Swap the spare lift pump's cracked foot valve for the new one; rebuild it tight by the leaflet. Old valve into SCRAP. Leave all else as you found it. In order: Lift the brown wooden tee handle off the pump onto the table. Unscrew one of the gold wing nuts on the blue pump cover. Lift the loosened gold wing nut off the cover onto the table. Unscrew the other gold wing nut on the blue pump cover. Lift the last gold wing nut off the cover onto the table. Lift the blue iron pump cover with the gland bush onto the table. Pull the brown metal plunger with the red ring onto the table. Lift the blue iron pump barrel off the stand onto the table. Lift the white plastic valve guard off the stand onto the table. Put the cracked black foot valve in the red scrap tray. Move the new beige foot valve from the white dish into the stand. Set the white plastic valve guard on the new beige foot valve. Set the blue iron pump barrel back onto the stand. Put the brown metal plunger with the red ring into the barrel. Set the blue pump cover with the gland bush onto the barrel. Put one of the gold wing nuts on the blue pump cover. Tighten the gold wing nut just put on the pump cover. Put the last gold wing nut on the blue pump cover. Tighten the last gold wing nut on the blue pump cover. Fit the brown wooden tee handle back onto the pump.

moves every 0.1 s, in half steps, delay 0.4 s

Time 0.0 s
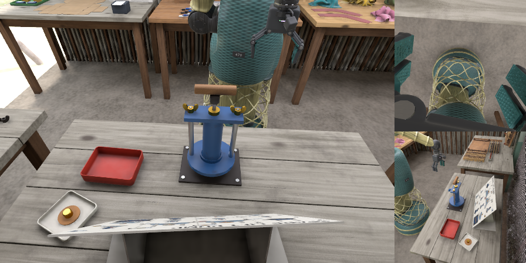C542 R560582425500600500404499528112e515471522

hold
B505500500
B517500500
B532500500
B544500500
B550500500
B549500500
B540500500
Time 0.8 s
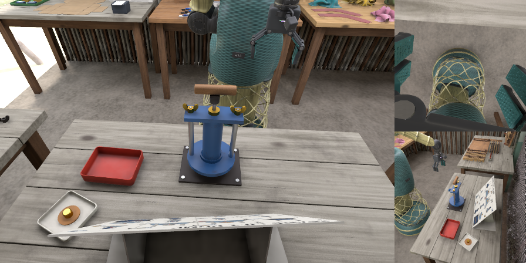C542 R559582421499600500404499528112e514471520

B526500500
hold
hold
hold
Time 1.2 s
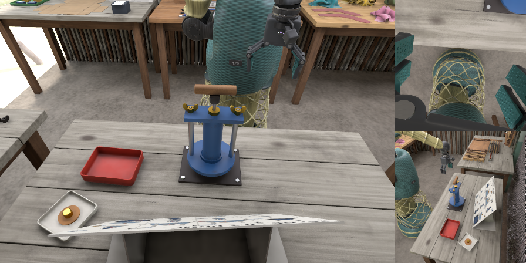C542 R554582402500600501404499528112e508471500

hold
hold
hold
hold
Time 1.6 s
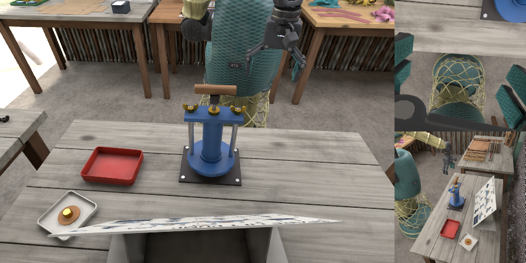C542 R552582397500600501404499528112e506471494

hold
R487482490500514500500e473500496
R472462479499530498500e446502490
R455452467499550498500e458502493
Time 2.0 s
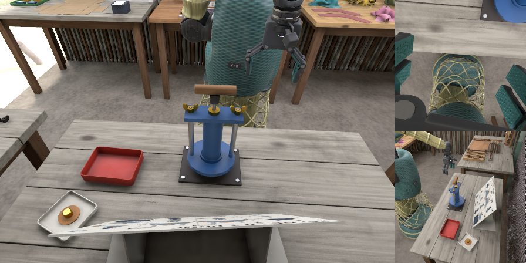C542 R552582396500600500404499528112e506471494

R445450457500566500500e498498504
R444452453500576500500
R442456454500582500500
R439458454500584500500e519504495
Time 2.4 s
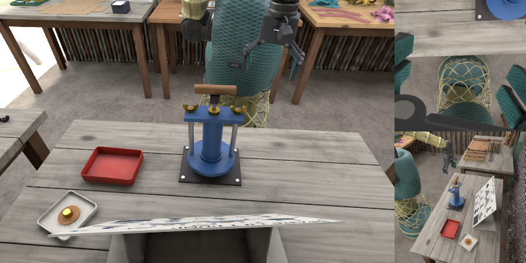C542 R549578394500600500408500538112e500471493

R438458453500582500500e506508485
R435462452500574500500e513508481
R443468456500562500500
R455476464500544503500
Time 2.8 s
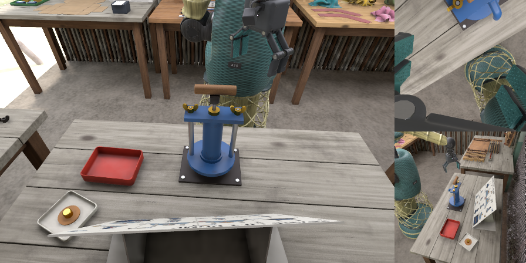C542 R535567383500600500449500586112e504471494

R467488475500526503500
R481496487
R495498497500502500500
R500500500500500500500
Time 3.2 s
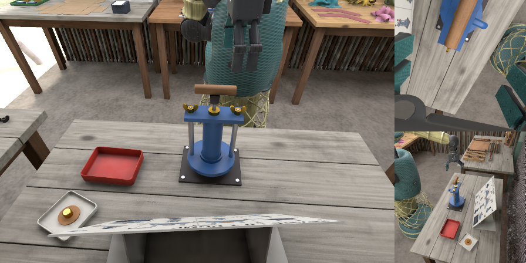C542 R522559373501600500499500600112e506472490

hold
hold
hold
R482510500500500500460
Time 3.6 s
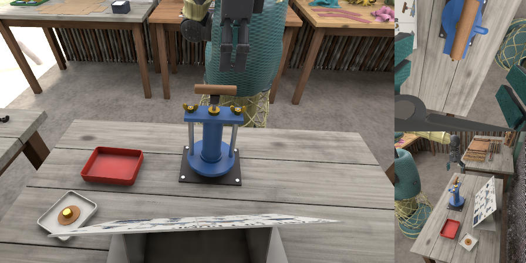C542 R518558371500600500507500600112e508473488

R465524498500500500460
R465540498500500500460
R476552499
R487554500
R494550499498498501460e493504488
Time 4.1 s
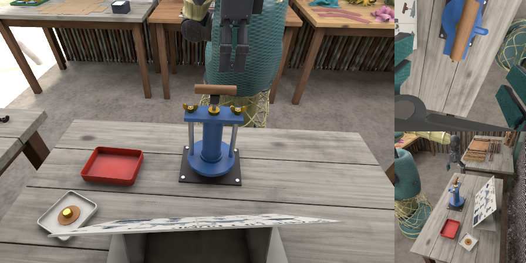C542 R517559371500600500507500600112e507473488

R497544500498498501460
R500536500500500500476
R503520500
hold
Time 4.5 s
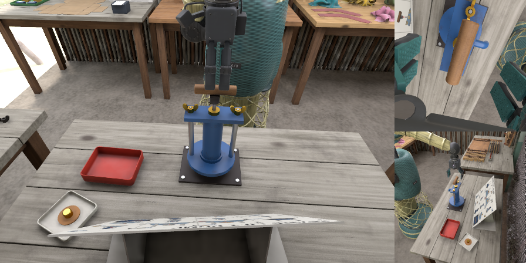C542 R511569371500600500507500600089e505474485

hold
R498498501500500500460
R500500500500500500460
R500500500500500500465
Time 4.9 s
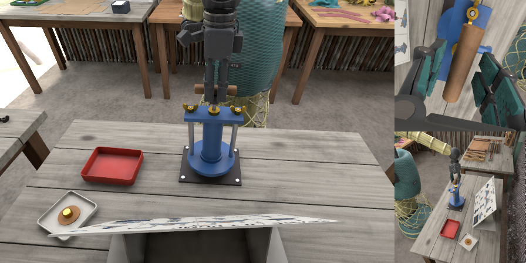C542 R511577370500600500506500600046e504475483

hold
hold
hold
hold
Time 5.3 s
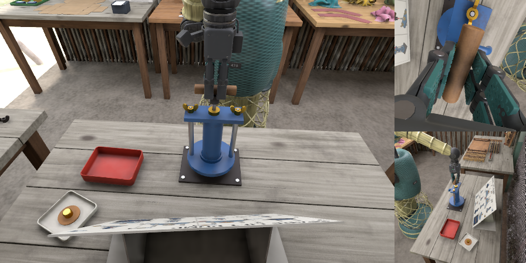C542 R511577371500600500506500600023e504475483

hold
R501500494
R501500489
R500500487
R500498487
R500490487
R500482487
R499474493
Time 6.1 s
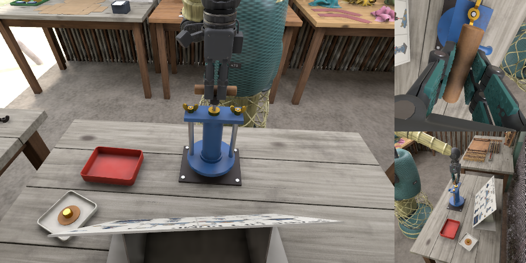C542 R511577370500600502506498600023e504476481

R500470497
R501472502
R501476504
R501486507
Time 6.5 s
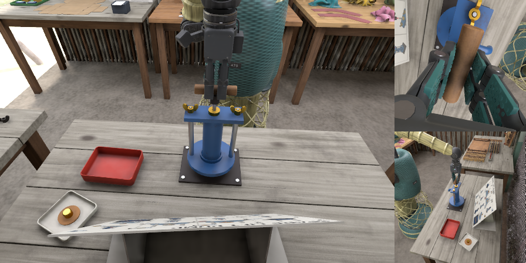C542 R511575369500600503506497600023e504477481

R500494503
R500500500500500500500
hold
R504498502
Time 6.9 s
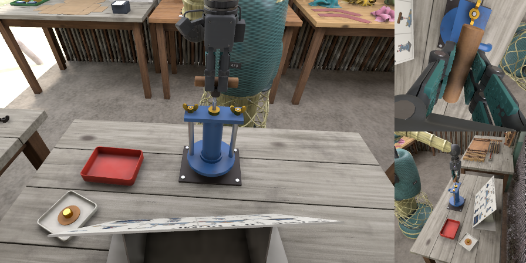C542 R511570369500600500506500600022e504475484

R513486503
R528478503
R559488506e505500503
R587506509e503502497
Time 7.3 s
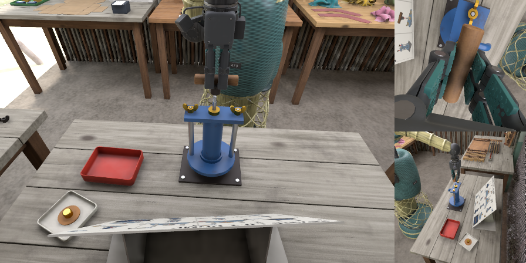C542 R511569370500600500506500600022e504475485

R597518508e505504491
R601524510e503508485
R601528510e495512478
R600532509e492514471
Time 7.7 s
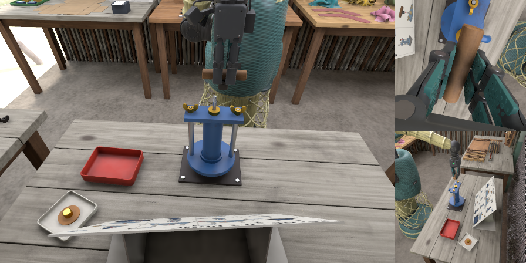C542 R515566370500600500506500600022e506474486

R598536510e496516467
R596544510e498520460
R590552509e508524460
R580562507e509528454
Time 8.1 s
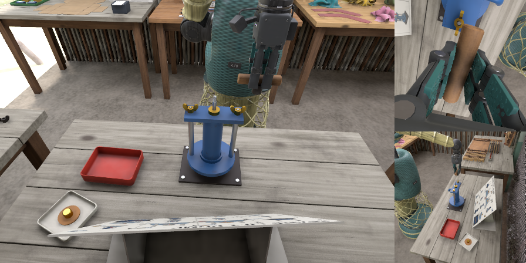C542 R540571373499600500506500600022e507476482

R573574507e512530451
R563582505e505534447
R553590505e512538449
R544594503e522536454
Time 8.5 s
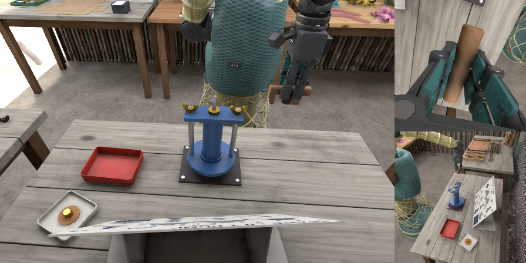C542 R558579374499600500506500600022e508480475

R534598503e508542447
R525600503e491550438
R517604502e488554438
R513600500e505546449
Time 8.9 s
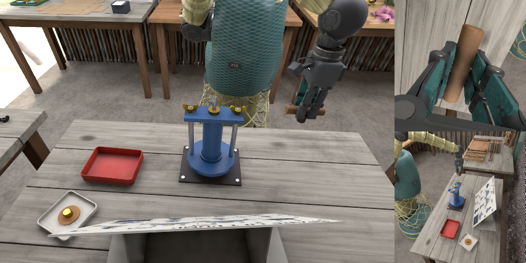C542 R574598376499600500506500600022e511488464

R508588501500502500500e508542460
R503572500e494542461
R500556500e490534469
R500538500e498520481
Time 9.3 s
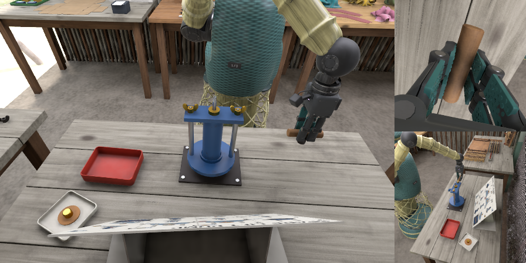C542 R580618376500600500506500600022e511498451

R501520502e504508492
hold
hold
hold
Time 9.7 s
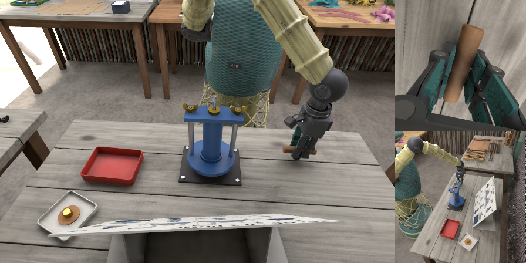C542 R582636376500600500507500600022e512507442

R500500500
hold
hold
hold
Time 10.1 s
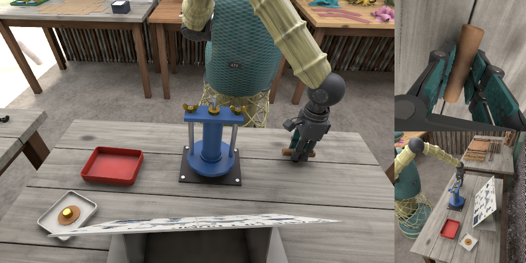C542 R582639376500600500507500600022e512508441

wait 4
R500500500500500500527
hold
hold
hold
R500492500
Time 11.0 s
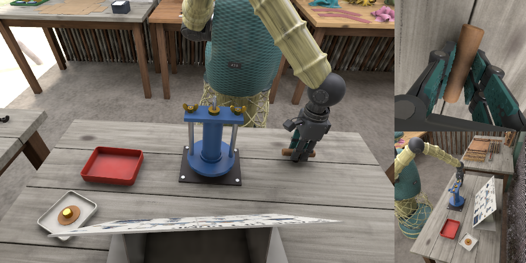C542 R582639376500600500507500600022e512508442

R500468500
R497440500
R491416502e472466528
R486400501e463462533
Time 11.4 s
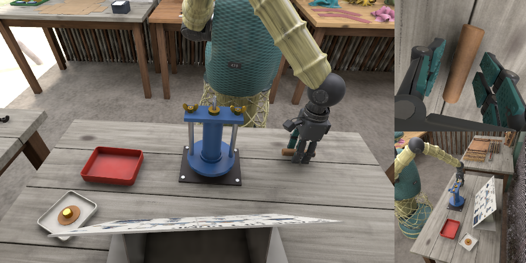C542 R582639376500600500507500600050e512508442

R477396498e461460537
R469398500500500500486e459462539
R460402499e452466536
R448406496e448468537
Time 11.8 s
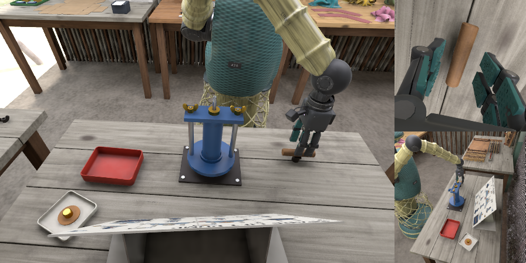C542 R581627376500600500507500600050e509503446

R437414495e444472536
R428420497e441476535
R419428496e438480535
R414438496e438484535
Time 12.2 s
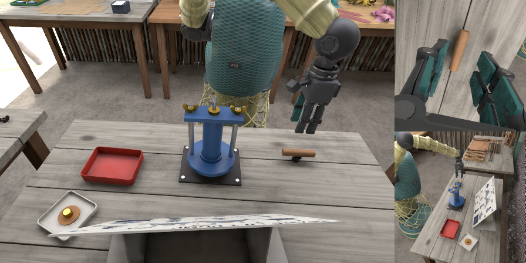C542 R575605376500600499507501600035e499494454

R408446495e436486532
R402452494e434490530
R400458494e436494529
R398464495e437498531
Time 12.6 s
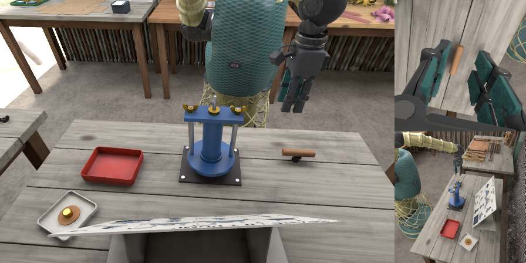C542 R559587375500600499507501600036e486488463

R398470495e439500529
R397472494e439502527
R396478492501502502500e441506525
R397486494e442510524
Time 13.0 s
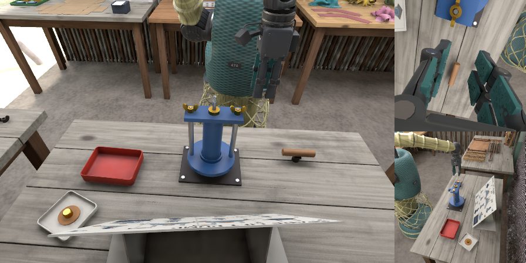C542 R538576374500600500507500600036e471486470

R400502494e444512520
R411518495e452514514
R442534496e467514504
R473540499
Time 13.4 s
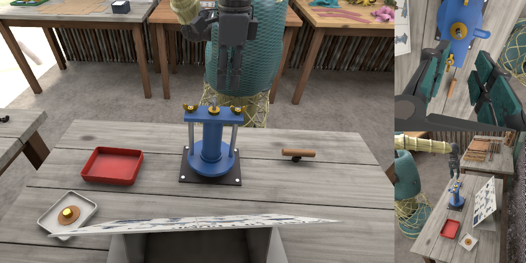C542 R515570373500600500507500600036e458487476

R493524498
R500506500
hold
hold
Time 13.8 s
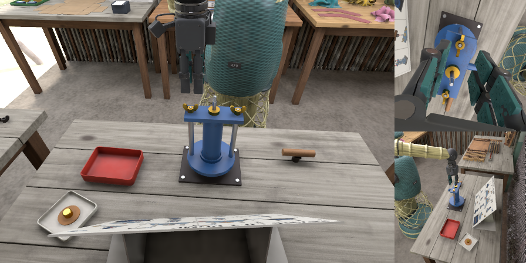C542 R497574372500600500508500600036e447490478

R500520500
R500538500499498498500
R502544499
R502540499500498500500e493512488
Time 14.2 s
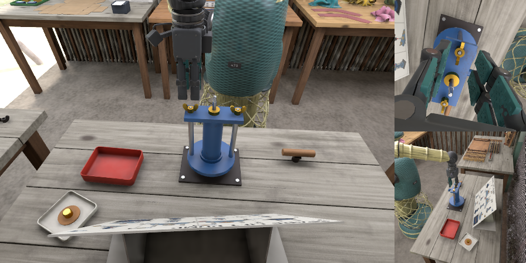C542 R496577372500600500508500600036e446491478

R503536500e494512487
R500532500e495508491
R500518500e499504496
hold
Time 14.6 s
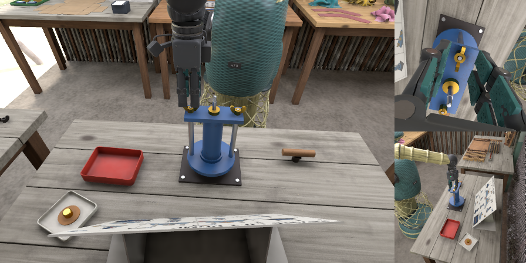C542 R496583372500600500507500600036e446492476

hold
R500500500500500500464
R500500500
hold
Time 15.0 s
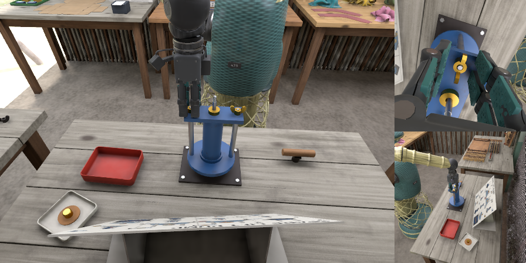C542 R496590371500600500506500600036e445494474

hold
hold
hold
R500500500500456500500
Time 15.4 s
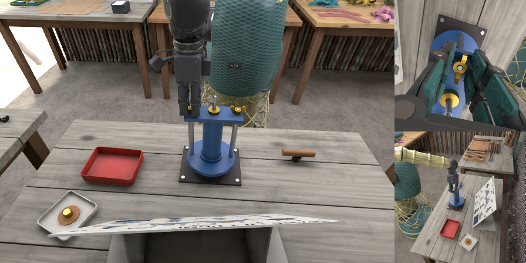C542 R496590372500600500506500600013e445494474

R500500500498414501500e449538488
R500500500500398500500
R498500501500396500500e446548485
R501500502500396500500
R500500503500394500500e453550484
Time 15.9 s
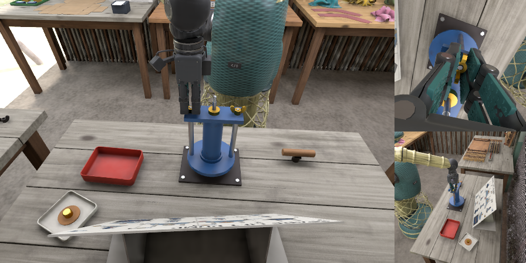C542 R496590371500600500494500600012e444495474

R500500503500394500500
R498500501500404500500e462544485
R498500501500442500500
R498500501500480500500
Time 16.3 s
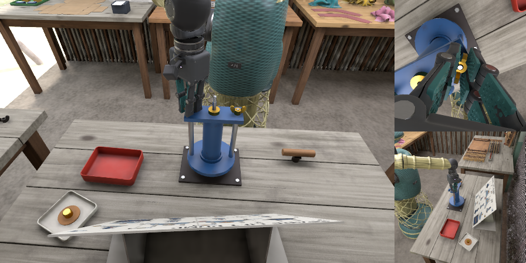C542 R496590371500600500426500567012e433505470

R498500501500496500500
hold
hold
R500500500500500500500
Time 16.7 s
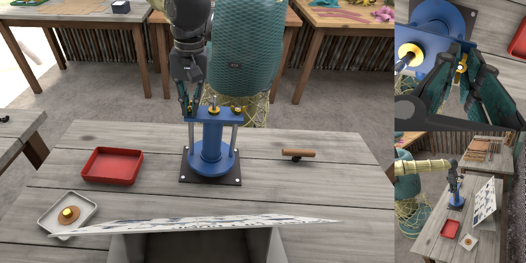C542 R496590371500600499400500508012e425513467

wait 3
R500500500500500500520
R500500500500502500500
hold
R501500502
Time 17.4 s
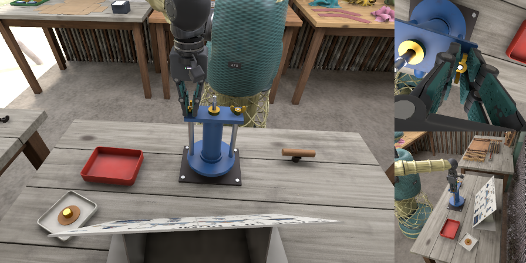C542 R496590371500600499400500505012e425513467

R501498502
R501488502
R500476500
R496470501
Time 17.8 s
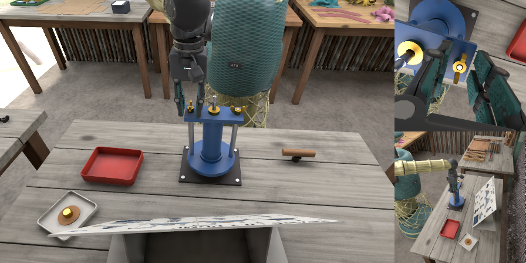C542 R496590371500600499400500506032e425513467

R491472502500500500468
R480482501
R470492501e480508511
R473502502
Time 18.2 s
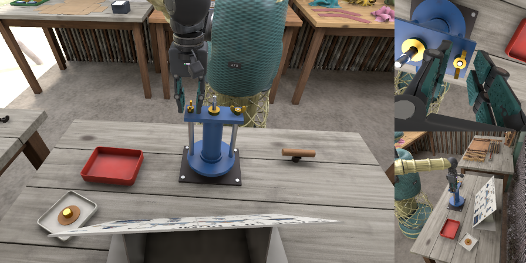C542 R496587372500600499400500506032e426512468

R483508501
R496514498
R502520496
R502518483
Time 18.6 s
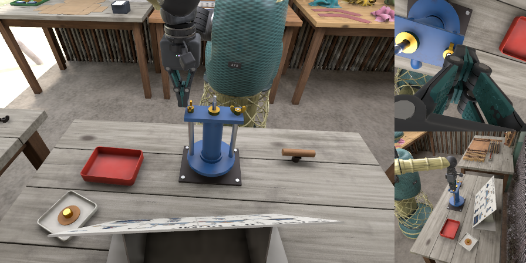C542 R491583372500600499400500506000e423512471

R500508469
R507502461
R518500459e523512465
R537500470500500500500
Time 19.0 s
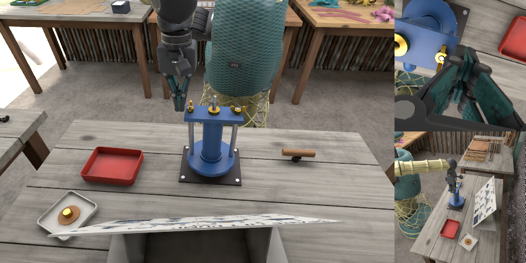C542 R490586371500600499400500506000e422513470

R554500487
R556498511
R542498533e505488506
R520498556e483488527
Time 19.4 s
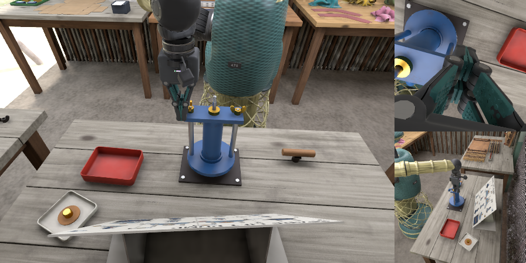C542 R492587363500600500400500506000e426515464

R508500576e471484544
R498498574e468486547
R486498555e469494541
R464500532e465502533
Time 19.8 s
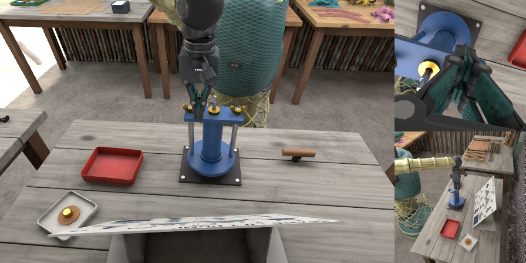C542 R502587365499600500400500506000e431513462

R443500513e463510528
R446498490e475514513
R462500469
R480500444
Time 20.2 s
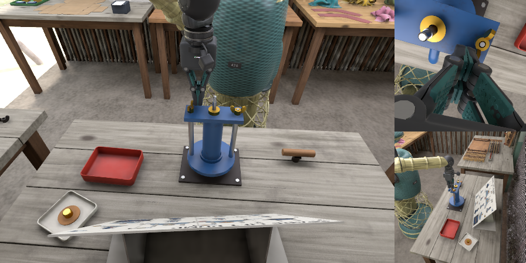C542 R500588380500600499400500506000e425510471

R490500425e526514453
R505500427e532514448
R516500443
R537498470
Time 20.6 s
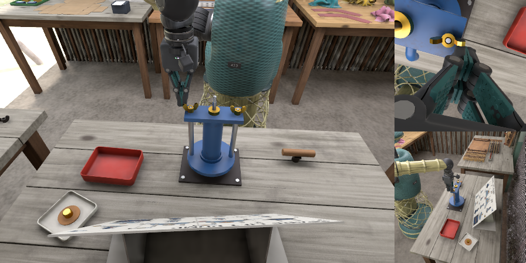C542 R491587378501600500400501506000e420513474

R558498489
R556500508e522490489
R541500531e505490506
R521498558e484486528
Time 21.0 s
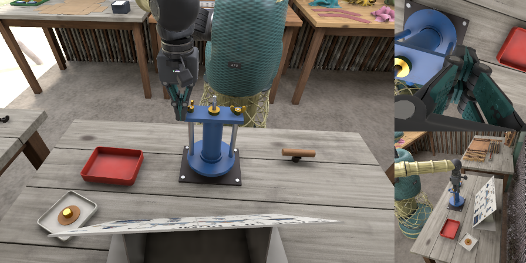C542 R492587363500600500400500506000e426515464

R512498578e473484546
R498498574e468486547
R485498554e468494539
R464500532e465502533
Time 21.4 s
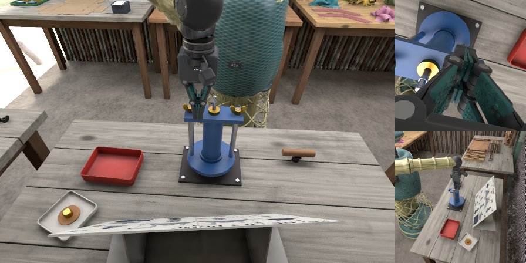C542 R502587366500600500400500506000e431513462

R445500514e464510529
R447500492e475514513
R459500469
R479500442
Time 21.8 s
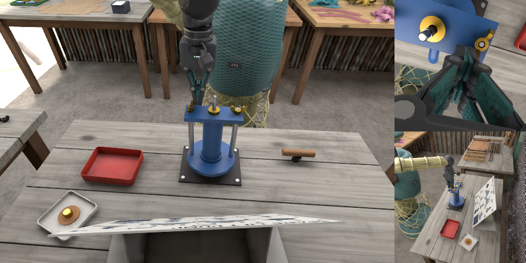C542 R500587380500600499400500506000e425510471

R492500424e529514453
R505500427e534514449
R516500443e533508458
R516498469
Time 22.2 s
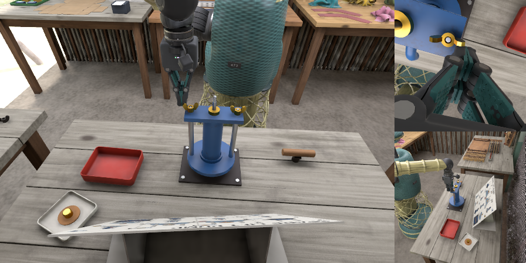C542 R490587377500600500400500506000e420513474

hold
hold
hold
R530498499
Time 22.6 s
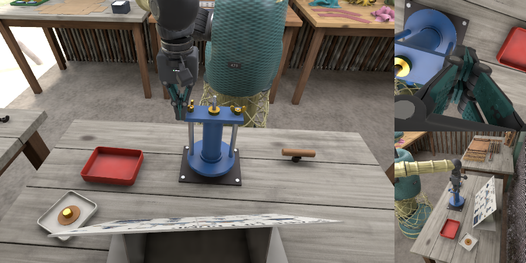C542 R491587364500600500400500506000e426515464

R554498500
R555498514e519490492
R538500536e500490510
R517500561e483486532
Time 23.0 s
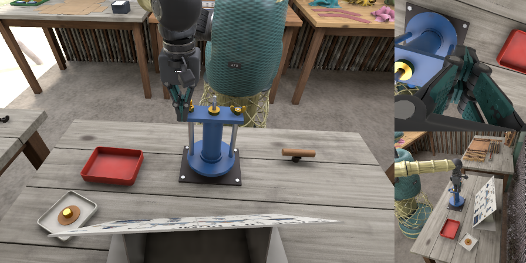C542 R492587362500600500400500506000e427515463

R508498579e471484544
R497496572e467488545
R482498551
R459502526
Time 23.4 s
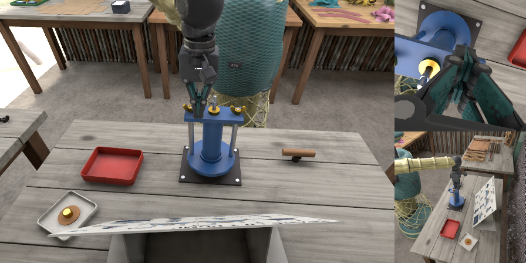C542 R502587367500600499400500506000e431513462

R444500507
R450498486e478516508
R465498464e494518487
R482500437e515514465
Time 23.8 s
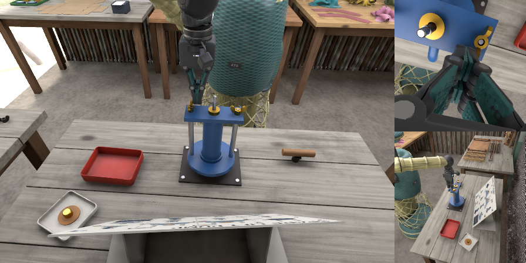C542 R500587380500600499400500506000e425510472

R494500423e529512450
R507500430e535510451
R521500449
R541498471
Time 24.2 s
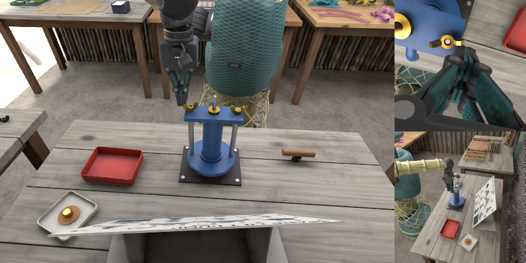C542 R490586376500600500400500506000e420513474

R558500492
R554500513e519490492
R538500534e500490510
R515498547e486488524
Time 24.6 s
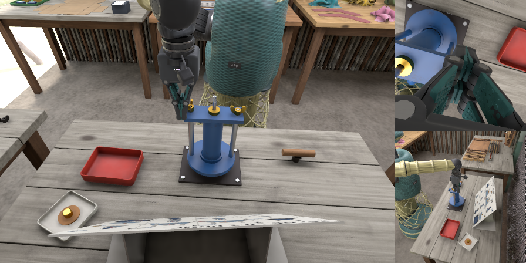C542 R492586363500600500400500506000e427515464

R506496549e483488530
R503486532e488490523
R496478511502504499536e496492514
R482480497502530499500e501486514
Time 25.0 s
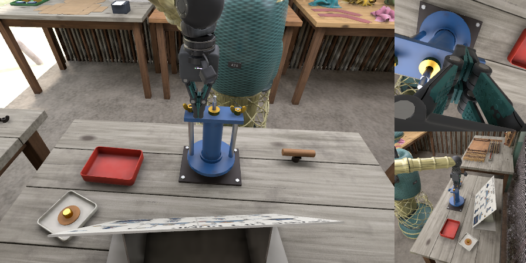C542 R502587367500600500400500506000e431513462

R472488494500556500500e504480517
R472500497500568500500e510478518
R480508501500564500500e513478515
R491518502500540500500e508490506
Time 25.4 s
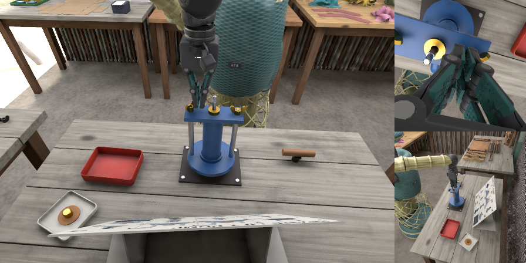C542 R502584372500600500401500510011e429510467

R497524500e502502496
R499524498
R500518500500500500464
R501508502
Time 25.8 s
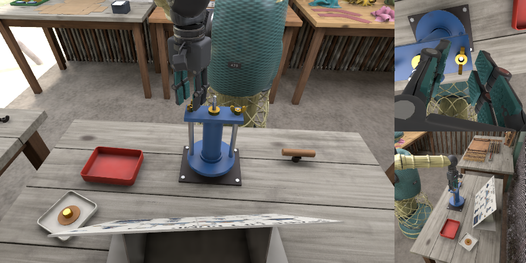C542 R497584372500600500414500550036e431506471

hold
hold
hold
hold
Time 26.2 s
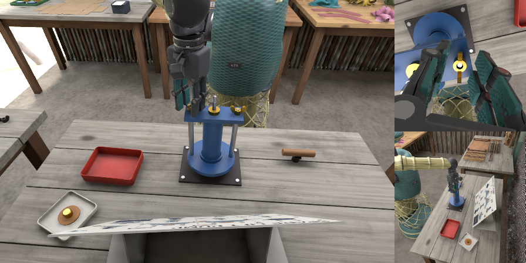C542 R496589372500600500417500556030e431506470

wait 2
R500500500500454500500e482522491
R500500500501408502500
R500500500500390500500e462548482
R501498502500388500500
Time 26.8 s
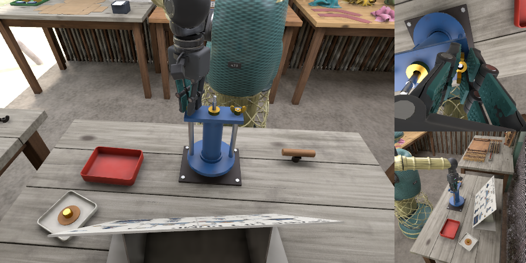C542 R496589371500600499417501556011e431506470

R500498500500388500500e468548483
R501498502500388500500
R501498502500392500500e475544485
R501498502498394501500
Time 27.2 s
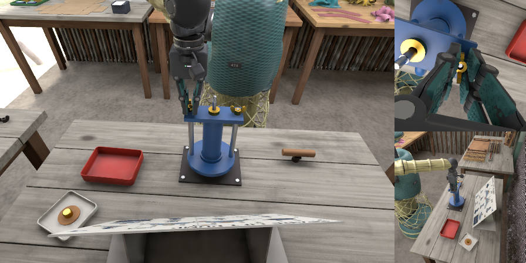C542 R496589371500600500400500494011e425513468

R501498502500396500500e480538488
R501496502500394500500
R501496502500396500500e483538488
R501496502500396500500
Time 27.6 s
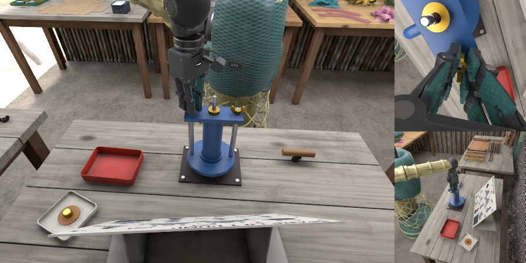C542 R496588371500600500437500423011e419522464

R500498500500396500500e486536489
R500500500500394500500
R500500500500400500500e488532489
R501500502500434500500
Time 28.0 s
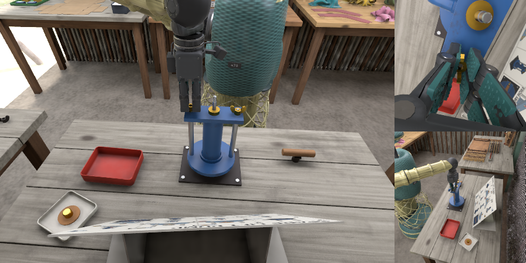C542 R496588371500600500501500400011e416530461

R501500502500476500500
hold
hold
R499472498500506500500
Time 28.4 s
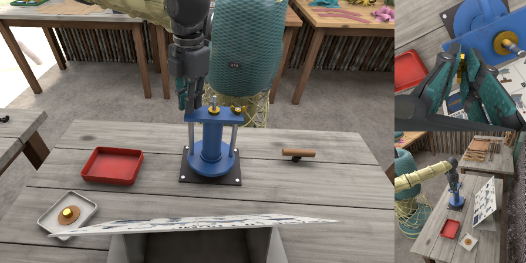C542 R496588371500600500575500434011e413537459

R498450494500512500500e511478504
R490448482500522500500e513480500
R479472465500532500500e515488493
R467506444500548500500e515498487
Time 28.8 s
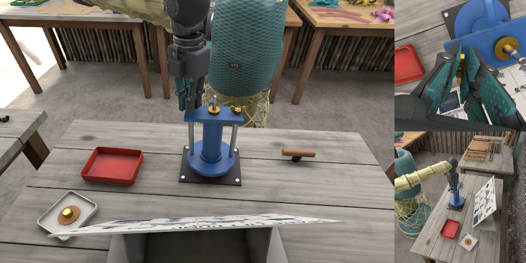C542 R496588371500600500578500437011e413538458

R461536434500562500500e515508480
R460556429498574501500e514514476
R463568432498582501500e514516476
R466578440498586501500e514518476
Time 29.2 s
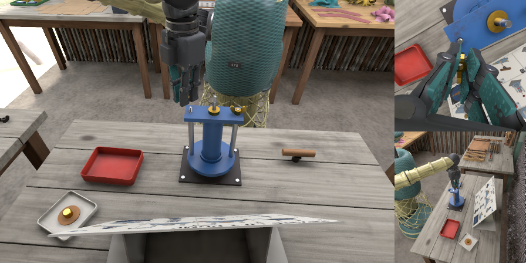C542 R493579366501600500563500423011e415535458

R469584446498590501500e512520477
R473590455498594501500e511522478
R478594461498594501500e509524480
R482598468500590500500e508528478
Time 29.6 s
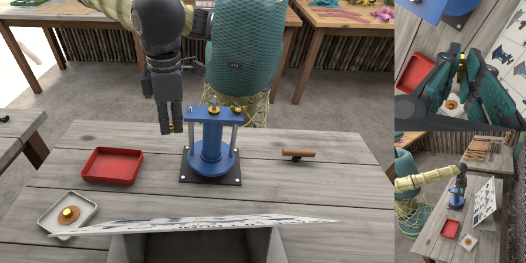C542 R484592351500600501512501401011e419537453

R487600475499584498500e506526479
R492602484498578501500e505528483
R494600489498570501500e505528483
R496590493500554500500e505530483
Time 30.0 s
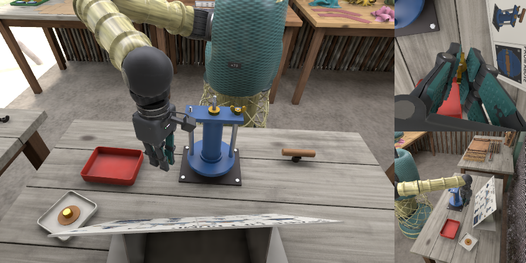C542 R479611341500600500445500416011e422542448

R497574497500538500500
R500554500498522501500
R503536500497512500500
R501518502
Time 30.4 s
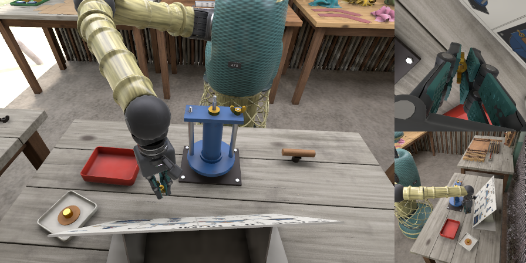C542 R477633338500600500409500458011e423548443

R500506500
hold
hold
R500500500
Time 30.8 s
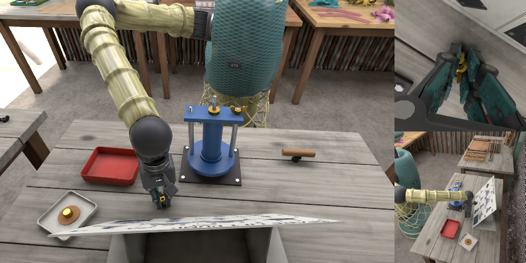C542 R477644338500600499404500472011e424552441

hold
hold
hold
R500500500500500500525
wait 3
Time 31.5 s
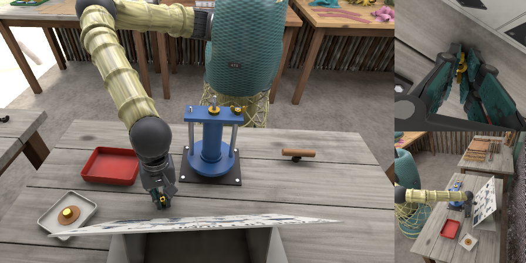C542 R477644338500600499404500472011e424552441

R502488499500502500500
R500460500500506500500
R501430502500514500500e504464512
R504408505500526500500e507454515
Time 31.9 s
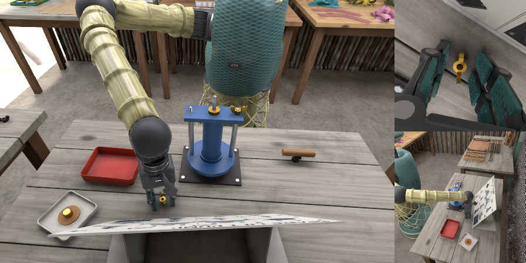C542 R476644338500600499404500472036e424552441

R507398505500536500500e511448517
R509394505502542499500e517444517
R515392509502548499500e520442518
R517392512501554502500e524438519
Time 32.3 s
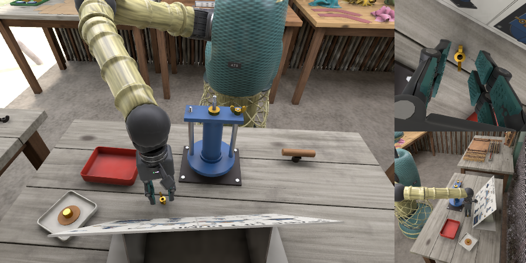C542 R476636338500600499403500478036e424548443

R523392515501556502500e528436521
R531396519502558499500e531436522
R537400524502562499500e533436525
R547406529500562500500e537436526
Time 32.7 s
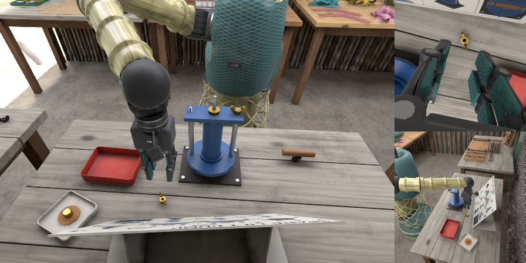C542 R479610339500600499401501514036e427536447

R558414536500562500500e538436528
R568426542502564499500e542434530
R575442547502562499500e545436530
R584458553502560499500e548440530
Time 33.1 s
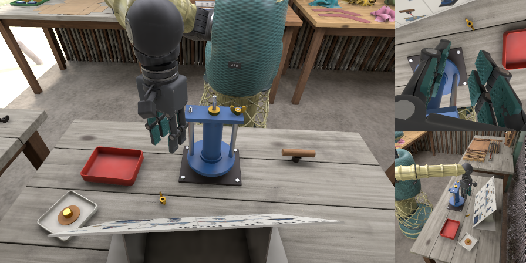C542 R484590343500600500414500551036e434521452

R590472556502556499500e548446530
R592484559500552500500e551448528
R587504556500550500500e550456524
R578532548502544499500e544468513
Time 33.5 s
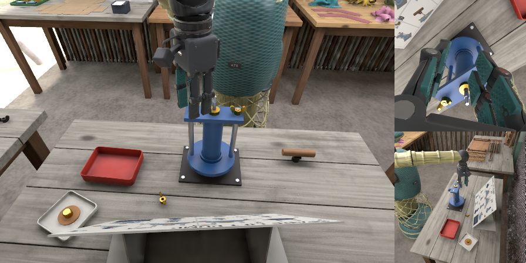C542 R501573353500600499452501588036e443507459

R560558536502536499500e535482502
R535568521502526499500e522496492
R512566508502516499500e508506488
R501558502e500510484
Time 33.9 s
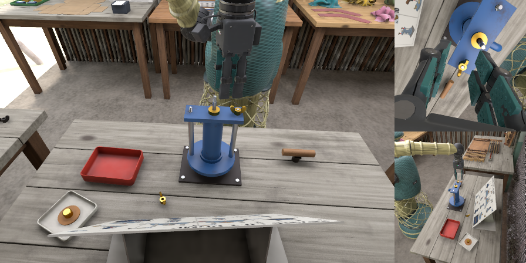C542 R518571364499600499485501599036e454496465

R500542500499502498464e497510487
R500520500
R500504500
hold
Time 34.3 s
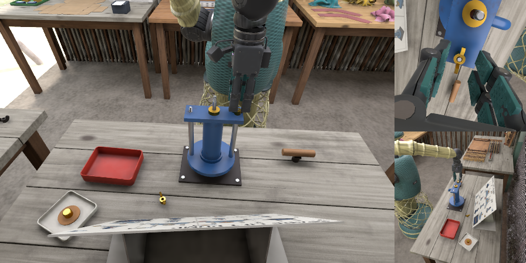C542 R527586370500600500507500600036e460494464

hold
hold
R501498502501456502500
R501498502501412502500e454540478
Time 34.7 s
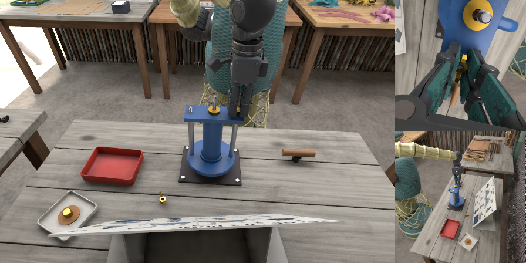C542 R527590369500600499507501600012e459495463

R501498502500396500500
R500500500502394499500e447552473
R501500502500394500500
R501500502500394500500e454552475
R501500502502394499500
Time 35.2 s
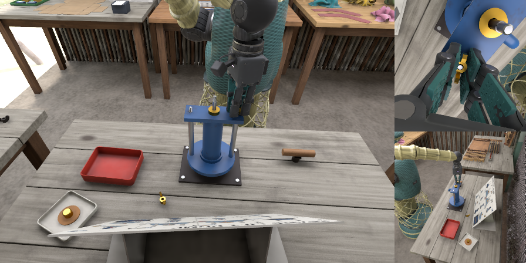C542 R527590369499600499467500594012e455499461

R501500502502402499500e464548478
R501500502500438500500
R501500502500476500500
hold
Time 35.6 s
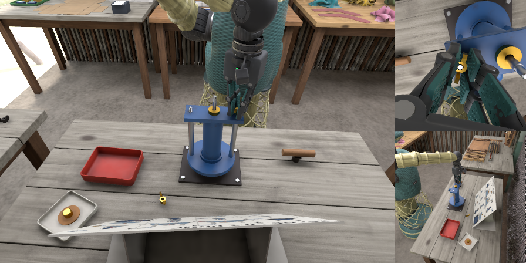C542 R527590369499600499410500543012e445509456

hold
R498500501500502500520
hold
R500500500
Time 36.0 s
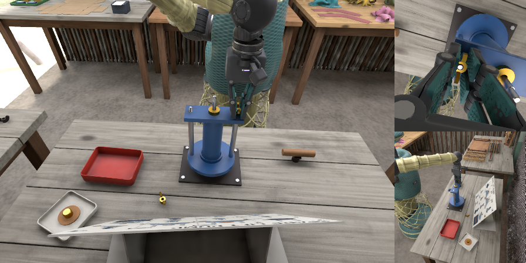C542 R527590369500600499400500506012e441515453

hold
R502498499
R500486500
R501474502
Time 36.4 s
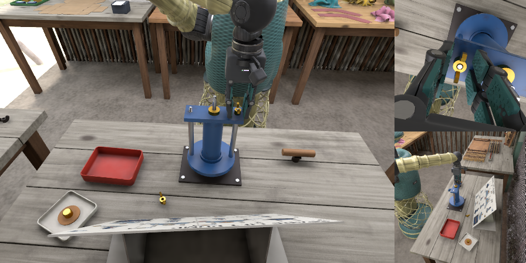C542 R526590369500600499400500506032e441515453

R507470502
R514474501500500500468
R524484498e514498491
R532494497
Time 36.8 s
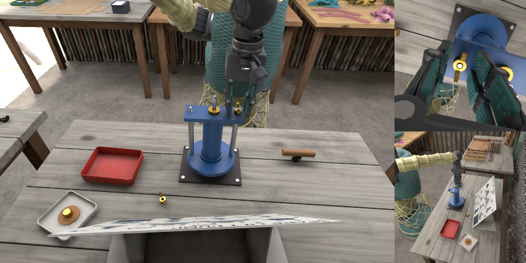C542 R526588369500600499400500506032e441515453

R524504498
R516508500
R504516502
R501522507
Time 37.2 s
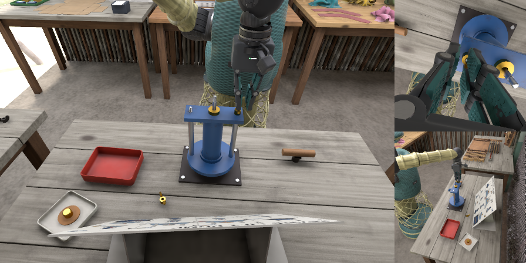C542 R530583369500600499400500506001e443513453

R500518518
R500506531
R492500540e475496520
R480498542e466500525
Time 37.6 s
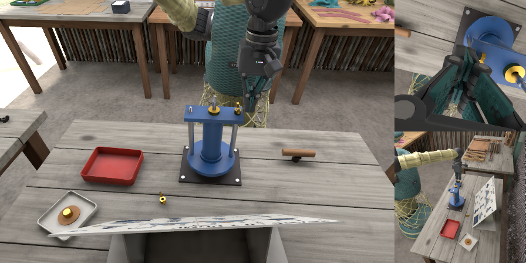C542 R533585369500600499400500507000e446513451

R460500527
R445498509
R449498488
R464500465e490516490
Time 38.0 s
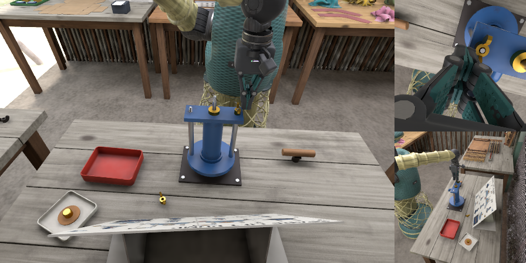C542 R532588375500600499400500507000e443512454

R482502437e512522470
R494502420e528522459
R507500430
R522498451500500500500
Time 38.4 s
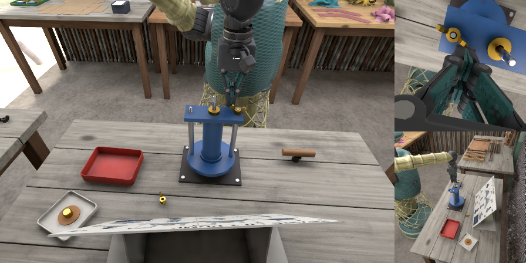C542 R522587377500600499400500506000e435512459

R543498473
R556500490e541498477
R554500513e526492491
R538500536e506486508
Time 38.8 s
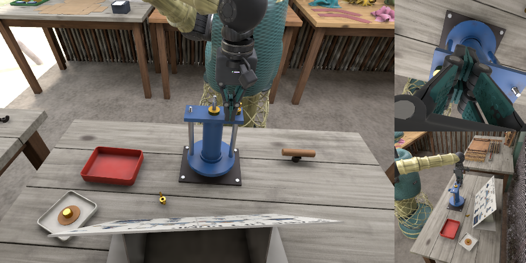C542 R520588364500600500400500507000e439517452

R521498563e485480525
R508498579e472478536
R494498569e468482537
R479498551e466492531
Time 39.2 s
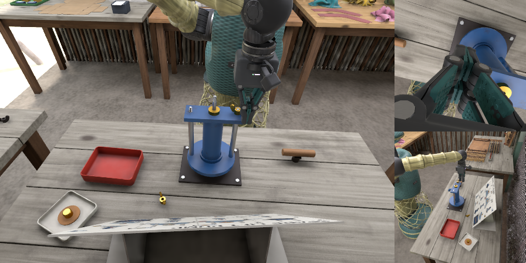C542 R531588362500600500400500506000e447516448

R459500529e460500527
R444500510e458506524
R449500488e472512510
R465500464e492514494
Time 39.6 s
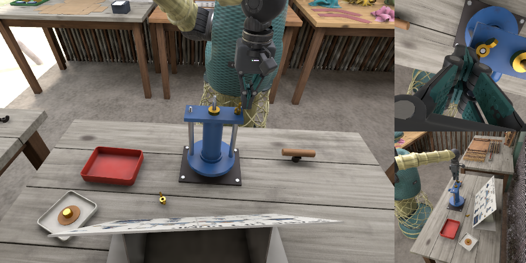C542 R532587376500600499400500506000e443512454

R482500437e514516473
R494498423e528518462
R507500430e535516461
R521500449e537510467
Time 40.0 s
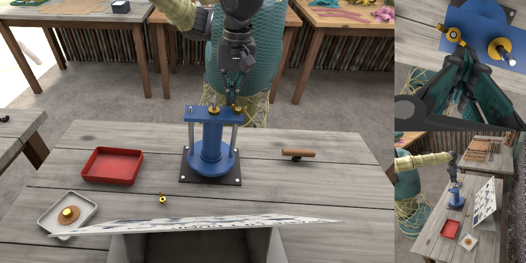C542 R522587377501600500400501506000e435513459

R543498473e540502473
R558498492e542496479
R554500513e529490492
R539500535e508486509
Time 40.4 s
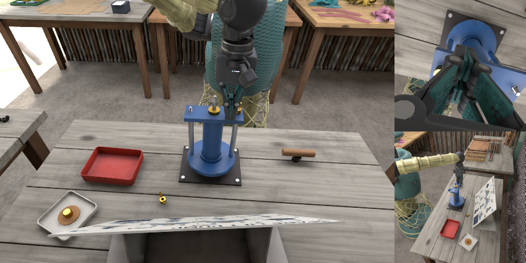C542 R521587362500600501400500506000e439517452

R519498562e485480525
R508498579e472478536
R494498572e466482538
R485500551e468490531
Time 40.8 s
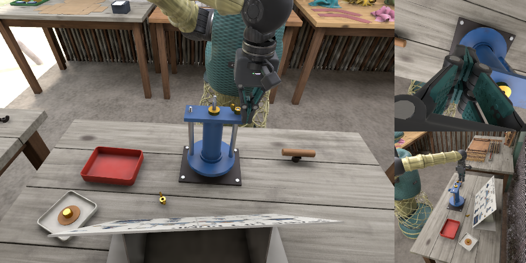C542 R531587362500600500400500506000e447516448

R487500526e481496515
hold
hold
hold
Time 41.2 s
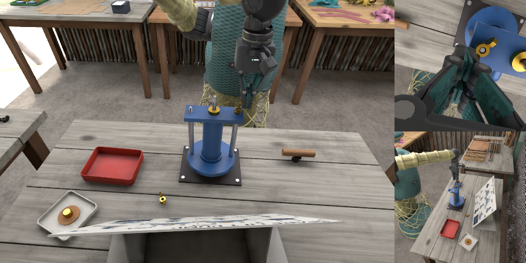C542 R532587376500600499400500506000e443512454

R471500503
R447500502
R445500486e468514511
R462498464e488518492
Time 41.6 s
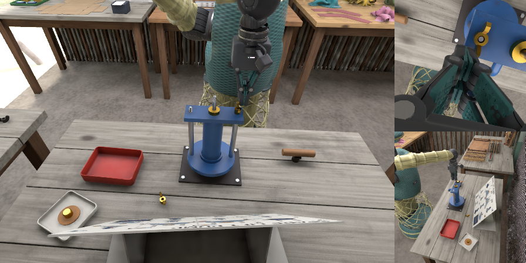C542 R531587378500600500400500506000e440511456

R483500439e513518474
R494500423e529518463
R506500431e535516461
R521500449e537510467
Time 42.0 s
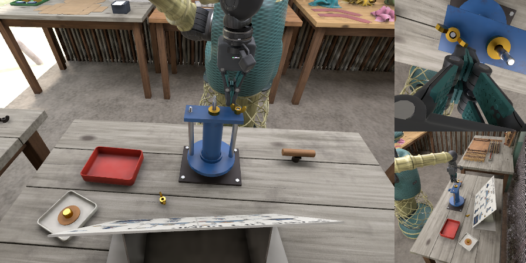C542 R521587377501600500400501506000e435513459

R543498473e540500473
R558498492e542494479
R554500513e528490493
R536500535e506486508
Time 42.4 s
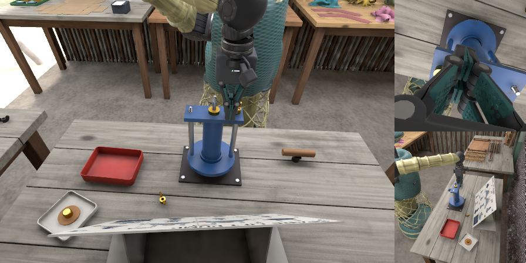C542 R521587362500600501400500507000e439517452

R519498562e485480525
R509498578e472478536
R496498571e466482538
R479498551e464490532
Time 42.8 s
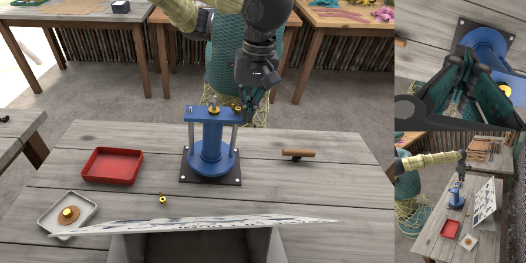C542 R531587362500600500400500506000e447516448

R459500529e459500529
R444500510e458508524
R447500486e472512510
R464500465e491512495
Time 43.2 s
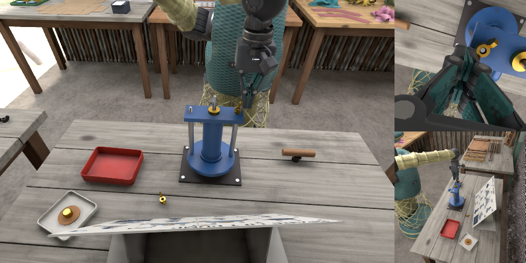C542 R532587376500600499400500506000e443512454

R485500453e509512482
R494496451e516510479
R499486467e515502487
R507478489498504501536e513492497
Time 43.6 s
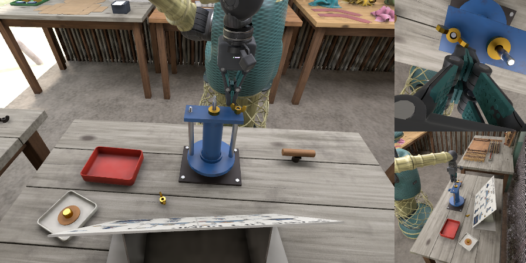C542 R522587377501600500400501506000e435513459

R521480504498528501500e522478505
R529488507500556500500e535468508
R528498503500568500500e538466508
R520506499500564500500e532470507
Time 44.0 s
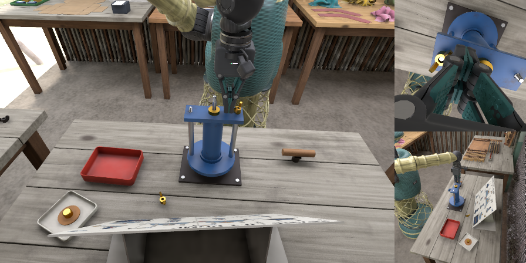C542 R520585368500600500400500507000e437515455

R510518500500540500500e517486502
R503526500500514500500
R499526498
R500518500500500500464
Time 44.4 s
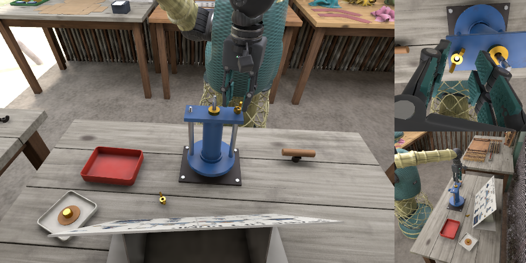C542 R526583369500600500411500545036e443509457

R501508502
R501502502
hold
hold
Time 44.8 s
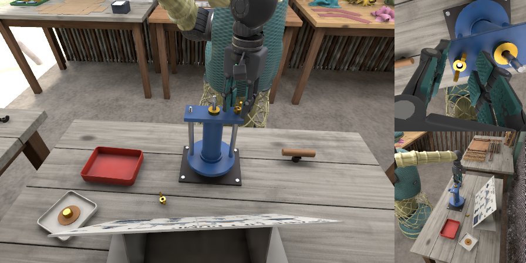C542 R526588369500600500417500556036e446508456

hold
R500500500500454500500e481524490
R500500500500406500500
R500498500500390500500e465550477
R500498500500390500500
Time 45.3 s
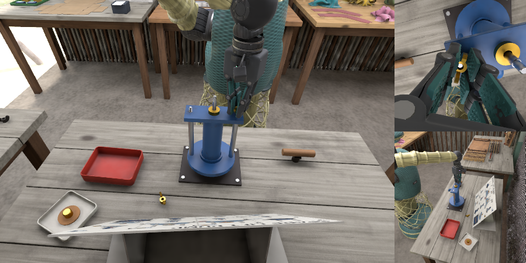C542 R527589369500600500417500556012e446508456

R500498500500390500500e471548480
R500498500500390500500
R500498500500390500500e476546481
R500498500500392500500
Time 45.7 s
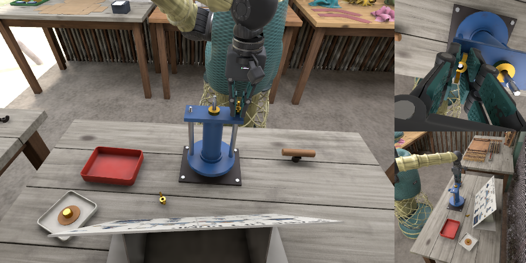C542 R527589369500600500401500514012e441515453

R500496500500392500500e480544482
R500496500500392500500
R500496500500396500500e487540485
R500496500500394500500
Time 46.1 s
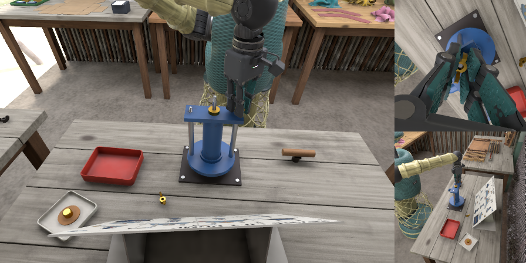C542 R527589369500600500430499429012e436525448

R498496501500396500500e489536486
R501498502500396500500
R501500502500402500500e491536486
R501500502500440500500
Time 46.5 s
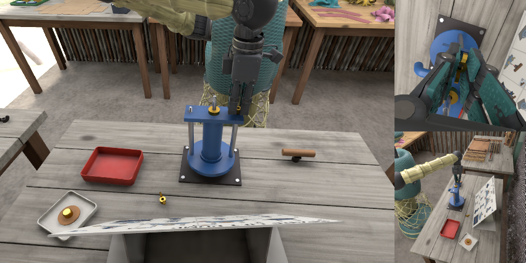C542 R527588369500600500503500400012e432534444

R500502500500478500500
hold
hold
R503474503500504500500
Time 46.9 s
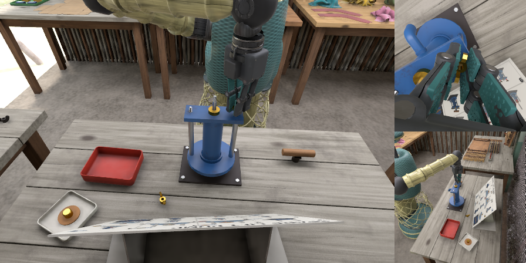C542 R527588369500600500565500424012e431541441

R509452511500506500500
R527462533500510500500e509476508
R542492551500516500500e508484504
R552524564501522502500e508488501
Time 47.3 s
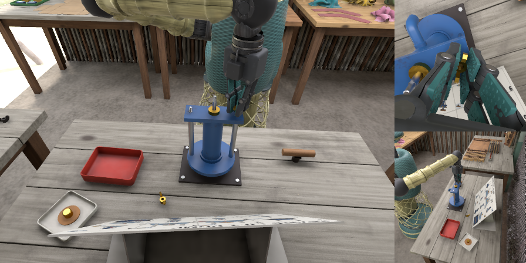C542 R526588369500600500578500438012e430542441

R558544571500528500500e509492498
R556566568502532499500e509500495
R548580559502534499500e510506490
R538590546502536499500e509514485
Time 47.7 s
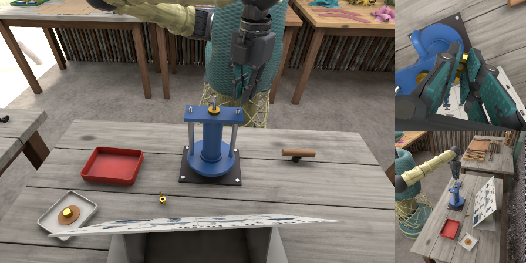C542 R531582375500600499573499431012e432537443

R532600536502536499500e509520482
R523604525502536499500e506526482
R516608520500536500500e508528481
R511610514499532498500e508536478
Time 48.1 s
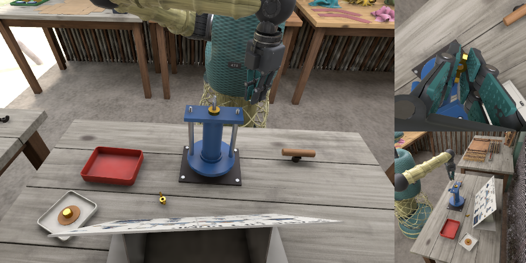C542 R543595390499600499555500417012e434536441

R508608509499528498500e508536478
R504596505500524500500e506536479
R503580503500518500500e505532483
R503560503500510500500e503526487
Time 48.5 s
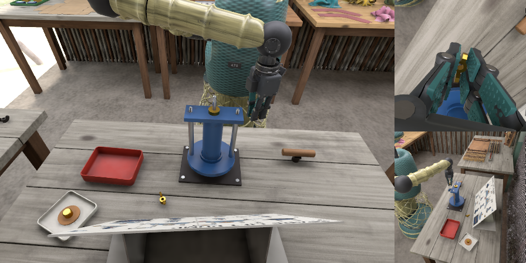C542 R548617396500600500530500405012e437541437

R500542500e502520490
R500522500500502500500
hold
hold
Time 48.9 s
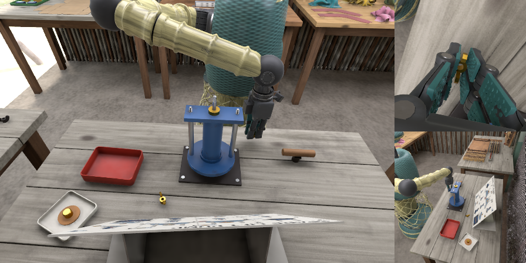C542 R550639398500600500513500401012e439549433

R500500500
hold
hold
hold
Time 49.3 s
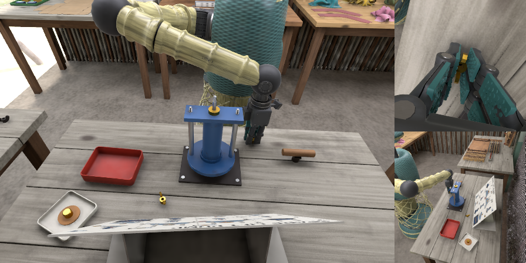C542 R550644398500600500510500401012e439552431

R502500499500500500524
hold
R500500500
hold
R500498500
R500476500
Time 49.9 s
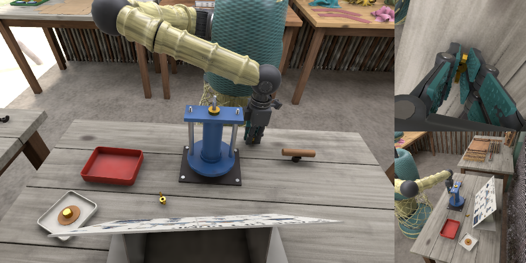C542 R550644398500600500510500401012e439551431

R498448501e493474514
R498418501500502500500e491462520
R496400498500504500500e492454525
R493392495500504500500e492452528
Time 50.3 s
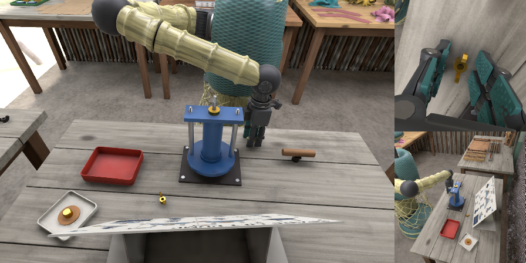C542 R550644398500600500510500401036e439551431

R492390494500504500540e493452529
R487390490500506500540e491452530
R480392485501506502540e491456530
R474396480501506502523e490460532
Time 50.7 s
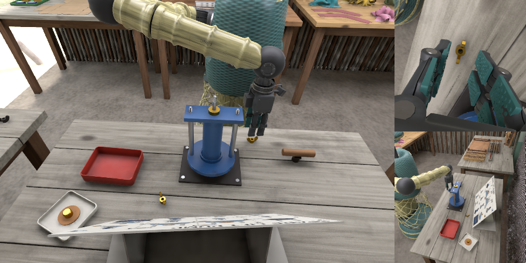C542 R549628397500600500509500400036e438544436

R465400477500506500500e487466531
R453404468500508500500e483472530
R447412461500506500500e483478527
R437428451500506500500e481488524
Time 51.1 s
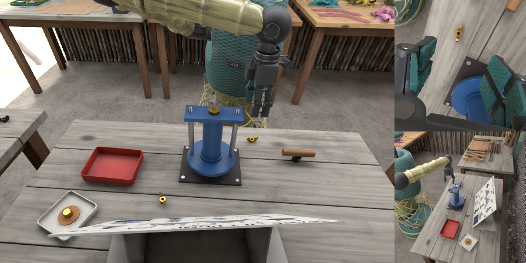C542 R546604395500600499505499400078e435533442

R424444445501506502500e478496521
R418462443501506502500e477504516
R418482441500506500500e476510512
R430516446498506501500e477522503
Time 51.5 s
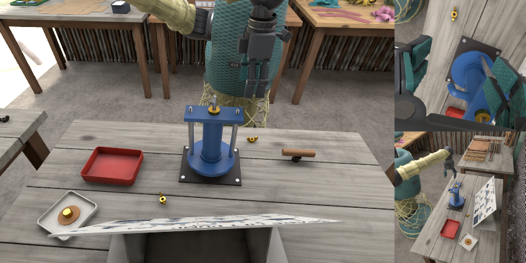C542 R536583388500600499500499400080e432527449

R447550461e476532496
R468568477498502501500e479534494
R487568490e486528493
R499560498e492522494
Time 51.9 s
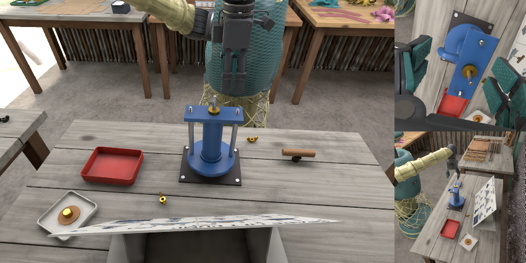C542 R521574378501600500496500400080e427528453

R503550500e494520492
R500532500
hold
R501500502
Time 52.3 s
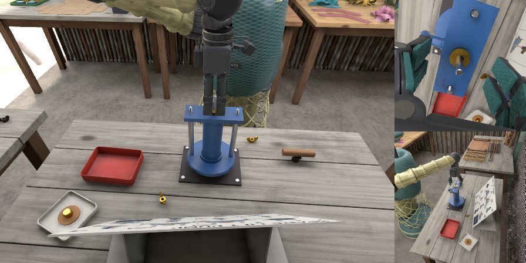C542 R511585370501600500494500400080e422535452

R503498500500500500460
R502500499500500500460
R500500500500500500460
R501500502500500500460
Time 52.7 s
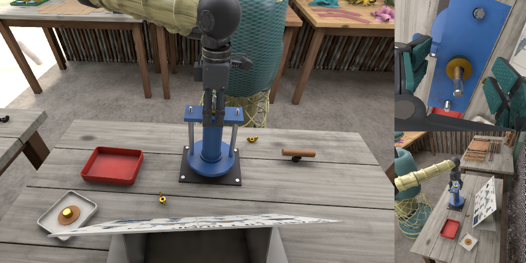C542 R511594370500600500494500400080e421538451

R501500502500500500490
R501500502500500500490
R501500502500500500490
hold
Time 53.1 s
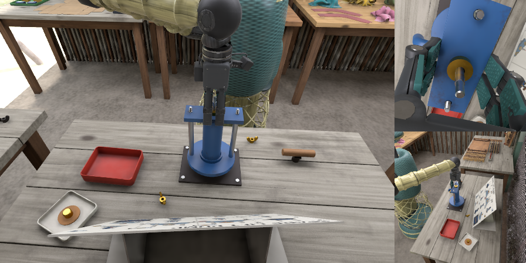C542 R511593370500600499494500400057e421538451

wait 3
Re505488503
Re513462513
Re522442521
Re527432524
Re533432525
Re537432524
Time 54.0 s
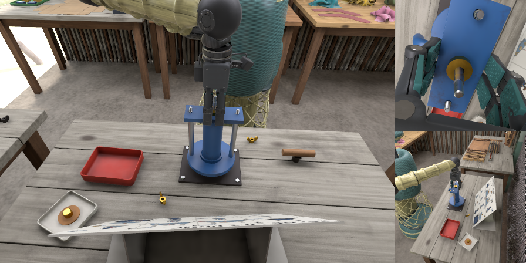C542 R511593370500600500494500400058e422537451

R502498499e540434524
Re545436523
Re547438523
Re550440524
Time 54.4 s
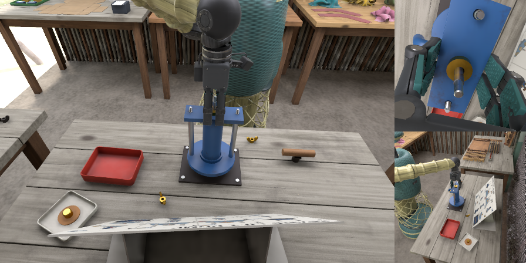C542 R511594370501600500494500400058e427523456

Re555442523
Re557442523
Re562446522
Re565448522
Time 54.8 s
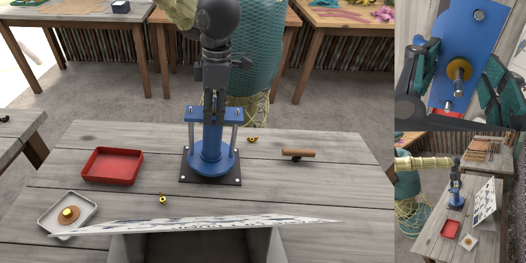C542 R511594370501600500494500400058e436510461

Re566452521
Re555462517
hold
hold
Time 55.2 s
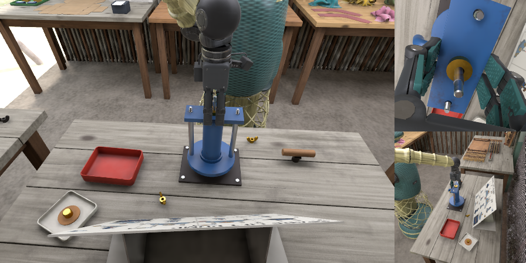C542 R511594370501600500494500400058e447498466

R500472500498502504500
R500448500499502506500
R503428500
R503426500
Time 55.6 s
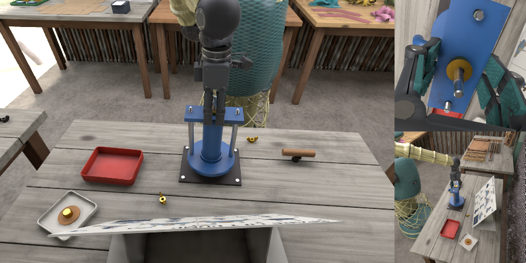C542 R511594370501600500494500400058e456492469

R503418500
R509412498
R522412495
R537420488
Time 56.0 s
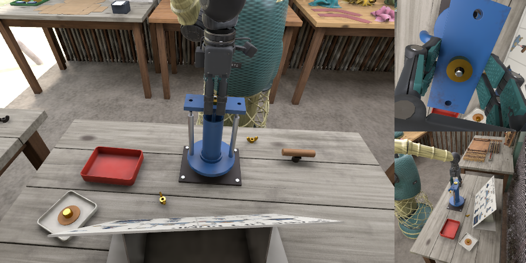C542 R511583370499600500493500400058e459489471

R556446480
R572478475e547506466
R584512470
R586534466
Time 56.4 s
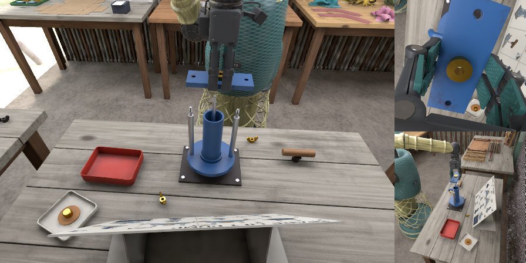C542 R514566369499600500493500400058e461485475

R587548468
R584556470
R577562471
R571568473
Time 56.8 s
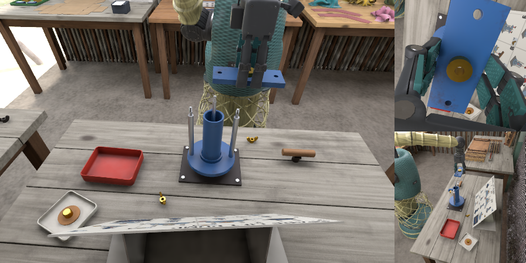C542 R530564363499600500493500400058e472486469

R568572476
R563576477
R558582479
R552586481e536544455
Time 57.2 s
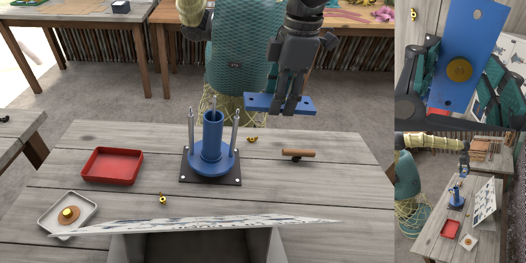C542 R548578357498600500493500400058e485492458

R546590483
R539592484
R531598488
R525600490
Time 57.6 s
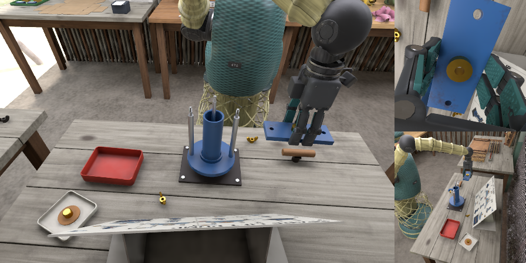C542 R560593352499600500493500400058e497500448

R516598492
R512596496
R506586498
R502572499
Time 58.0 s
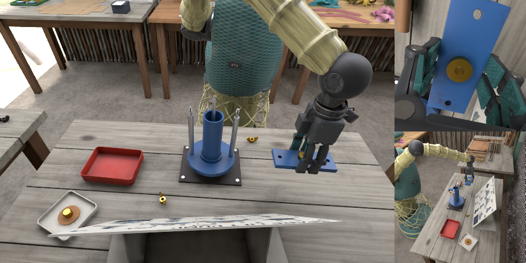C542 R570617348499600500493500400058e504510439

R499552498e503528482
R498536501e499520486
R498516501
hold
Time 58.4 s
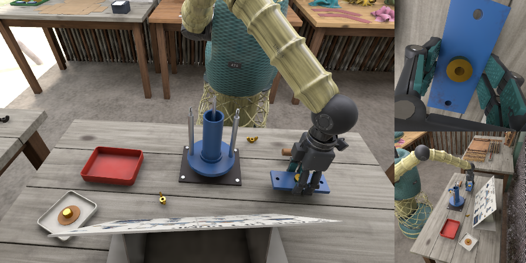C542 R572636347499600500493500400058e509520432

hold
hold
R500494500500500500500
hold
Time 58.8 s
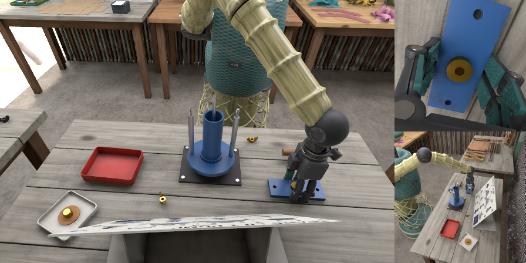C542 R572645347500600500493500400058e509525429

hold
hold
R500500500500500500522
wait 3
R500498503
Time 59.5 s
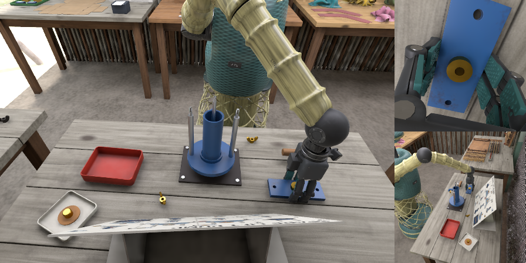C542 R572645347500600500493500400059e509525429

R500476503498500501500
R500446503
R498416504
R493398504
R485390507
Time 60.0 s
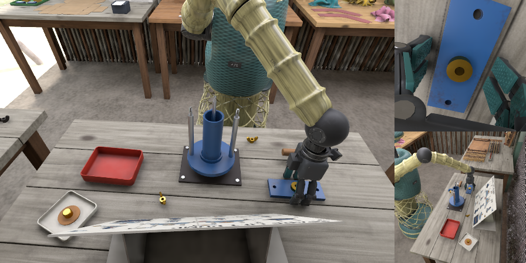C542 R572645347500600500493500400080e509525429

R480394511501500502460
R470396514501500502460
R461398516503500500460e458454537
R448404522502500499463e448454540
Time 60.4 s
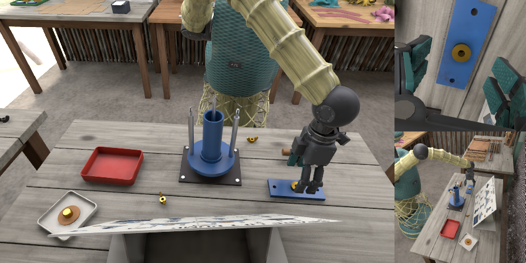C542 R571628347499600499493499400080e507516434

R437414523e444456546
R428424528e441458548
R418434533e437460549
R411448537e431462551
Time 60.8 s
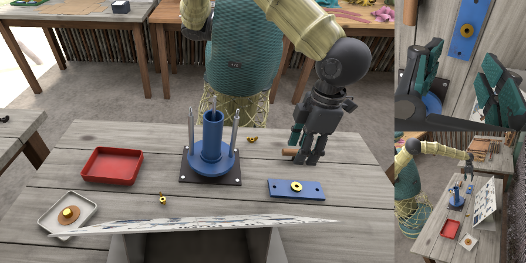C542 R565605350499600499493499400042e501505443

R404456537e428468551
R402464538e426474552
R402472538e426478552
R405486536e431484546
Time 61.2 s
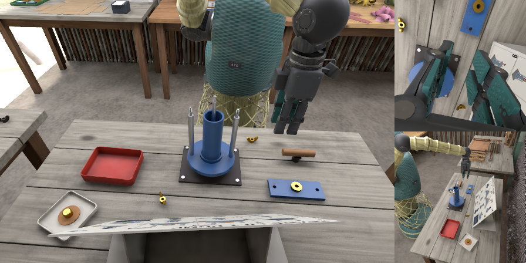C542 R550589356499600499493499400030e488495454

R411500534e438490541
R438522525e456500523
R469542512e480506501
R491550502e496510488
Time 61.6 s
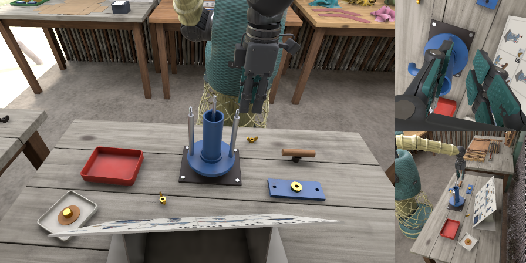C542 R529581365500600499493499400030e471489465

R499548498e500510484
R498530501e501508489
R500510500e499502496
hold
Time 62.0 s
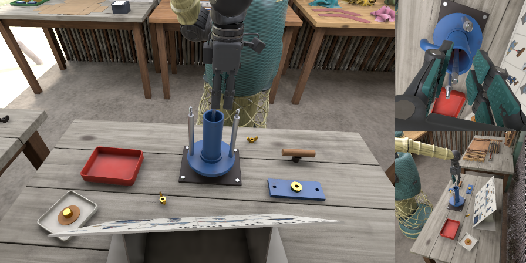C542 R515585370500600499493499400030e461488471

R502498499500500500470
R500500500
hold
hold
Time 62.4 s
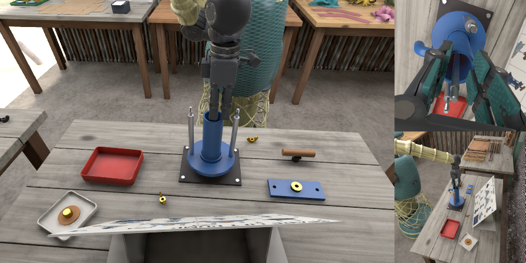C542 R515591370499600500493500400030e461490469

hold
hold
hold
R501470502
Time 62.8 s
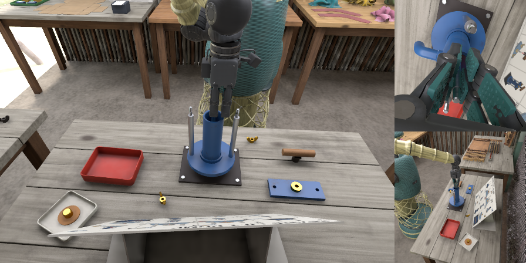C542 R515591370499600500493500400009e461490468

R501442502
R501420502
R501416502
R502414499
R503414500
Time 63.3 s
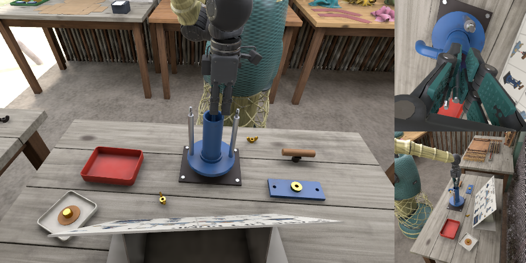C542 R515587370499600500493500400010e461489469

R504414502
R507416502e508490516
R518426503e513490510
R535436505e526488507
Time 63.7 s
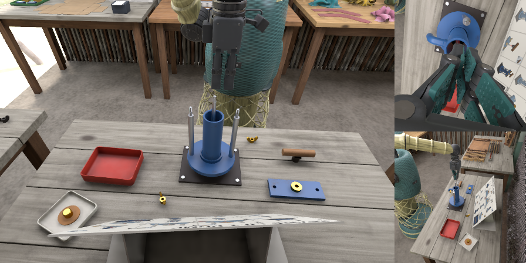C542 R515572370499600500493500400003e462485475

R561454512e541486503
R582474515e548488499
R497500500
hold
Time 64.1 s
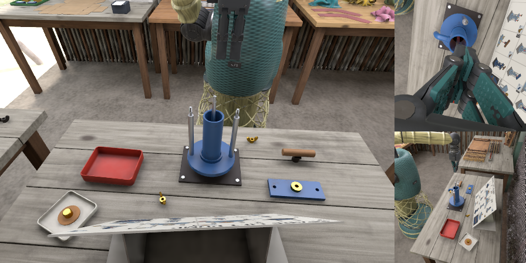C542 R517554371499600500493500400000e464482478

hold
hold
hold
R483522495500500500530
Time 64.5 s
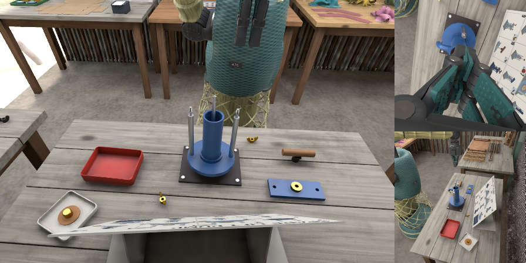C542 R527547372498600500493499400000e470480479

R457546491
R462570492
R481582495
R490586498
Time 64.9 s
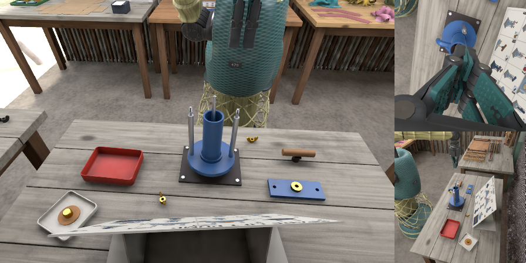C542 R523548372499600500493500400000e469481479

R493586498
R496578498
R500566500e490514482
R500558500e490514482
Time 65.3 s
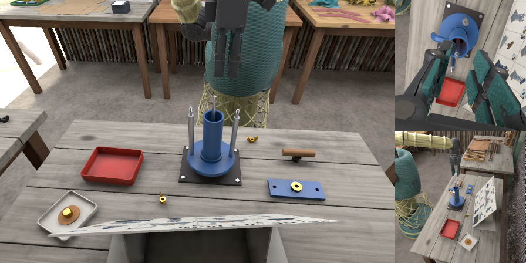C542 R516564370499600500493500400030e464484477

R497558500e496514483
R500554500e499512486
R501544502
R501526502
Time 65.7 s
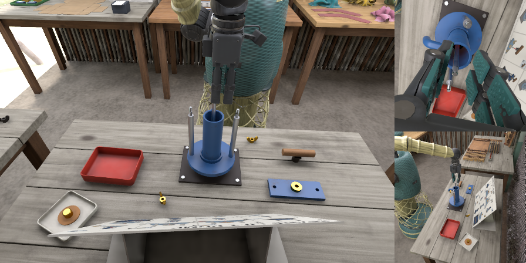C542 R515580370499600500493500400030e462487472

R500508500
hold
R500498500500500500470
hold
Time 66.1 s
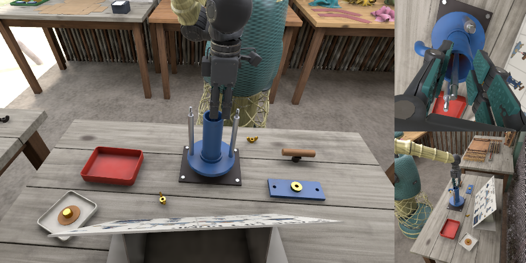C542 R515590370499600500493500400030e461489469

hold
hold
hold
hold
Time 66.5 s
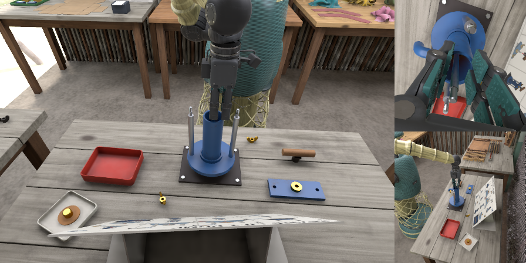C542 R515592370499600500493500400018e461490468

R503472500
R503442500
R501420502
R501412502
R501410502
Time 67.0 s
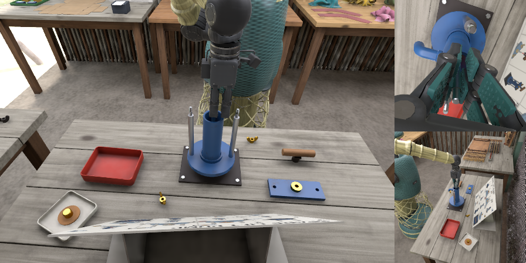C542 R515591370499600500493500400009e461490468

R501414502
R503412500
R508414501e507488515
R521424504
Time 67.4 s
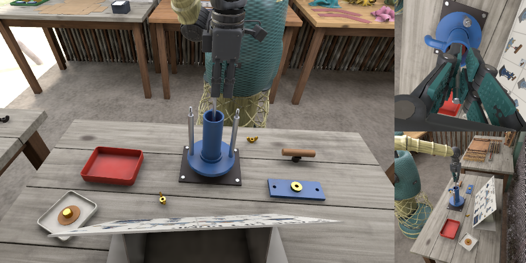C542 R515574370500600500493500400009e462486473

R535436508
R560454510498498501500
R579470515
R591492516
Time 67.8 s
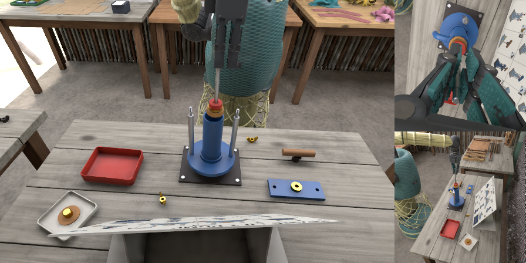C542 R516556370499600500493500400009e464483477

R591510516
R579536515
R568556514
R554578510
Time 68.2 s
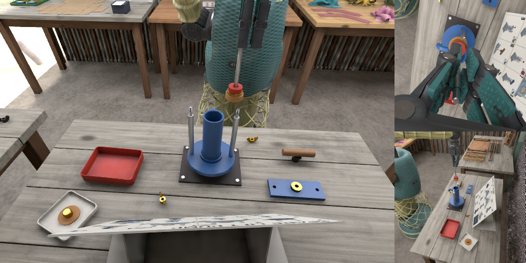C542 R530547373499600500493500400009e471480479

R542590507e517514473
R531600506
R521600504
R515600503
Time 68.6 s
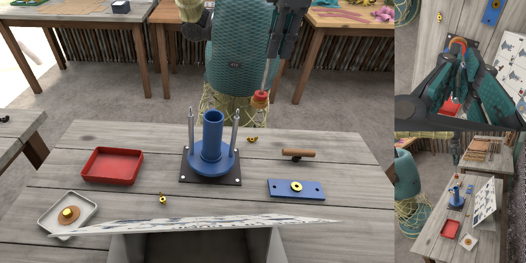C542 R547557376499600499494499400009e482479477

R511602501
R507602502
R504598502
R501584502
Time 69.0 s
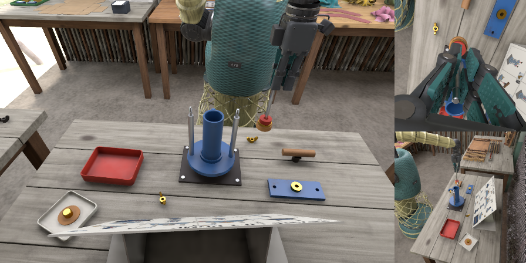C542 R553578377499600499494499400009e486482471

R500570500
R500554500
R500538500
R501518502
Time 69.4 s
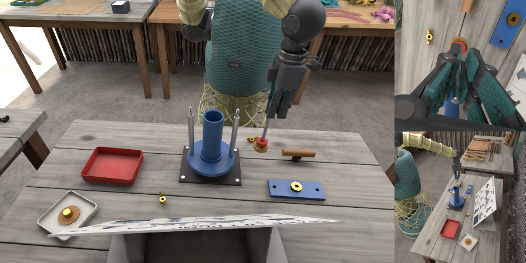C542 R555601377499600500494500400009e489487463

hold
hold
hold
R500498500500500500500
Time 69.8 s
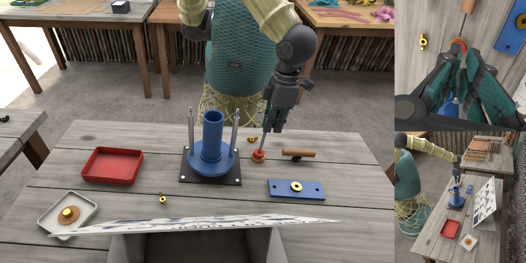C542 R555611377499600499494499400009e491491458

hold
hold
hold
R500500500500500500523
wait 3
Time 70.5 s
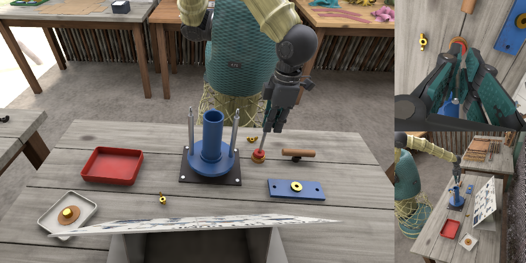C542 R555611377499600499494499400009e492490458

R500490500
R500462503
R497432503
R488408502
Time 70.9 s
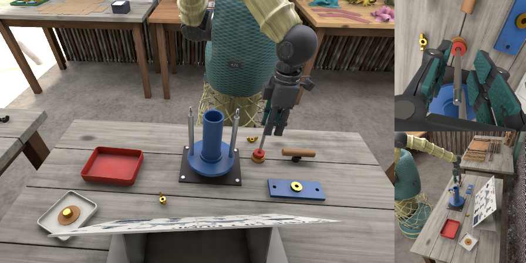C542 R555611377499600499494499400032e492491458

R475402497502500499538
R457408494
R437422489
R417446487
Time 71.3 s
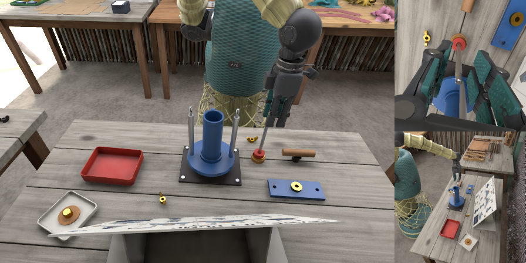C542 R554601377499600499494499400032e490488462

R402470484
R394494484
R395512485
R398526485
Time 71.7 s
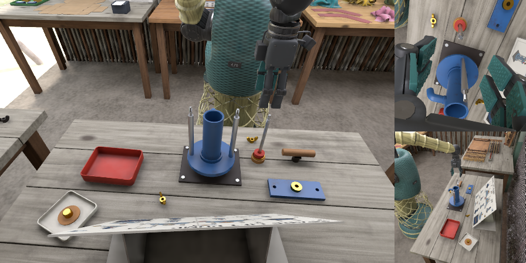C542 R543582376500600499494499400070e482484469

R409538487e445520496
R433554490e460522489
R458562493e479518484
R485554497e493514482
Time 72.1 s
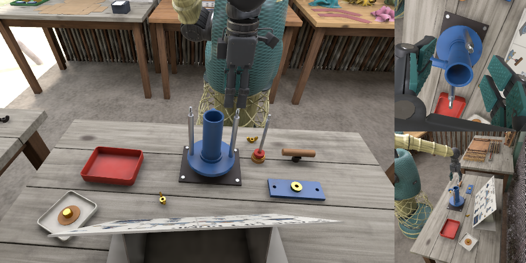C542 R521582372500600500494500400070e468485473

R497538500e500508487
R501520502e502504493
Re502500499
hold
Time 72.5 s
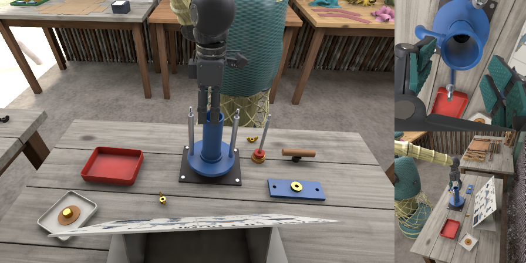C542 R508592370500600500494500400070e459489471

R500498500498502501460
R500500500500502500460
R500500500500500500460
R502500499500500500490
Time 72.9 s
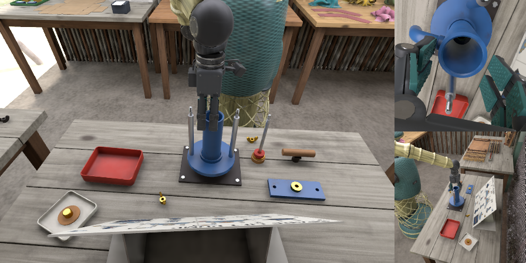C542 R508597371500600500494500400070e458490469

R502500499500500500490
R502500499500500500490
hold
hold
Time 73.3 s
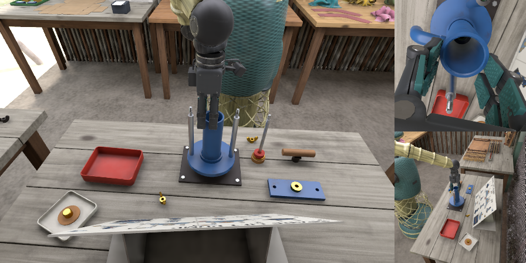C542 R507597371499600499493499400056e459490469

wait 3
R500478500
R500456500
R503432503500500500500
R504418512
R503420526
R504432543
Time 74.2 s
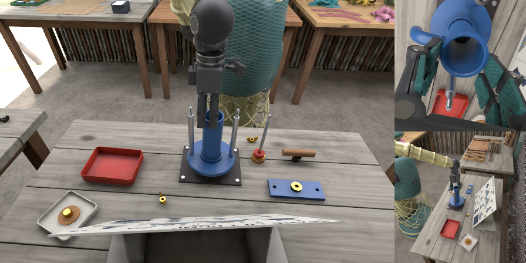C542 R507595370499600499493499400056e459490470

R506452565e480476558
R504472577e475478561
R493492570
R481506552
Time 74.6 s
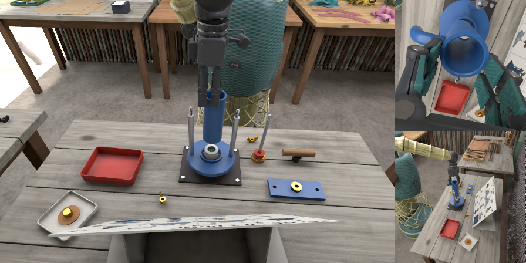C542 R508580374499600499493499400056e459485476

R457522527
R437532505
R422540484
R417544467
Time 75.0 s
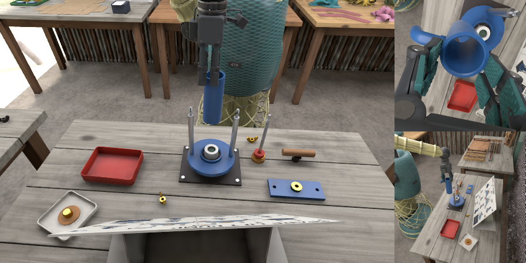C542 R507576389499600499493499400056e455480489

R416544457
R418546453
R421552454
R427558459
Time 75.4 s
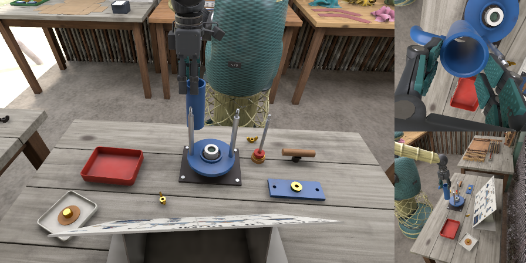C542 R493585388499600499493499400056e447483491

R443560469
R461558478e476536468
R480546488
R495532497
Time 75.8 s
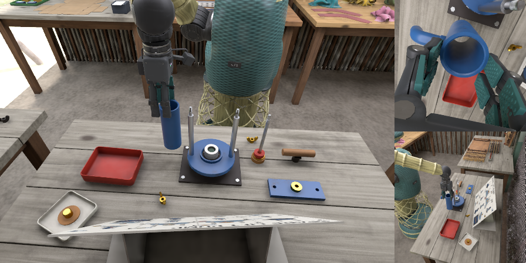C542 R475597379499600500493500400056e439490484

R501512502
hold
hold
R502500499500500500520
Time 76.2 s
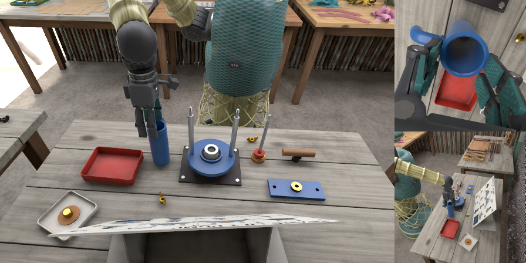C542 R468609374499600499493499400056e435497478

R503500500500500500500
hold
R500500500
R501496502
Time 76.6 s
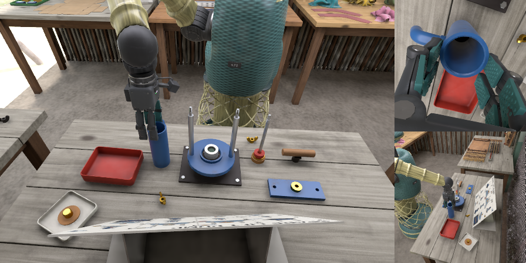C542 R468611374499600500493499400056e434498477

R505474503500506500500
R513452510500518500500
R538454531500538500500
R565470551500560500500
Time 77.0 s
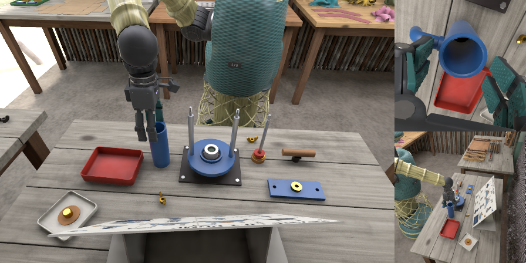C542 R468611374499600500493499400076e434498477

R581488561500580500500
R586502564500592500480
R585512563500596497500
R584516558500596497500e623450524
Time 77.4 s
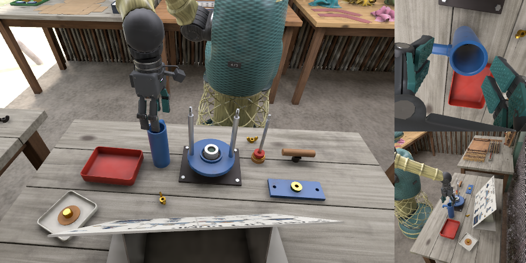C542 R473603379499600499472499404076e439492481

R587520556500594497500e632460519
R589522543500586500500e631472512
R580520512500570500500e613490493
R562516478502548499500e582506471
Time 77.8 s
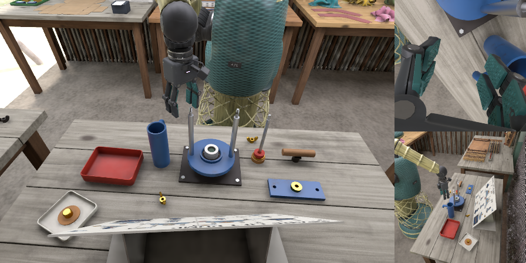C542 R492604392499600499417499444056e463478488

R533512437500526497500
R511510406500510497500
R498520396
R494534401
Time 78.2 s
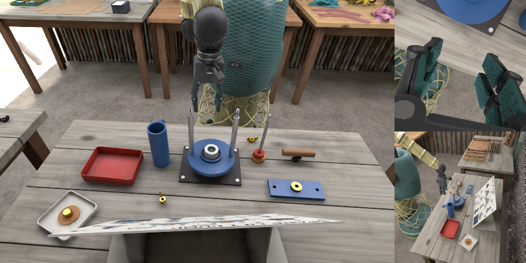C542 R509608399498600499400498499056e491472490

R495556424
R496572451
R497568477
R499552493498500501460
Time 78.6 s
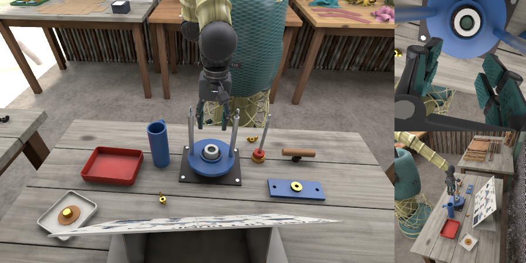C542 R512612379499600500400499507056e497479475

R501528502498500501460
R501508502497498500460
R498498501497498500460
R498498501500500500490
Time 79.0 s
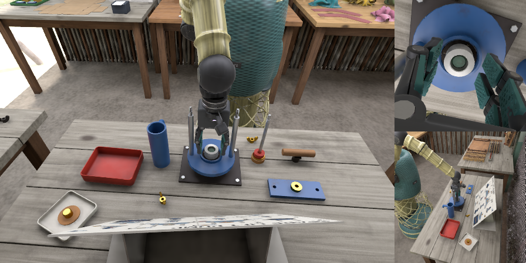C542 R511624370500600501400500507056e497488461

R500500500500500500490
R502500499500500500490
hold
hold
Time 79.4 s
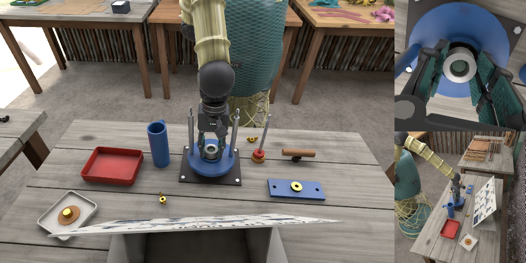C542 R511628370499600499400499507039e498490459

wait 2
R500478500
R500456503
R500442513
R503448526
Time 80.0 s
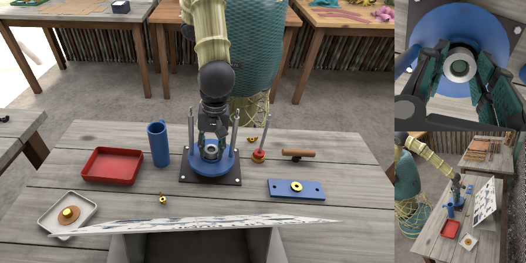C542 R511628370499600500400499507039e498490459

R502474547
R502508568
R502536578
R503554583
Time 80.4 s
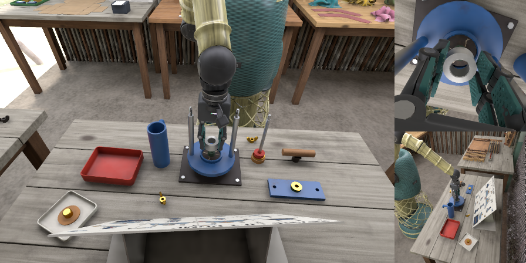C542 R511619372499600499400499507039e497486464

R502564581
R502566576
R501564564
R502556550
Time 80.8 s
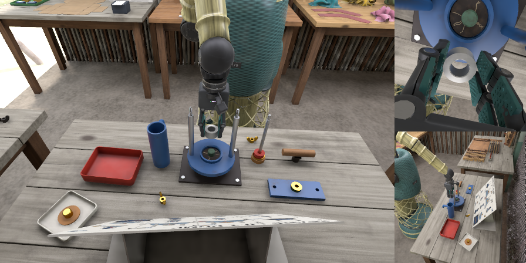C542 R512622387499600499400499507039e498481472

R500544528
R499532511
R500518503
hold
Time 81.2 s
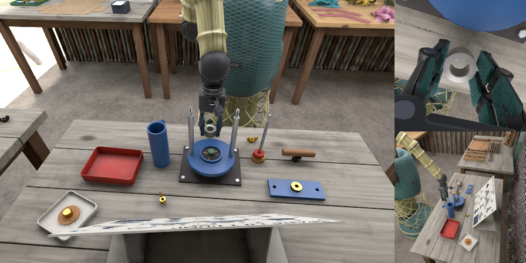C542 R512636402499600499400499507039e500480472

hold
R500500500
hold
hold
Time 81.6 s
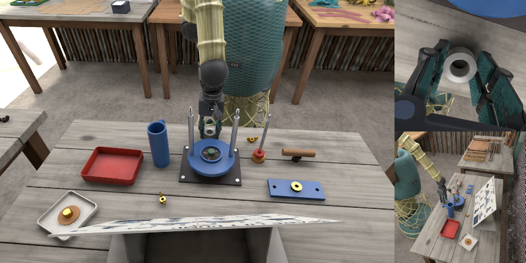C542 R512642405499600500400499507039e501482469

hold
R500500500500500500523
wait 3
R502490499
R502466496
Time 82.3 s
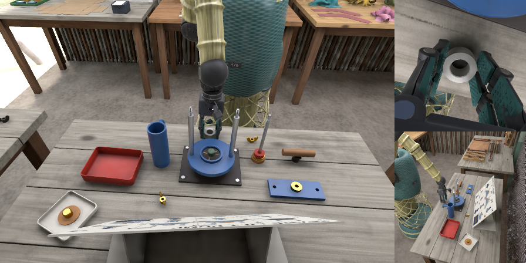C542 R512642405499600500400499507039e501482469

R500446484500500500478
R498438460
R500442433
R499456416
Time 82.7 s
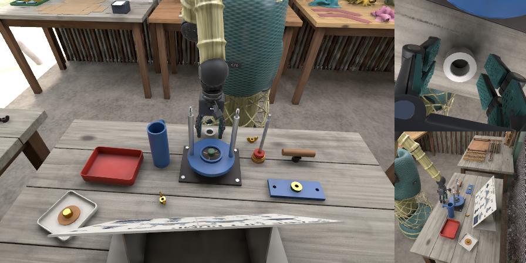C542 R512640404499600500400499507062e501482470

R498470409
R498480406
R498490412
R497502430
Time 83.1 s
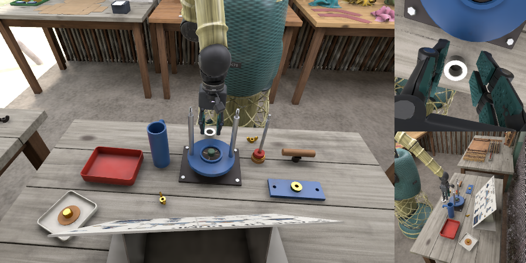C542 R512627394499600500400499507040e499479474

R499514454
R501526479
R501530494
R500518500
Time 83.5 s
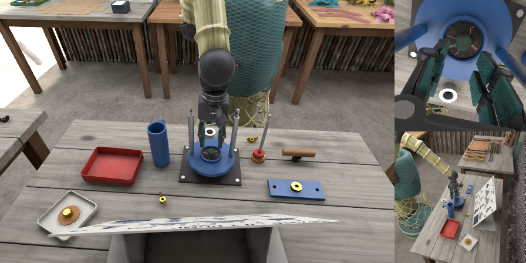C542 R511624374499600500400499507040e498485465

hold
hold
R500500500500500500460
hold
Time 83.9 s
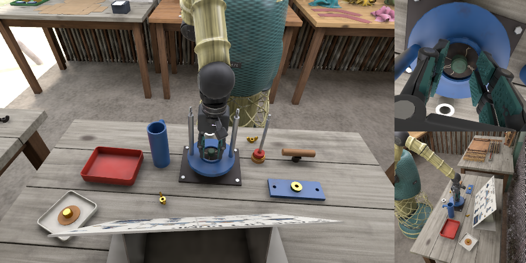C542 R511629370499600500400499507040e498490459

hold
hold
hold
hold
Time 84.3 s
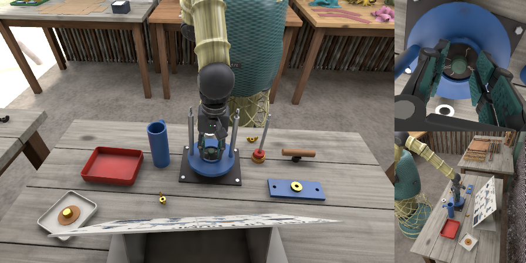C542 R511629370499600500400499507039e498490458

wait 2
R500478500
R502454499
R502426493
R500410482
R497414456500500500500
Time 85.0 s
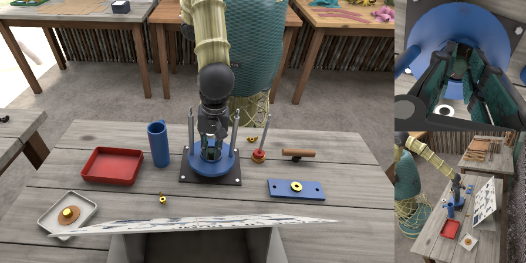C542 R511629370499600500400499507020e498490458

R494434433
R482466421
R466492424
R437512448
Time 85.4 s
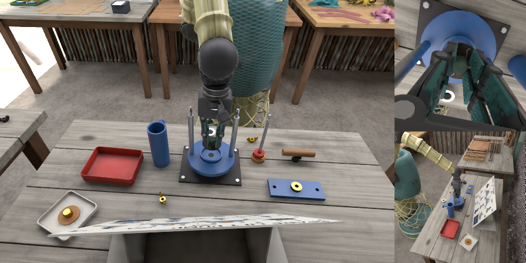C542 R511612367499600499400499507020e498486464

R407518475
R392520500
R389520516
R394520525
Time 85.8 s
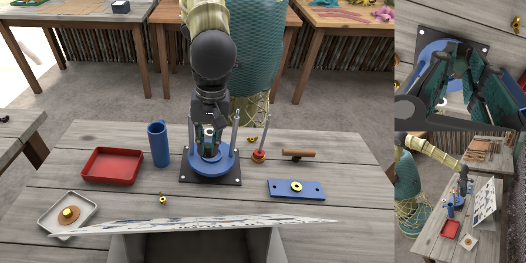C542 R507606353499600500400499507020e496490458

R395520529e434500518
R394520532e434500518
R393522533e437502518
R397524532e440504518
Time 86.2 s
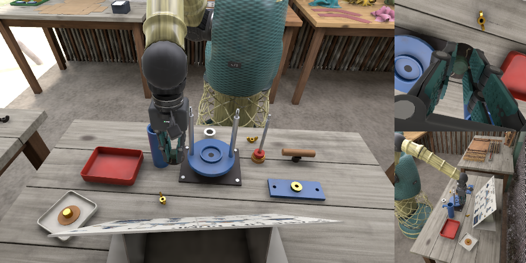C542 R482611352500600500400500507020e483493456

R399526534e441508517
R400530533e442512514
R406534530e445516511
R429538524e458516503
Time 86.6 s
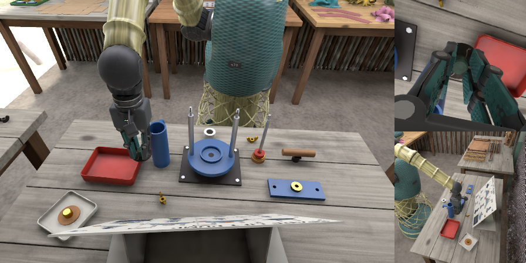C542 R462615357500600499400500507020e468493460

R457534514e473514496
R481520505e489508496
hold
hold
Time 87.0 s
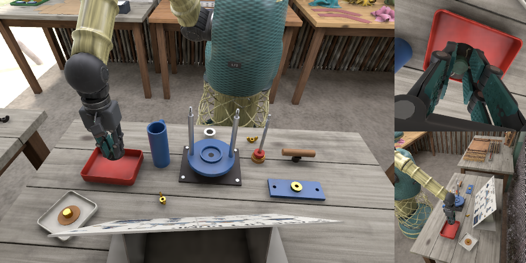C542 R438623365500600500400500507020e455496464

hold
hold
hold
R501522502
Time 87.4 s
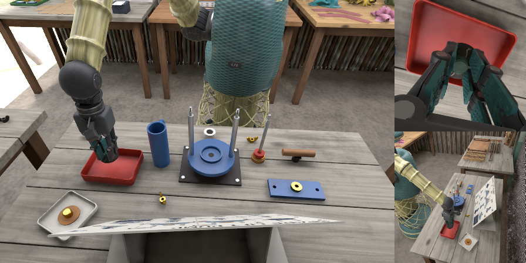C542 R434627366499600500400499507020e451498463

R504544502
R503554500
R500548500
R500536500
R500526500
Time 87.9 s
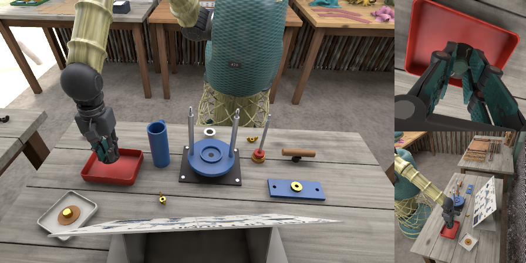C542 R435630367499600500400499507020e451499462

R500514500
hold
hold
hold
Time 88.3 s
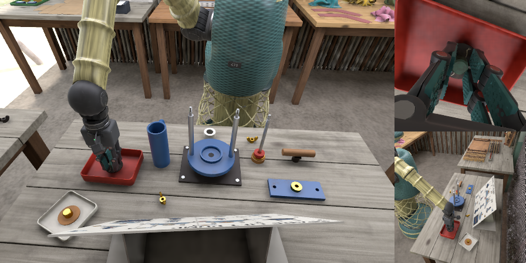C542 R435639367500600500400500507020e450503458

R502500499500500500522
hold
hold
hold
R501494502
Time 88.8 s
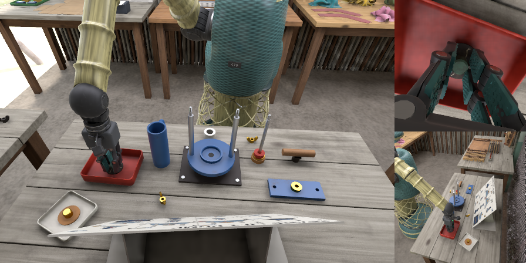C542 R435641367499600500400499507020e450504457

R500470500
R498444494
R488428476
R478430454
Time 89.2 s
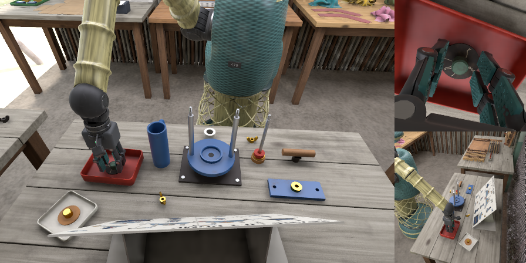C542 R435641366500600500400500507042e450504457

R466450430
R459474415
R454494409
R454504409
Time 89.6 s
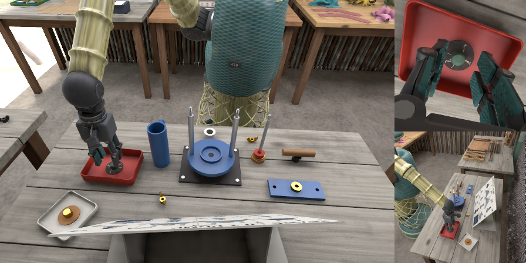C542 R434630364499600499400499507042e451501460

R455508410
R459512415
R468516433
R478516454
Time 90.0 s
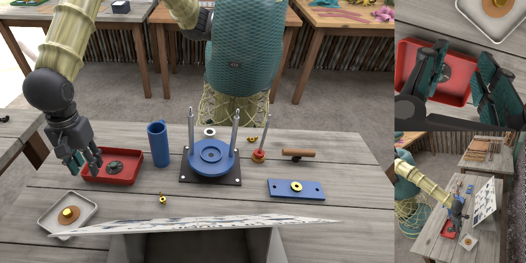C542 R425623347500600500400500507042e449510452

R488510476
hold
hold
hold
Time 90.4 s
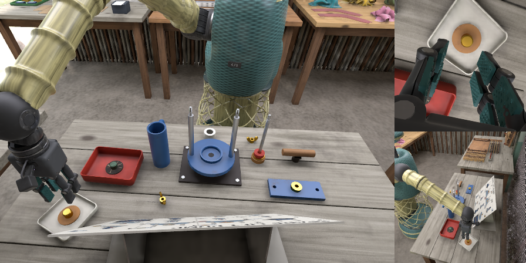C542 R417625330500600501400500507042e447527439

R498520501
R500540503
R501548502
R500542500
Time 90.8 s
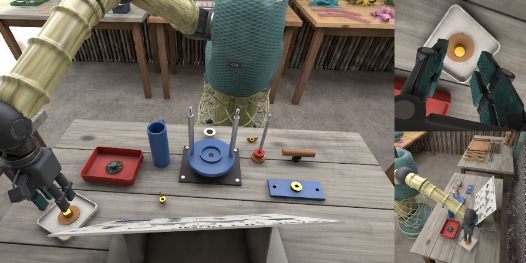C542 R415627327500600500400500507042e447531437

R501538502
R500534500
R500520500
hold
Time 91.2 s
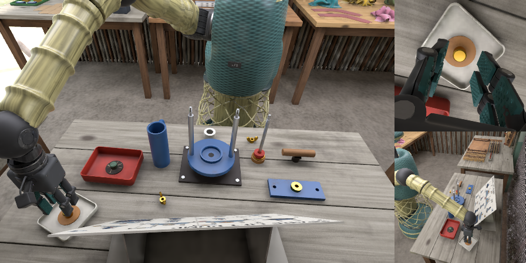C542 R415633327500600500400500507042e446534436

hold
R503498500500500500460
R502500499500500500460
R500500500500500500461
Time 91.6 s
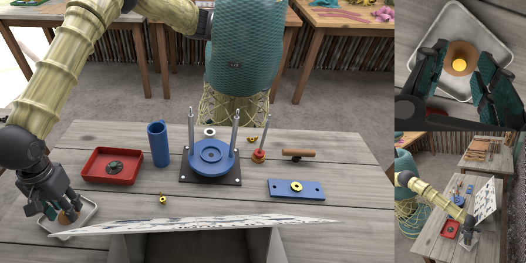C542 R415641327500600500400500507042e446537434

Re491504502
hold
hold
hold
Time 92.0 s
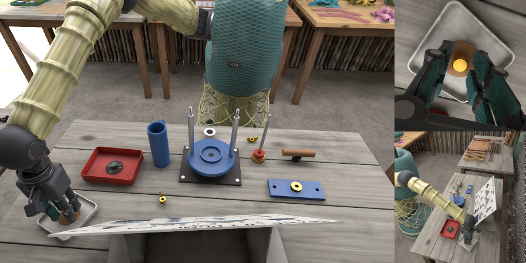C542 R415640327500600500400500507019e446537434

hold
hold
R503470500
R508440501
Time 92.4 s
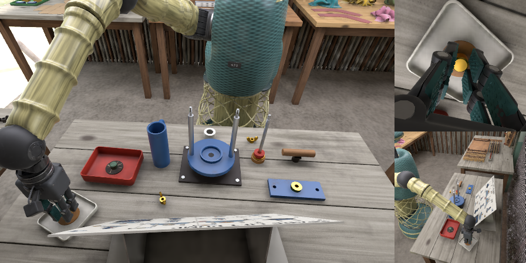C542 R415640327500600500400500507018e445537435

R528416503
R549412504
R571426501
R591446503
R601466503
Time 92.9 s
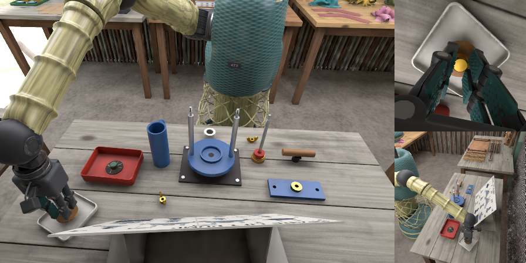C542 R415637327500600500400500507018e446534436

R603478503
R605490505
R608498505
R609502504
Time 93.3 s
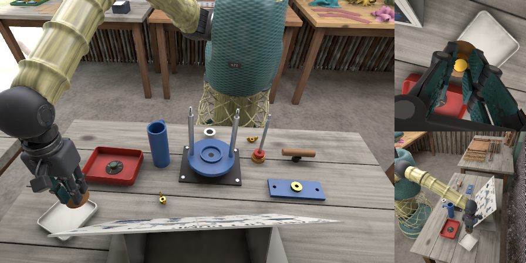C542 R430619327499600499400499507018e454522440

R608506505
R607508508
R608508512
R605508515e547484503
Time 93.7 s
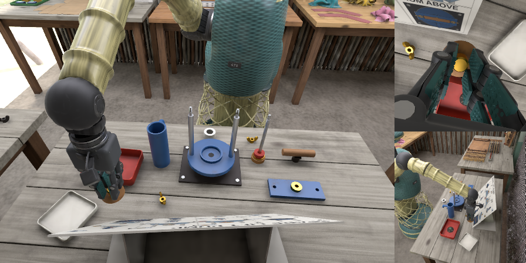C542 R453616328499600499400499507018e466515440

R605508520e545482505
R602508530e550478511
R600506540e552472517
R590506556e546464527
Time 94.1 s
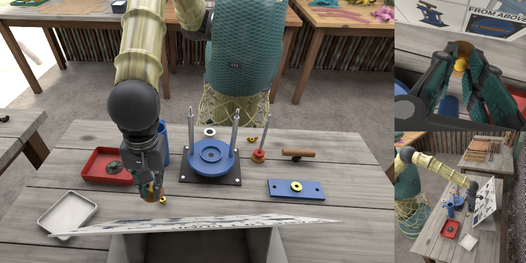C542 R473618330499600500400499507018e479510440

R571506571e538458536
R547504589e523450551
R527500599e511446558
R513500601e503448557
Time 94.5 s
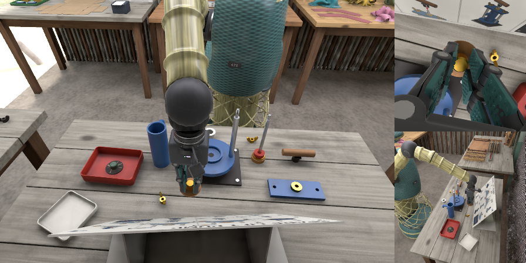C542 R496620335499600500400499507018e490505443

R506504593e501456551
R504510569e499474534
R503514542e500488516
R501510517e500498503
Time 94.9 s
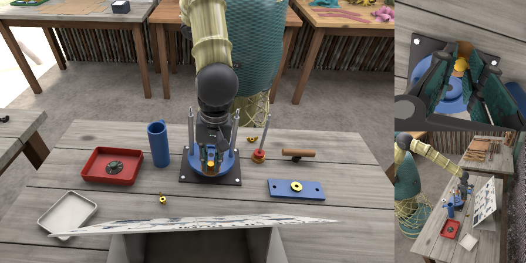C542 R510621355499600499400499507018e497494453

R499504506502500499500e499500498
hold
hold
hold
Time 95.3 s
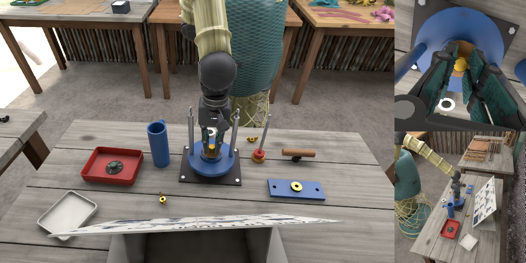C542 R511623370499600499400499507018e497488461

R500502500
R500504500
R500506500
R500510500
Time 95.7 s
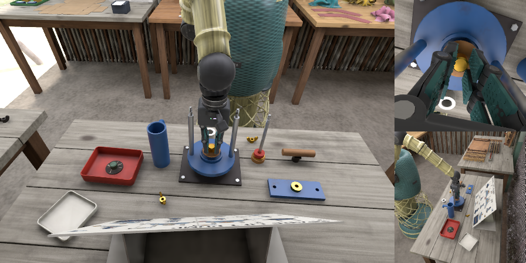C542 R511624371500600500400500507018e497488461

R500510500
R500510500
R500510500
R501510502
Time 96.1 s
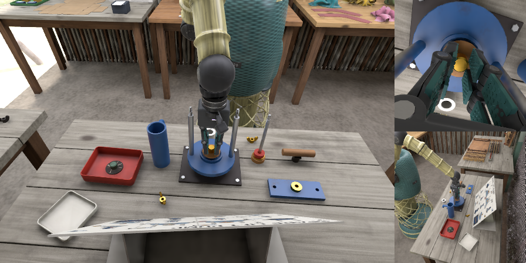C542 R511625371500600500400500507018e497488461

R503510500
R502508499
R500504500
hold
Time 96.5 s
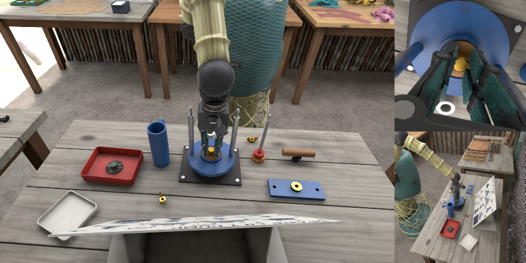C542 R511627371500600500400500507018e497489460

hold
R500502500500500500522
hold
hold
hold
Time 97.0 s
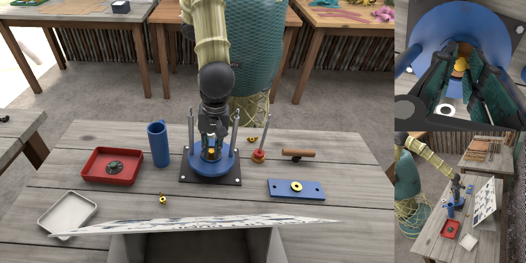C542 R511629371500600500400500507018e498490459

R500492503
R501476504
R501470520
R501478548
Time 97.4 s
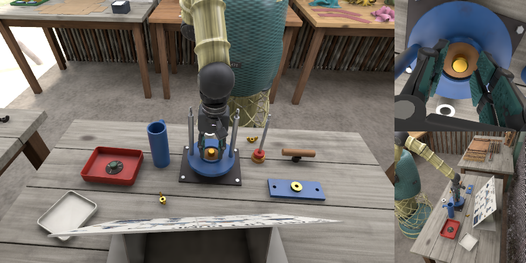C542 R511629370500600500400500507040e498490459

R501492574502500499522
R502502591
R502512597
R502516594
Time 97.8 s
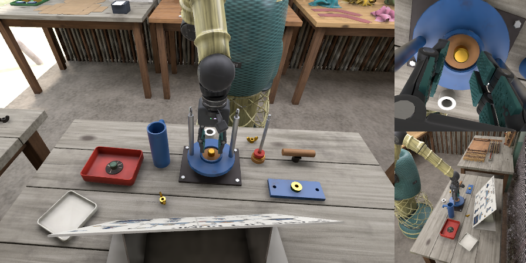C542 R511625374500600500400500507040e497487462

R502518581
R501518561
R501514536
R500508516
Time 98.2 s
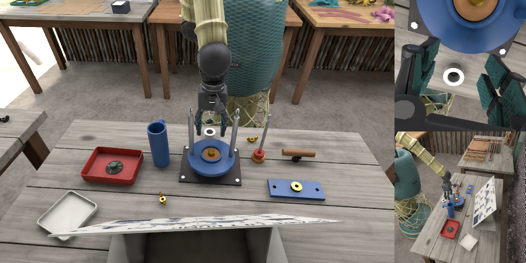C542 R512626393500600500400500507062e497480473

hold
hold
hold
R503518500
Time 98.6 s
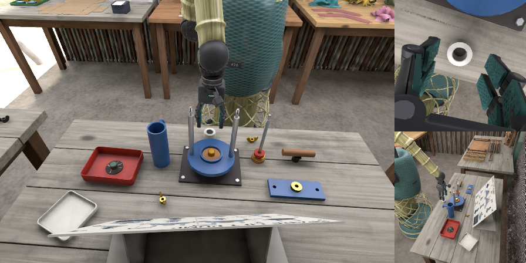C542 R512629405500600500400500507062e498477478

R503536500
R502542499
R500538500498500501500
R498534501
R500528500
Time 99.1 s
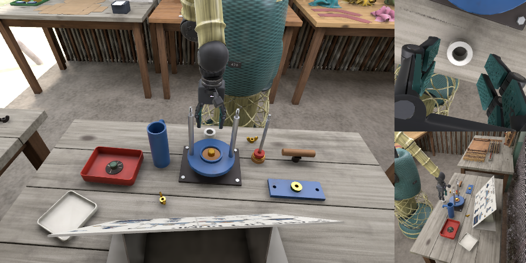C542 R512630405500600500400500507062e498477477

R500518500
hold
hold
R500498500500500500460
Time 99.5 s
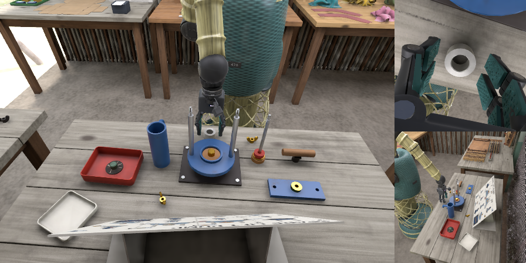C542 R512638405500600500400500507062e500481471

R500500500500500500460
R500500500500500500460
R500500500500500500460
R500500500500500500490
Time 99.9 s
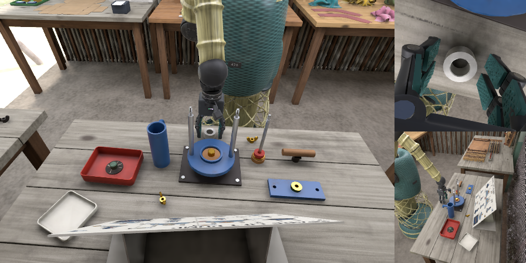C542 R512641405500600500400500507062e501482469

R500500500500500500490
R501500502500500500490
hold
hold
hold
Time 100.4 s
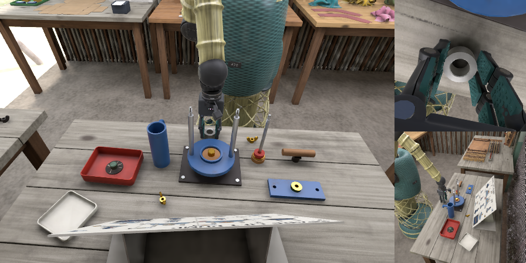C542 R512642405500600500400500507038e500482469

hold
R501470492
R499440480
R500428456
R500432428
R499446408
R500458402
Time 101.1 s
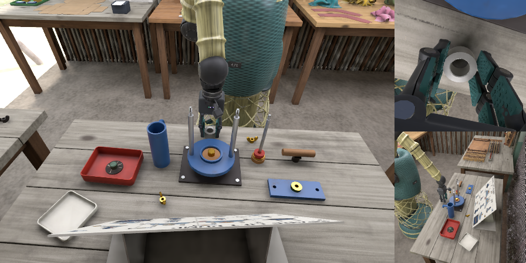C542 R512637403500600500400500507038e500481471

R498470403
R499480413
R499498439
R499510464
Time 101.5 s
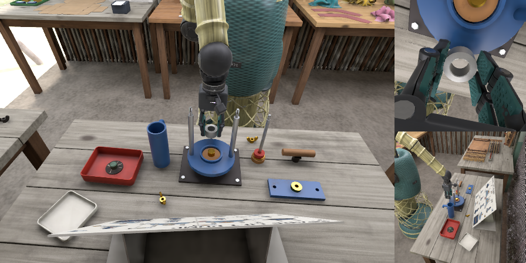C542 R512624388500600500400500507038e498480473

R500512484
hold
hold
hold
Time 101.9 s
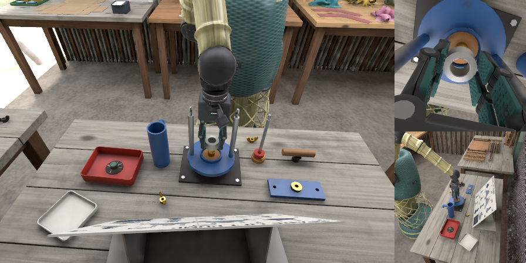C542 R511621372500600500400500507038e498486464

hold
R501502502
R500504503
R500508503
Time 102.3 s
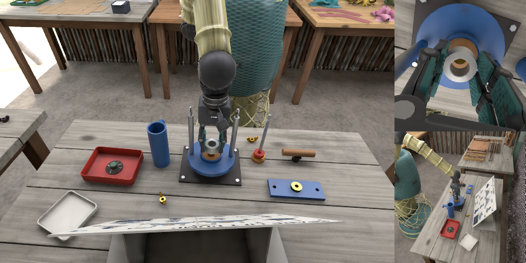C542 R511622370500600500400500507038e498487462

R500510500
R500510500
R500510500
R500512500
R500512500
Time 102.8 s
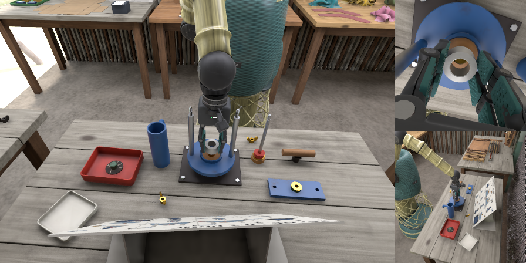C542 R511623371500600500400500507038e498487462

R500510500
R501510502
R501508502
R500506500
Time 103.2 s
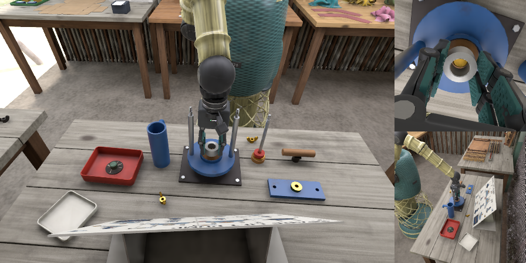C542 R511626371500600500400500507038e498488460

hold
hold
R500500500500500500518
hold
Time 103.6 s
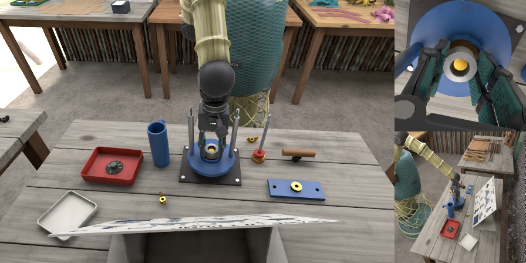C542 R511628371500600500400500507038e498489459

hold
hold
R501492502
R501468502
R500446513
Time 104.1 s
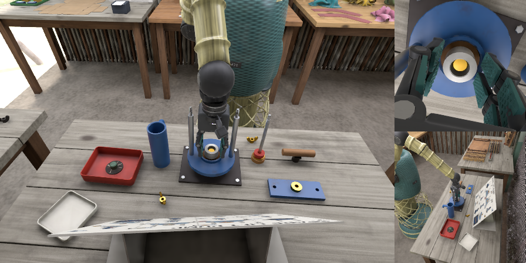C542 R511628371500600500400500507057e498489459

R503442542
R506452567e493458565
R507468585
R503484593503498500520
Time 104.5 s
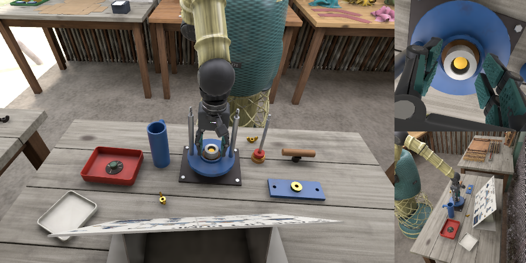C542 R511627371500600500400500507056e498488461

R496490593503494500500
R484488578502486499500
R460480549500470500500
R437474515501452502500
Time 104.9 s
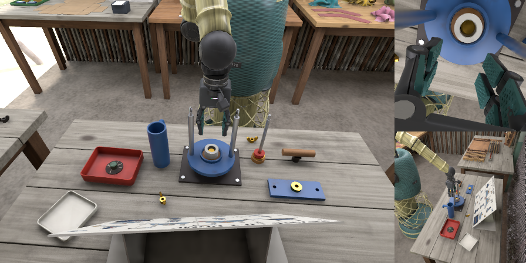C542 R512615384500600499400500507056e497479475

R424468482503432500500
R422466461503418500500
R420468449501412502500
R426470447501412502500
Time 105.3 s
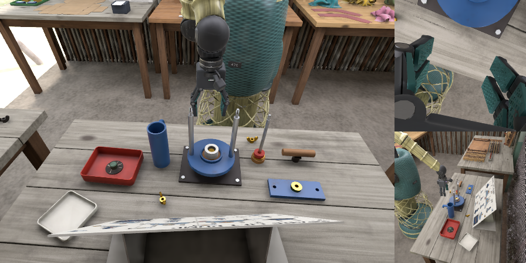C542 R508612400500600499400500494076e491473487

R428470443500410500500
R426472441498412501500
R428478443498422501500
R436482447500438500500
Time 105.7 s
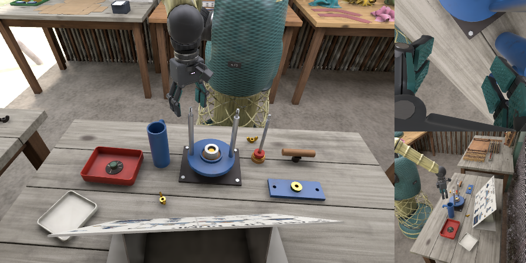C542 R492605393500600500420500440076e464477488

R450494458500458500500
R467504473498474501500
R486504489
hold
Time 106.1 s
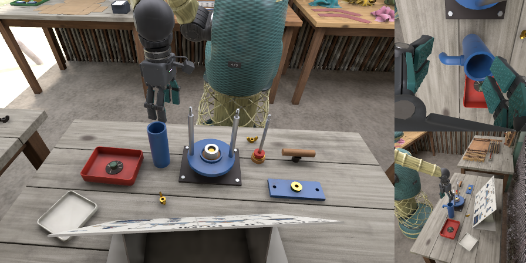C542 R476599381500600500472500404076e441489484

hold
hold
R502518499
R503536500e494514487
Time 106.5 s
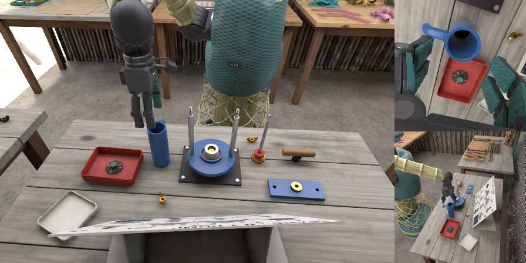C542 R468598375500600500494500400076e434495481

R503544500
R502540499
R501534502
R501530502
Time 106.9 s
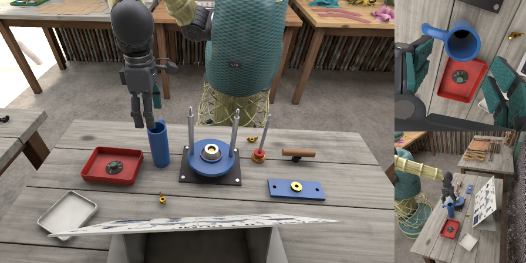C542 R468600374500600500493500400076e434495481

R500518500
hold
hold
R502498499500500500460
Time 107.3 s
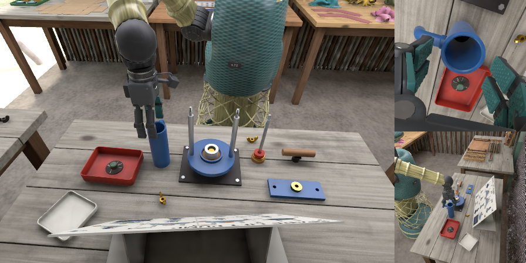C542 R468609375500600500493500400076e434498478

R500500500500500500460
R500500500500500500460
R501498502500500500460
R502498499500500500490
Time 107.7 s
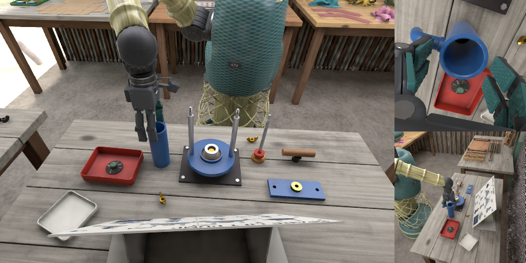C542 R468611375500600500493500400076e434499477

R502498499500500500490
R502498499500500500490
hold
hold
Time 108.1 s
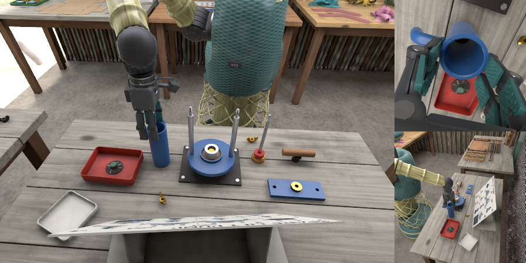C542 R468611375500600500493500400056e434499477

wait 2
R504470502
R511444507
R528424516
R547422526
R565434535e521466532
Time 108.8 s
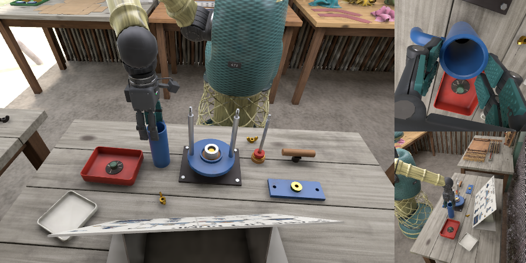C542 R468611375500600500493500400056e434499476

R577450543
R585462547
R589470549
R591476542
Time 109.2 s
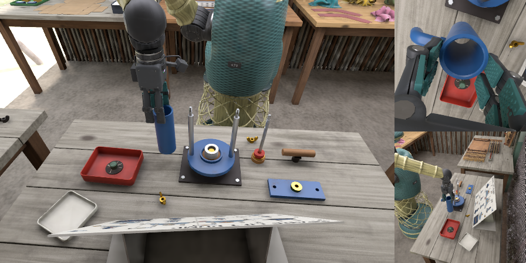C542 R473598378500600500493500400056e437493482

R588480532
R573482510
R552486488
R531490459
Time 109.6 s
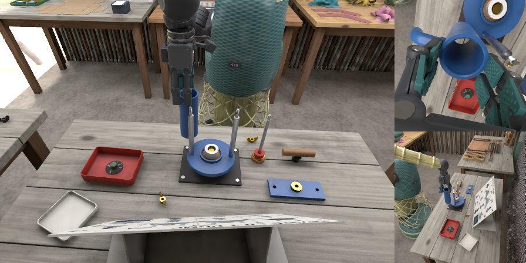C542 R491590387499600500493500400056e444486488

R513494437
R503496425
R499500426
R497506443e503526453
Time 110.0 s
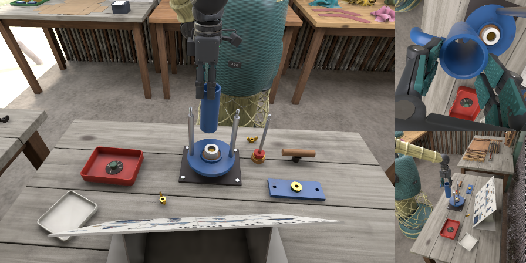C542 R507587389499600500493500400056e453482487

R498510466
R497506487
hold
hold
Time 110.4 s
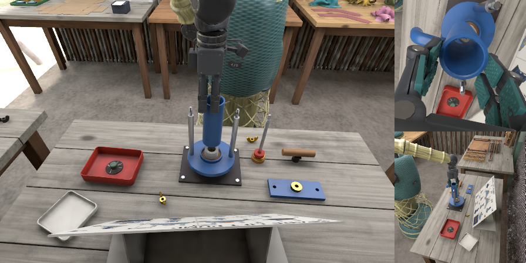C542 R508588373500600501493500400056e458486475

hold
R501494502
R503496503
R504498505
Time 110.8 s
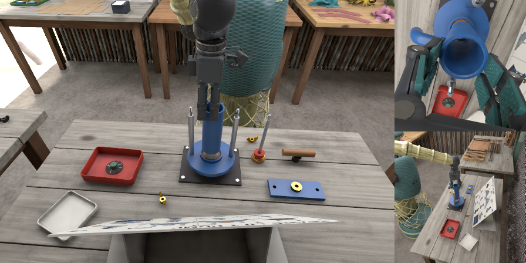C542 R508590370500600500493500400056e458489471

R503500503
R501504502
R501506502
R501506502
R500506503502500499500
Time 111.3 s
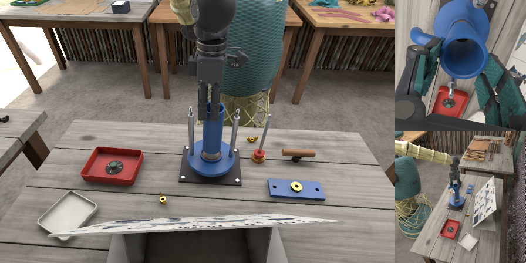C542 R508591371500600500493500400056e458489471

R500506503
R500506500
R500504500
R501504502
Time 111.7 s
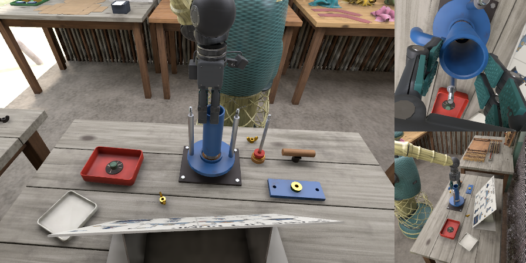C542 R508593371500600500493500400056e458489471

R501504502
R501504502
R500504500
hold
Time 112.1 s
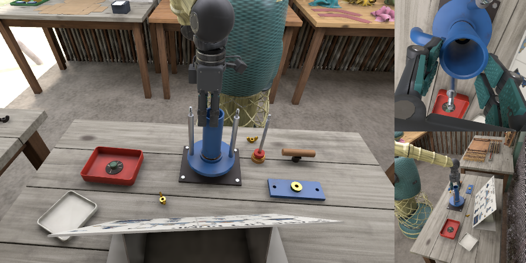C542 R508596371500600500493500400056e458490470

R501496502
hold
hold
R501500502500500500514
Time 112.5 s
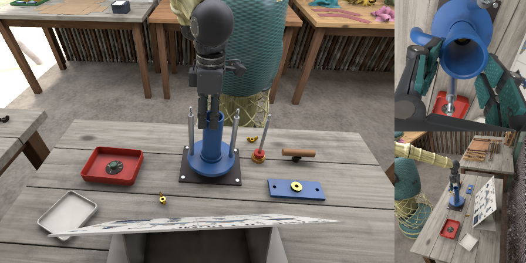C542 R508598371500600500493500400056e458490469

hold
hold
hold
R500494500
R500468500
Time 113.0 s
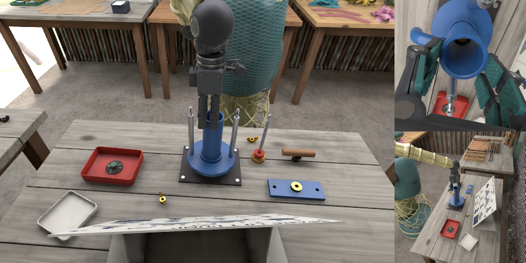C542 R508598371500600500493500400057e458490469

R506440501
R521424504
R545430507500500500462
R572448509
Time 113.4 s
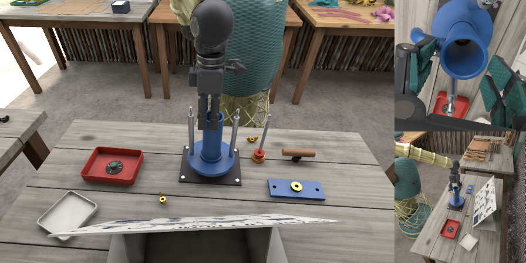C542 R508597371500600500493500400070e458490469

R591472511
R598494513
R601506513e556498483
R601516513
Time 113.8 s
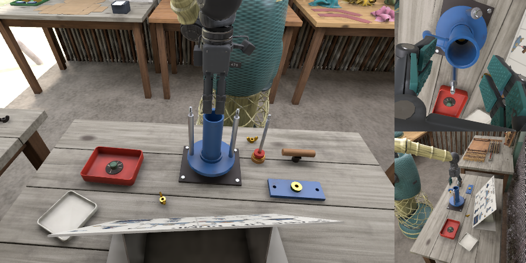C542 R513583372500600500493500400070e461486474

R595526512
R589536510
R573544510
R546546506
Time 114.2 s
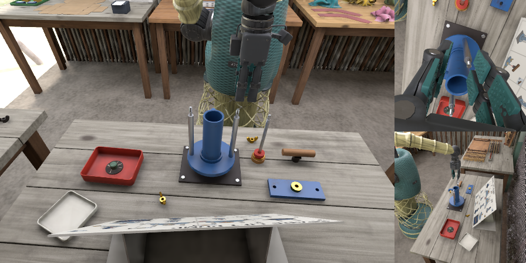C542 R531580374500600500493500400032e473484472

R521540504
R507522502
R501506502
hold
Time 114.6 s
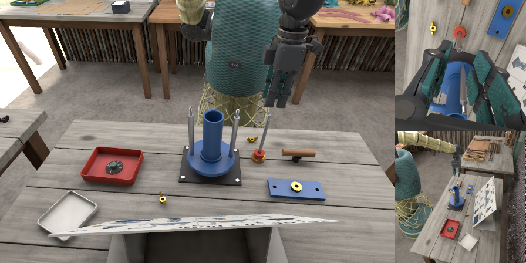C542 R552588377499600500493500400032e486485467

hold
R497520497
R497540497
R499548496
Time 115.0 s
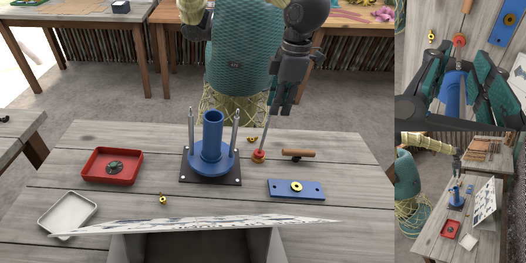C542 R555593377500600500493500400032e488486465

R499542498
R500540500
R500540503
R500540500
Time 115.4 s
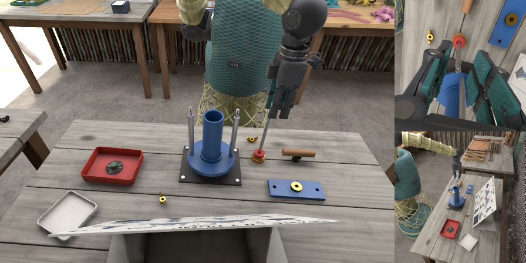C542 R555597377500600500493500400032e489487463

R500532500
R501518502
R501506502
hold
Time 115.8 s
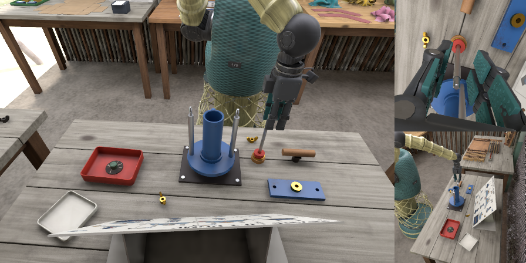C542 R555606377500600500493500400032e490490460

R500500500500500500468
hold
hold
hold
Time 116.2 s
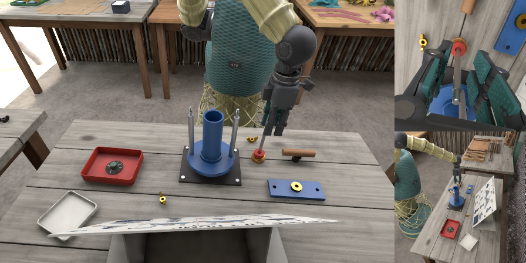C542 R555611377500600500493500400032e491491458

hold
hold
hold
hold
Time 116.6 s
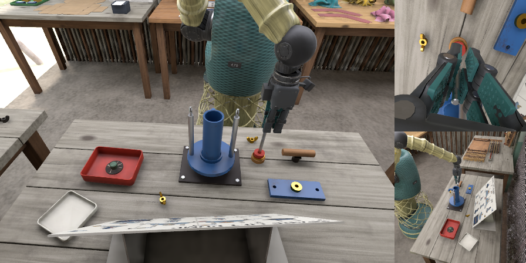C542 R555611377500600500493500400009e491491458

R500468500
R500434500
R498408501
R497398500500500500500
R494392499e478478533
R492388499
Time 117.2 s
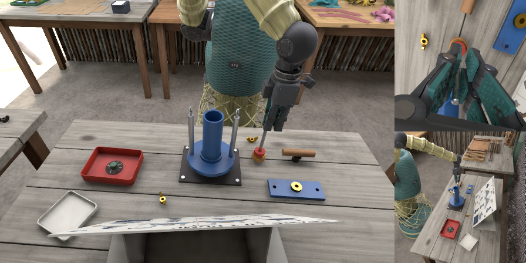C542 R555607377500600500493500400009e490490459

R489390499
R487390497
R481392495
R472394494
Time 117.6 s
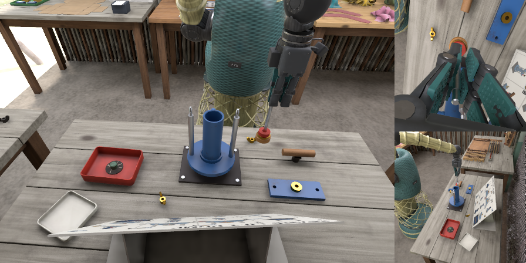C542 R554585377500600500493500400009e487485466

R459402494
R450416492
R439442488
R427468487
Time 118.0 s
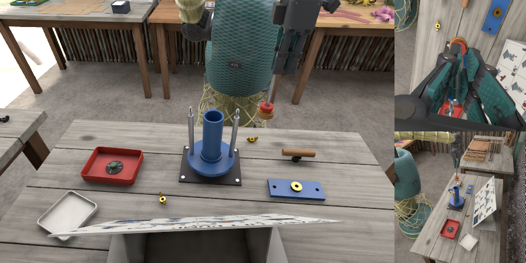C542 R551564376500600500493500400009e484481473

R416498486
R406516486
R412536487e439516498
R429546489e448518493
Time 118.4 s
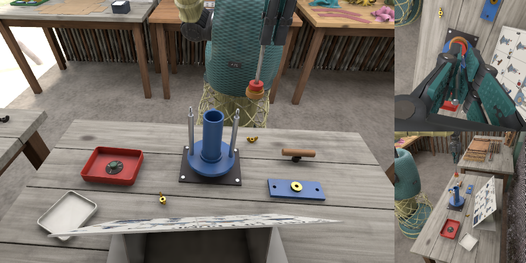C542 R538546374500600500493500400009e479479478

R457548491e471514493
R482542497
R497522500
R501506502
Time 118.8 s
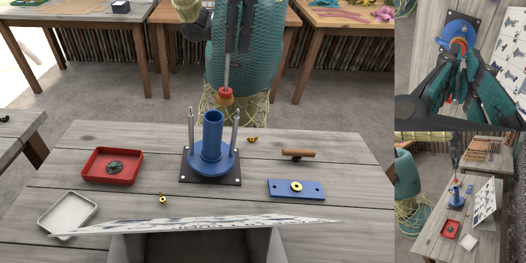C542 R519551371500600500493500400009e467481479

hold
hold
hold
hold
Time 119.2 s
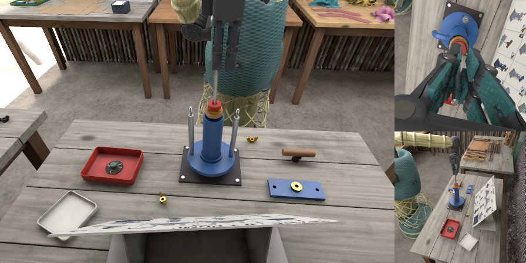C542 R515559370500600500493500400009e462484477

R500500500
R498502501
R498506501
R500508503
R501510502
R500510500
R500510500
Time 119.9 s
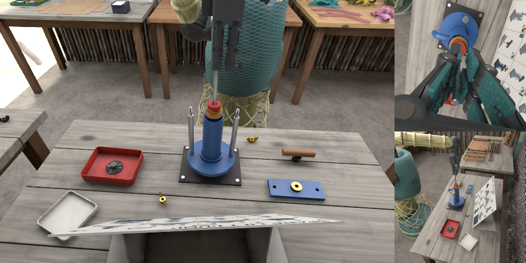C542 R515559370500600500493500400009e462484477

R501508502
hold
hold
R500498500
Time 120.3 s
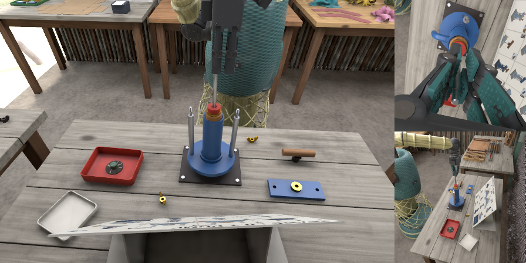C542 R515561370500600500493500400009e462484477

hold
R500504500
R500530500
R502556499
R502574499
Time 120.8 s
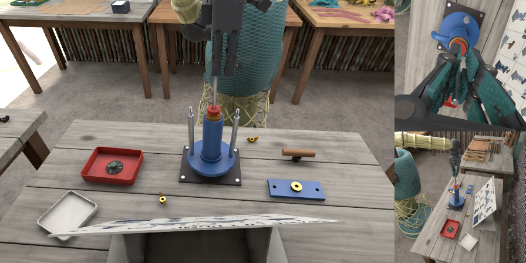C542 R515563370500600500493500400009e462484477

R500580500
R501580502
R500572500
R500554500
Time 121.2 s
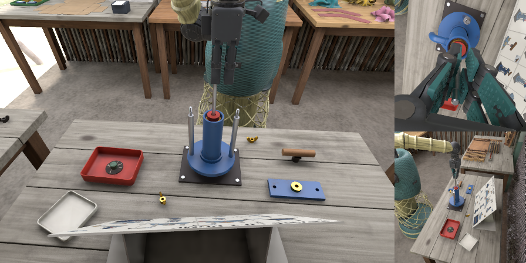C542 R515570370500600500493500400009e461485475

R501534502
R500516503
hold
R500500500
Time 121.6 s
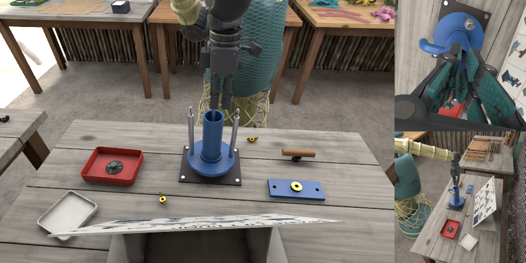C542 R515587370500600500493500400009e461488470

hold
R500502500500500500521
Re493504498
hold
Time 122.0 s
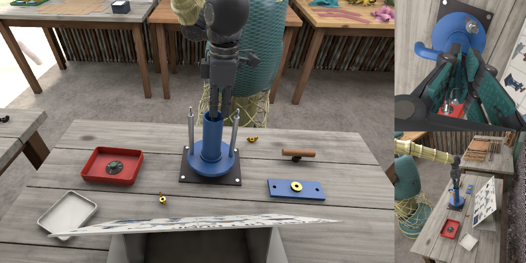C542 R515592370500600500493500400009e461489469

hold
R503490500
R503466500
R504442499
R516430495
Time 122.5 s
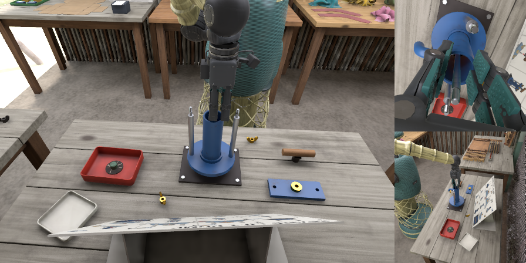C542 R515592370500600500493500400030e460490469

R534438488
R561468476
R580500468500500500540
R589530463500500500540
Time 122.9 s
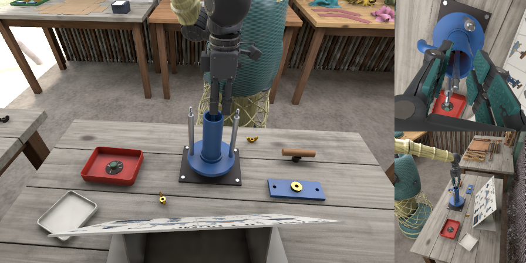C542 R515585370500600500493500400030e461488471

R589546463500500500540
R584554467500500500536e560532443
R583558469e555536444
R579562467
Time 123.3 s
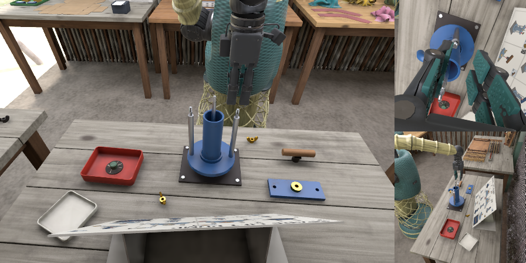C542 R527578366500600500493500400031e470488467

R577568468
R574572471
R570574471
R564580474
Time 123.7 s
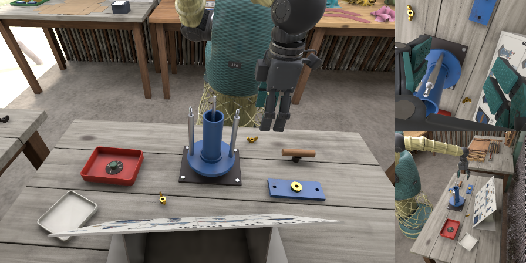C542 R545589358500600501493501400080e484494455

R558586479
R547590482
R535588487
R518572490
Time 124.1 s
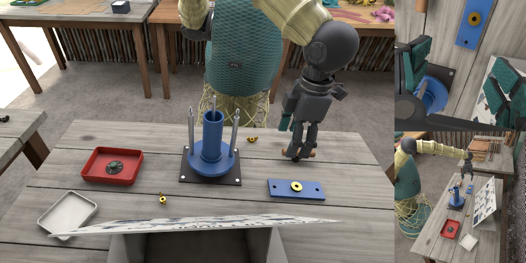C542 R561604351500600501493501400080e497504444

R507554496
R500528500
hold
R500498500
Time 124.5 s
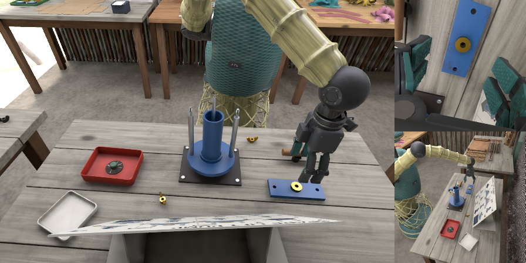C542 R571620348500600501493501400080e507514435

hold
hold
R500504500
R498522501e498510491
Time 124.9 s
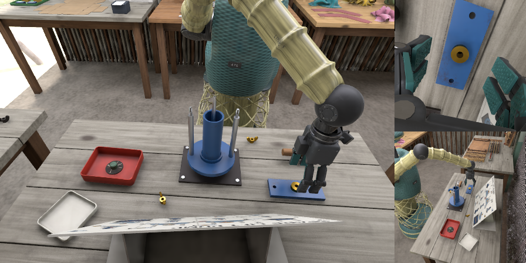C542 R573630347500600500493500400080e508518433

R497540500e500518487
R499548498e504522486
R500546500498500501500e505520488
R500542500
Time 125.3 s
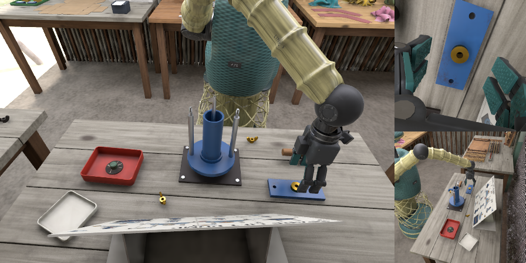C542 R573630347500600500493500400080e508518433

R500536500
R500522500
hold
hold
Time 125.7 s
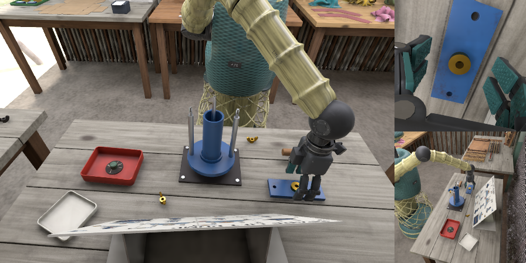C542 R573639347500600500493500400080e509522430

R500500500500500500460
R500500500500500500460
R500500500500500500460
R500498500500500500460
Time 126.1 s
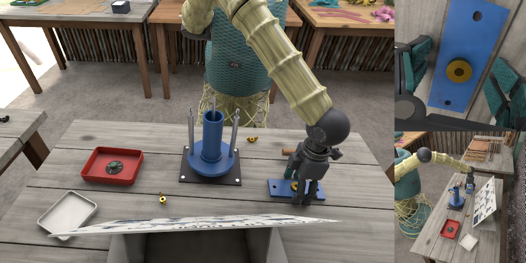C542 R573644347500600500493500400080e510524429

R500498500500500500490
R500498500500500500490
R500498500500500500490
hold
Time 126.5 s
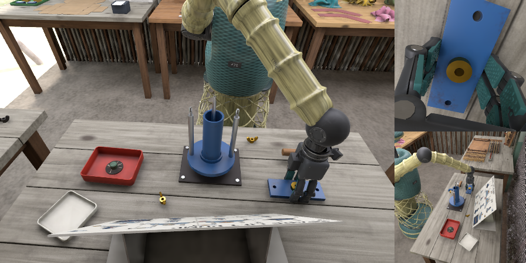C542 R573645347500600500493500400058e510524429

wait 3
R500466503
R498432501
R494402502
R488386504
R482382507
R476386512
R467390514e461452537
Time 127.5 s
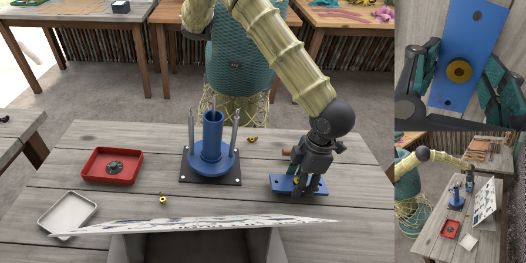C542 R573638347500600500493500400058e509521431

R460394517
R448398519
R442404524
R433410526
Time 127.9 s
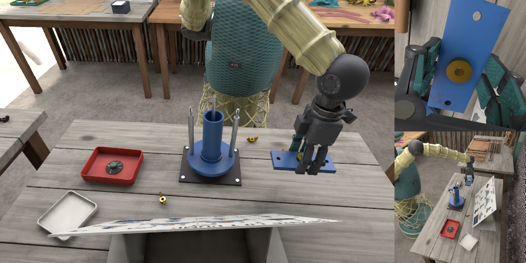C542 R568612349500600500493500400058e504510439

R426418529
R417424531
R414432534
R410438535
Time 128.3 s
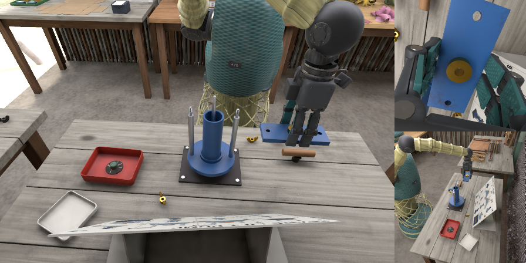C542 R557592353500600500493500400058e494499448

R408446536
R404454537e426482552
R405462536
R417486531
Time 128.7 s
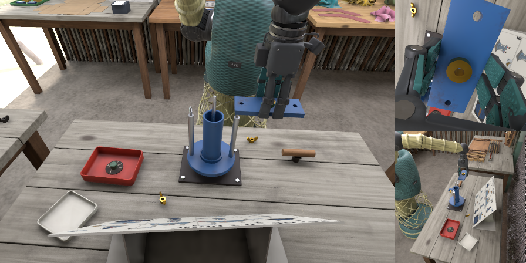C542 R539578360500600500493500400058e481491460

R436508526
R461528516
R482532507
R494520502
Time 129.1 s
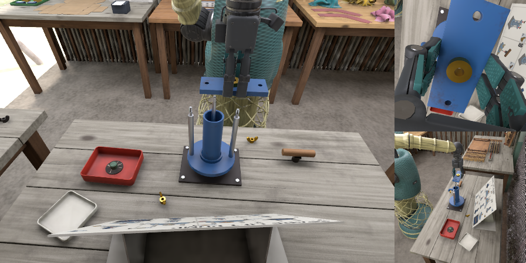C542 R521570367500600500493500400058e466486471

hold
R501494502
R501494502
hold
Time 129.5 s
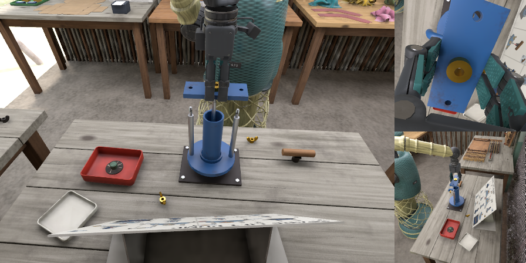C542 R512575370500600500493500400058e459486475

hold
R500498500
R500502500
R500510500
R500516500
R500520500
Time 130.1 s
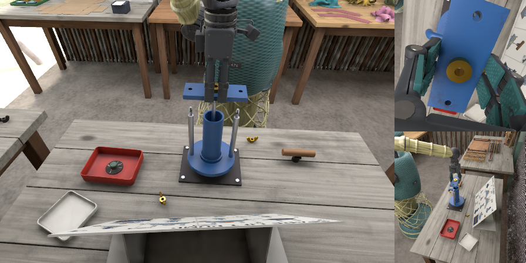C542 R512576371500600500493500400058e459487474

R501520502
R501520502
R501518502
R501508502
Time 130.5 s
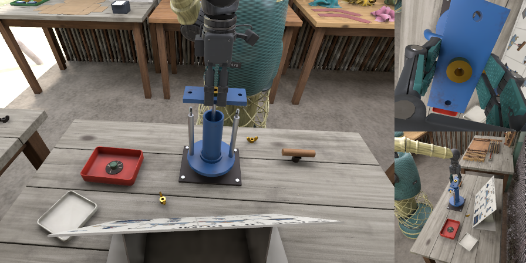C542 R511580370500600500493500400058e459487473

hold
R501494502
hold
hold
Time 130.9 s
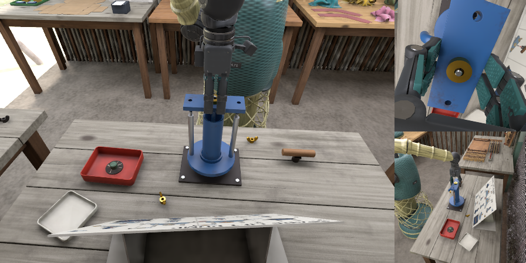C542 R511585370500600500493500400058e459488472

R500496500
R500498500
R500502500
R501506502
R501506502
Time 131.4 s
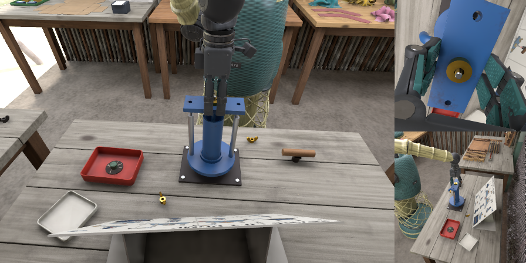C542 R511586370500600500493500400058e459488472

R501506502
R500506500
R500506500
R500506500
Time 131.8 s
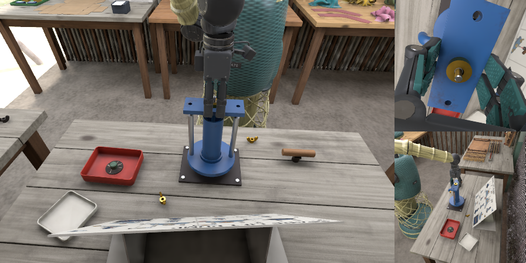C542 R511588370500600500493500400058e459489471

R501506502
R501506502
R500510500
R500508500
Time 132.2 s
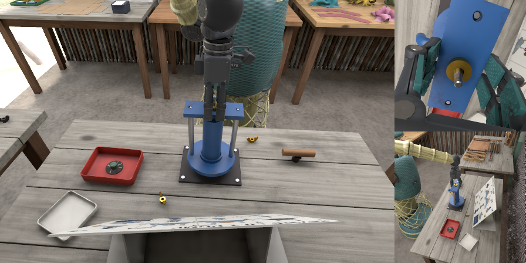C542 R511590370500600500493500400058e459489470

R501504502500500500500
hold
hold
hold
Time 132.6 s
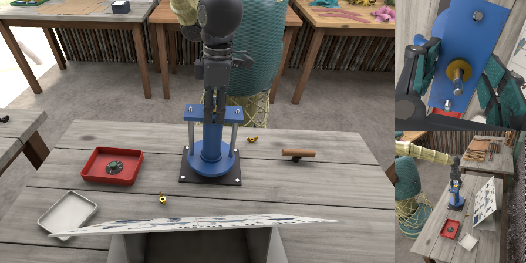C542 R511593370500600500493500400058e459490469

hold
R500502500499500498522
hold
R498502501502500499500
R500500500
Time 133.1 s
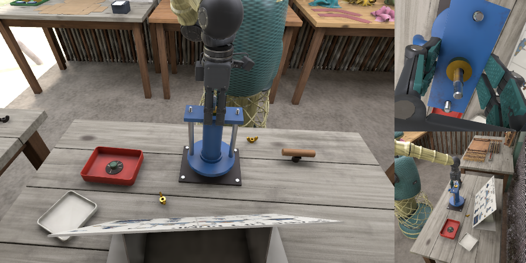C542 R512593370500600500493500400058e459490469

R500484500
R501456502e493494514
R505430503500498500500
R512414508
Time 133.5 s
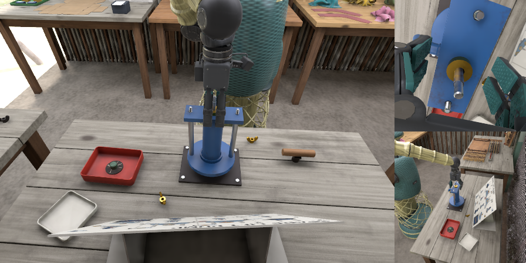C542 R511594370500600500493500400080e459490469

R526424520500496500500
R544448531
R560486542500496500460
R569520547500494500460
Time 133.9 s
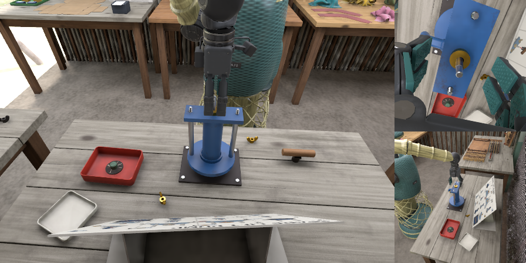C542 R512583371500600500494500400080e458489472

R572546550500494500460
R569558550502494499467
R564564546502494499500
R560572542500494500500e525504480
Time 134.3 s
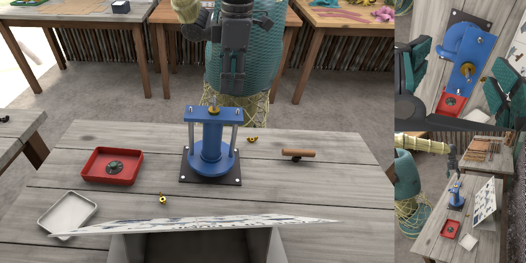C542 R520574377500600500496500400080e462484478

R554580538500492500500e525508474
R545586533502492499500
R538590528502494499500
R531594522500494500500
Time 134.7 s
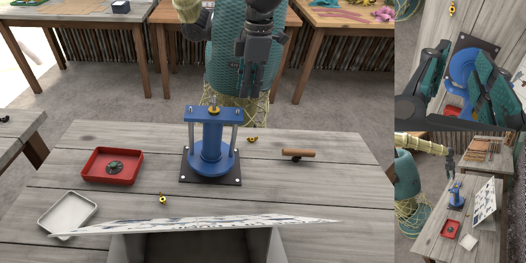C542 R537588389500600500502500400036e469482477

R524596517
R517594512499496498500
R511582507499496498500
R503564503
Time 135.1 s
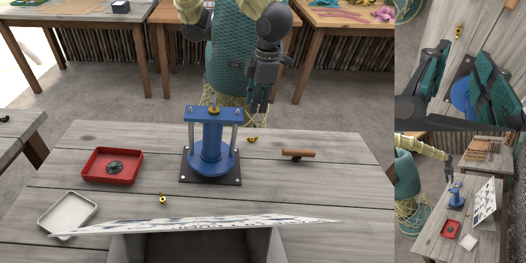C542 R546604395500600500506501400036e476484470

R501540502500498500500
R501516502
hold
hold
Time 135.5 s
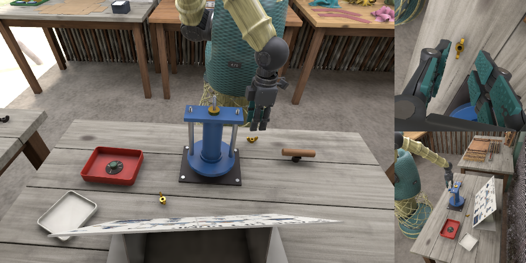C542 R550626398500600500510500400036e483489462

R500500500
R500512500
R500532500
R500544500
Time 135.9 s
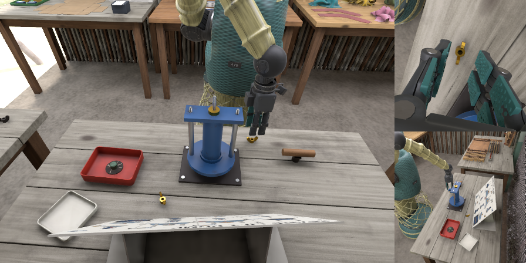C542 R550630398500600500511500401036e485491459

R500544500
R500540500
R500536500
R502528499
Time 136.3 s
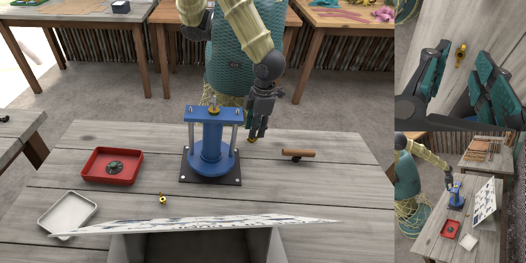C542 R550634398500600500511500401036e486492457

hold
hold
R500498500500500500464
R500500500
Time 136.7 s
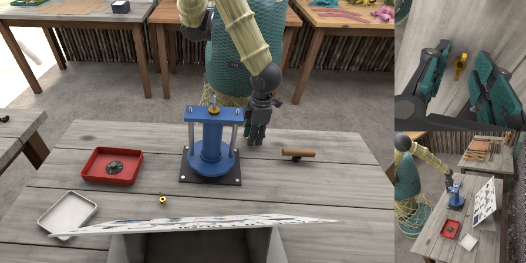C542 R550643398500600500511500401036e490495453

hold
hold
hold
hold
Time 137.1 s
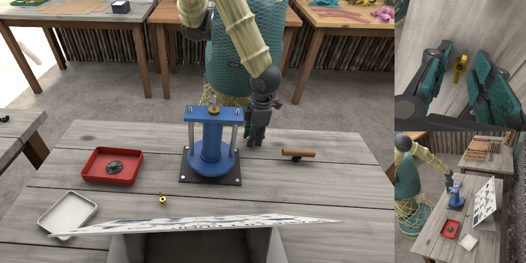C542 R550644398500600500511500401024e490496452

R500472500500498500500
R500442500500494500500
R497416500500488500500e454474535
R497406500500484500500e446476539
R496402495500482500500
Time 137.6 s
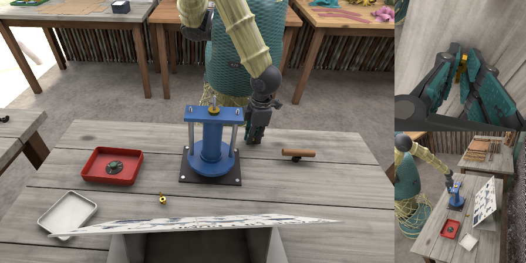C542 R550644398500600500511500401012e490496452

R494402492500478500500
R491402489500476500500
R487402485503474500500
R484404480503474500500
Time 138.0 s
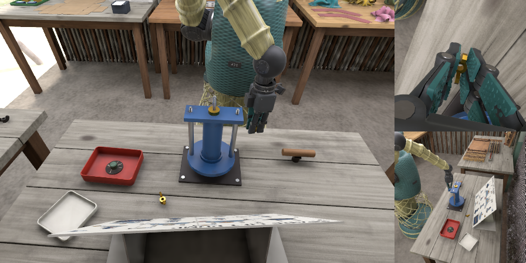C542 R549628397500600500519500402012e482491459

R480408472500474500500
R470416463500474500500
R460428450500474500500
R451450437500478500500
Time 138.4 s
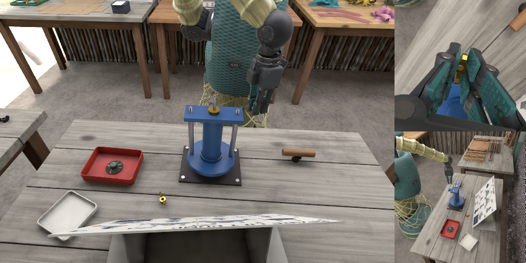C542 R547606395500600500536500407012e471488467

R443466427501480502500e464532475
R443482430501482502500
R449492438498486501500
R466506458498492501500
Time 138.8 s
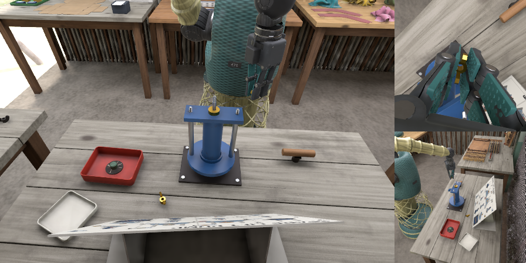C542 R541588387501600500553500415012e462489469

R483514475498496501500
R494512489
hold
R501500502
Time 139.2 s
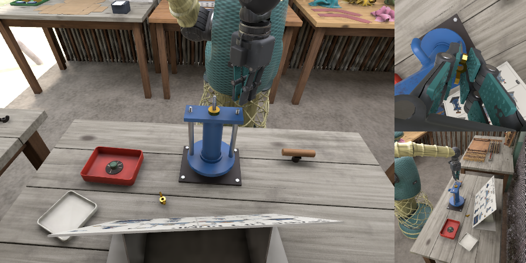C542 R530583374501600501563500422012e455496464

hold
R500500500500498500500
R500500500
hold
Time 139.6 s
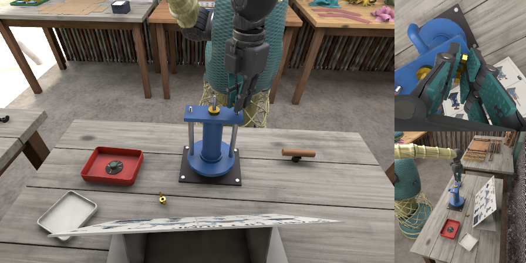C542 R526585369500600500565500424012e455498462

R502502499
R502506499
R500510500
R501510502
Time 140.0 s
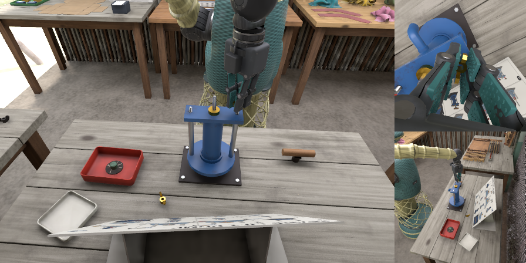C542 R526585369500600500566500425012e454498462

R501510502
R500512500
R500512500
R500510500
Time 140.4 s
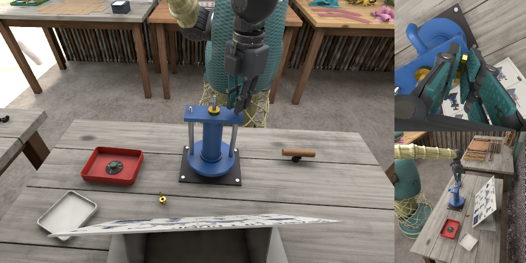C542 R526586369500600500566500425012e455498461

hold
R500502500
hold
hold
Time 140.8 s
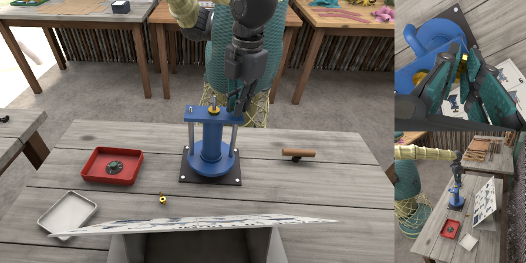C542 R527588369500600500566500425012e455498461

R500502500500544500500
R500502500500588500500e544466519
R500502500500604500500
R500502500500604500500
R500502500501604502500
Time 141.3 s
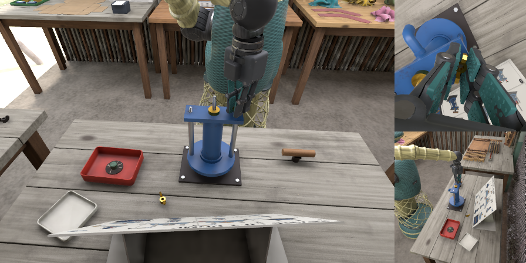C542 R527589369500600500563500423012e454499461

R500502500501606502500
R500502500500604500500
R500502500500604500500
R502502499503604500500
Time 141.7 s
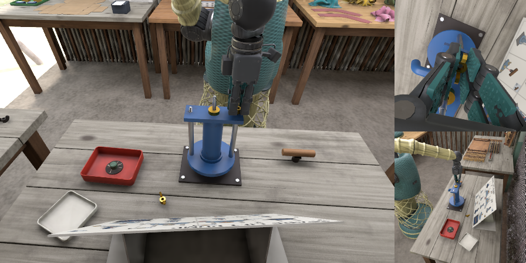C542 R527589369501600500491500400012e465490465

R502502499503604500500e585480519
R502502499501602502500
R502500499500596500500
R502500499500560500500
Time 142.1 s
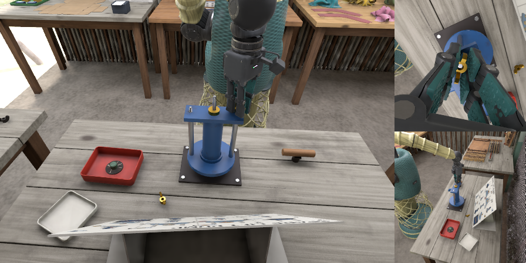C542 R526589369501600500423500436012e482483471

R502500499501522502500
hold
hold
R502500499498498501520
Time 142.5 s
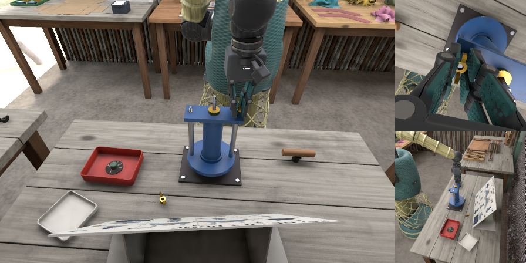C542 R526589369501600500400501503012e500479475

hold
hold
R500500500
R498498501
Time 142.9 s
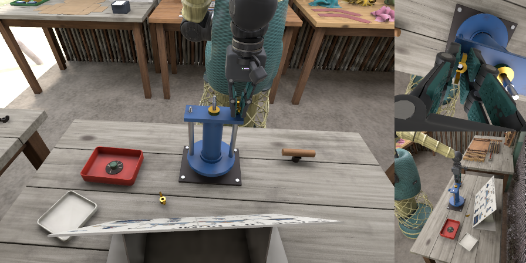C542 R526589369500600500400500507012e503479475

R501484502
R501470502
R506468501
R513474500502500499468
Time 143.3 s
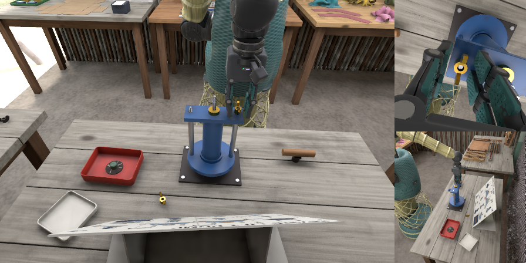C542 R526589369500600500400500506032e504479475

R524486498
R532494497
R526502500
R514508499
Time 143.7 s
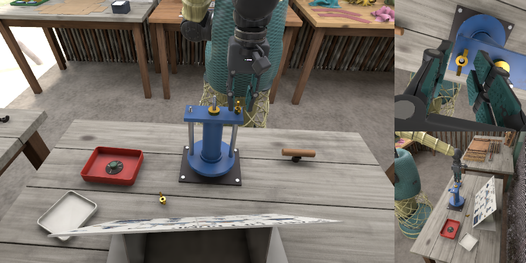C542 R527584369500600500400500506031e504478477

R505518496
R499524493
R498518481
R496506470
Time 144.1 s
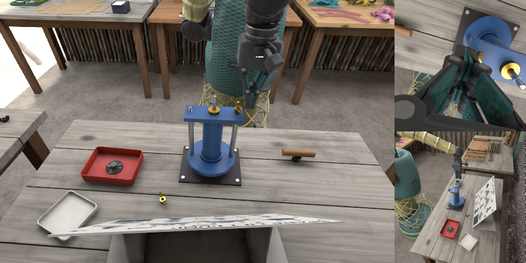C542 R533583369500600500400500506000e506478477

R487500462
R475500463
R457500479
R445500499
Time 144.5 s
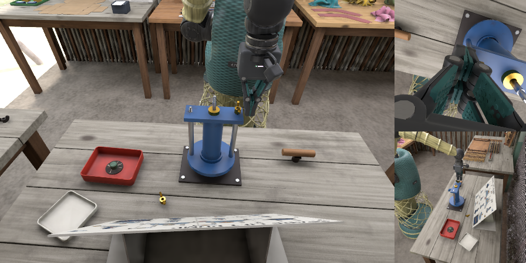C542 R532587366500600500400500506000e507480474

R450498521
R469500541498500501500
R489500563
R504500577e493466558
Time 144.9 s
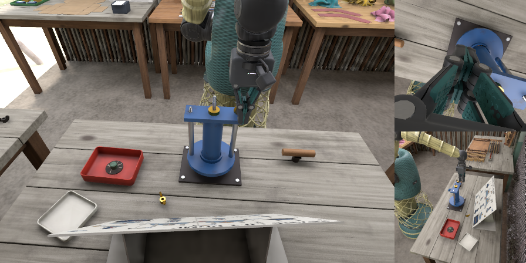C542 R526587360500600501400500506000e504483469

R514498571
R525498547
R546500522
R559502503
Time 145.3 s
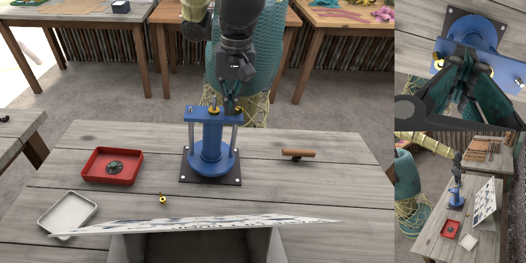C542 R520587370500600500400500506000e500478476

R550500479
R531500459
R509500436
R498500422
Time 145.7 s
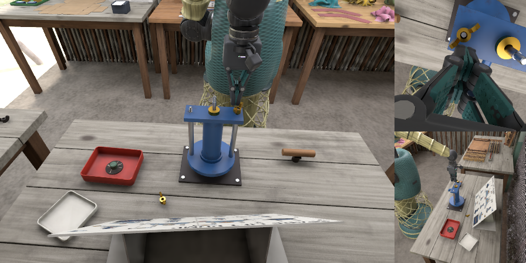C542 R527587379500600500400500507000e502474484

R486502432
R475502453
R455498480
R442500498
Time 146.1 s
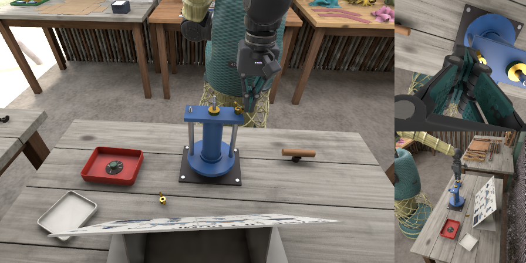C542 R533586368500600500400500507000e507478477

R450500521
R469500541
R491498564
R504498577
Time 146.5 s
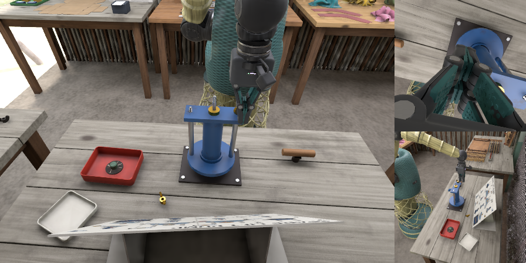C542 R528587360500600501400500507000e504483469

R514498571
R526500548
R545502520
R558500502
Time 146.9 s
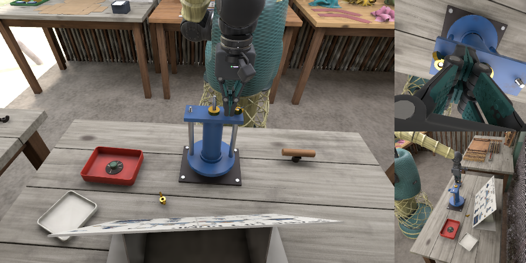C542 R520587370500600500400500506000e499478476

R550498479
R534500459
R512502436
R498502422
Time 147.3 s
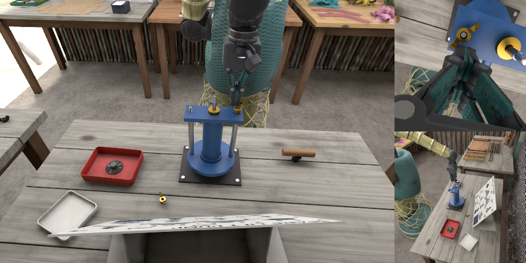C542 R527587379500600500400500507000e502474484

R484502430
R478502451
R482498478
hold
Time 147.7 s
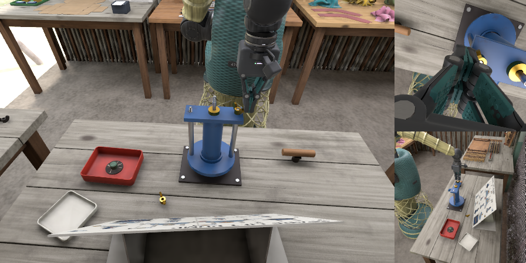C542 R533587369500600500400500507000e507478477

hold
hold
R472500500
R447500505
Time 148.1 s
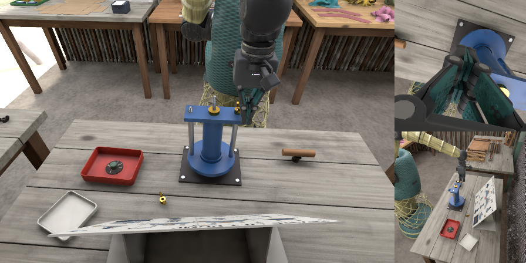C542 R529587360500600501400500507000e506483468

R448500522
R467500542
R491498564
R504500577
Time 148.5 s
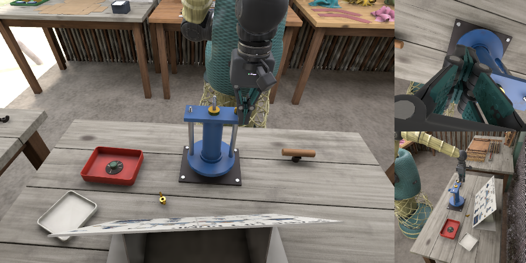C542 R526587360500600500400500506000e504483469

R513500570
R525500547e504484533
R545500520e517496512
R558500502
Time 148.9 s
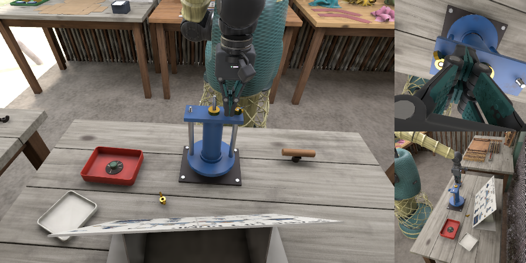C542 R520588370500600500400500506000e500478476

R552498481
R534500459
R509502436
R498502422
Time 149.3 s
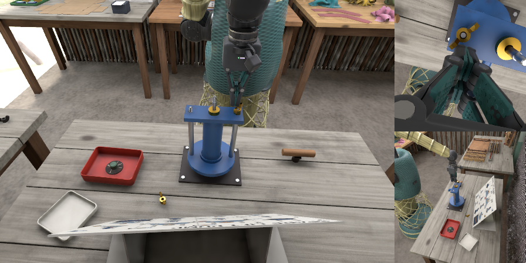C542 R527588379500600500400500507000e502474484

R487502430
R476502452
R454498478
R442498498
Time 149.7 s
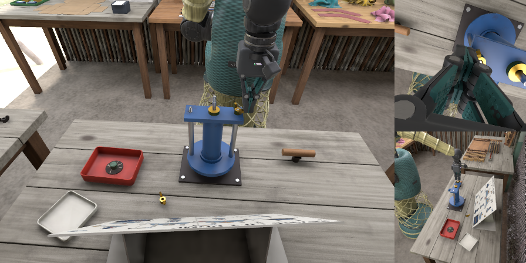C542 R533587371500600500400500507000e507478477

R450500521
R470500540
R489498550
R499496550
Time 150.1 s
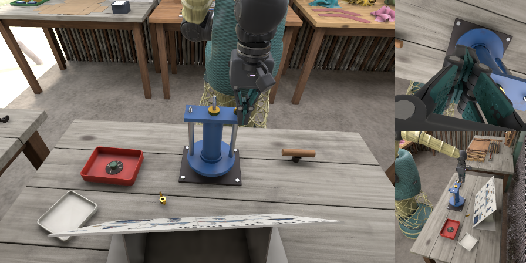C542 R526588360500600500400500507000e504483469

R504486533
R508478509500496500536
R519482495500472500500
R528490490501444502500
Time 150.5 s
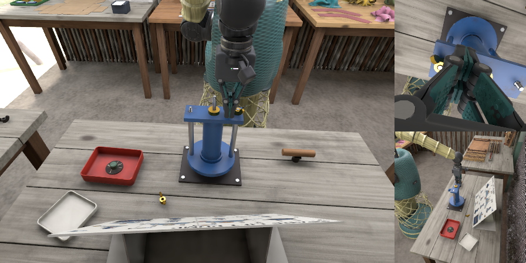C542 R520588368500600500400500506000e499479474

R525500493501432502500
R520508496500436500500
R511518501500460500500
R504526502500486500500
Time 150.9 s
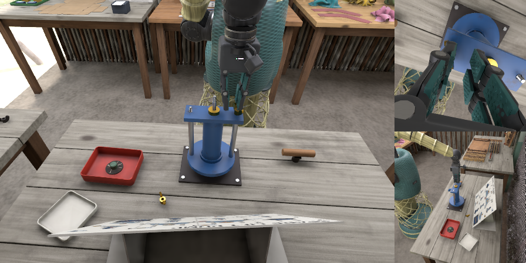C542 R523584370500600499400500492034e498477478

R503526500
R500518500500500500464
R499508498
hold
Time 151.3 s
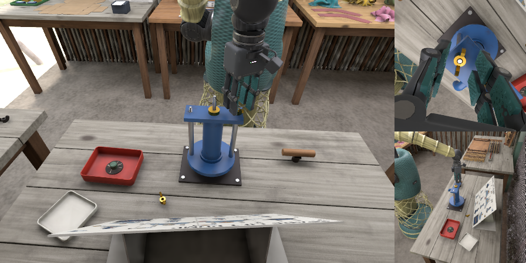C542 R526586369500600500410500456036e491480474

hold
hold
hold
R500500500499546498500
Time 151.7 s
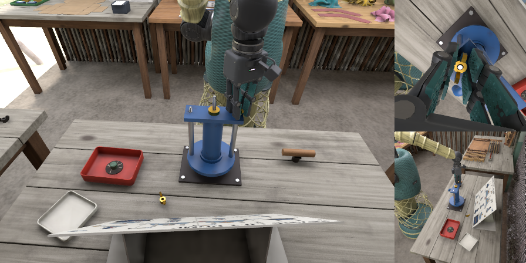C542 R526590369500600500411500455017e491481472

R500500500500592497500
R503500500500608500500
R503500500501606502500e594494517
R503498500501598502500
R502498499501594502500e564502509
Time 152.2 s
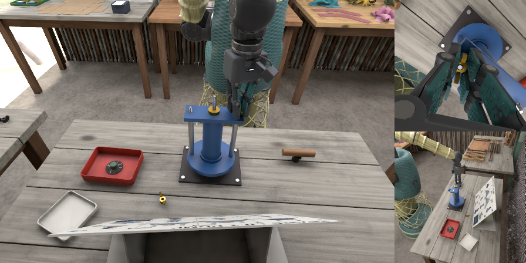C542 R526590369500600500405500467012e494480473

R502498499500590500500e534502503
R502498499500588500500e515500503
R502498499500586500500e511502501
R502498499500574500500e493500501
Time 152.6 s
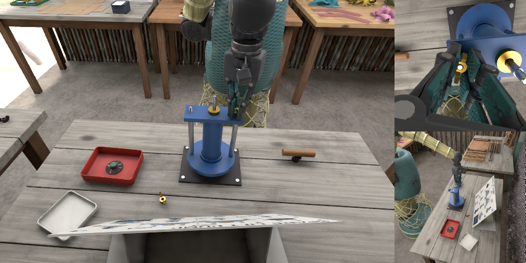C542 R526590369500600500414500552012e512479477

R502498499499566498500e473498496
R502498499500562497500e462496495
R502498499500556497500e462498495
R502498499500542500500e472500497
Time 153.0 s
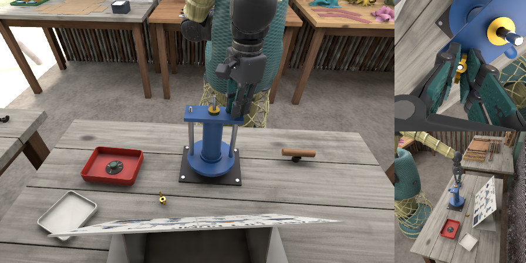C542 R526590369500600500463500593012e518479477

R502500499500528500500e480500498
R502500499499524498500e486498499
R502500499499524498500e489498499
R502500499500524500500e489500499
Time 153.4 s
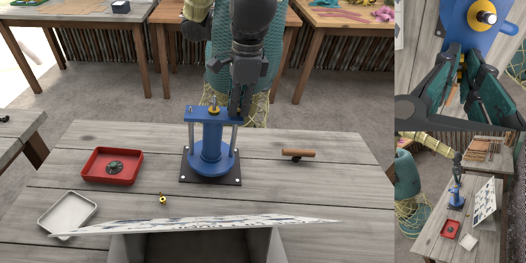C542 R526590369500600500504500600011e512479476

R502500499500520500500
Re496500501
R500500500500498500500e497500500
hold
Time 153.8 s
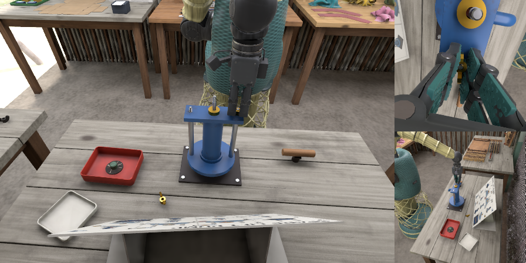C542 R526590369500600500518500598011e508478476

hold
hold
hold
R502500499500500500525
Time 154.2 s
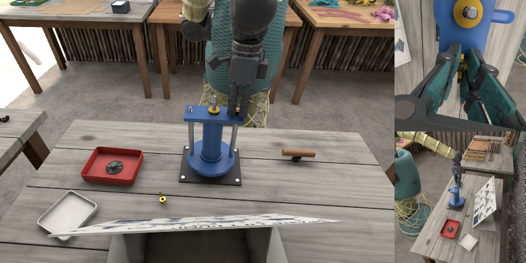C542 R526590369500600500523500597011e507479476

hold
hold
hold
R498494501
R498466501500496500500
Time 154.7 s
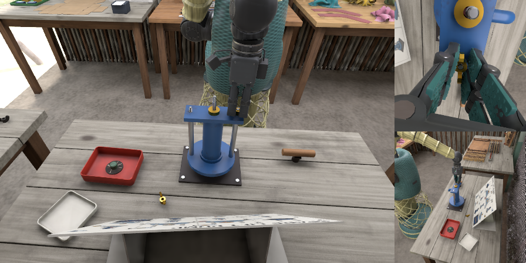C542 R526590369500600500523500597023e507479476

R496436498500488500500
R484418490500474500500
R467418478500462500500
R440446461500450500500e420510481
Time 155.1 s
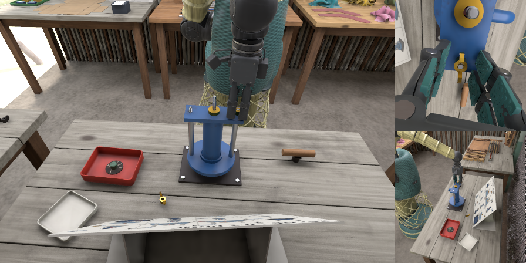C542 R526589369500600500523500597036e507479476

R420482452501442502500e405526459
R410518444501436502500
R412538443500430500500
R416550447500424500500
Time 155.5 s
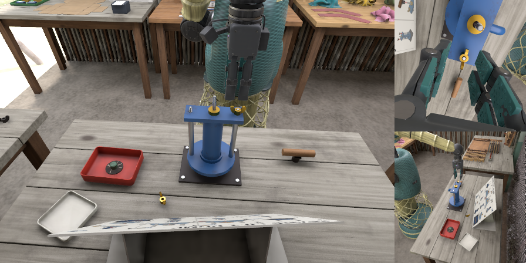C542 R523574367500600500505500600036e500477479

R418558451500422500500
R425568453498422501500e413566450
R433578456498424501500e418568453
R441586463498424501500e428568456
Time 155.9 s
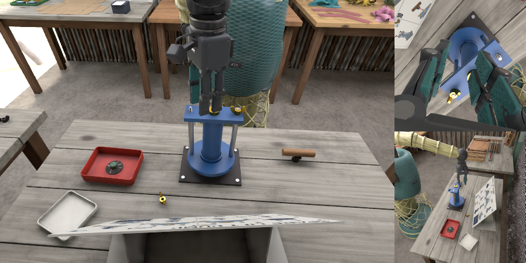C542 R502576354500600500452500588036e480484469

R449592466498426501500
R459600474498430501500
R468606480500434500500
R479606486500442500500e458566467
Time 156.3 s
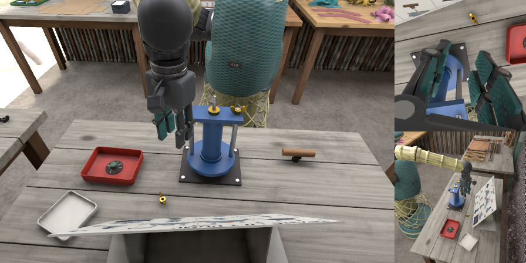C542 R486591344500600501411500546036e461498458

R487602490498452501500e464560472
R495584497497464500500
R497560500500476500500
R500528500
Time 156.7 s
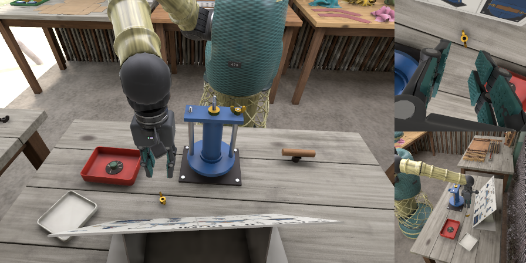C542 R478613339500600501400500496036e449513449

hold
R501498502
hold
R500504500499496498500
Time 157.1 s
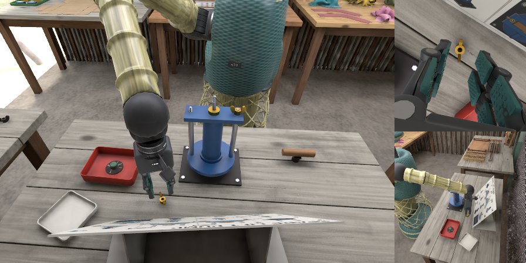C542 R476629338500600501404500474036e443524444

R502520499499478498500
R502538499498464501500
R502548499498474501500
R502544499500490500500
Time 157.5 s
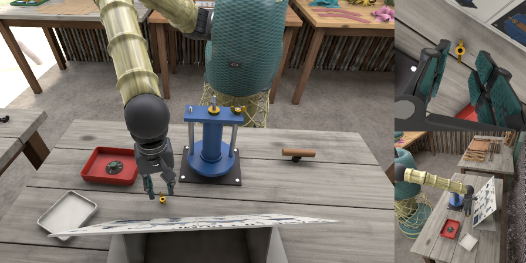C542 R476630338500600501404500472036e444524443

R501538502e492522491
R501534502500500500464
R500520500
hold
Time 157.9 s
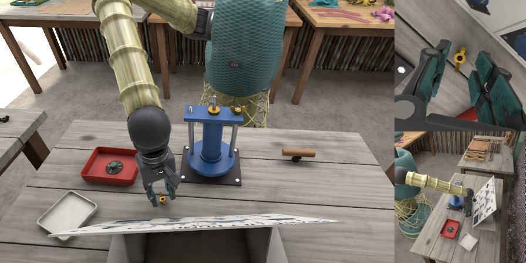C542 R476638338500600500411500455036e442528442

hold
hold
hold
R500500500
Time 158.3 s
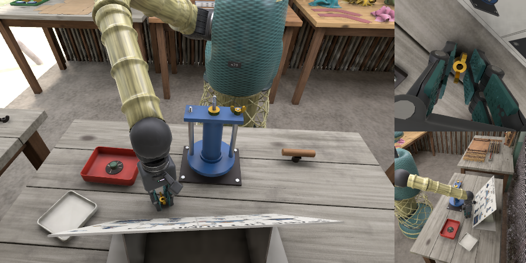C542 R476644338500600500411500455012e441532440

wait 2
R501472502500492500500
R501440502500480500500
R503412503500466500500
R504404505500452500500e482476528
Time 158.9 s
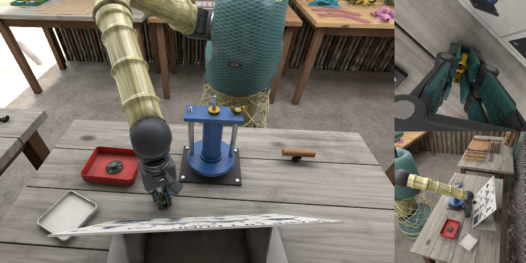C542 R476644338500600500411500455012e441532440

R504400507500442500500e477480529
R504398512500434500500e480478529
R510400515500430500500e483480527
R512402518500426500500e483480527
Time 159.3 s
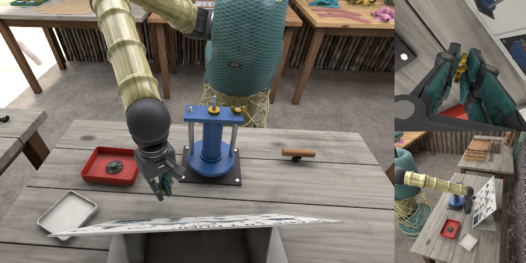C542 R477630338500600500421500439012e440528443

R516406526501424502500e483482527
R521408535501424502500e482482528
R529416548500424500500e478480533
R534430560500426500500e476480537
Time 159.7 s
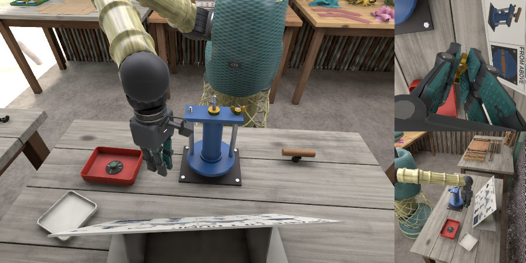C542 R478608341500600499461499408012e435523450

R542452574501430502500e475484536
R547468580503436500500
R548484577502448499500
R543492571502460499500
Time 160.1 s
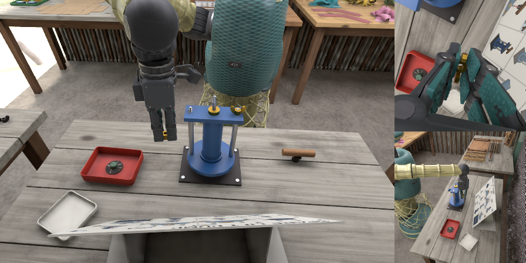C542 R483589350500600499517499402012e431518457

R530506553503474500500
R518516529503486500500e488508504
R509514511502494499500
hold
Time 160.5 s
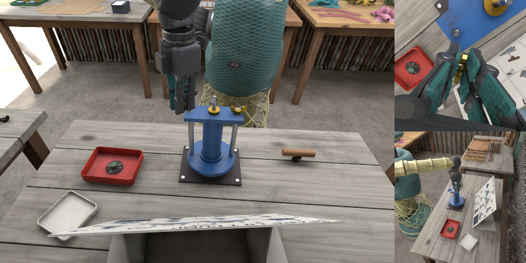C542 R493583366500600499558499419012e425515465

hold
hold
hold
hold
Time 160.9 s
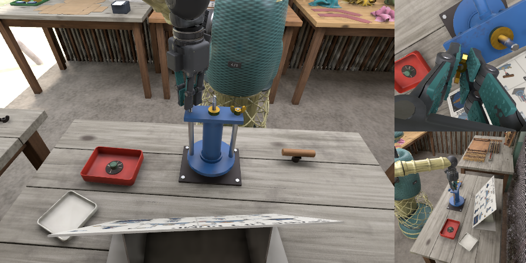C542 R496585372500600499566500425012e423515467

R502502499
hold
R502506499
R502510499
R502512499
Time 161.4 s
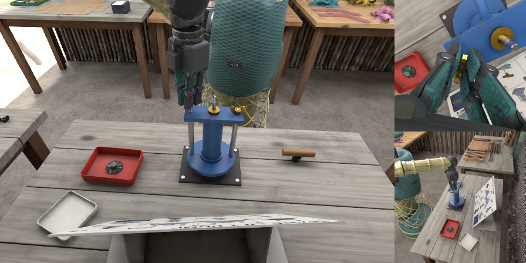C542 R496585372500600499566500425012e423515467

R500510500
R501510502
R501510502
R500510500
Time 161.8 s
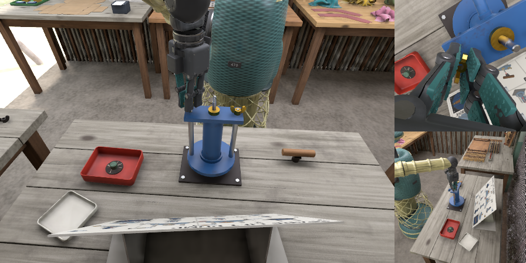C542 R496586371500600500566500425012e423516467

R500506500
hold
hold
R500506500502544499500
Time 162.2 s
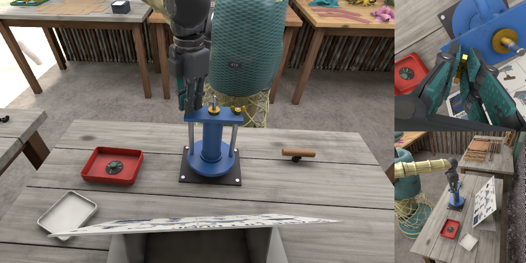C542 R496589371500600499566500425012e423516466

R500506500502588499500e523468509
R500506500501604502500
R500506500501604502500e534458513
R500506500501606502500
R500506500503606500500e543456514
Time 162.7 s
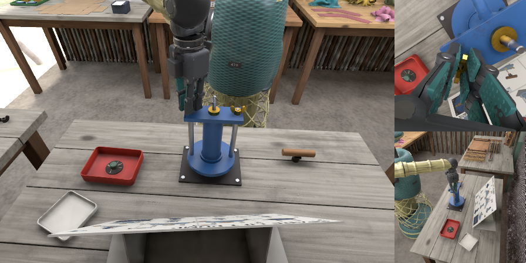C542 R496589371501600500556499417012e424515467

R500506500503606500500
R500504500500606500500e551456515
R500504500501604502500
R500504500501606502500e560456513
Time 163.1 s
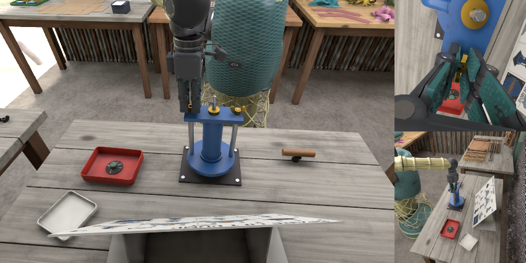C542 R496589371500600499492500400012e431505470

R500504500500606500500
R500504500500598500500
R500504500501560502500
R500504500501522502500
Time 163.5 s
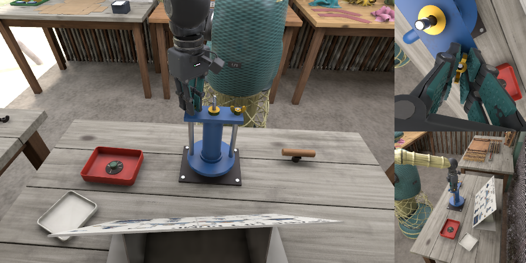C542 R496589371500600500417500443012e442496473

hold
hold
R500500500500500500500
hold
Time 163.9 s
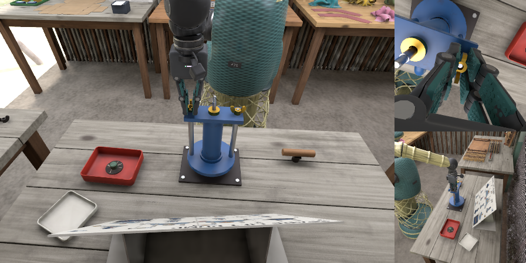C542 R496589372500600500400500502012e453488476

hold
hold
R500500500500500500520
hold
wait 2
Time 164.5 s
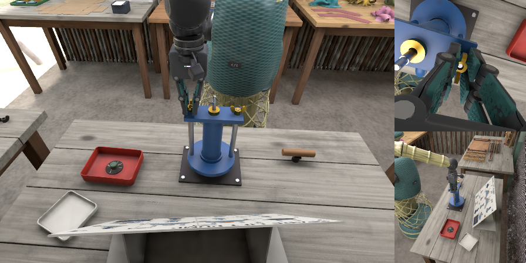C542 R496589372500600500400500506012e454488476

R500494500
R503482500
R500474500
R494472502
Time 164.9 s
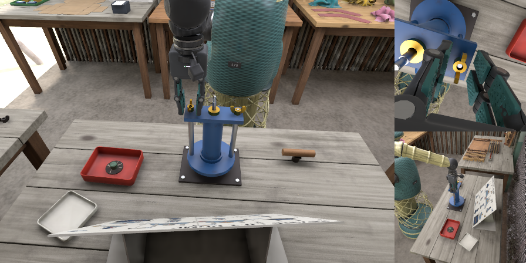C542 R496589371500600500400500506032e454488476

R486476501500500500468
R473486502
R470496501
R478506502
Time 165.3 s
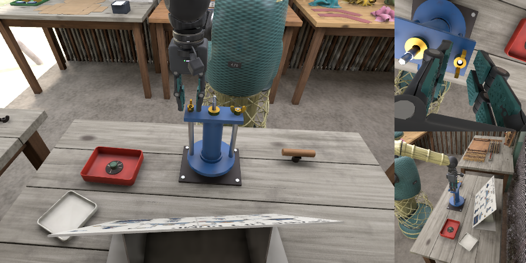C542 R496585372500600500400500506032e454487477

R491512502
R500520503
R503520510
R503512523e492498512
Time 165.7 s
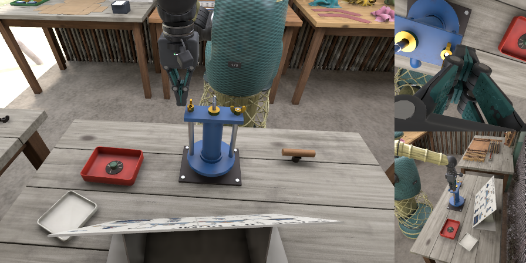C542 R491583372500600500400500506000e452487480

R506504536e489492522
R514500540e497488525
R532500533e511486517
R551500515e526490500
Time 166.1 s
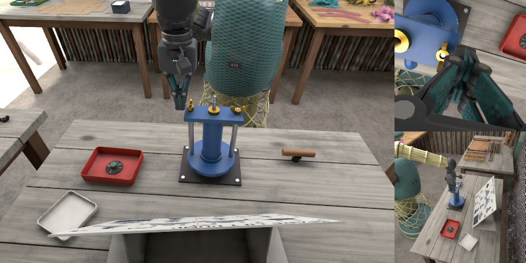C542 R490587373500600500400500506000e451487479

R557500494e533496481
R545500473
R523500453
R506500431
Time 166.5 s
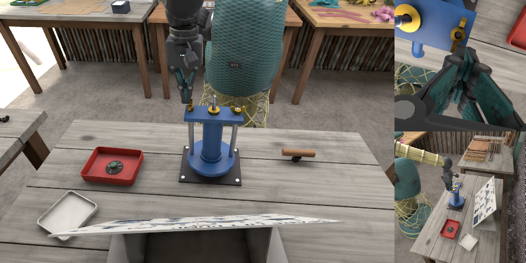C542 R493587380500600499400500506000e451485484

R494500423
R482502437
R468502461e487522475
R449500485e471514496
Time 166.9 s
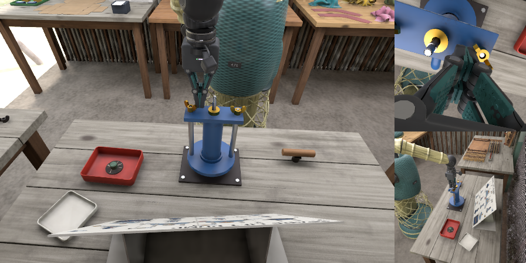C542 R502587374500600500400500506000e457485478

R444500504e466504515
R455500527
R475498549
R496498571
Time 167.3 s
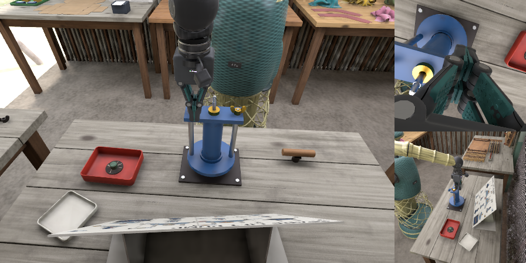C542 R498587362500600500400500506000e458490469

R509498578
R519498564e494480541
R532500539e504488520
R550502514e523492497
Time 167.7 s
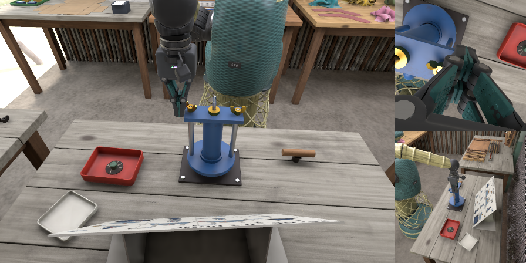C542 R490587369500600499400500506000e451490475

R557500494e535496479
R547500475e530504468
R525500454e521514457
R506502431e517526445
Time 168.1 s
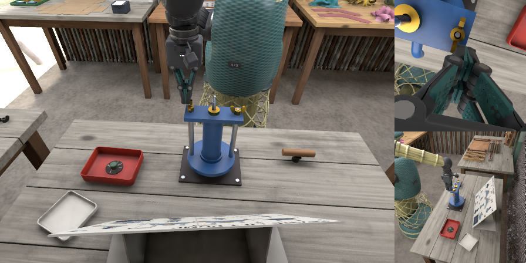C542 R493587380500600499400500506000e450485484

R494502423e513530443
R484502436e504526458
R468498461e492518478
R449498485e476512499
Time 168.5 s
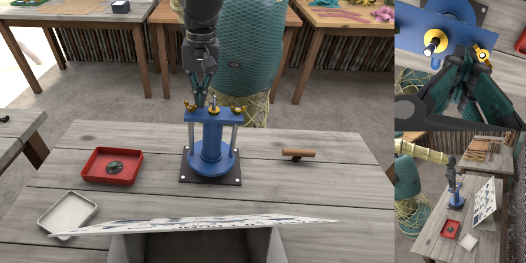C542 R502587374500600500400500506000e457485478

R443500506e467504517
R455500527e469494528
R477498547e476484540
R496498571e482474554
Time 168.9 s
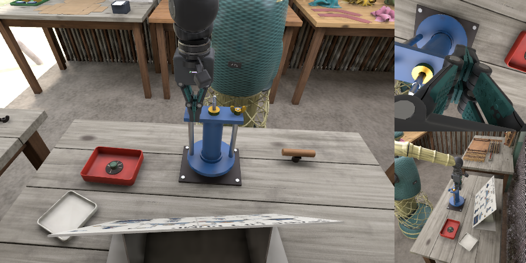C542 R498587362500600500400500506000e458491469

R508500579e486472555
R518498563e496478542
R522500539
R515502519
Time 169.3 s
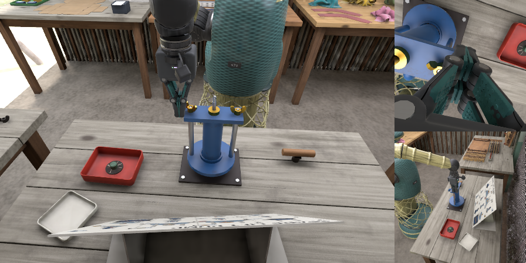C542 R490588369500600499400500506000e451490475

hold
hold
hold
R529500497
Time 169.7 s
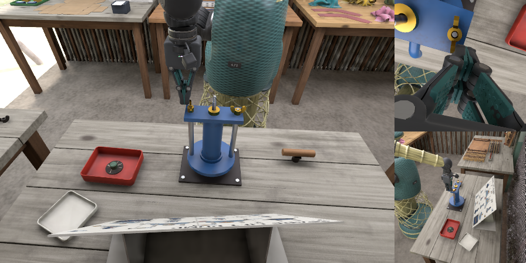C542 R493588381500600499400500506000e450485485

R553500493
R553500477
R534498459
R511500437e515524449
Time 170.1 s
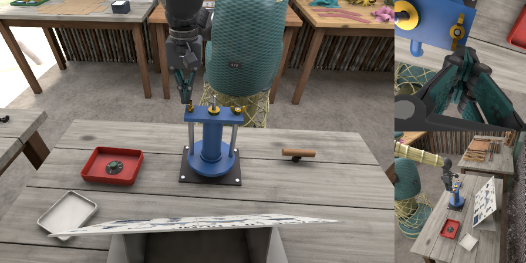C542 R493588381500600500400500506000e450484485

R496500423e509532441
R487502430e504530451
R475500453
R455498480
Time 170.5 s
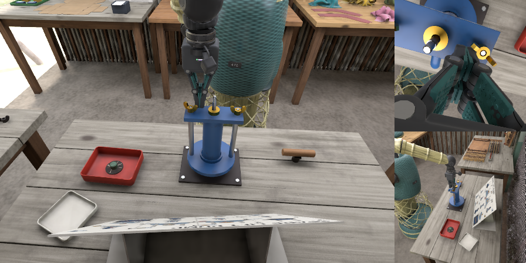C542 R502587375500600500400500506000e457485479

R443500500
R450500521
R469500541
R491498564e475480549
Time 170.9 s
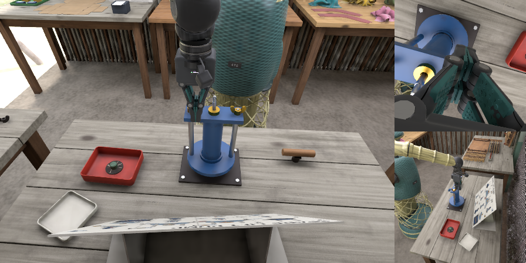C542 R499588362500600500400500506000e458491469

R504498577e480476555
R516498570e492476548
R526500548
R546500522
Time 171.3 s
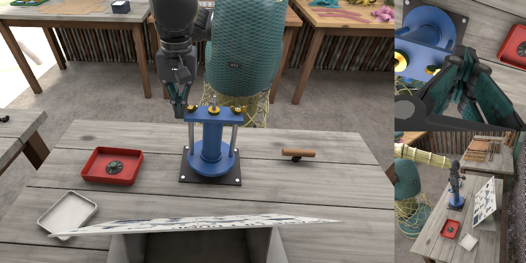C542 R490588368500600499400500507000e452490474

R558500502
R552500481
R534500462
R511502450
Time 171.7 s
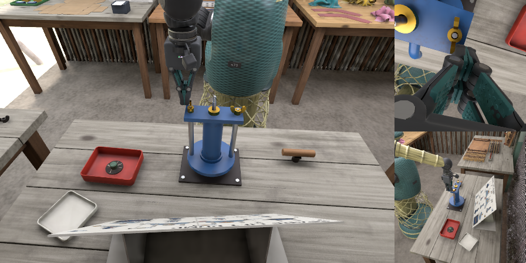C542 R494588381500600499400500507000e450485484

R501498450e505522462
R497488468
R492478491500496500536
R481478505500472500500
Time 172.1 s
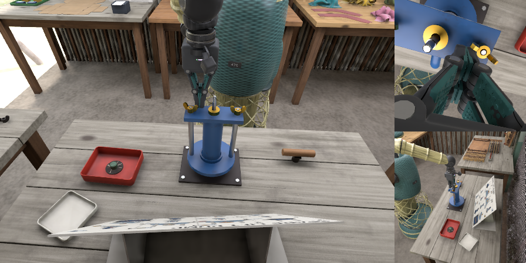C542 R503588376500600500400500506000e457484479

R474488509500446500500
R472502507500434500500
R480510504500436500500e441532494
R491518502500458500500
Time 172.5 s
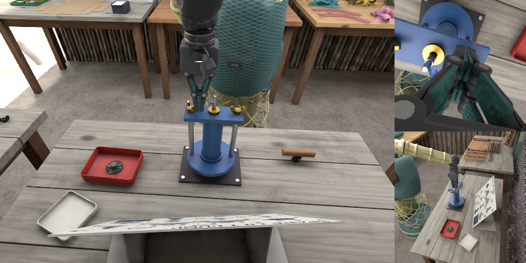C542 R501585370500600500400500502003e458487475

R497526500
R502524499
R503518500500500500464
hold
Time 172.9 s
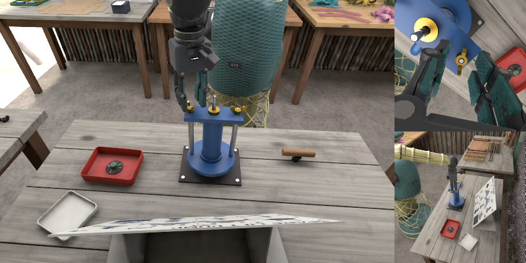C542 R496585372500600500409500458036e446492475

hold
hold
hold
hold
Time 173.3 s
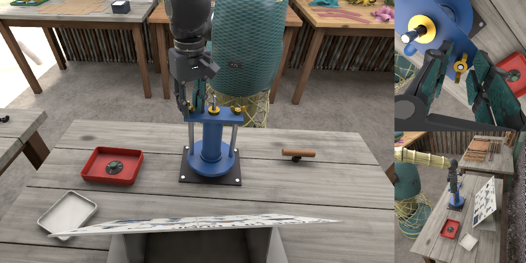C542 R496590371500600500410500456030e444494473

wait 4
R503498500500546500500
R503498500500592500500e558462514
R503498500500608500500
R503498500500606500500e577458515
R503498500501608502500
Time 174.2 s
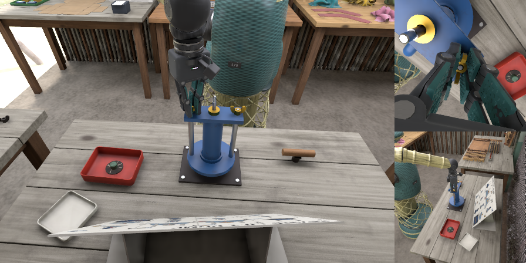C542 R496590371500600500410500456012e444494473

R503498500501608502500e586466510
R503498500501608502500
R503498500500602500500
R503498500500588500500
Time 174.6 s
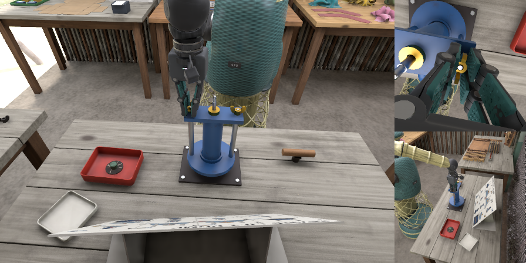C542 R496590372501600500404501528012e458486476

R503496500500570500500e564488502
R503496500500562500500
R502496499500558500500
R503496500500544500500
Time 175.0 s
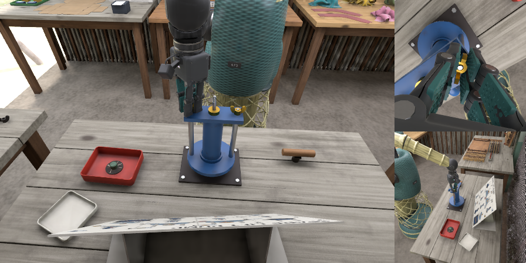C542 R496590372501600500453500588012e477479478

R503496500500530500500
R503496500500524500500e518498500
R503496500500524500500
R503496500500524500500
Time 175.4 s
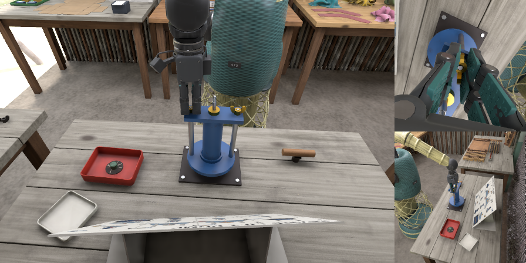C542 R496590372500600500499500600012e490477479

R503496500500520500500
R503496500500514500500
hold
R501500502500500500500
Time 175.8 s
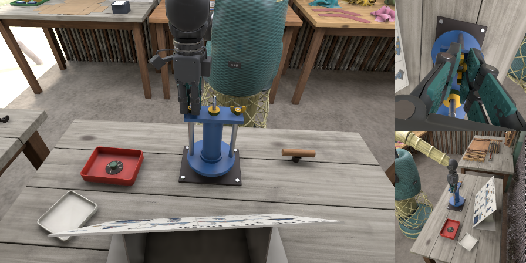C542 R496590372500600500518500598011e494477479

hold
hold
hold
hold
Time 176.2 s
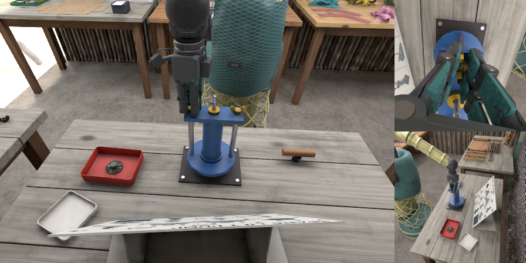C542 R496590372500600500526500597011e497477479

R500500500500500500500
hold
hold
hold
hold
R500500500500502500525
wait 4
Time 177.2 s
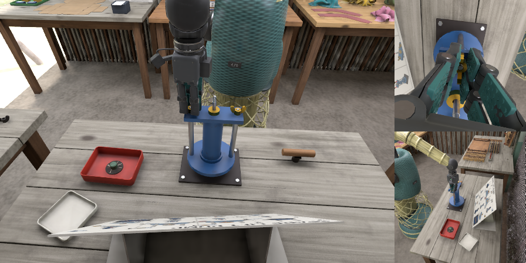C542 R496590372500600500524500597011e496477479

hold
R501482502
R503454500
R514430501500498500500
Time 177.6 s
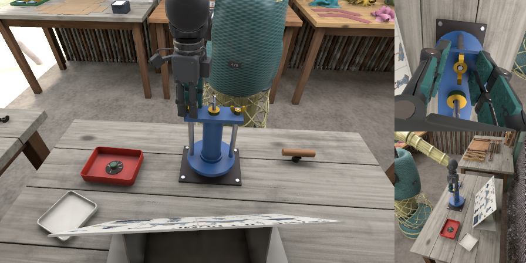C542 R496590372500600500525500597036e496477479

R534418503
R558430504500498500500
R583454504500496500500e535494515
R599482504500494500514
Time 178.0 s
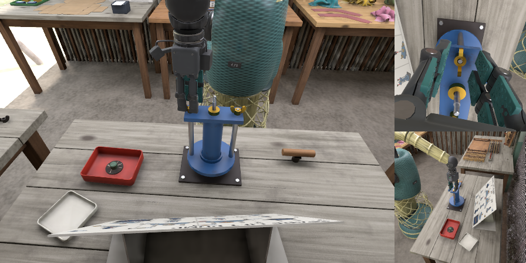C542 R496584372500600500525500597036e497476481

R602504505e529502497
R603516506502496499500e505506488
R600524506502494499500e491508479
R599532504502494499500e486512473
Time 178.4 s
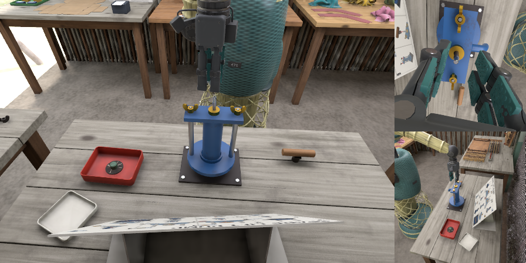C542 R511571373500600500522500597036e503473486

R599536504499494498500e495516468
R596540504499494498500e501518466
R593542507e501520460
R592548505500496497500e498526453
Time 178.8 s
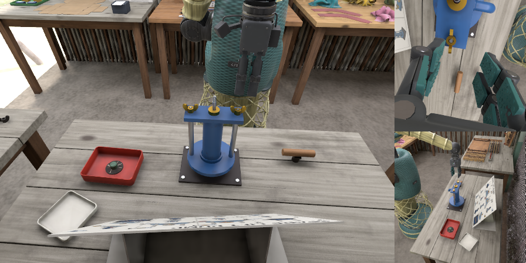C542 R533575374500600500519500598050e507474484

R588556503500494497500e508530452
R583562504500494500500e508534447
R579568505500494500500e519534451
R571578504e530534455
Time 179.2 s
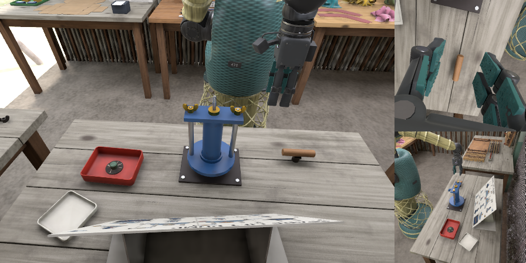C542 R554584375500600500515500599050e507478477

R562584503499496498500e518540446
R548588502499496498500e496548439
R533594502499496498500e492552439
R518584500e495544450
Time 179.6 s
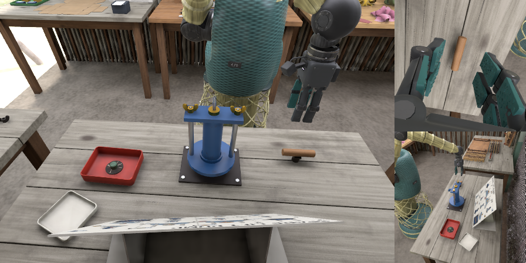C542 R572598376499600500511500599050e510485466

R511564501500498500500e489536458
R504540502e483526470
R500518500e490514488
R500502500e496502498
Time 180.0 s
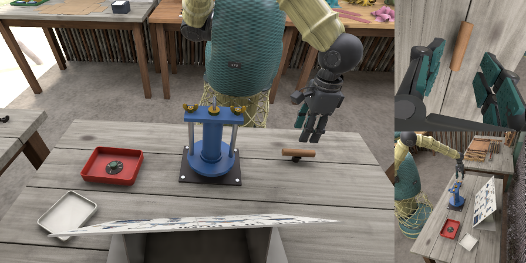C542 R581615376500600500508500600050e512495454

Re498498501
hold
hold
hold
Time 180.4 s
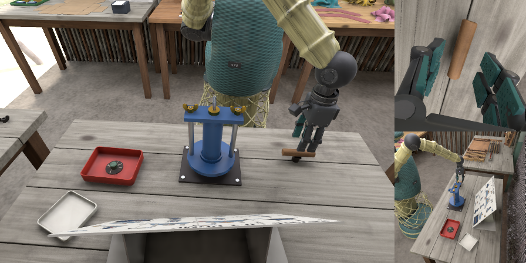C542 R582625376500600500508500600050e511501447

R500500500
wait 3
R500520500
R498540501
R500548500500498500500
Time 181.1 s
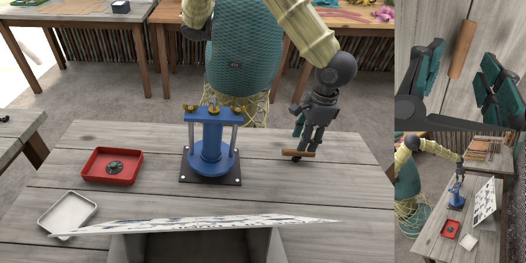C542 R582625376500600500508500600050e510501447

R500542500
R500538500
R500532500e501516486
R501520502e497510490
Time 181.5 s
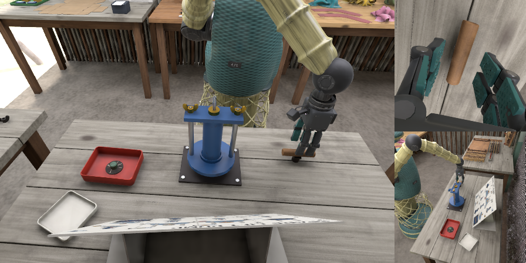C542 R582631376500600500507500600050e512503446

Re499502498
hold
R498498501500500500460
R500500500500500500460
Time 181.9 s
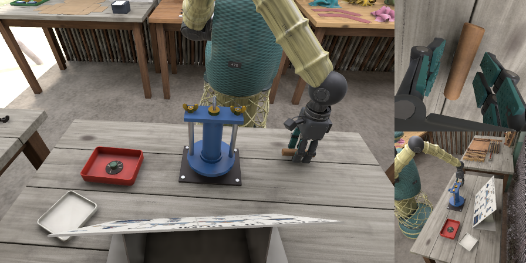C542 R582638376500600500507500600050e514506442

R500500500500500500460
R500500500500500500471
hold
R500500500
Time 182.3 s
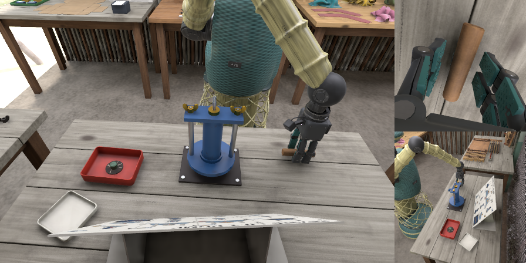C542 R582639376500600500507500600040e513507442

hold
hold
hold
hold
R500468500
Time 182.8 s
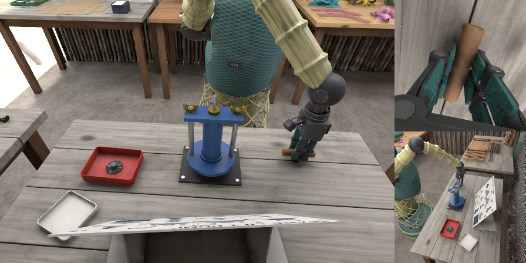C542 R582639376500600500507500600022e513507442

R498434501
R494406502e471462531
R490396500e464462535
R482392497e464462538
R477390498e464462538
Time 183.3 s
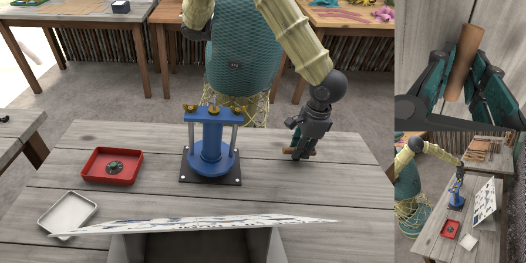C542 R582634376500600500507500600022e513506443

R470392498e461464537
R462398498e458468537
R449404495e452472536
R439408495e448474535
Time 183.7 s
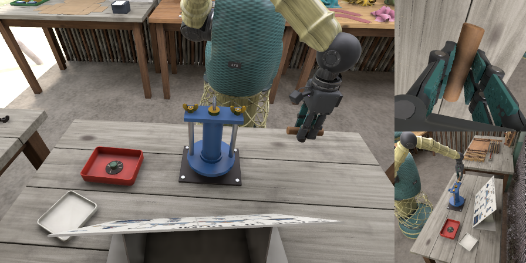C542 R579612376500600500507500600022e506497451

R428416494
R420426493
R411438492e436486529
R406448492e431492526
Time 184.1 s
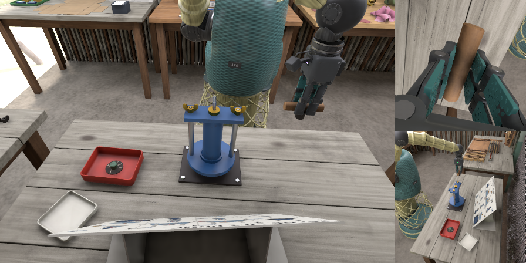C542 R570590375500600500507500600022e497490459

R397460491
R396466492
R396470492500500500500e435500525
R396474492e434506520
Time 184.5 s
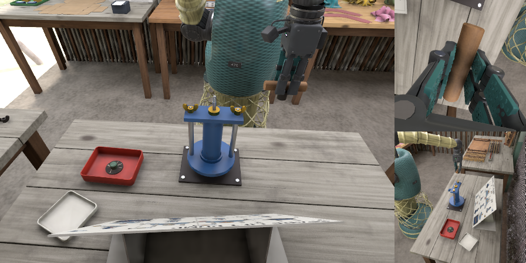C542 R552574374500600500507500600022e484485467

R397488491e440508518
R408502492e449510513
R438518494e465510505
R469530497e482508497
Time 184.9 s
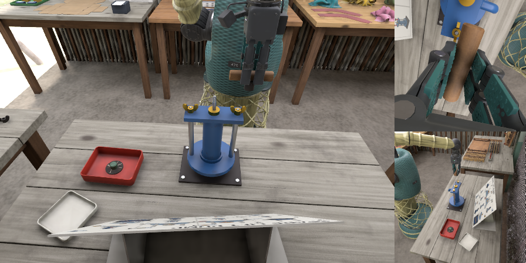C542 R529567372501600500507500600022e469484473

R492522499
hold
hold
R500500500
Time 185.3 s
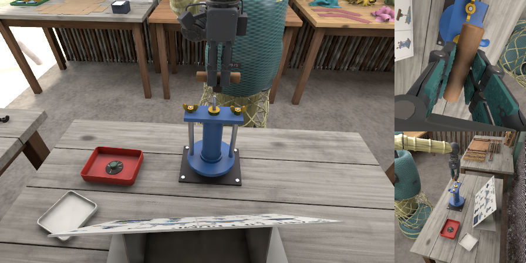C542 R512569371501600500507500600022e458486476

hold
hold
hold
hold
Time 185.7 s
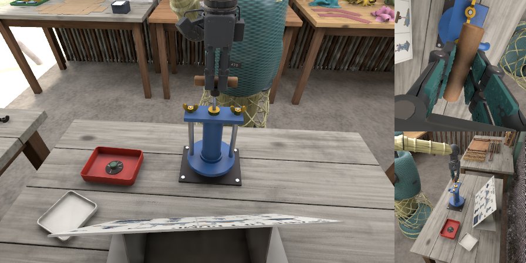C542 R511571371500600500507500600022e457487475

R503500500
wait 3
R500500500
R500502500
R500506500
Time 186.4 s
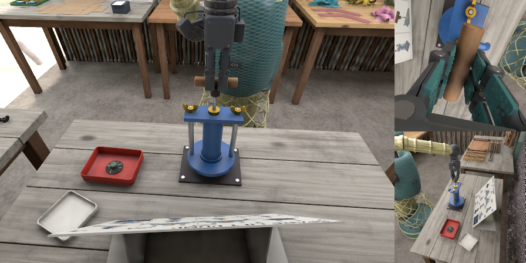C542 R512571371500600500507500600022e457487475

R500508500
R501510502
R501510502
R500510500
R500510500
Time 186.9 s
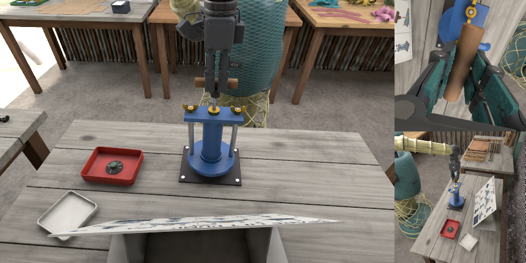C542 R512572371500600500507500600022e457487475

R500512500
R500510500
R500510500
R501510502
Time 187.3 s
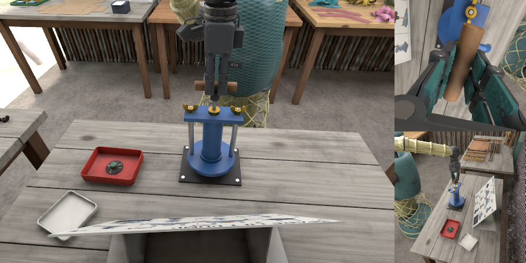C542 R511574371500600500507500600022e457487475

R503510500
hold
hold
R500508500502500499527
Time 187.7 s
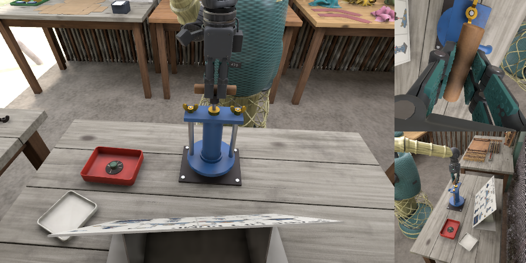C542 R511576371500600500507500600022e457487474

R500502500e493506498
R500482500e495500504
R500456500e499494511
R504430505e502486519
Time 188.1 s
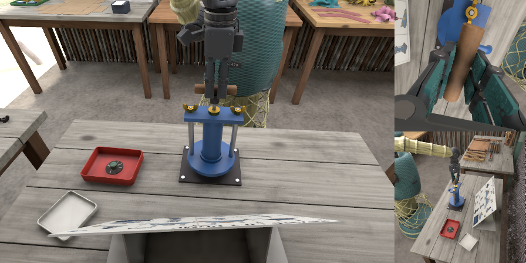C542 R512576371500600500507500600022e458487474

R503422510500500500540e505484522
R507422518e506480529
R510426528e507480533
R510442531e504482530
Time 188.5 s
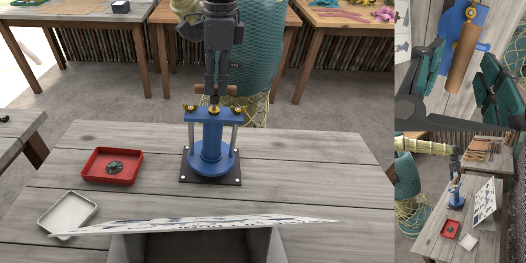C542 R511570371500600500507500600050e457487475

R507460525e502486524
R506482513e500494513
hold
R500500500
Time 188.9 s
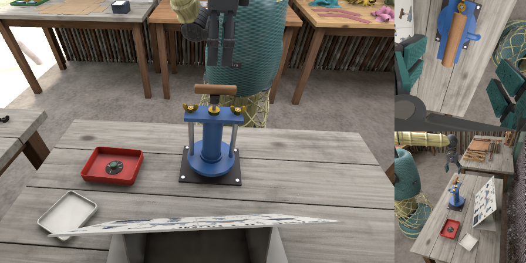C542 R513553375500600500507500600090e458483481

hold
hold
hold
hold
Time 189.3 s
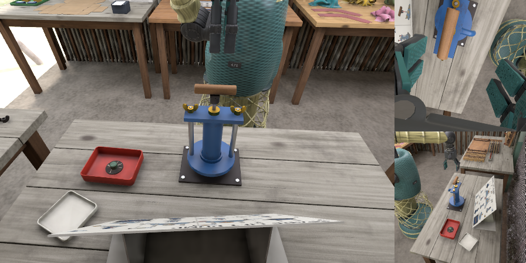C542 R514550378500600500507500600090e458481484

hold
hold
hold
hold
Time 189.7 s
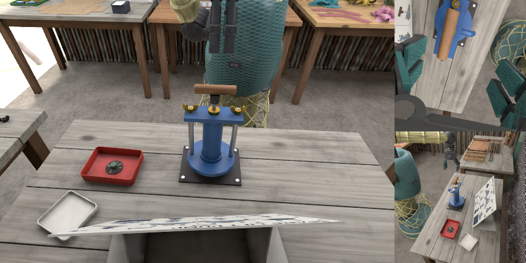C542 R514550378500600500507500600090e458481484

hold
hold
hold
hold
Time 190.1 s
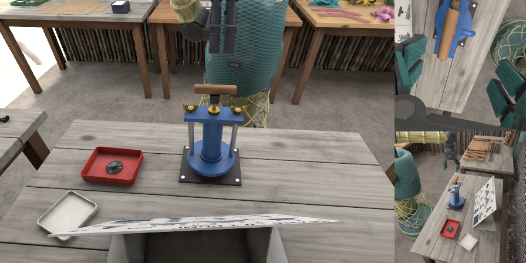C542 R514550378500600500507500600090e458481484

done
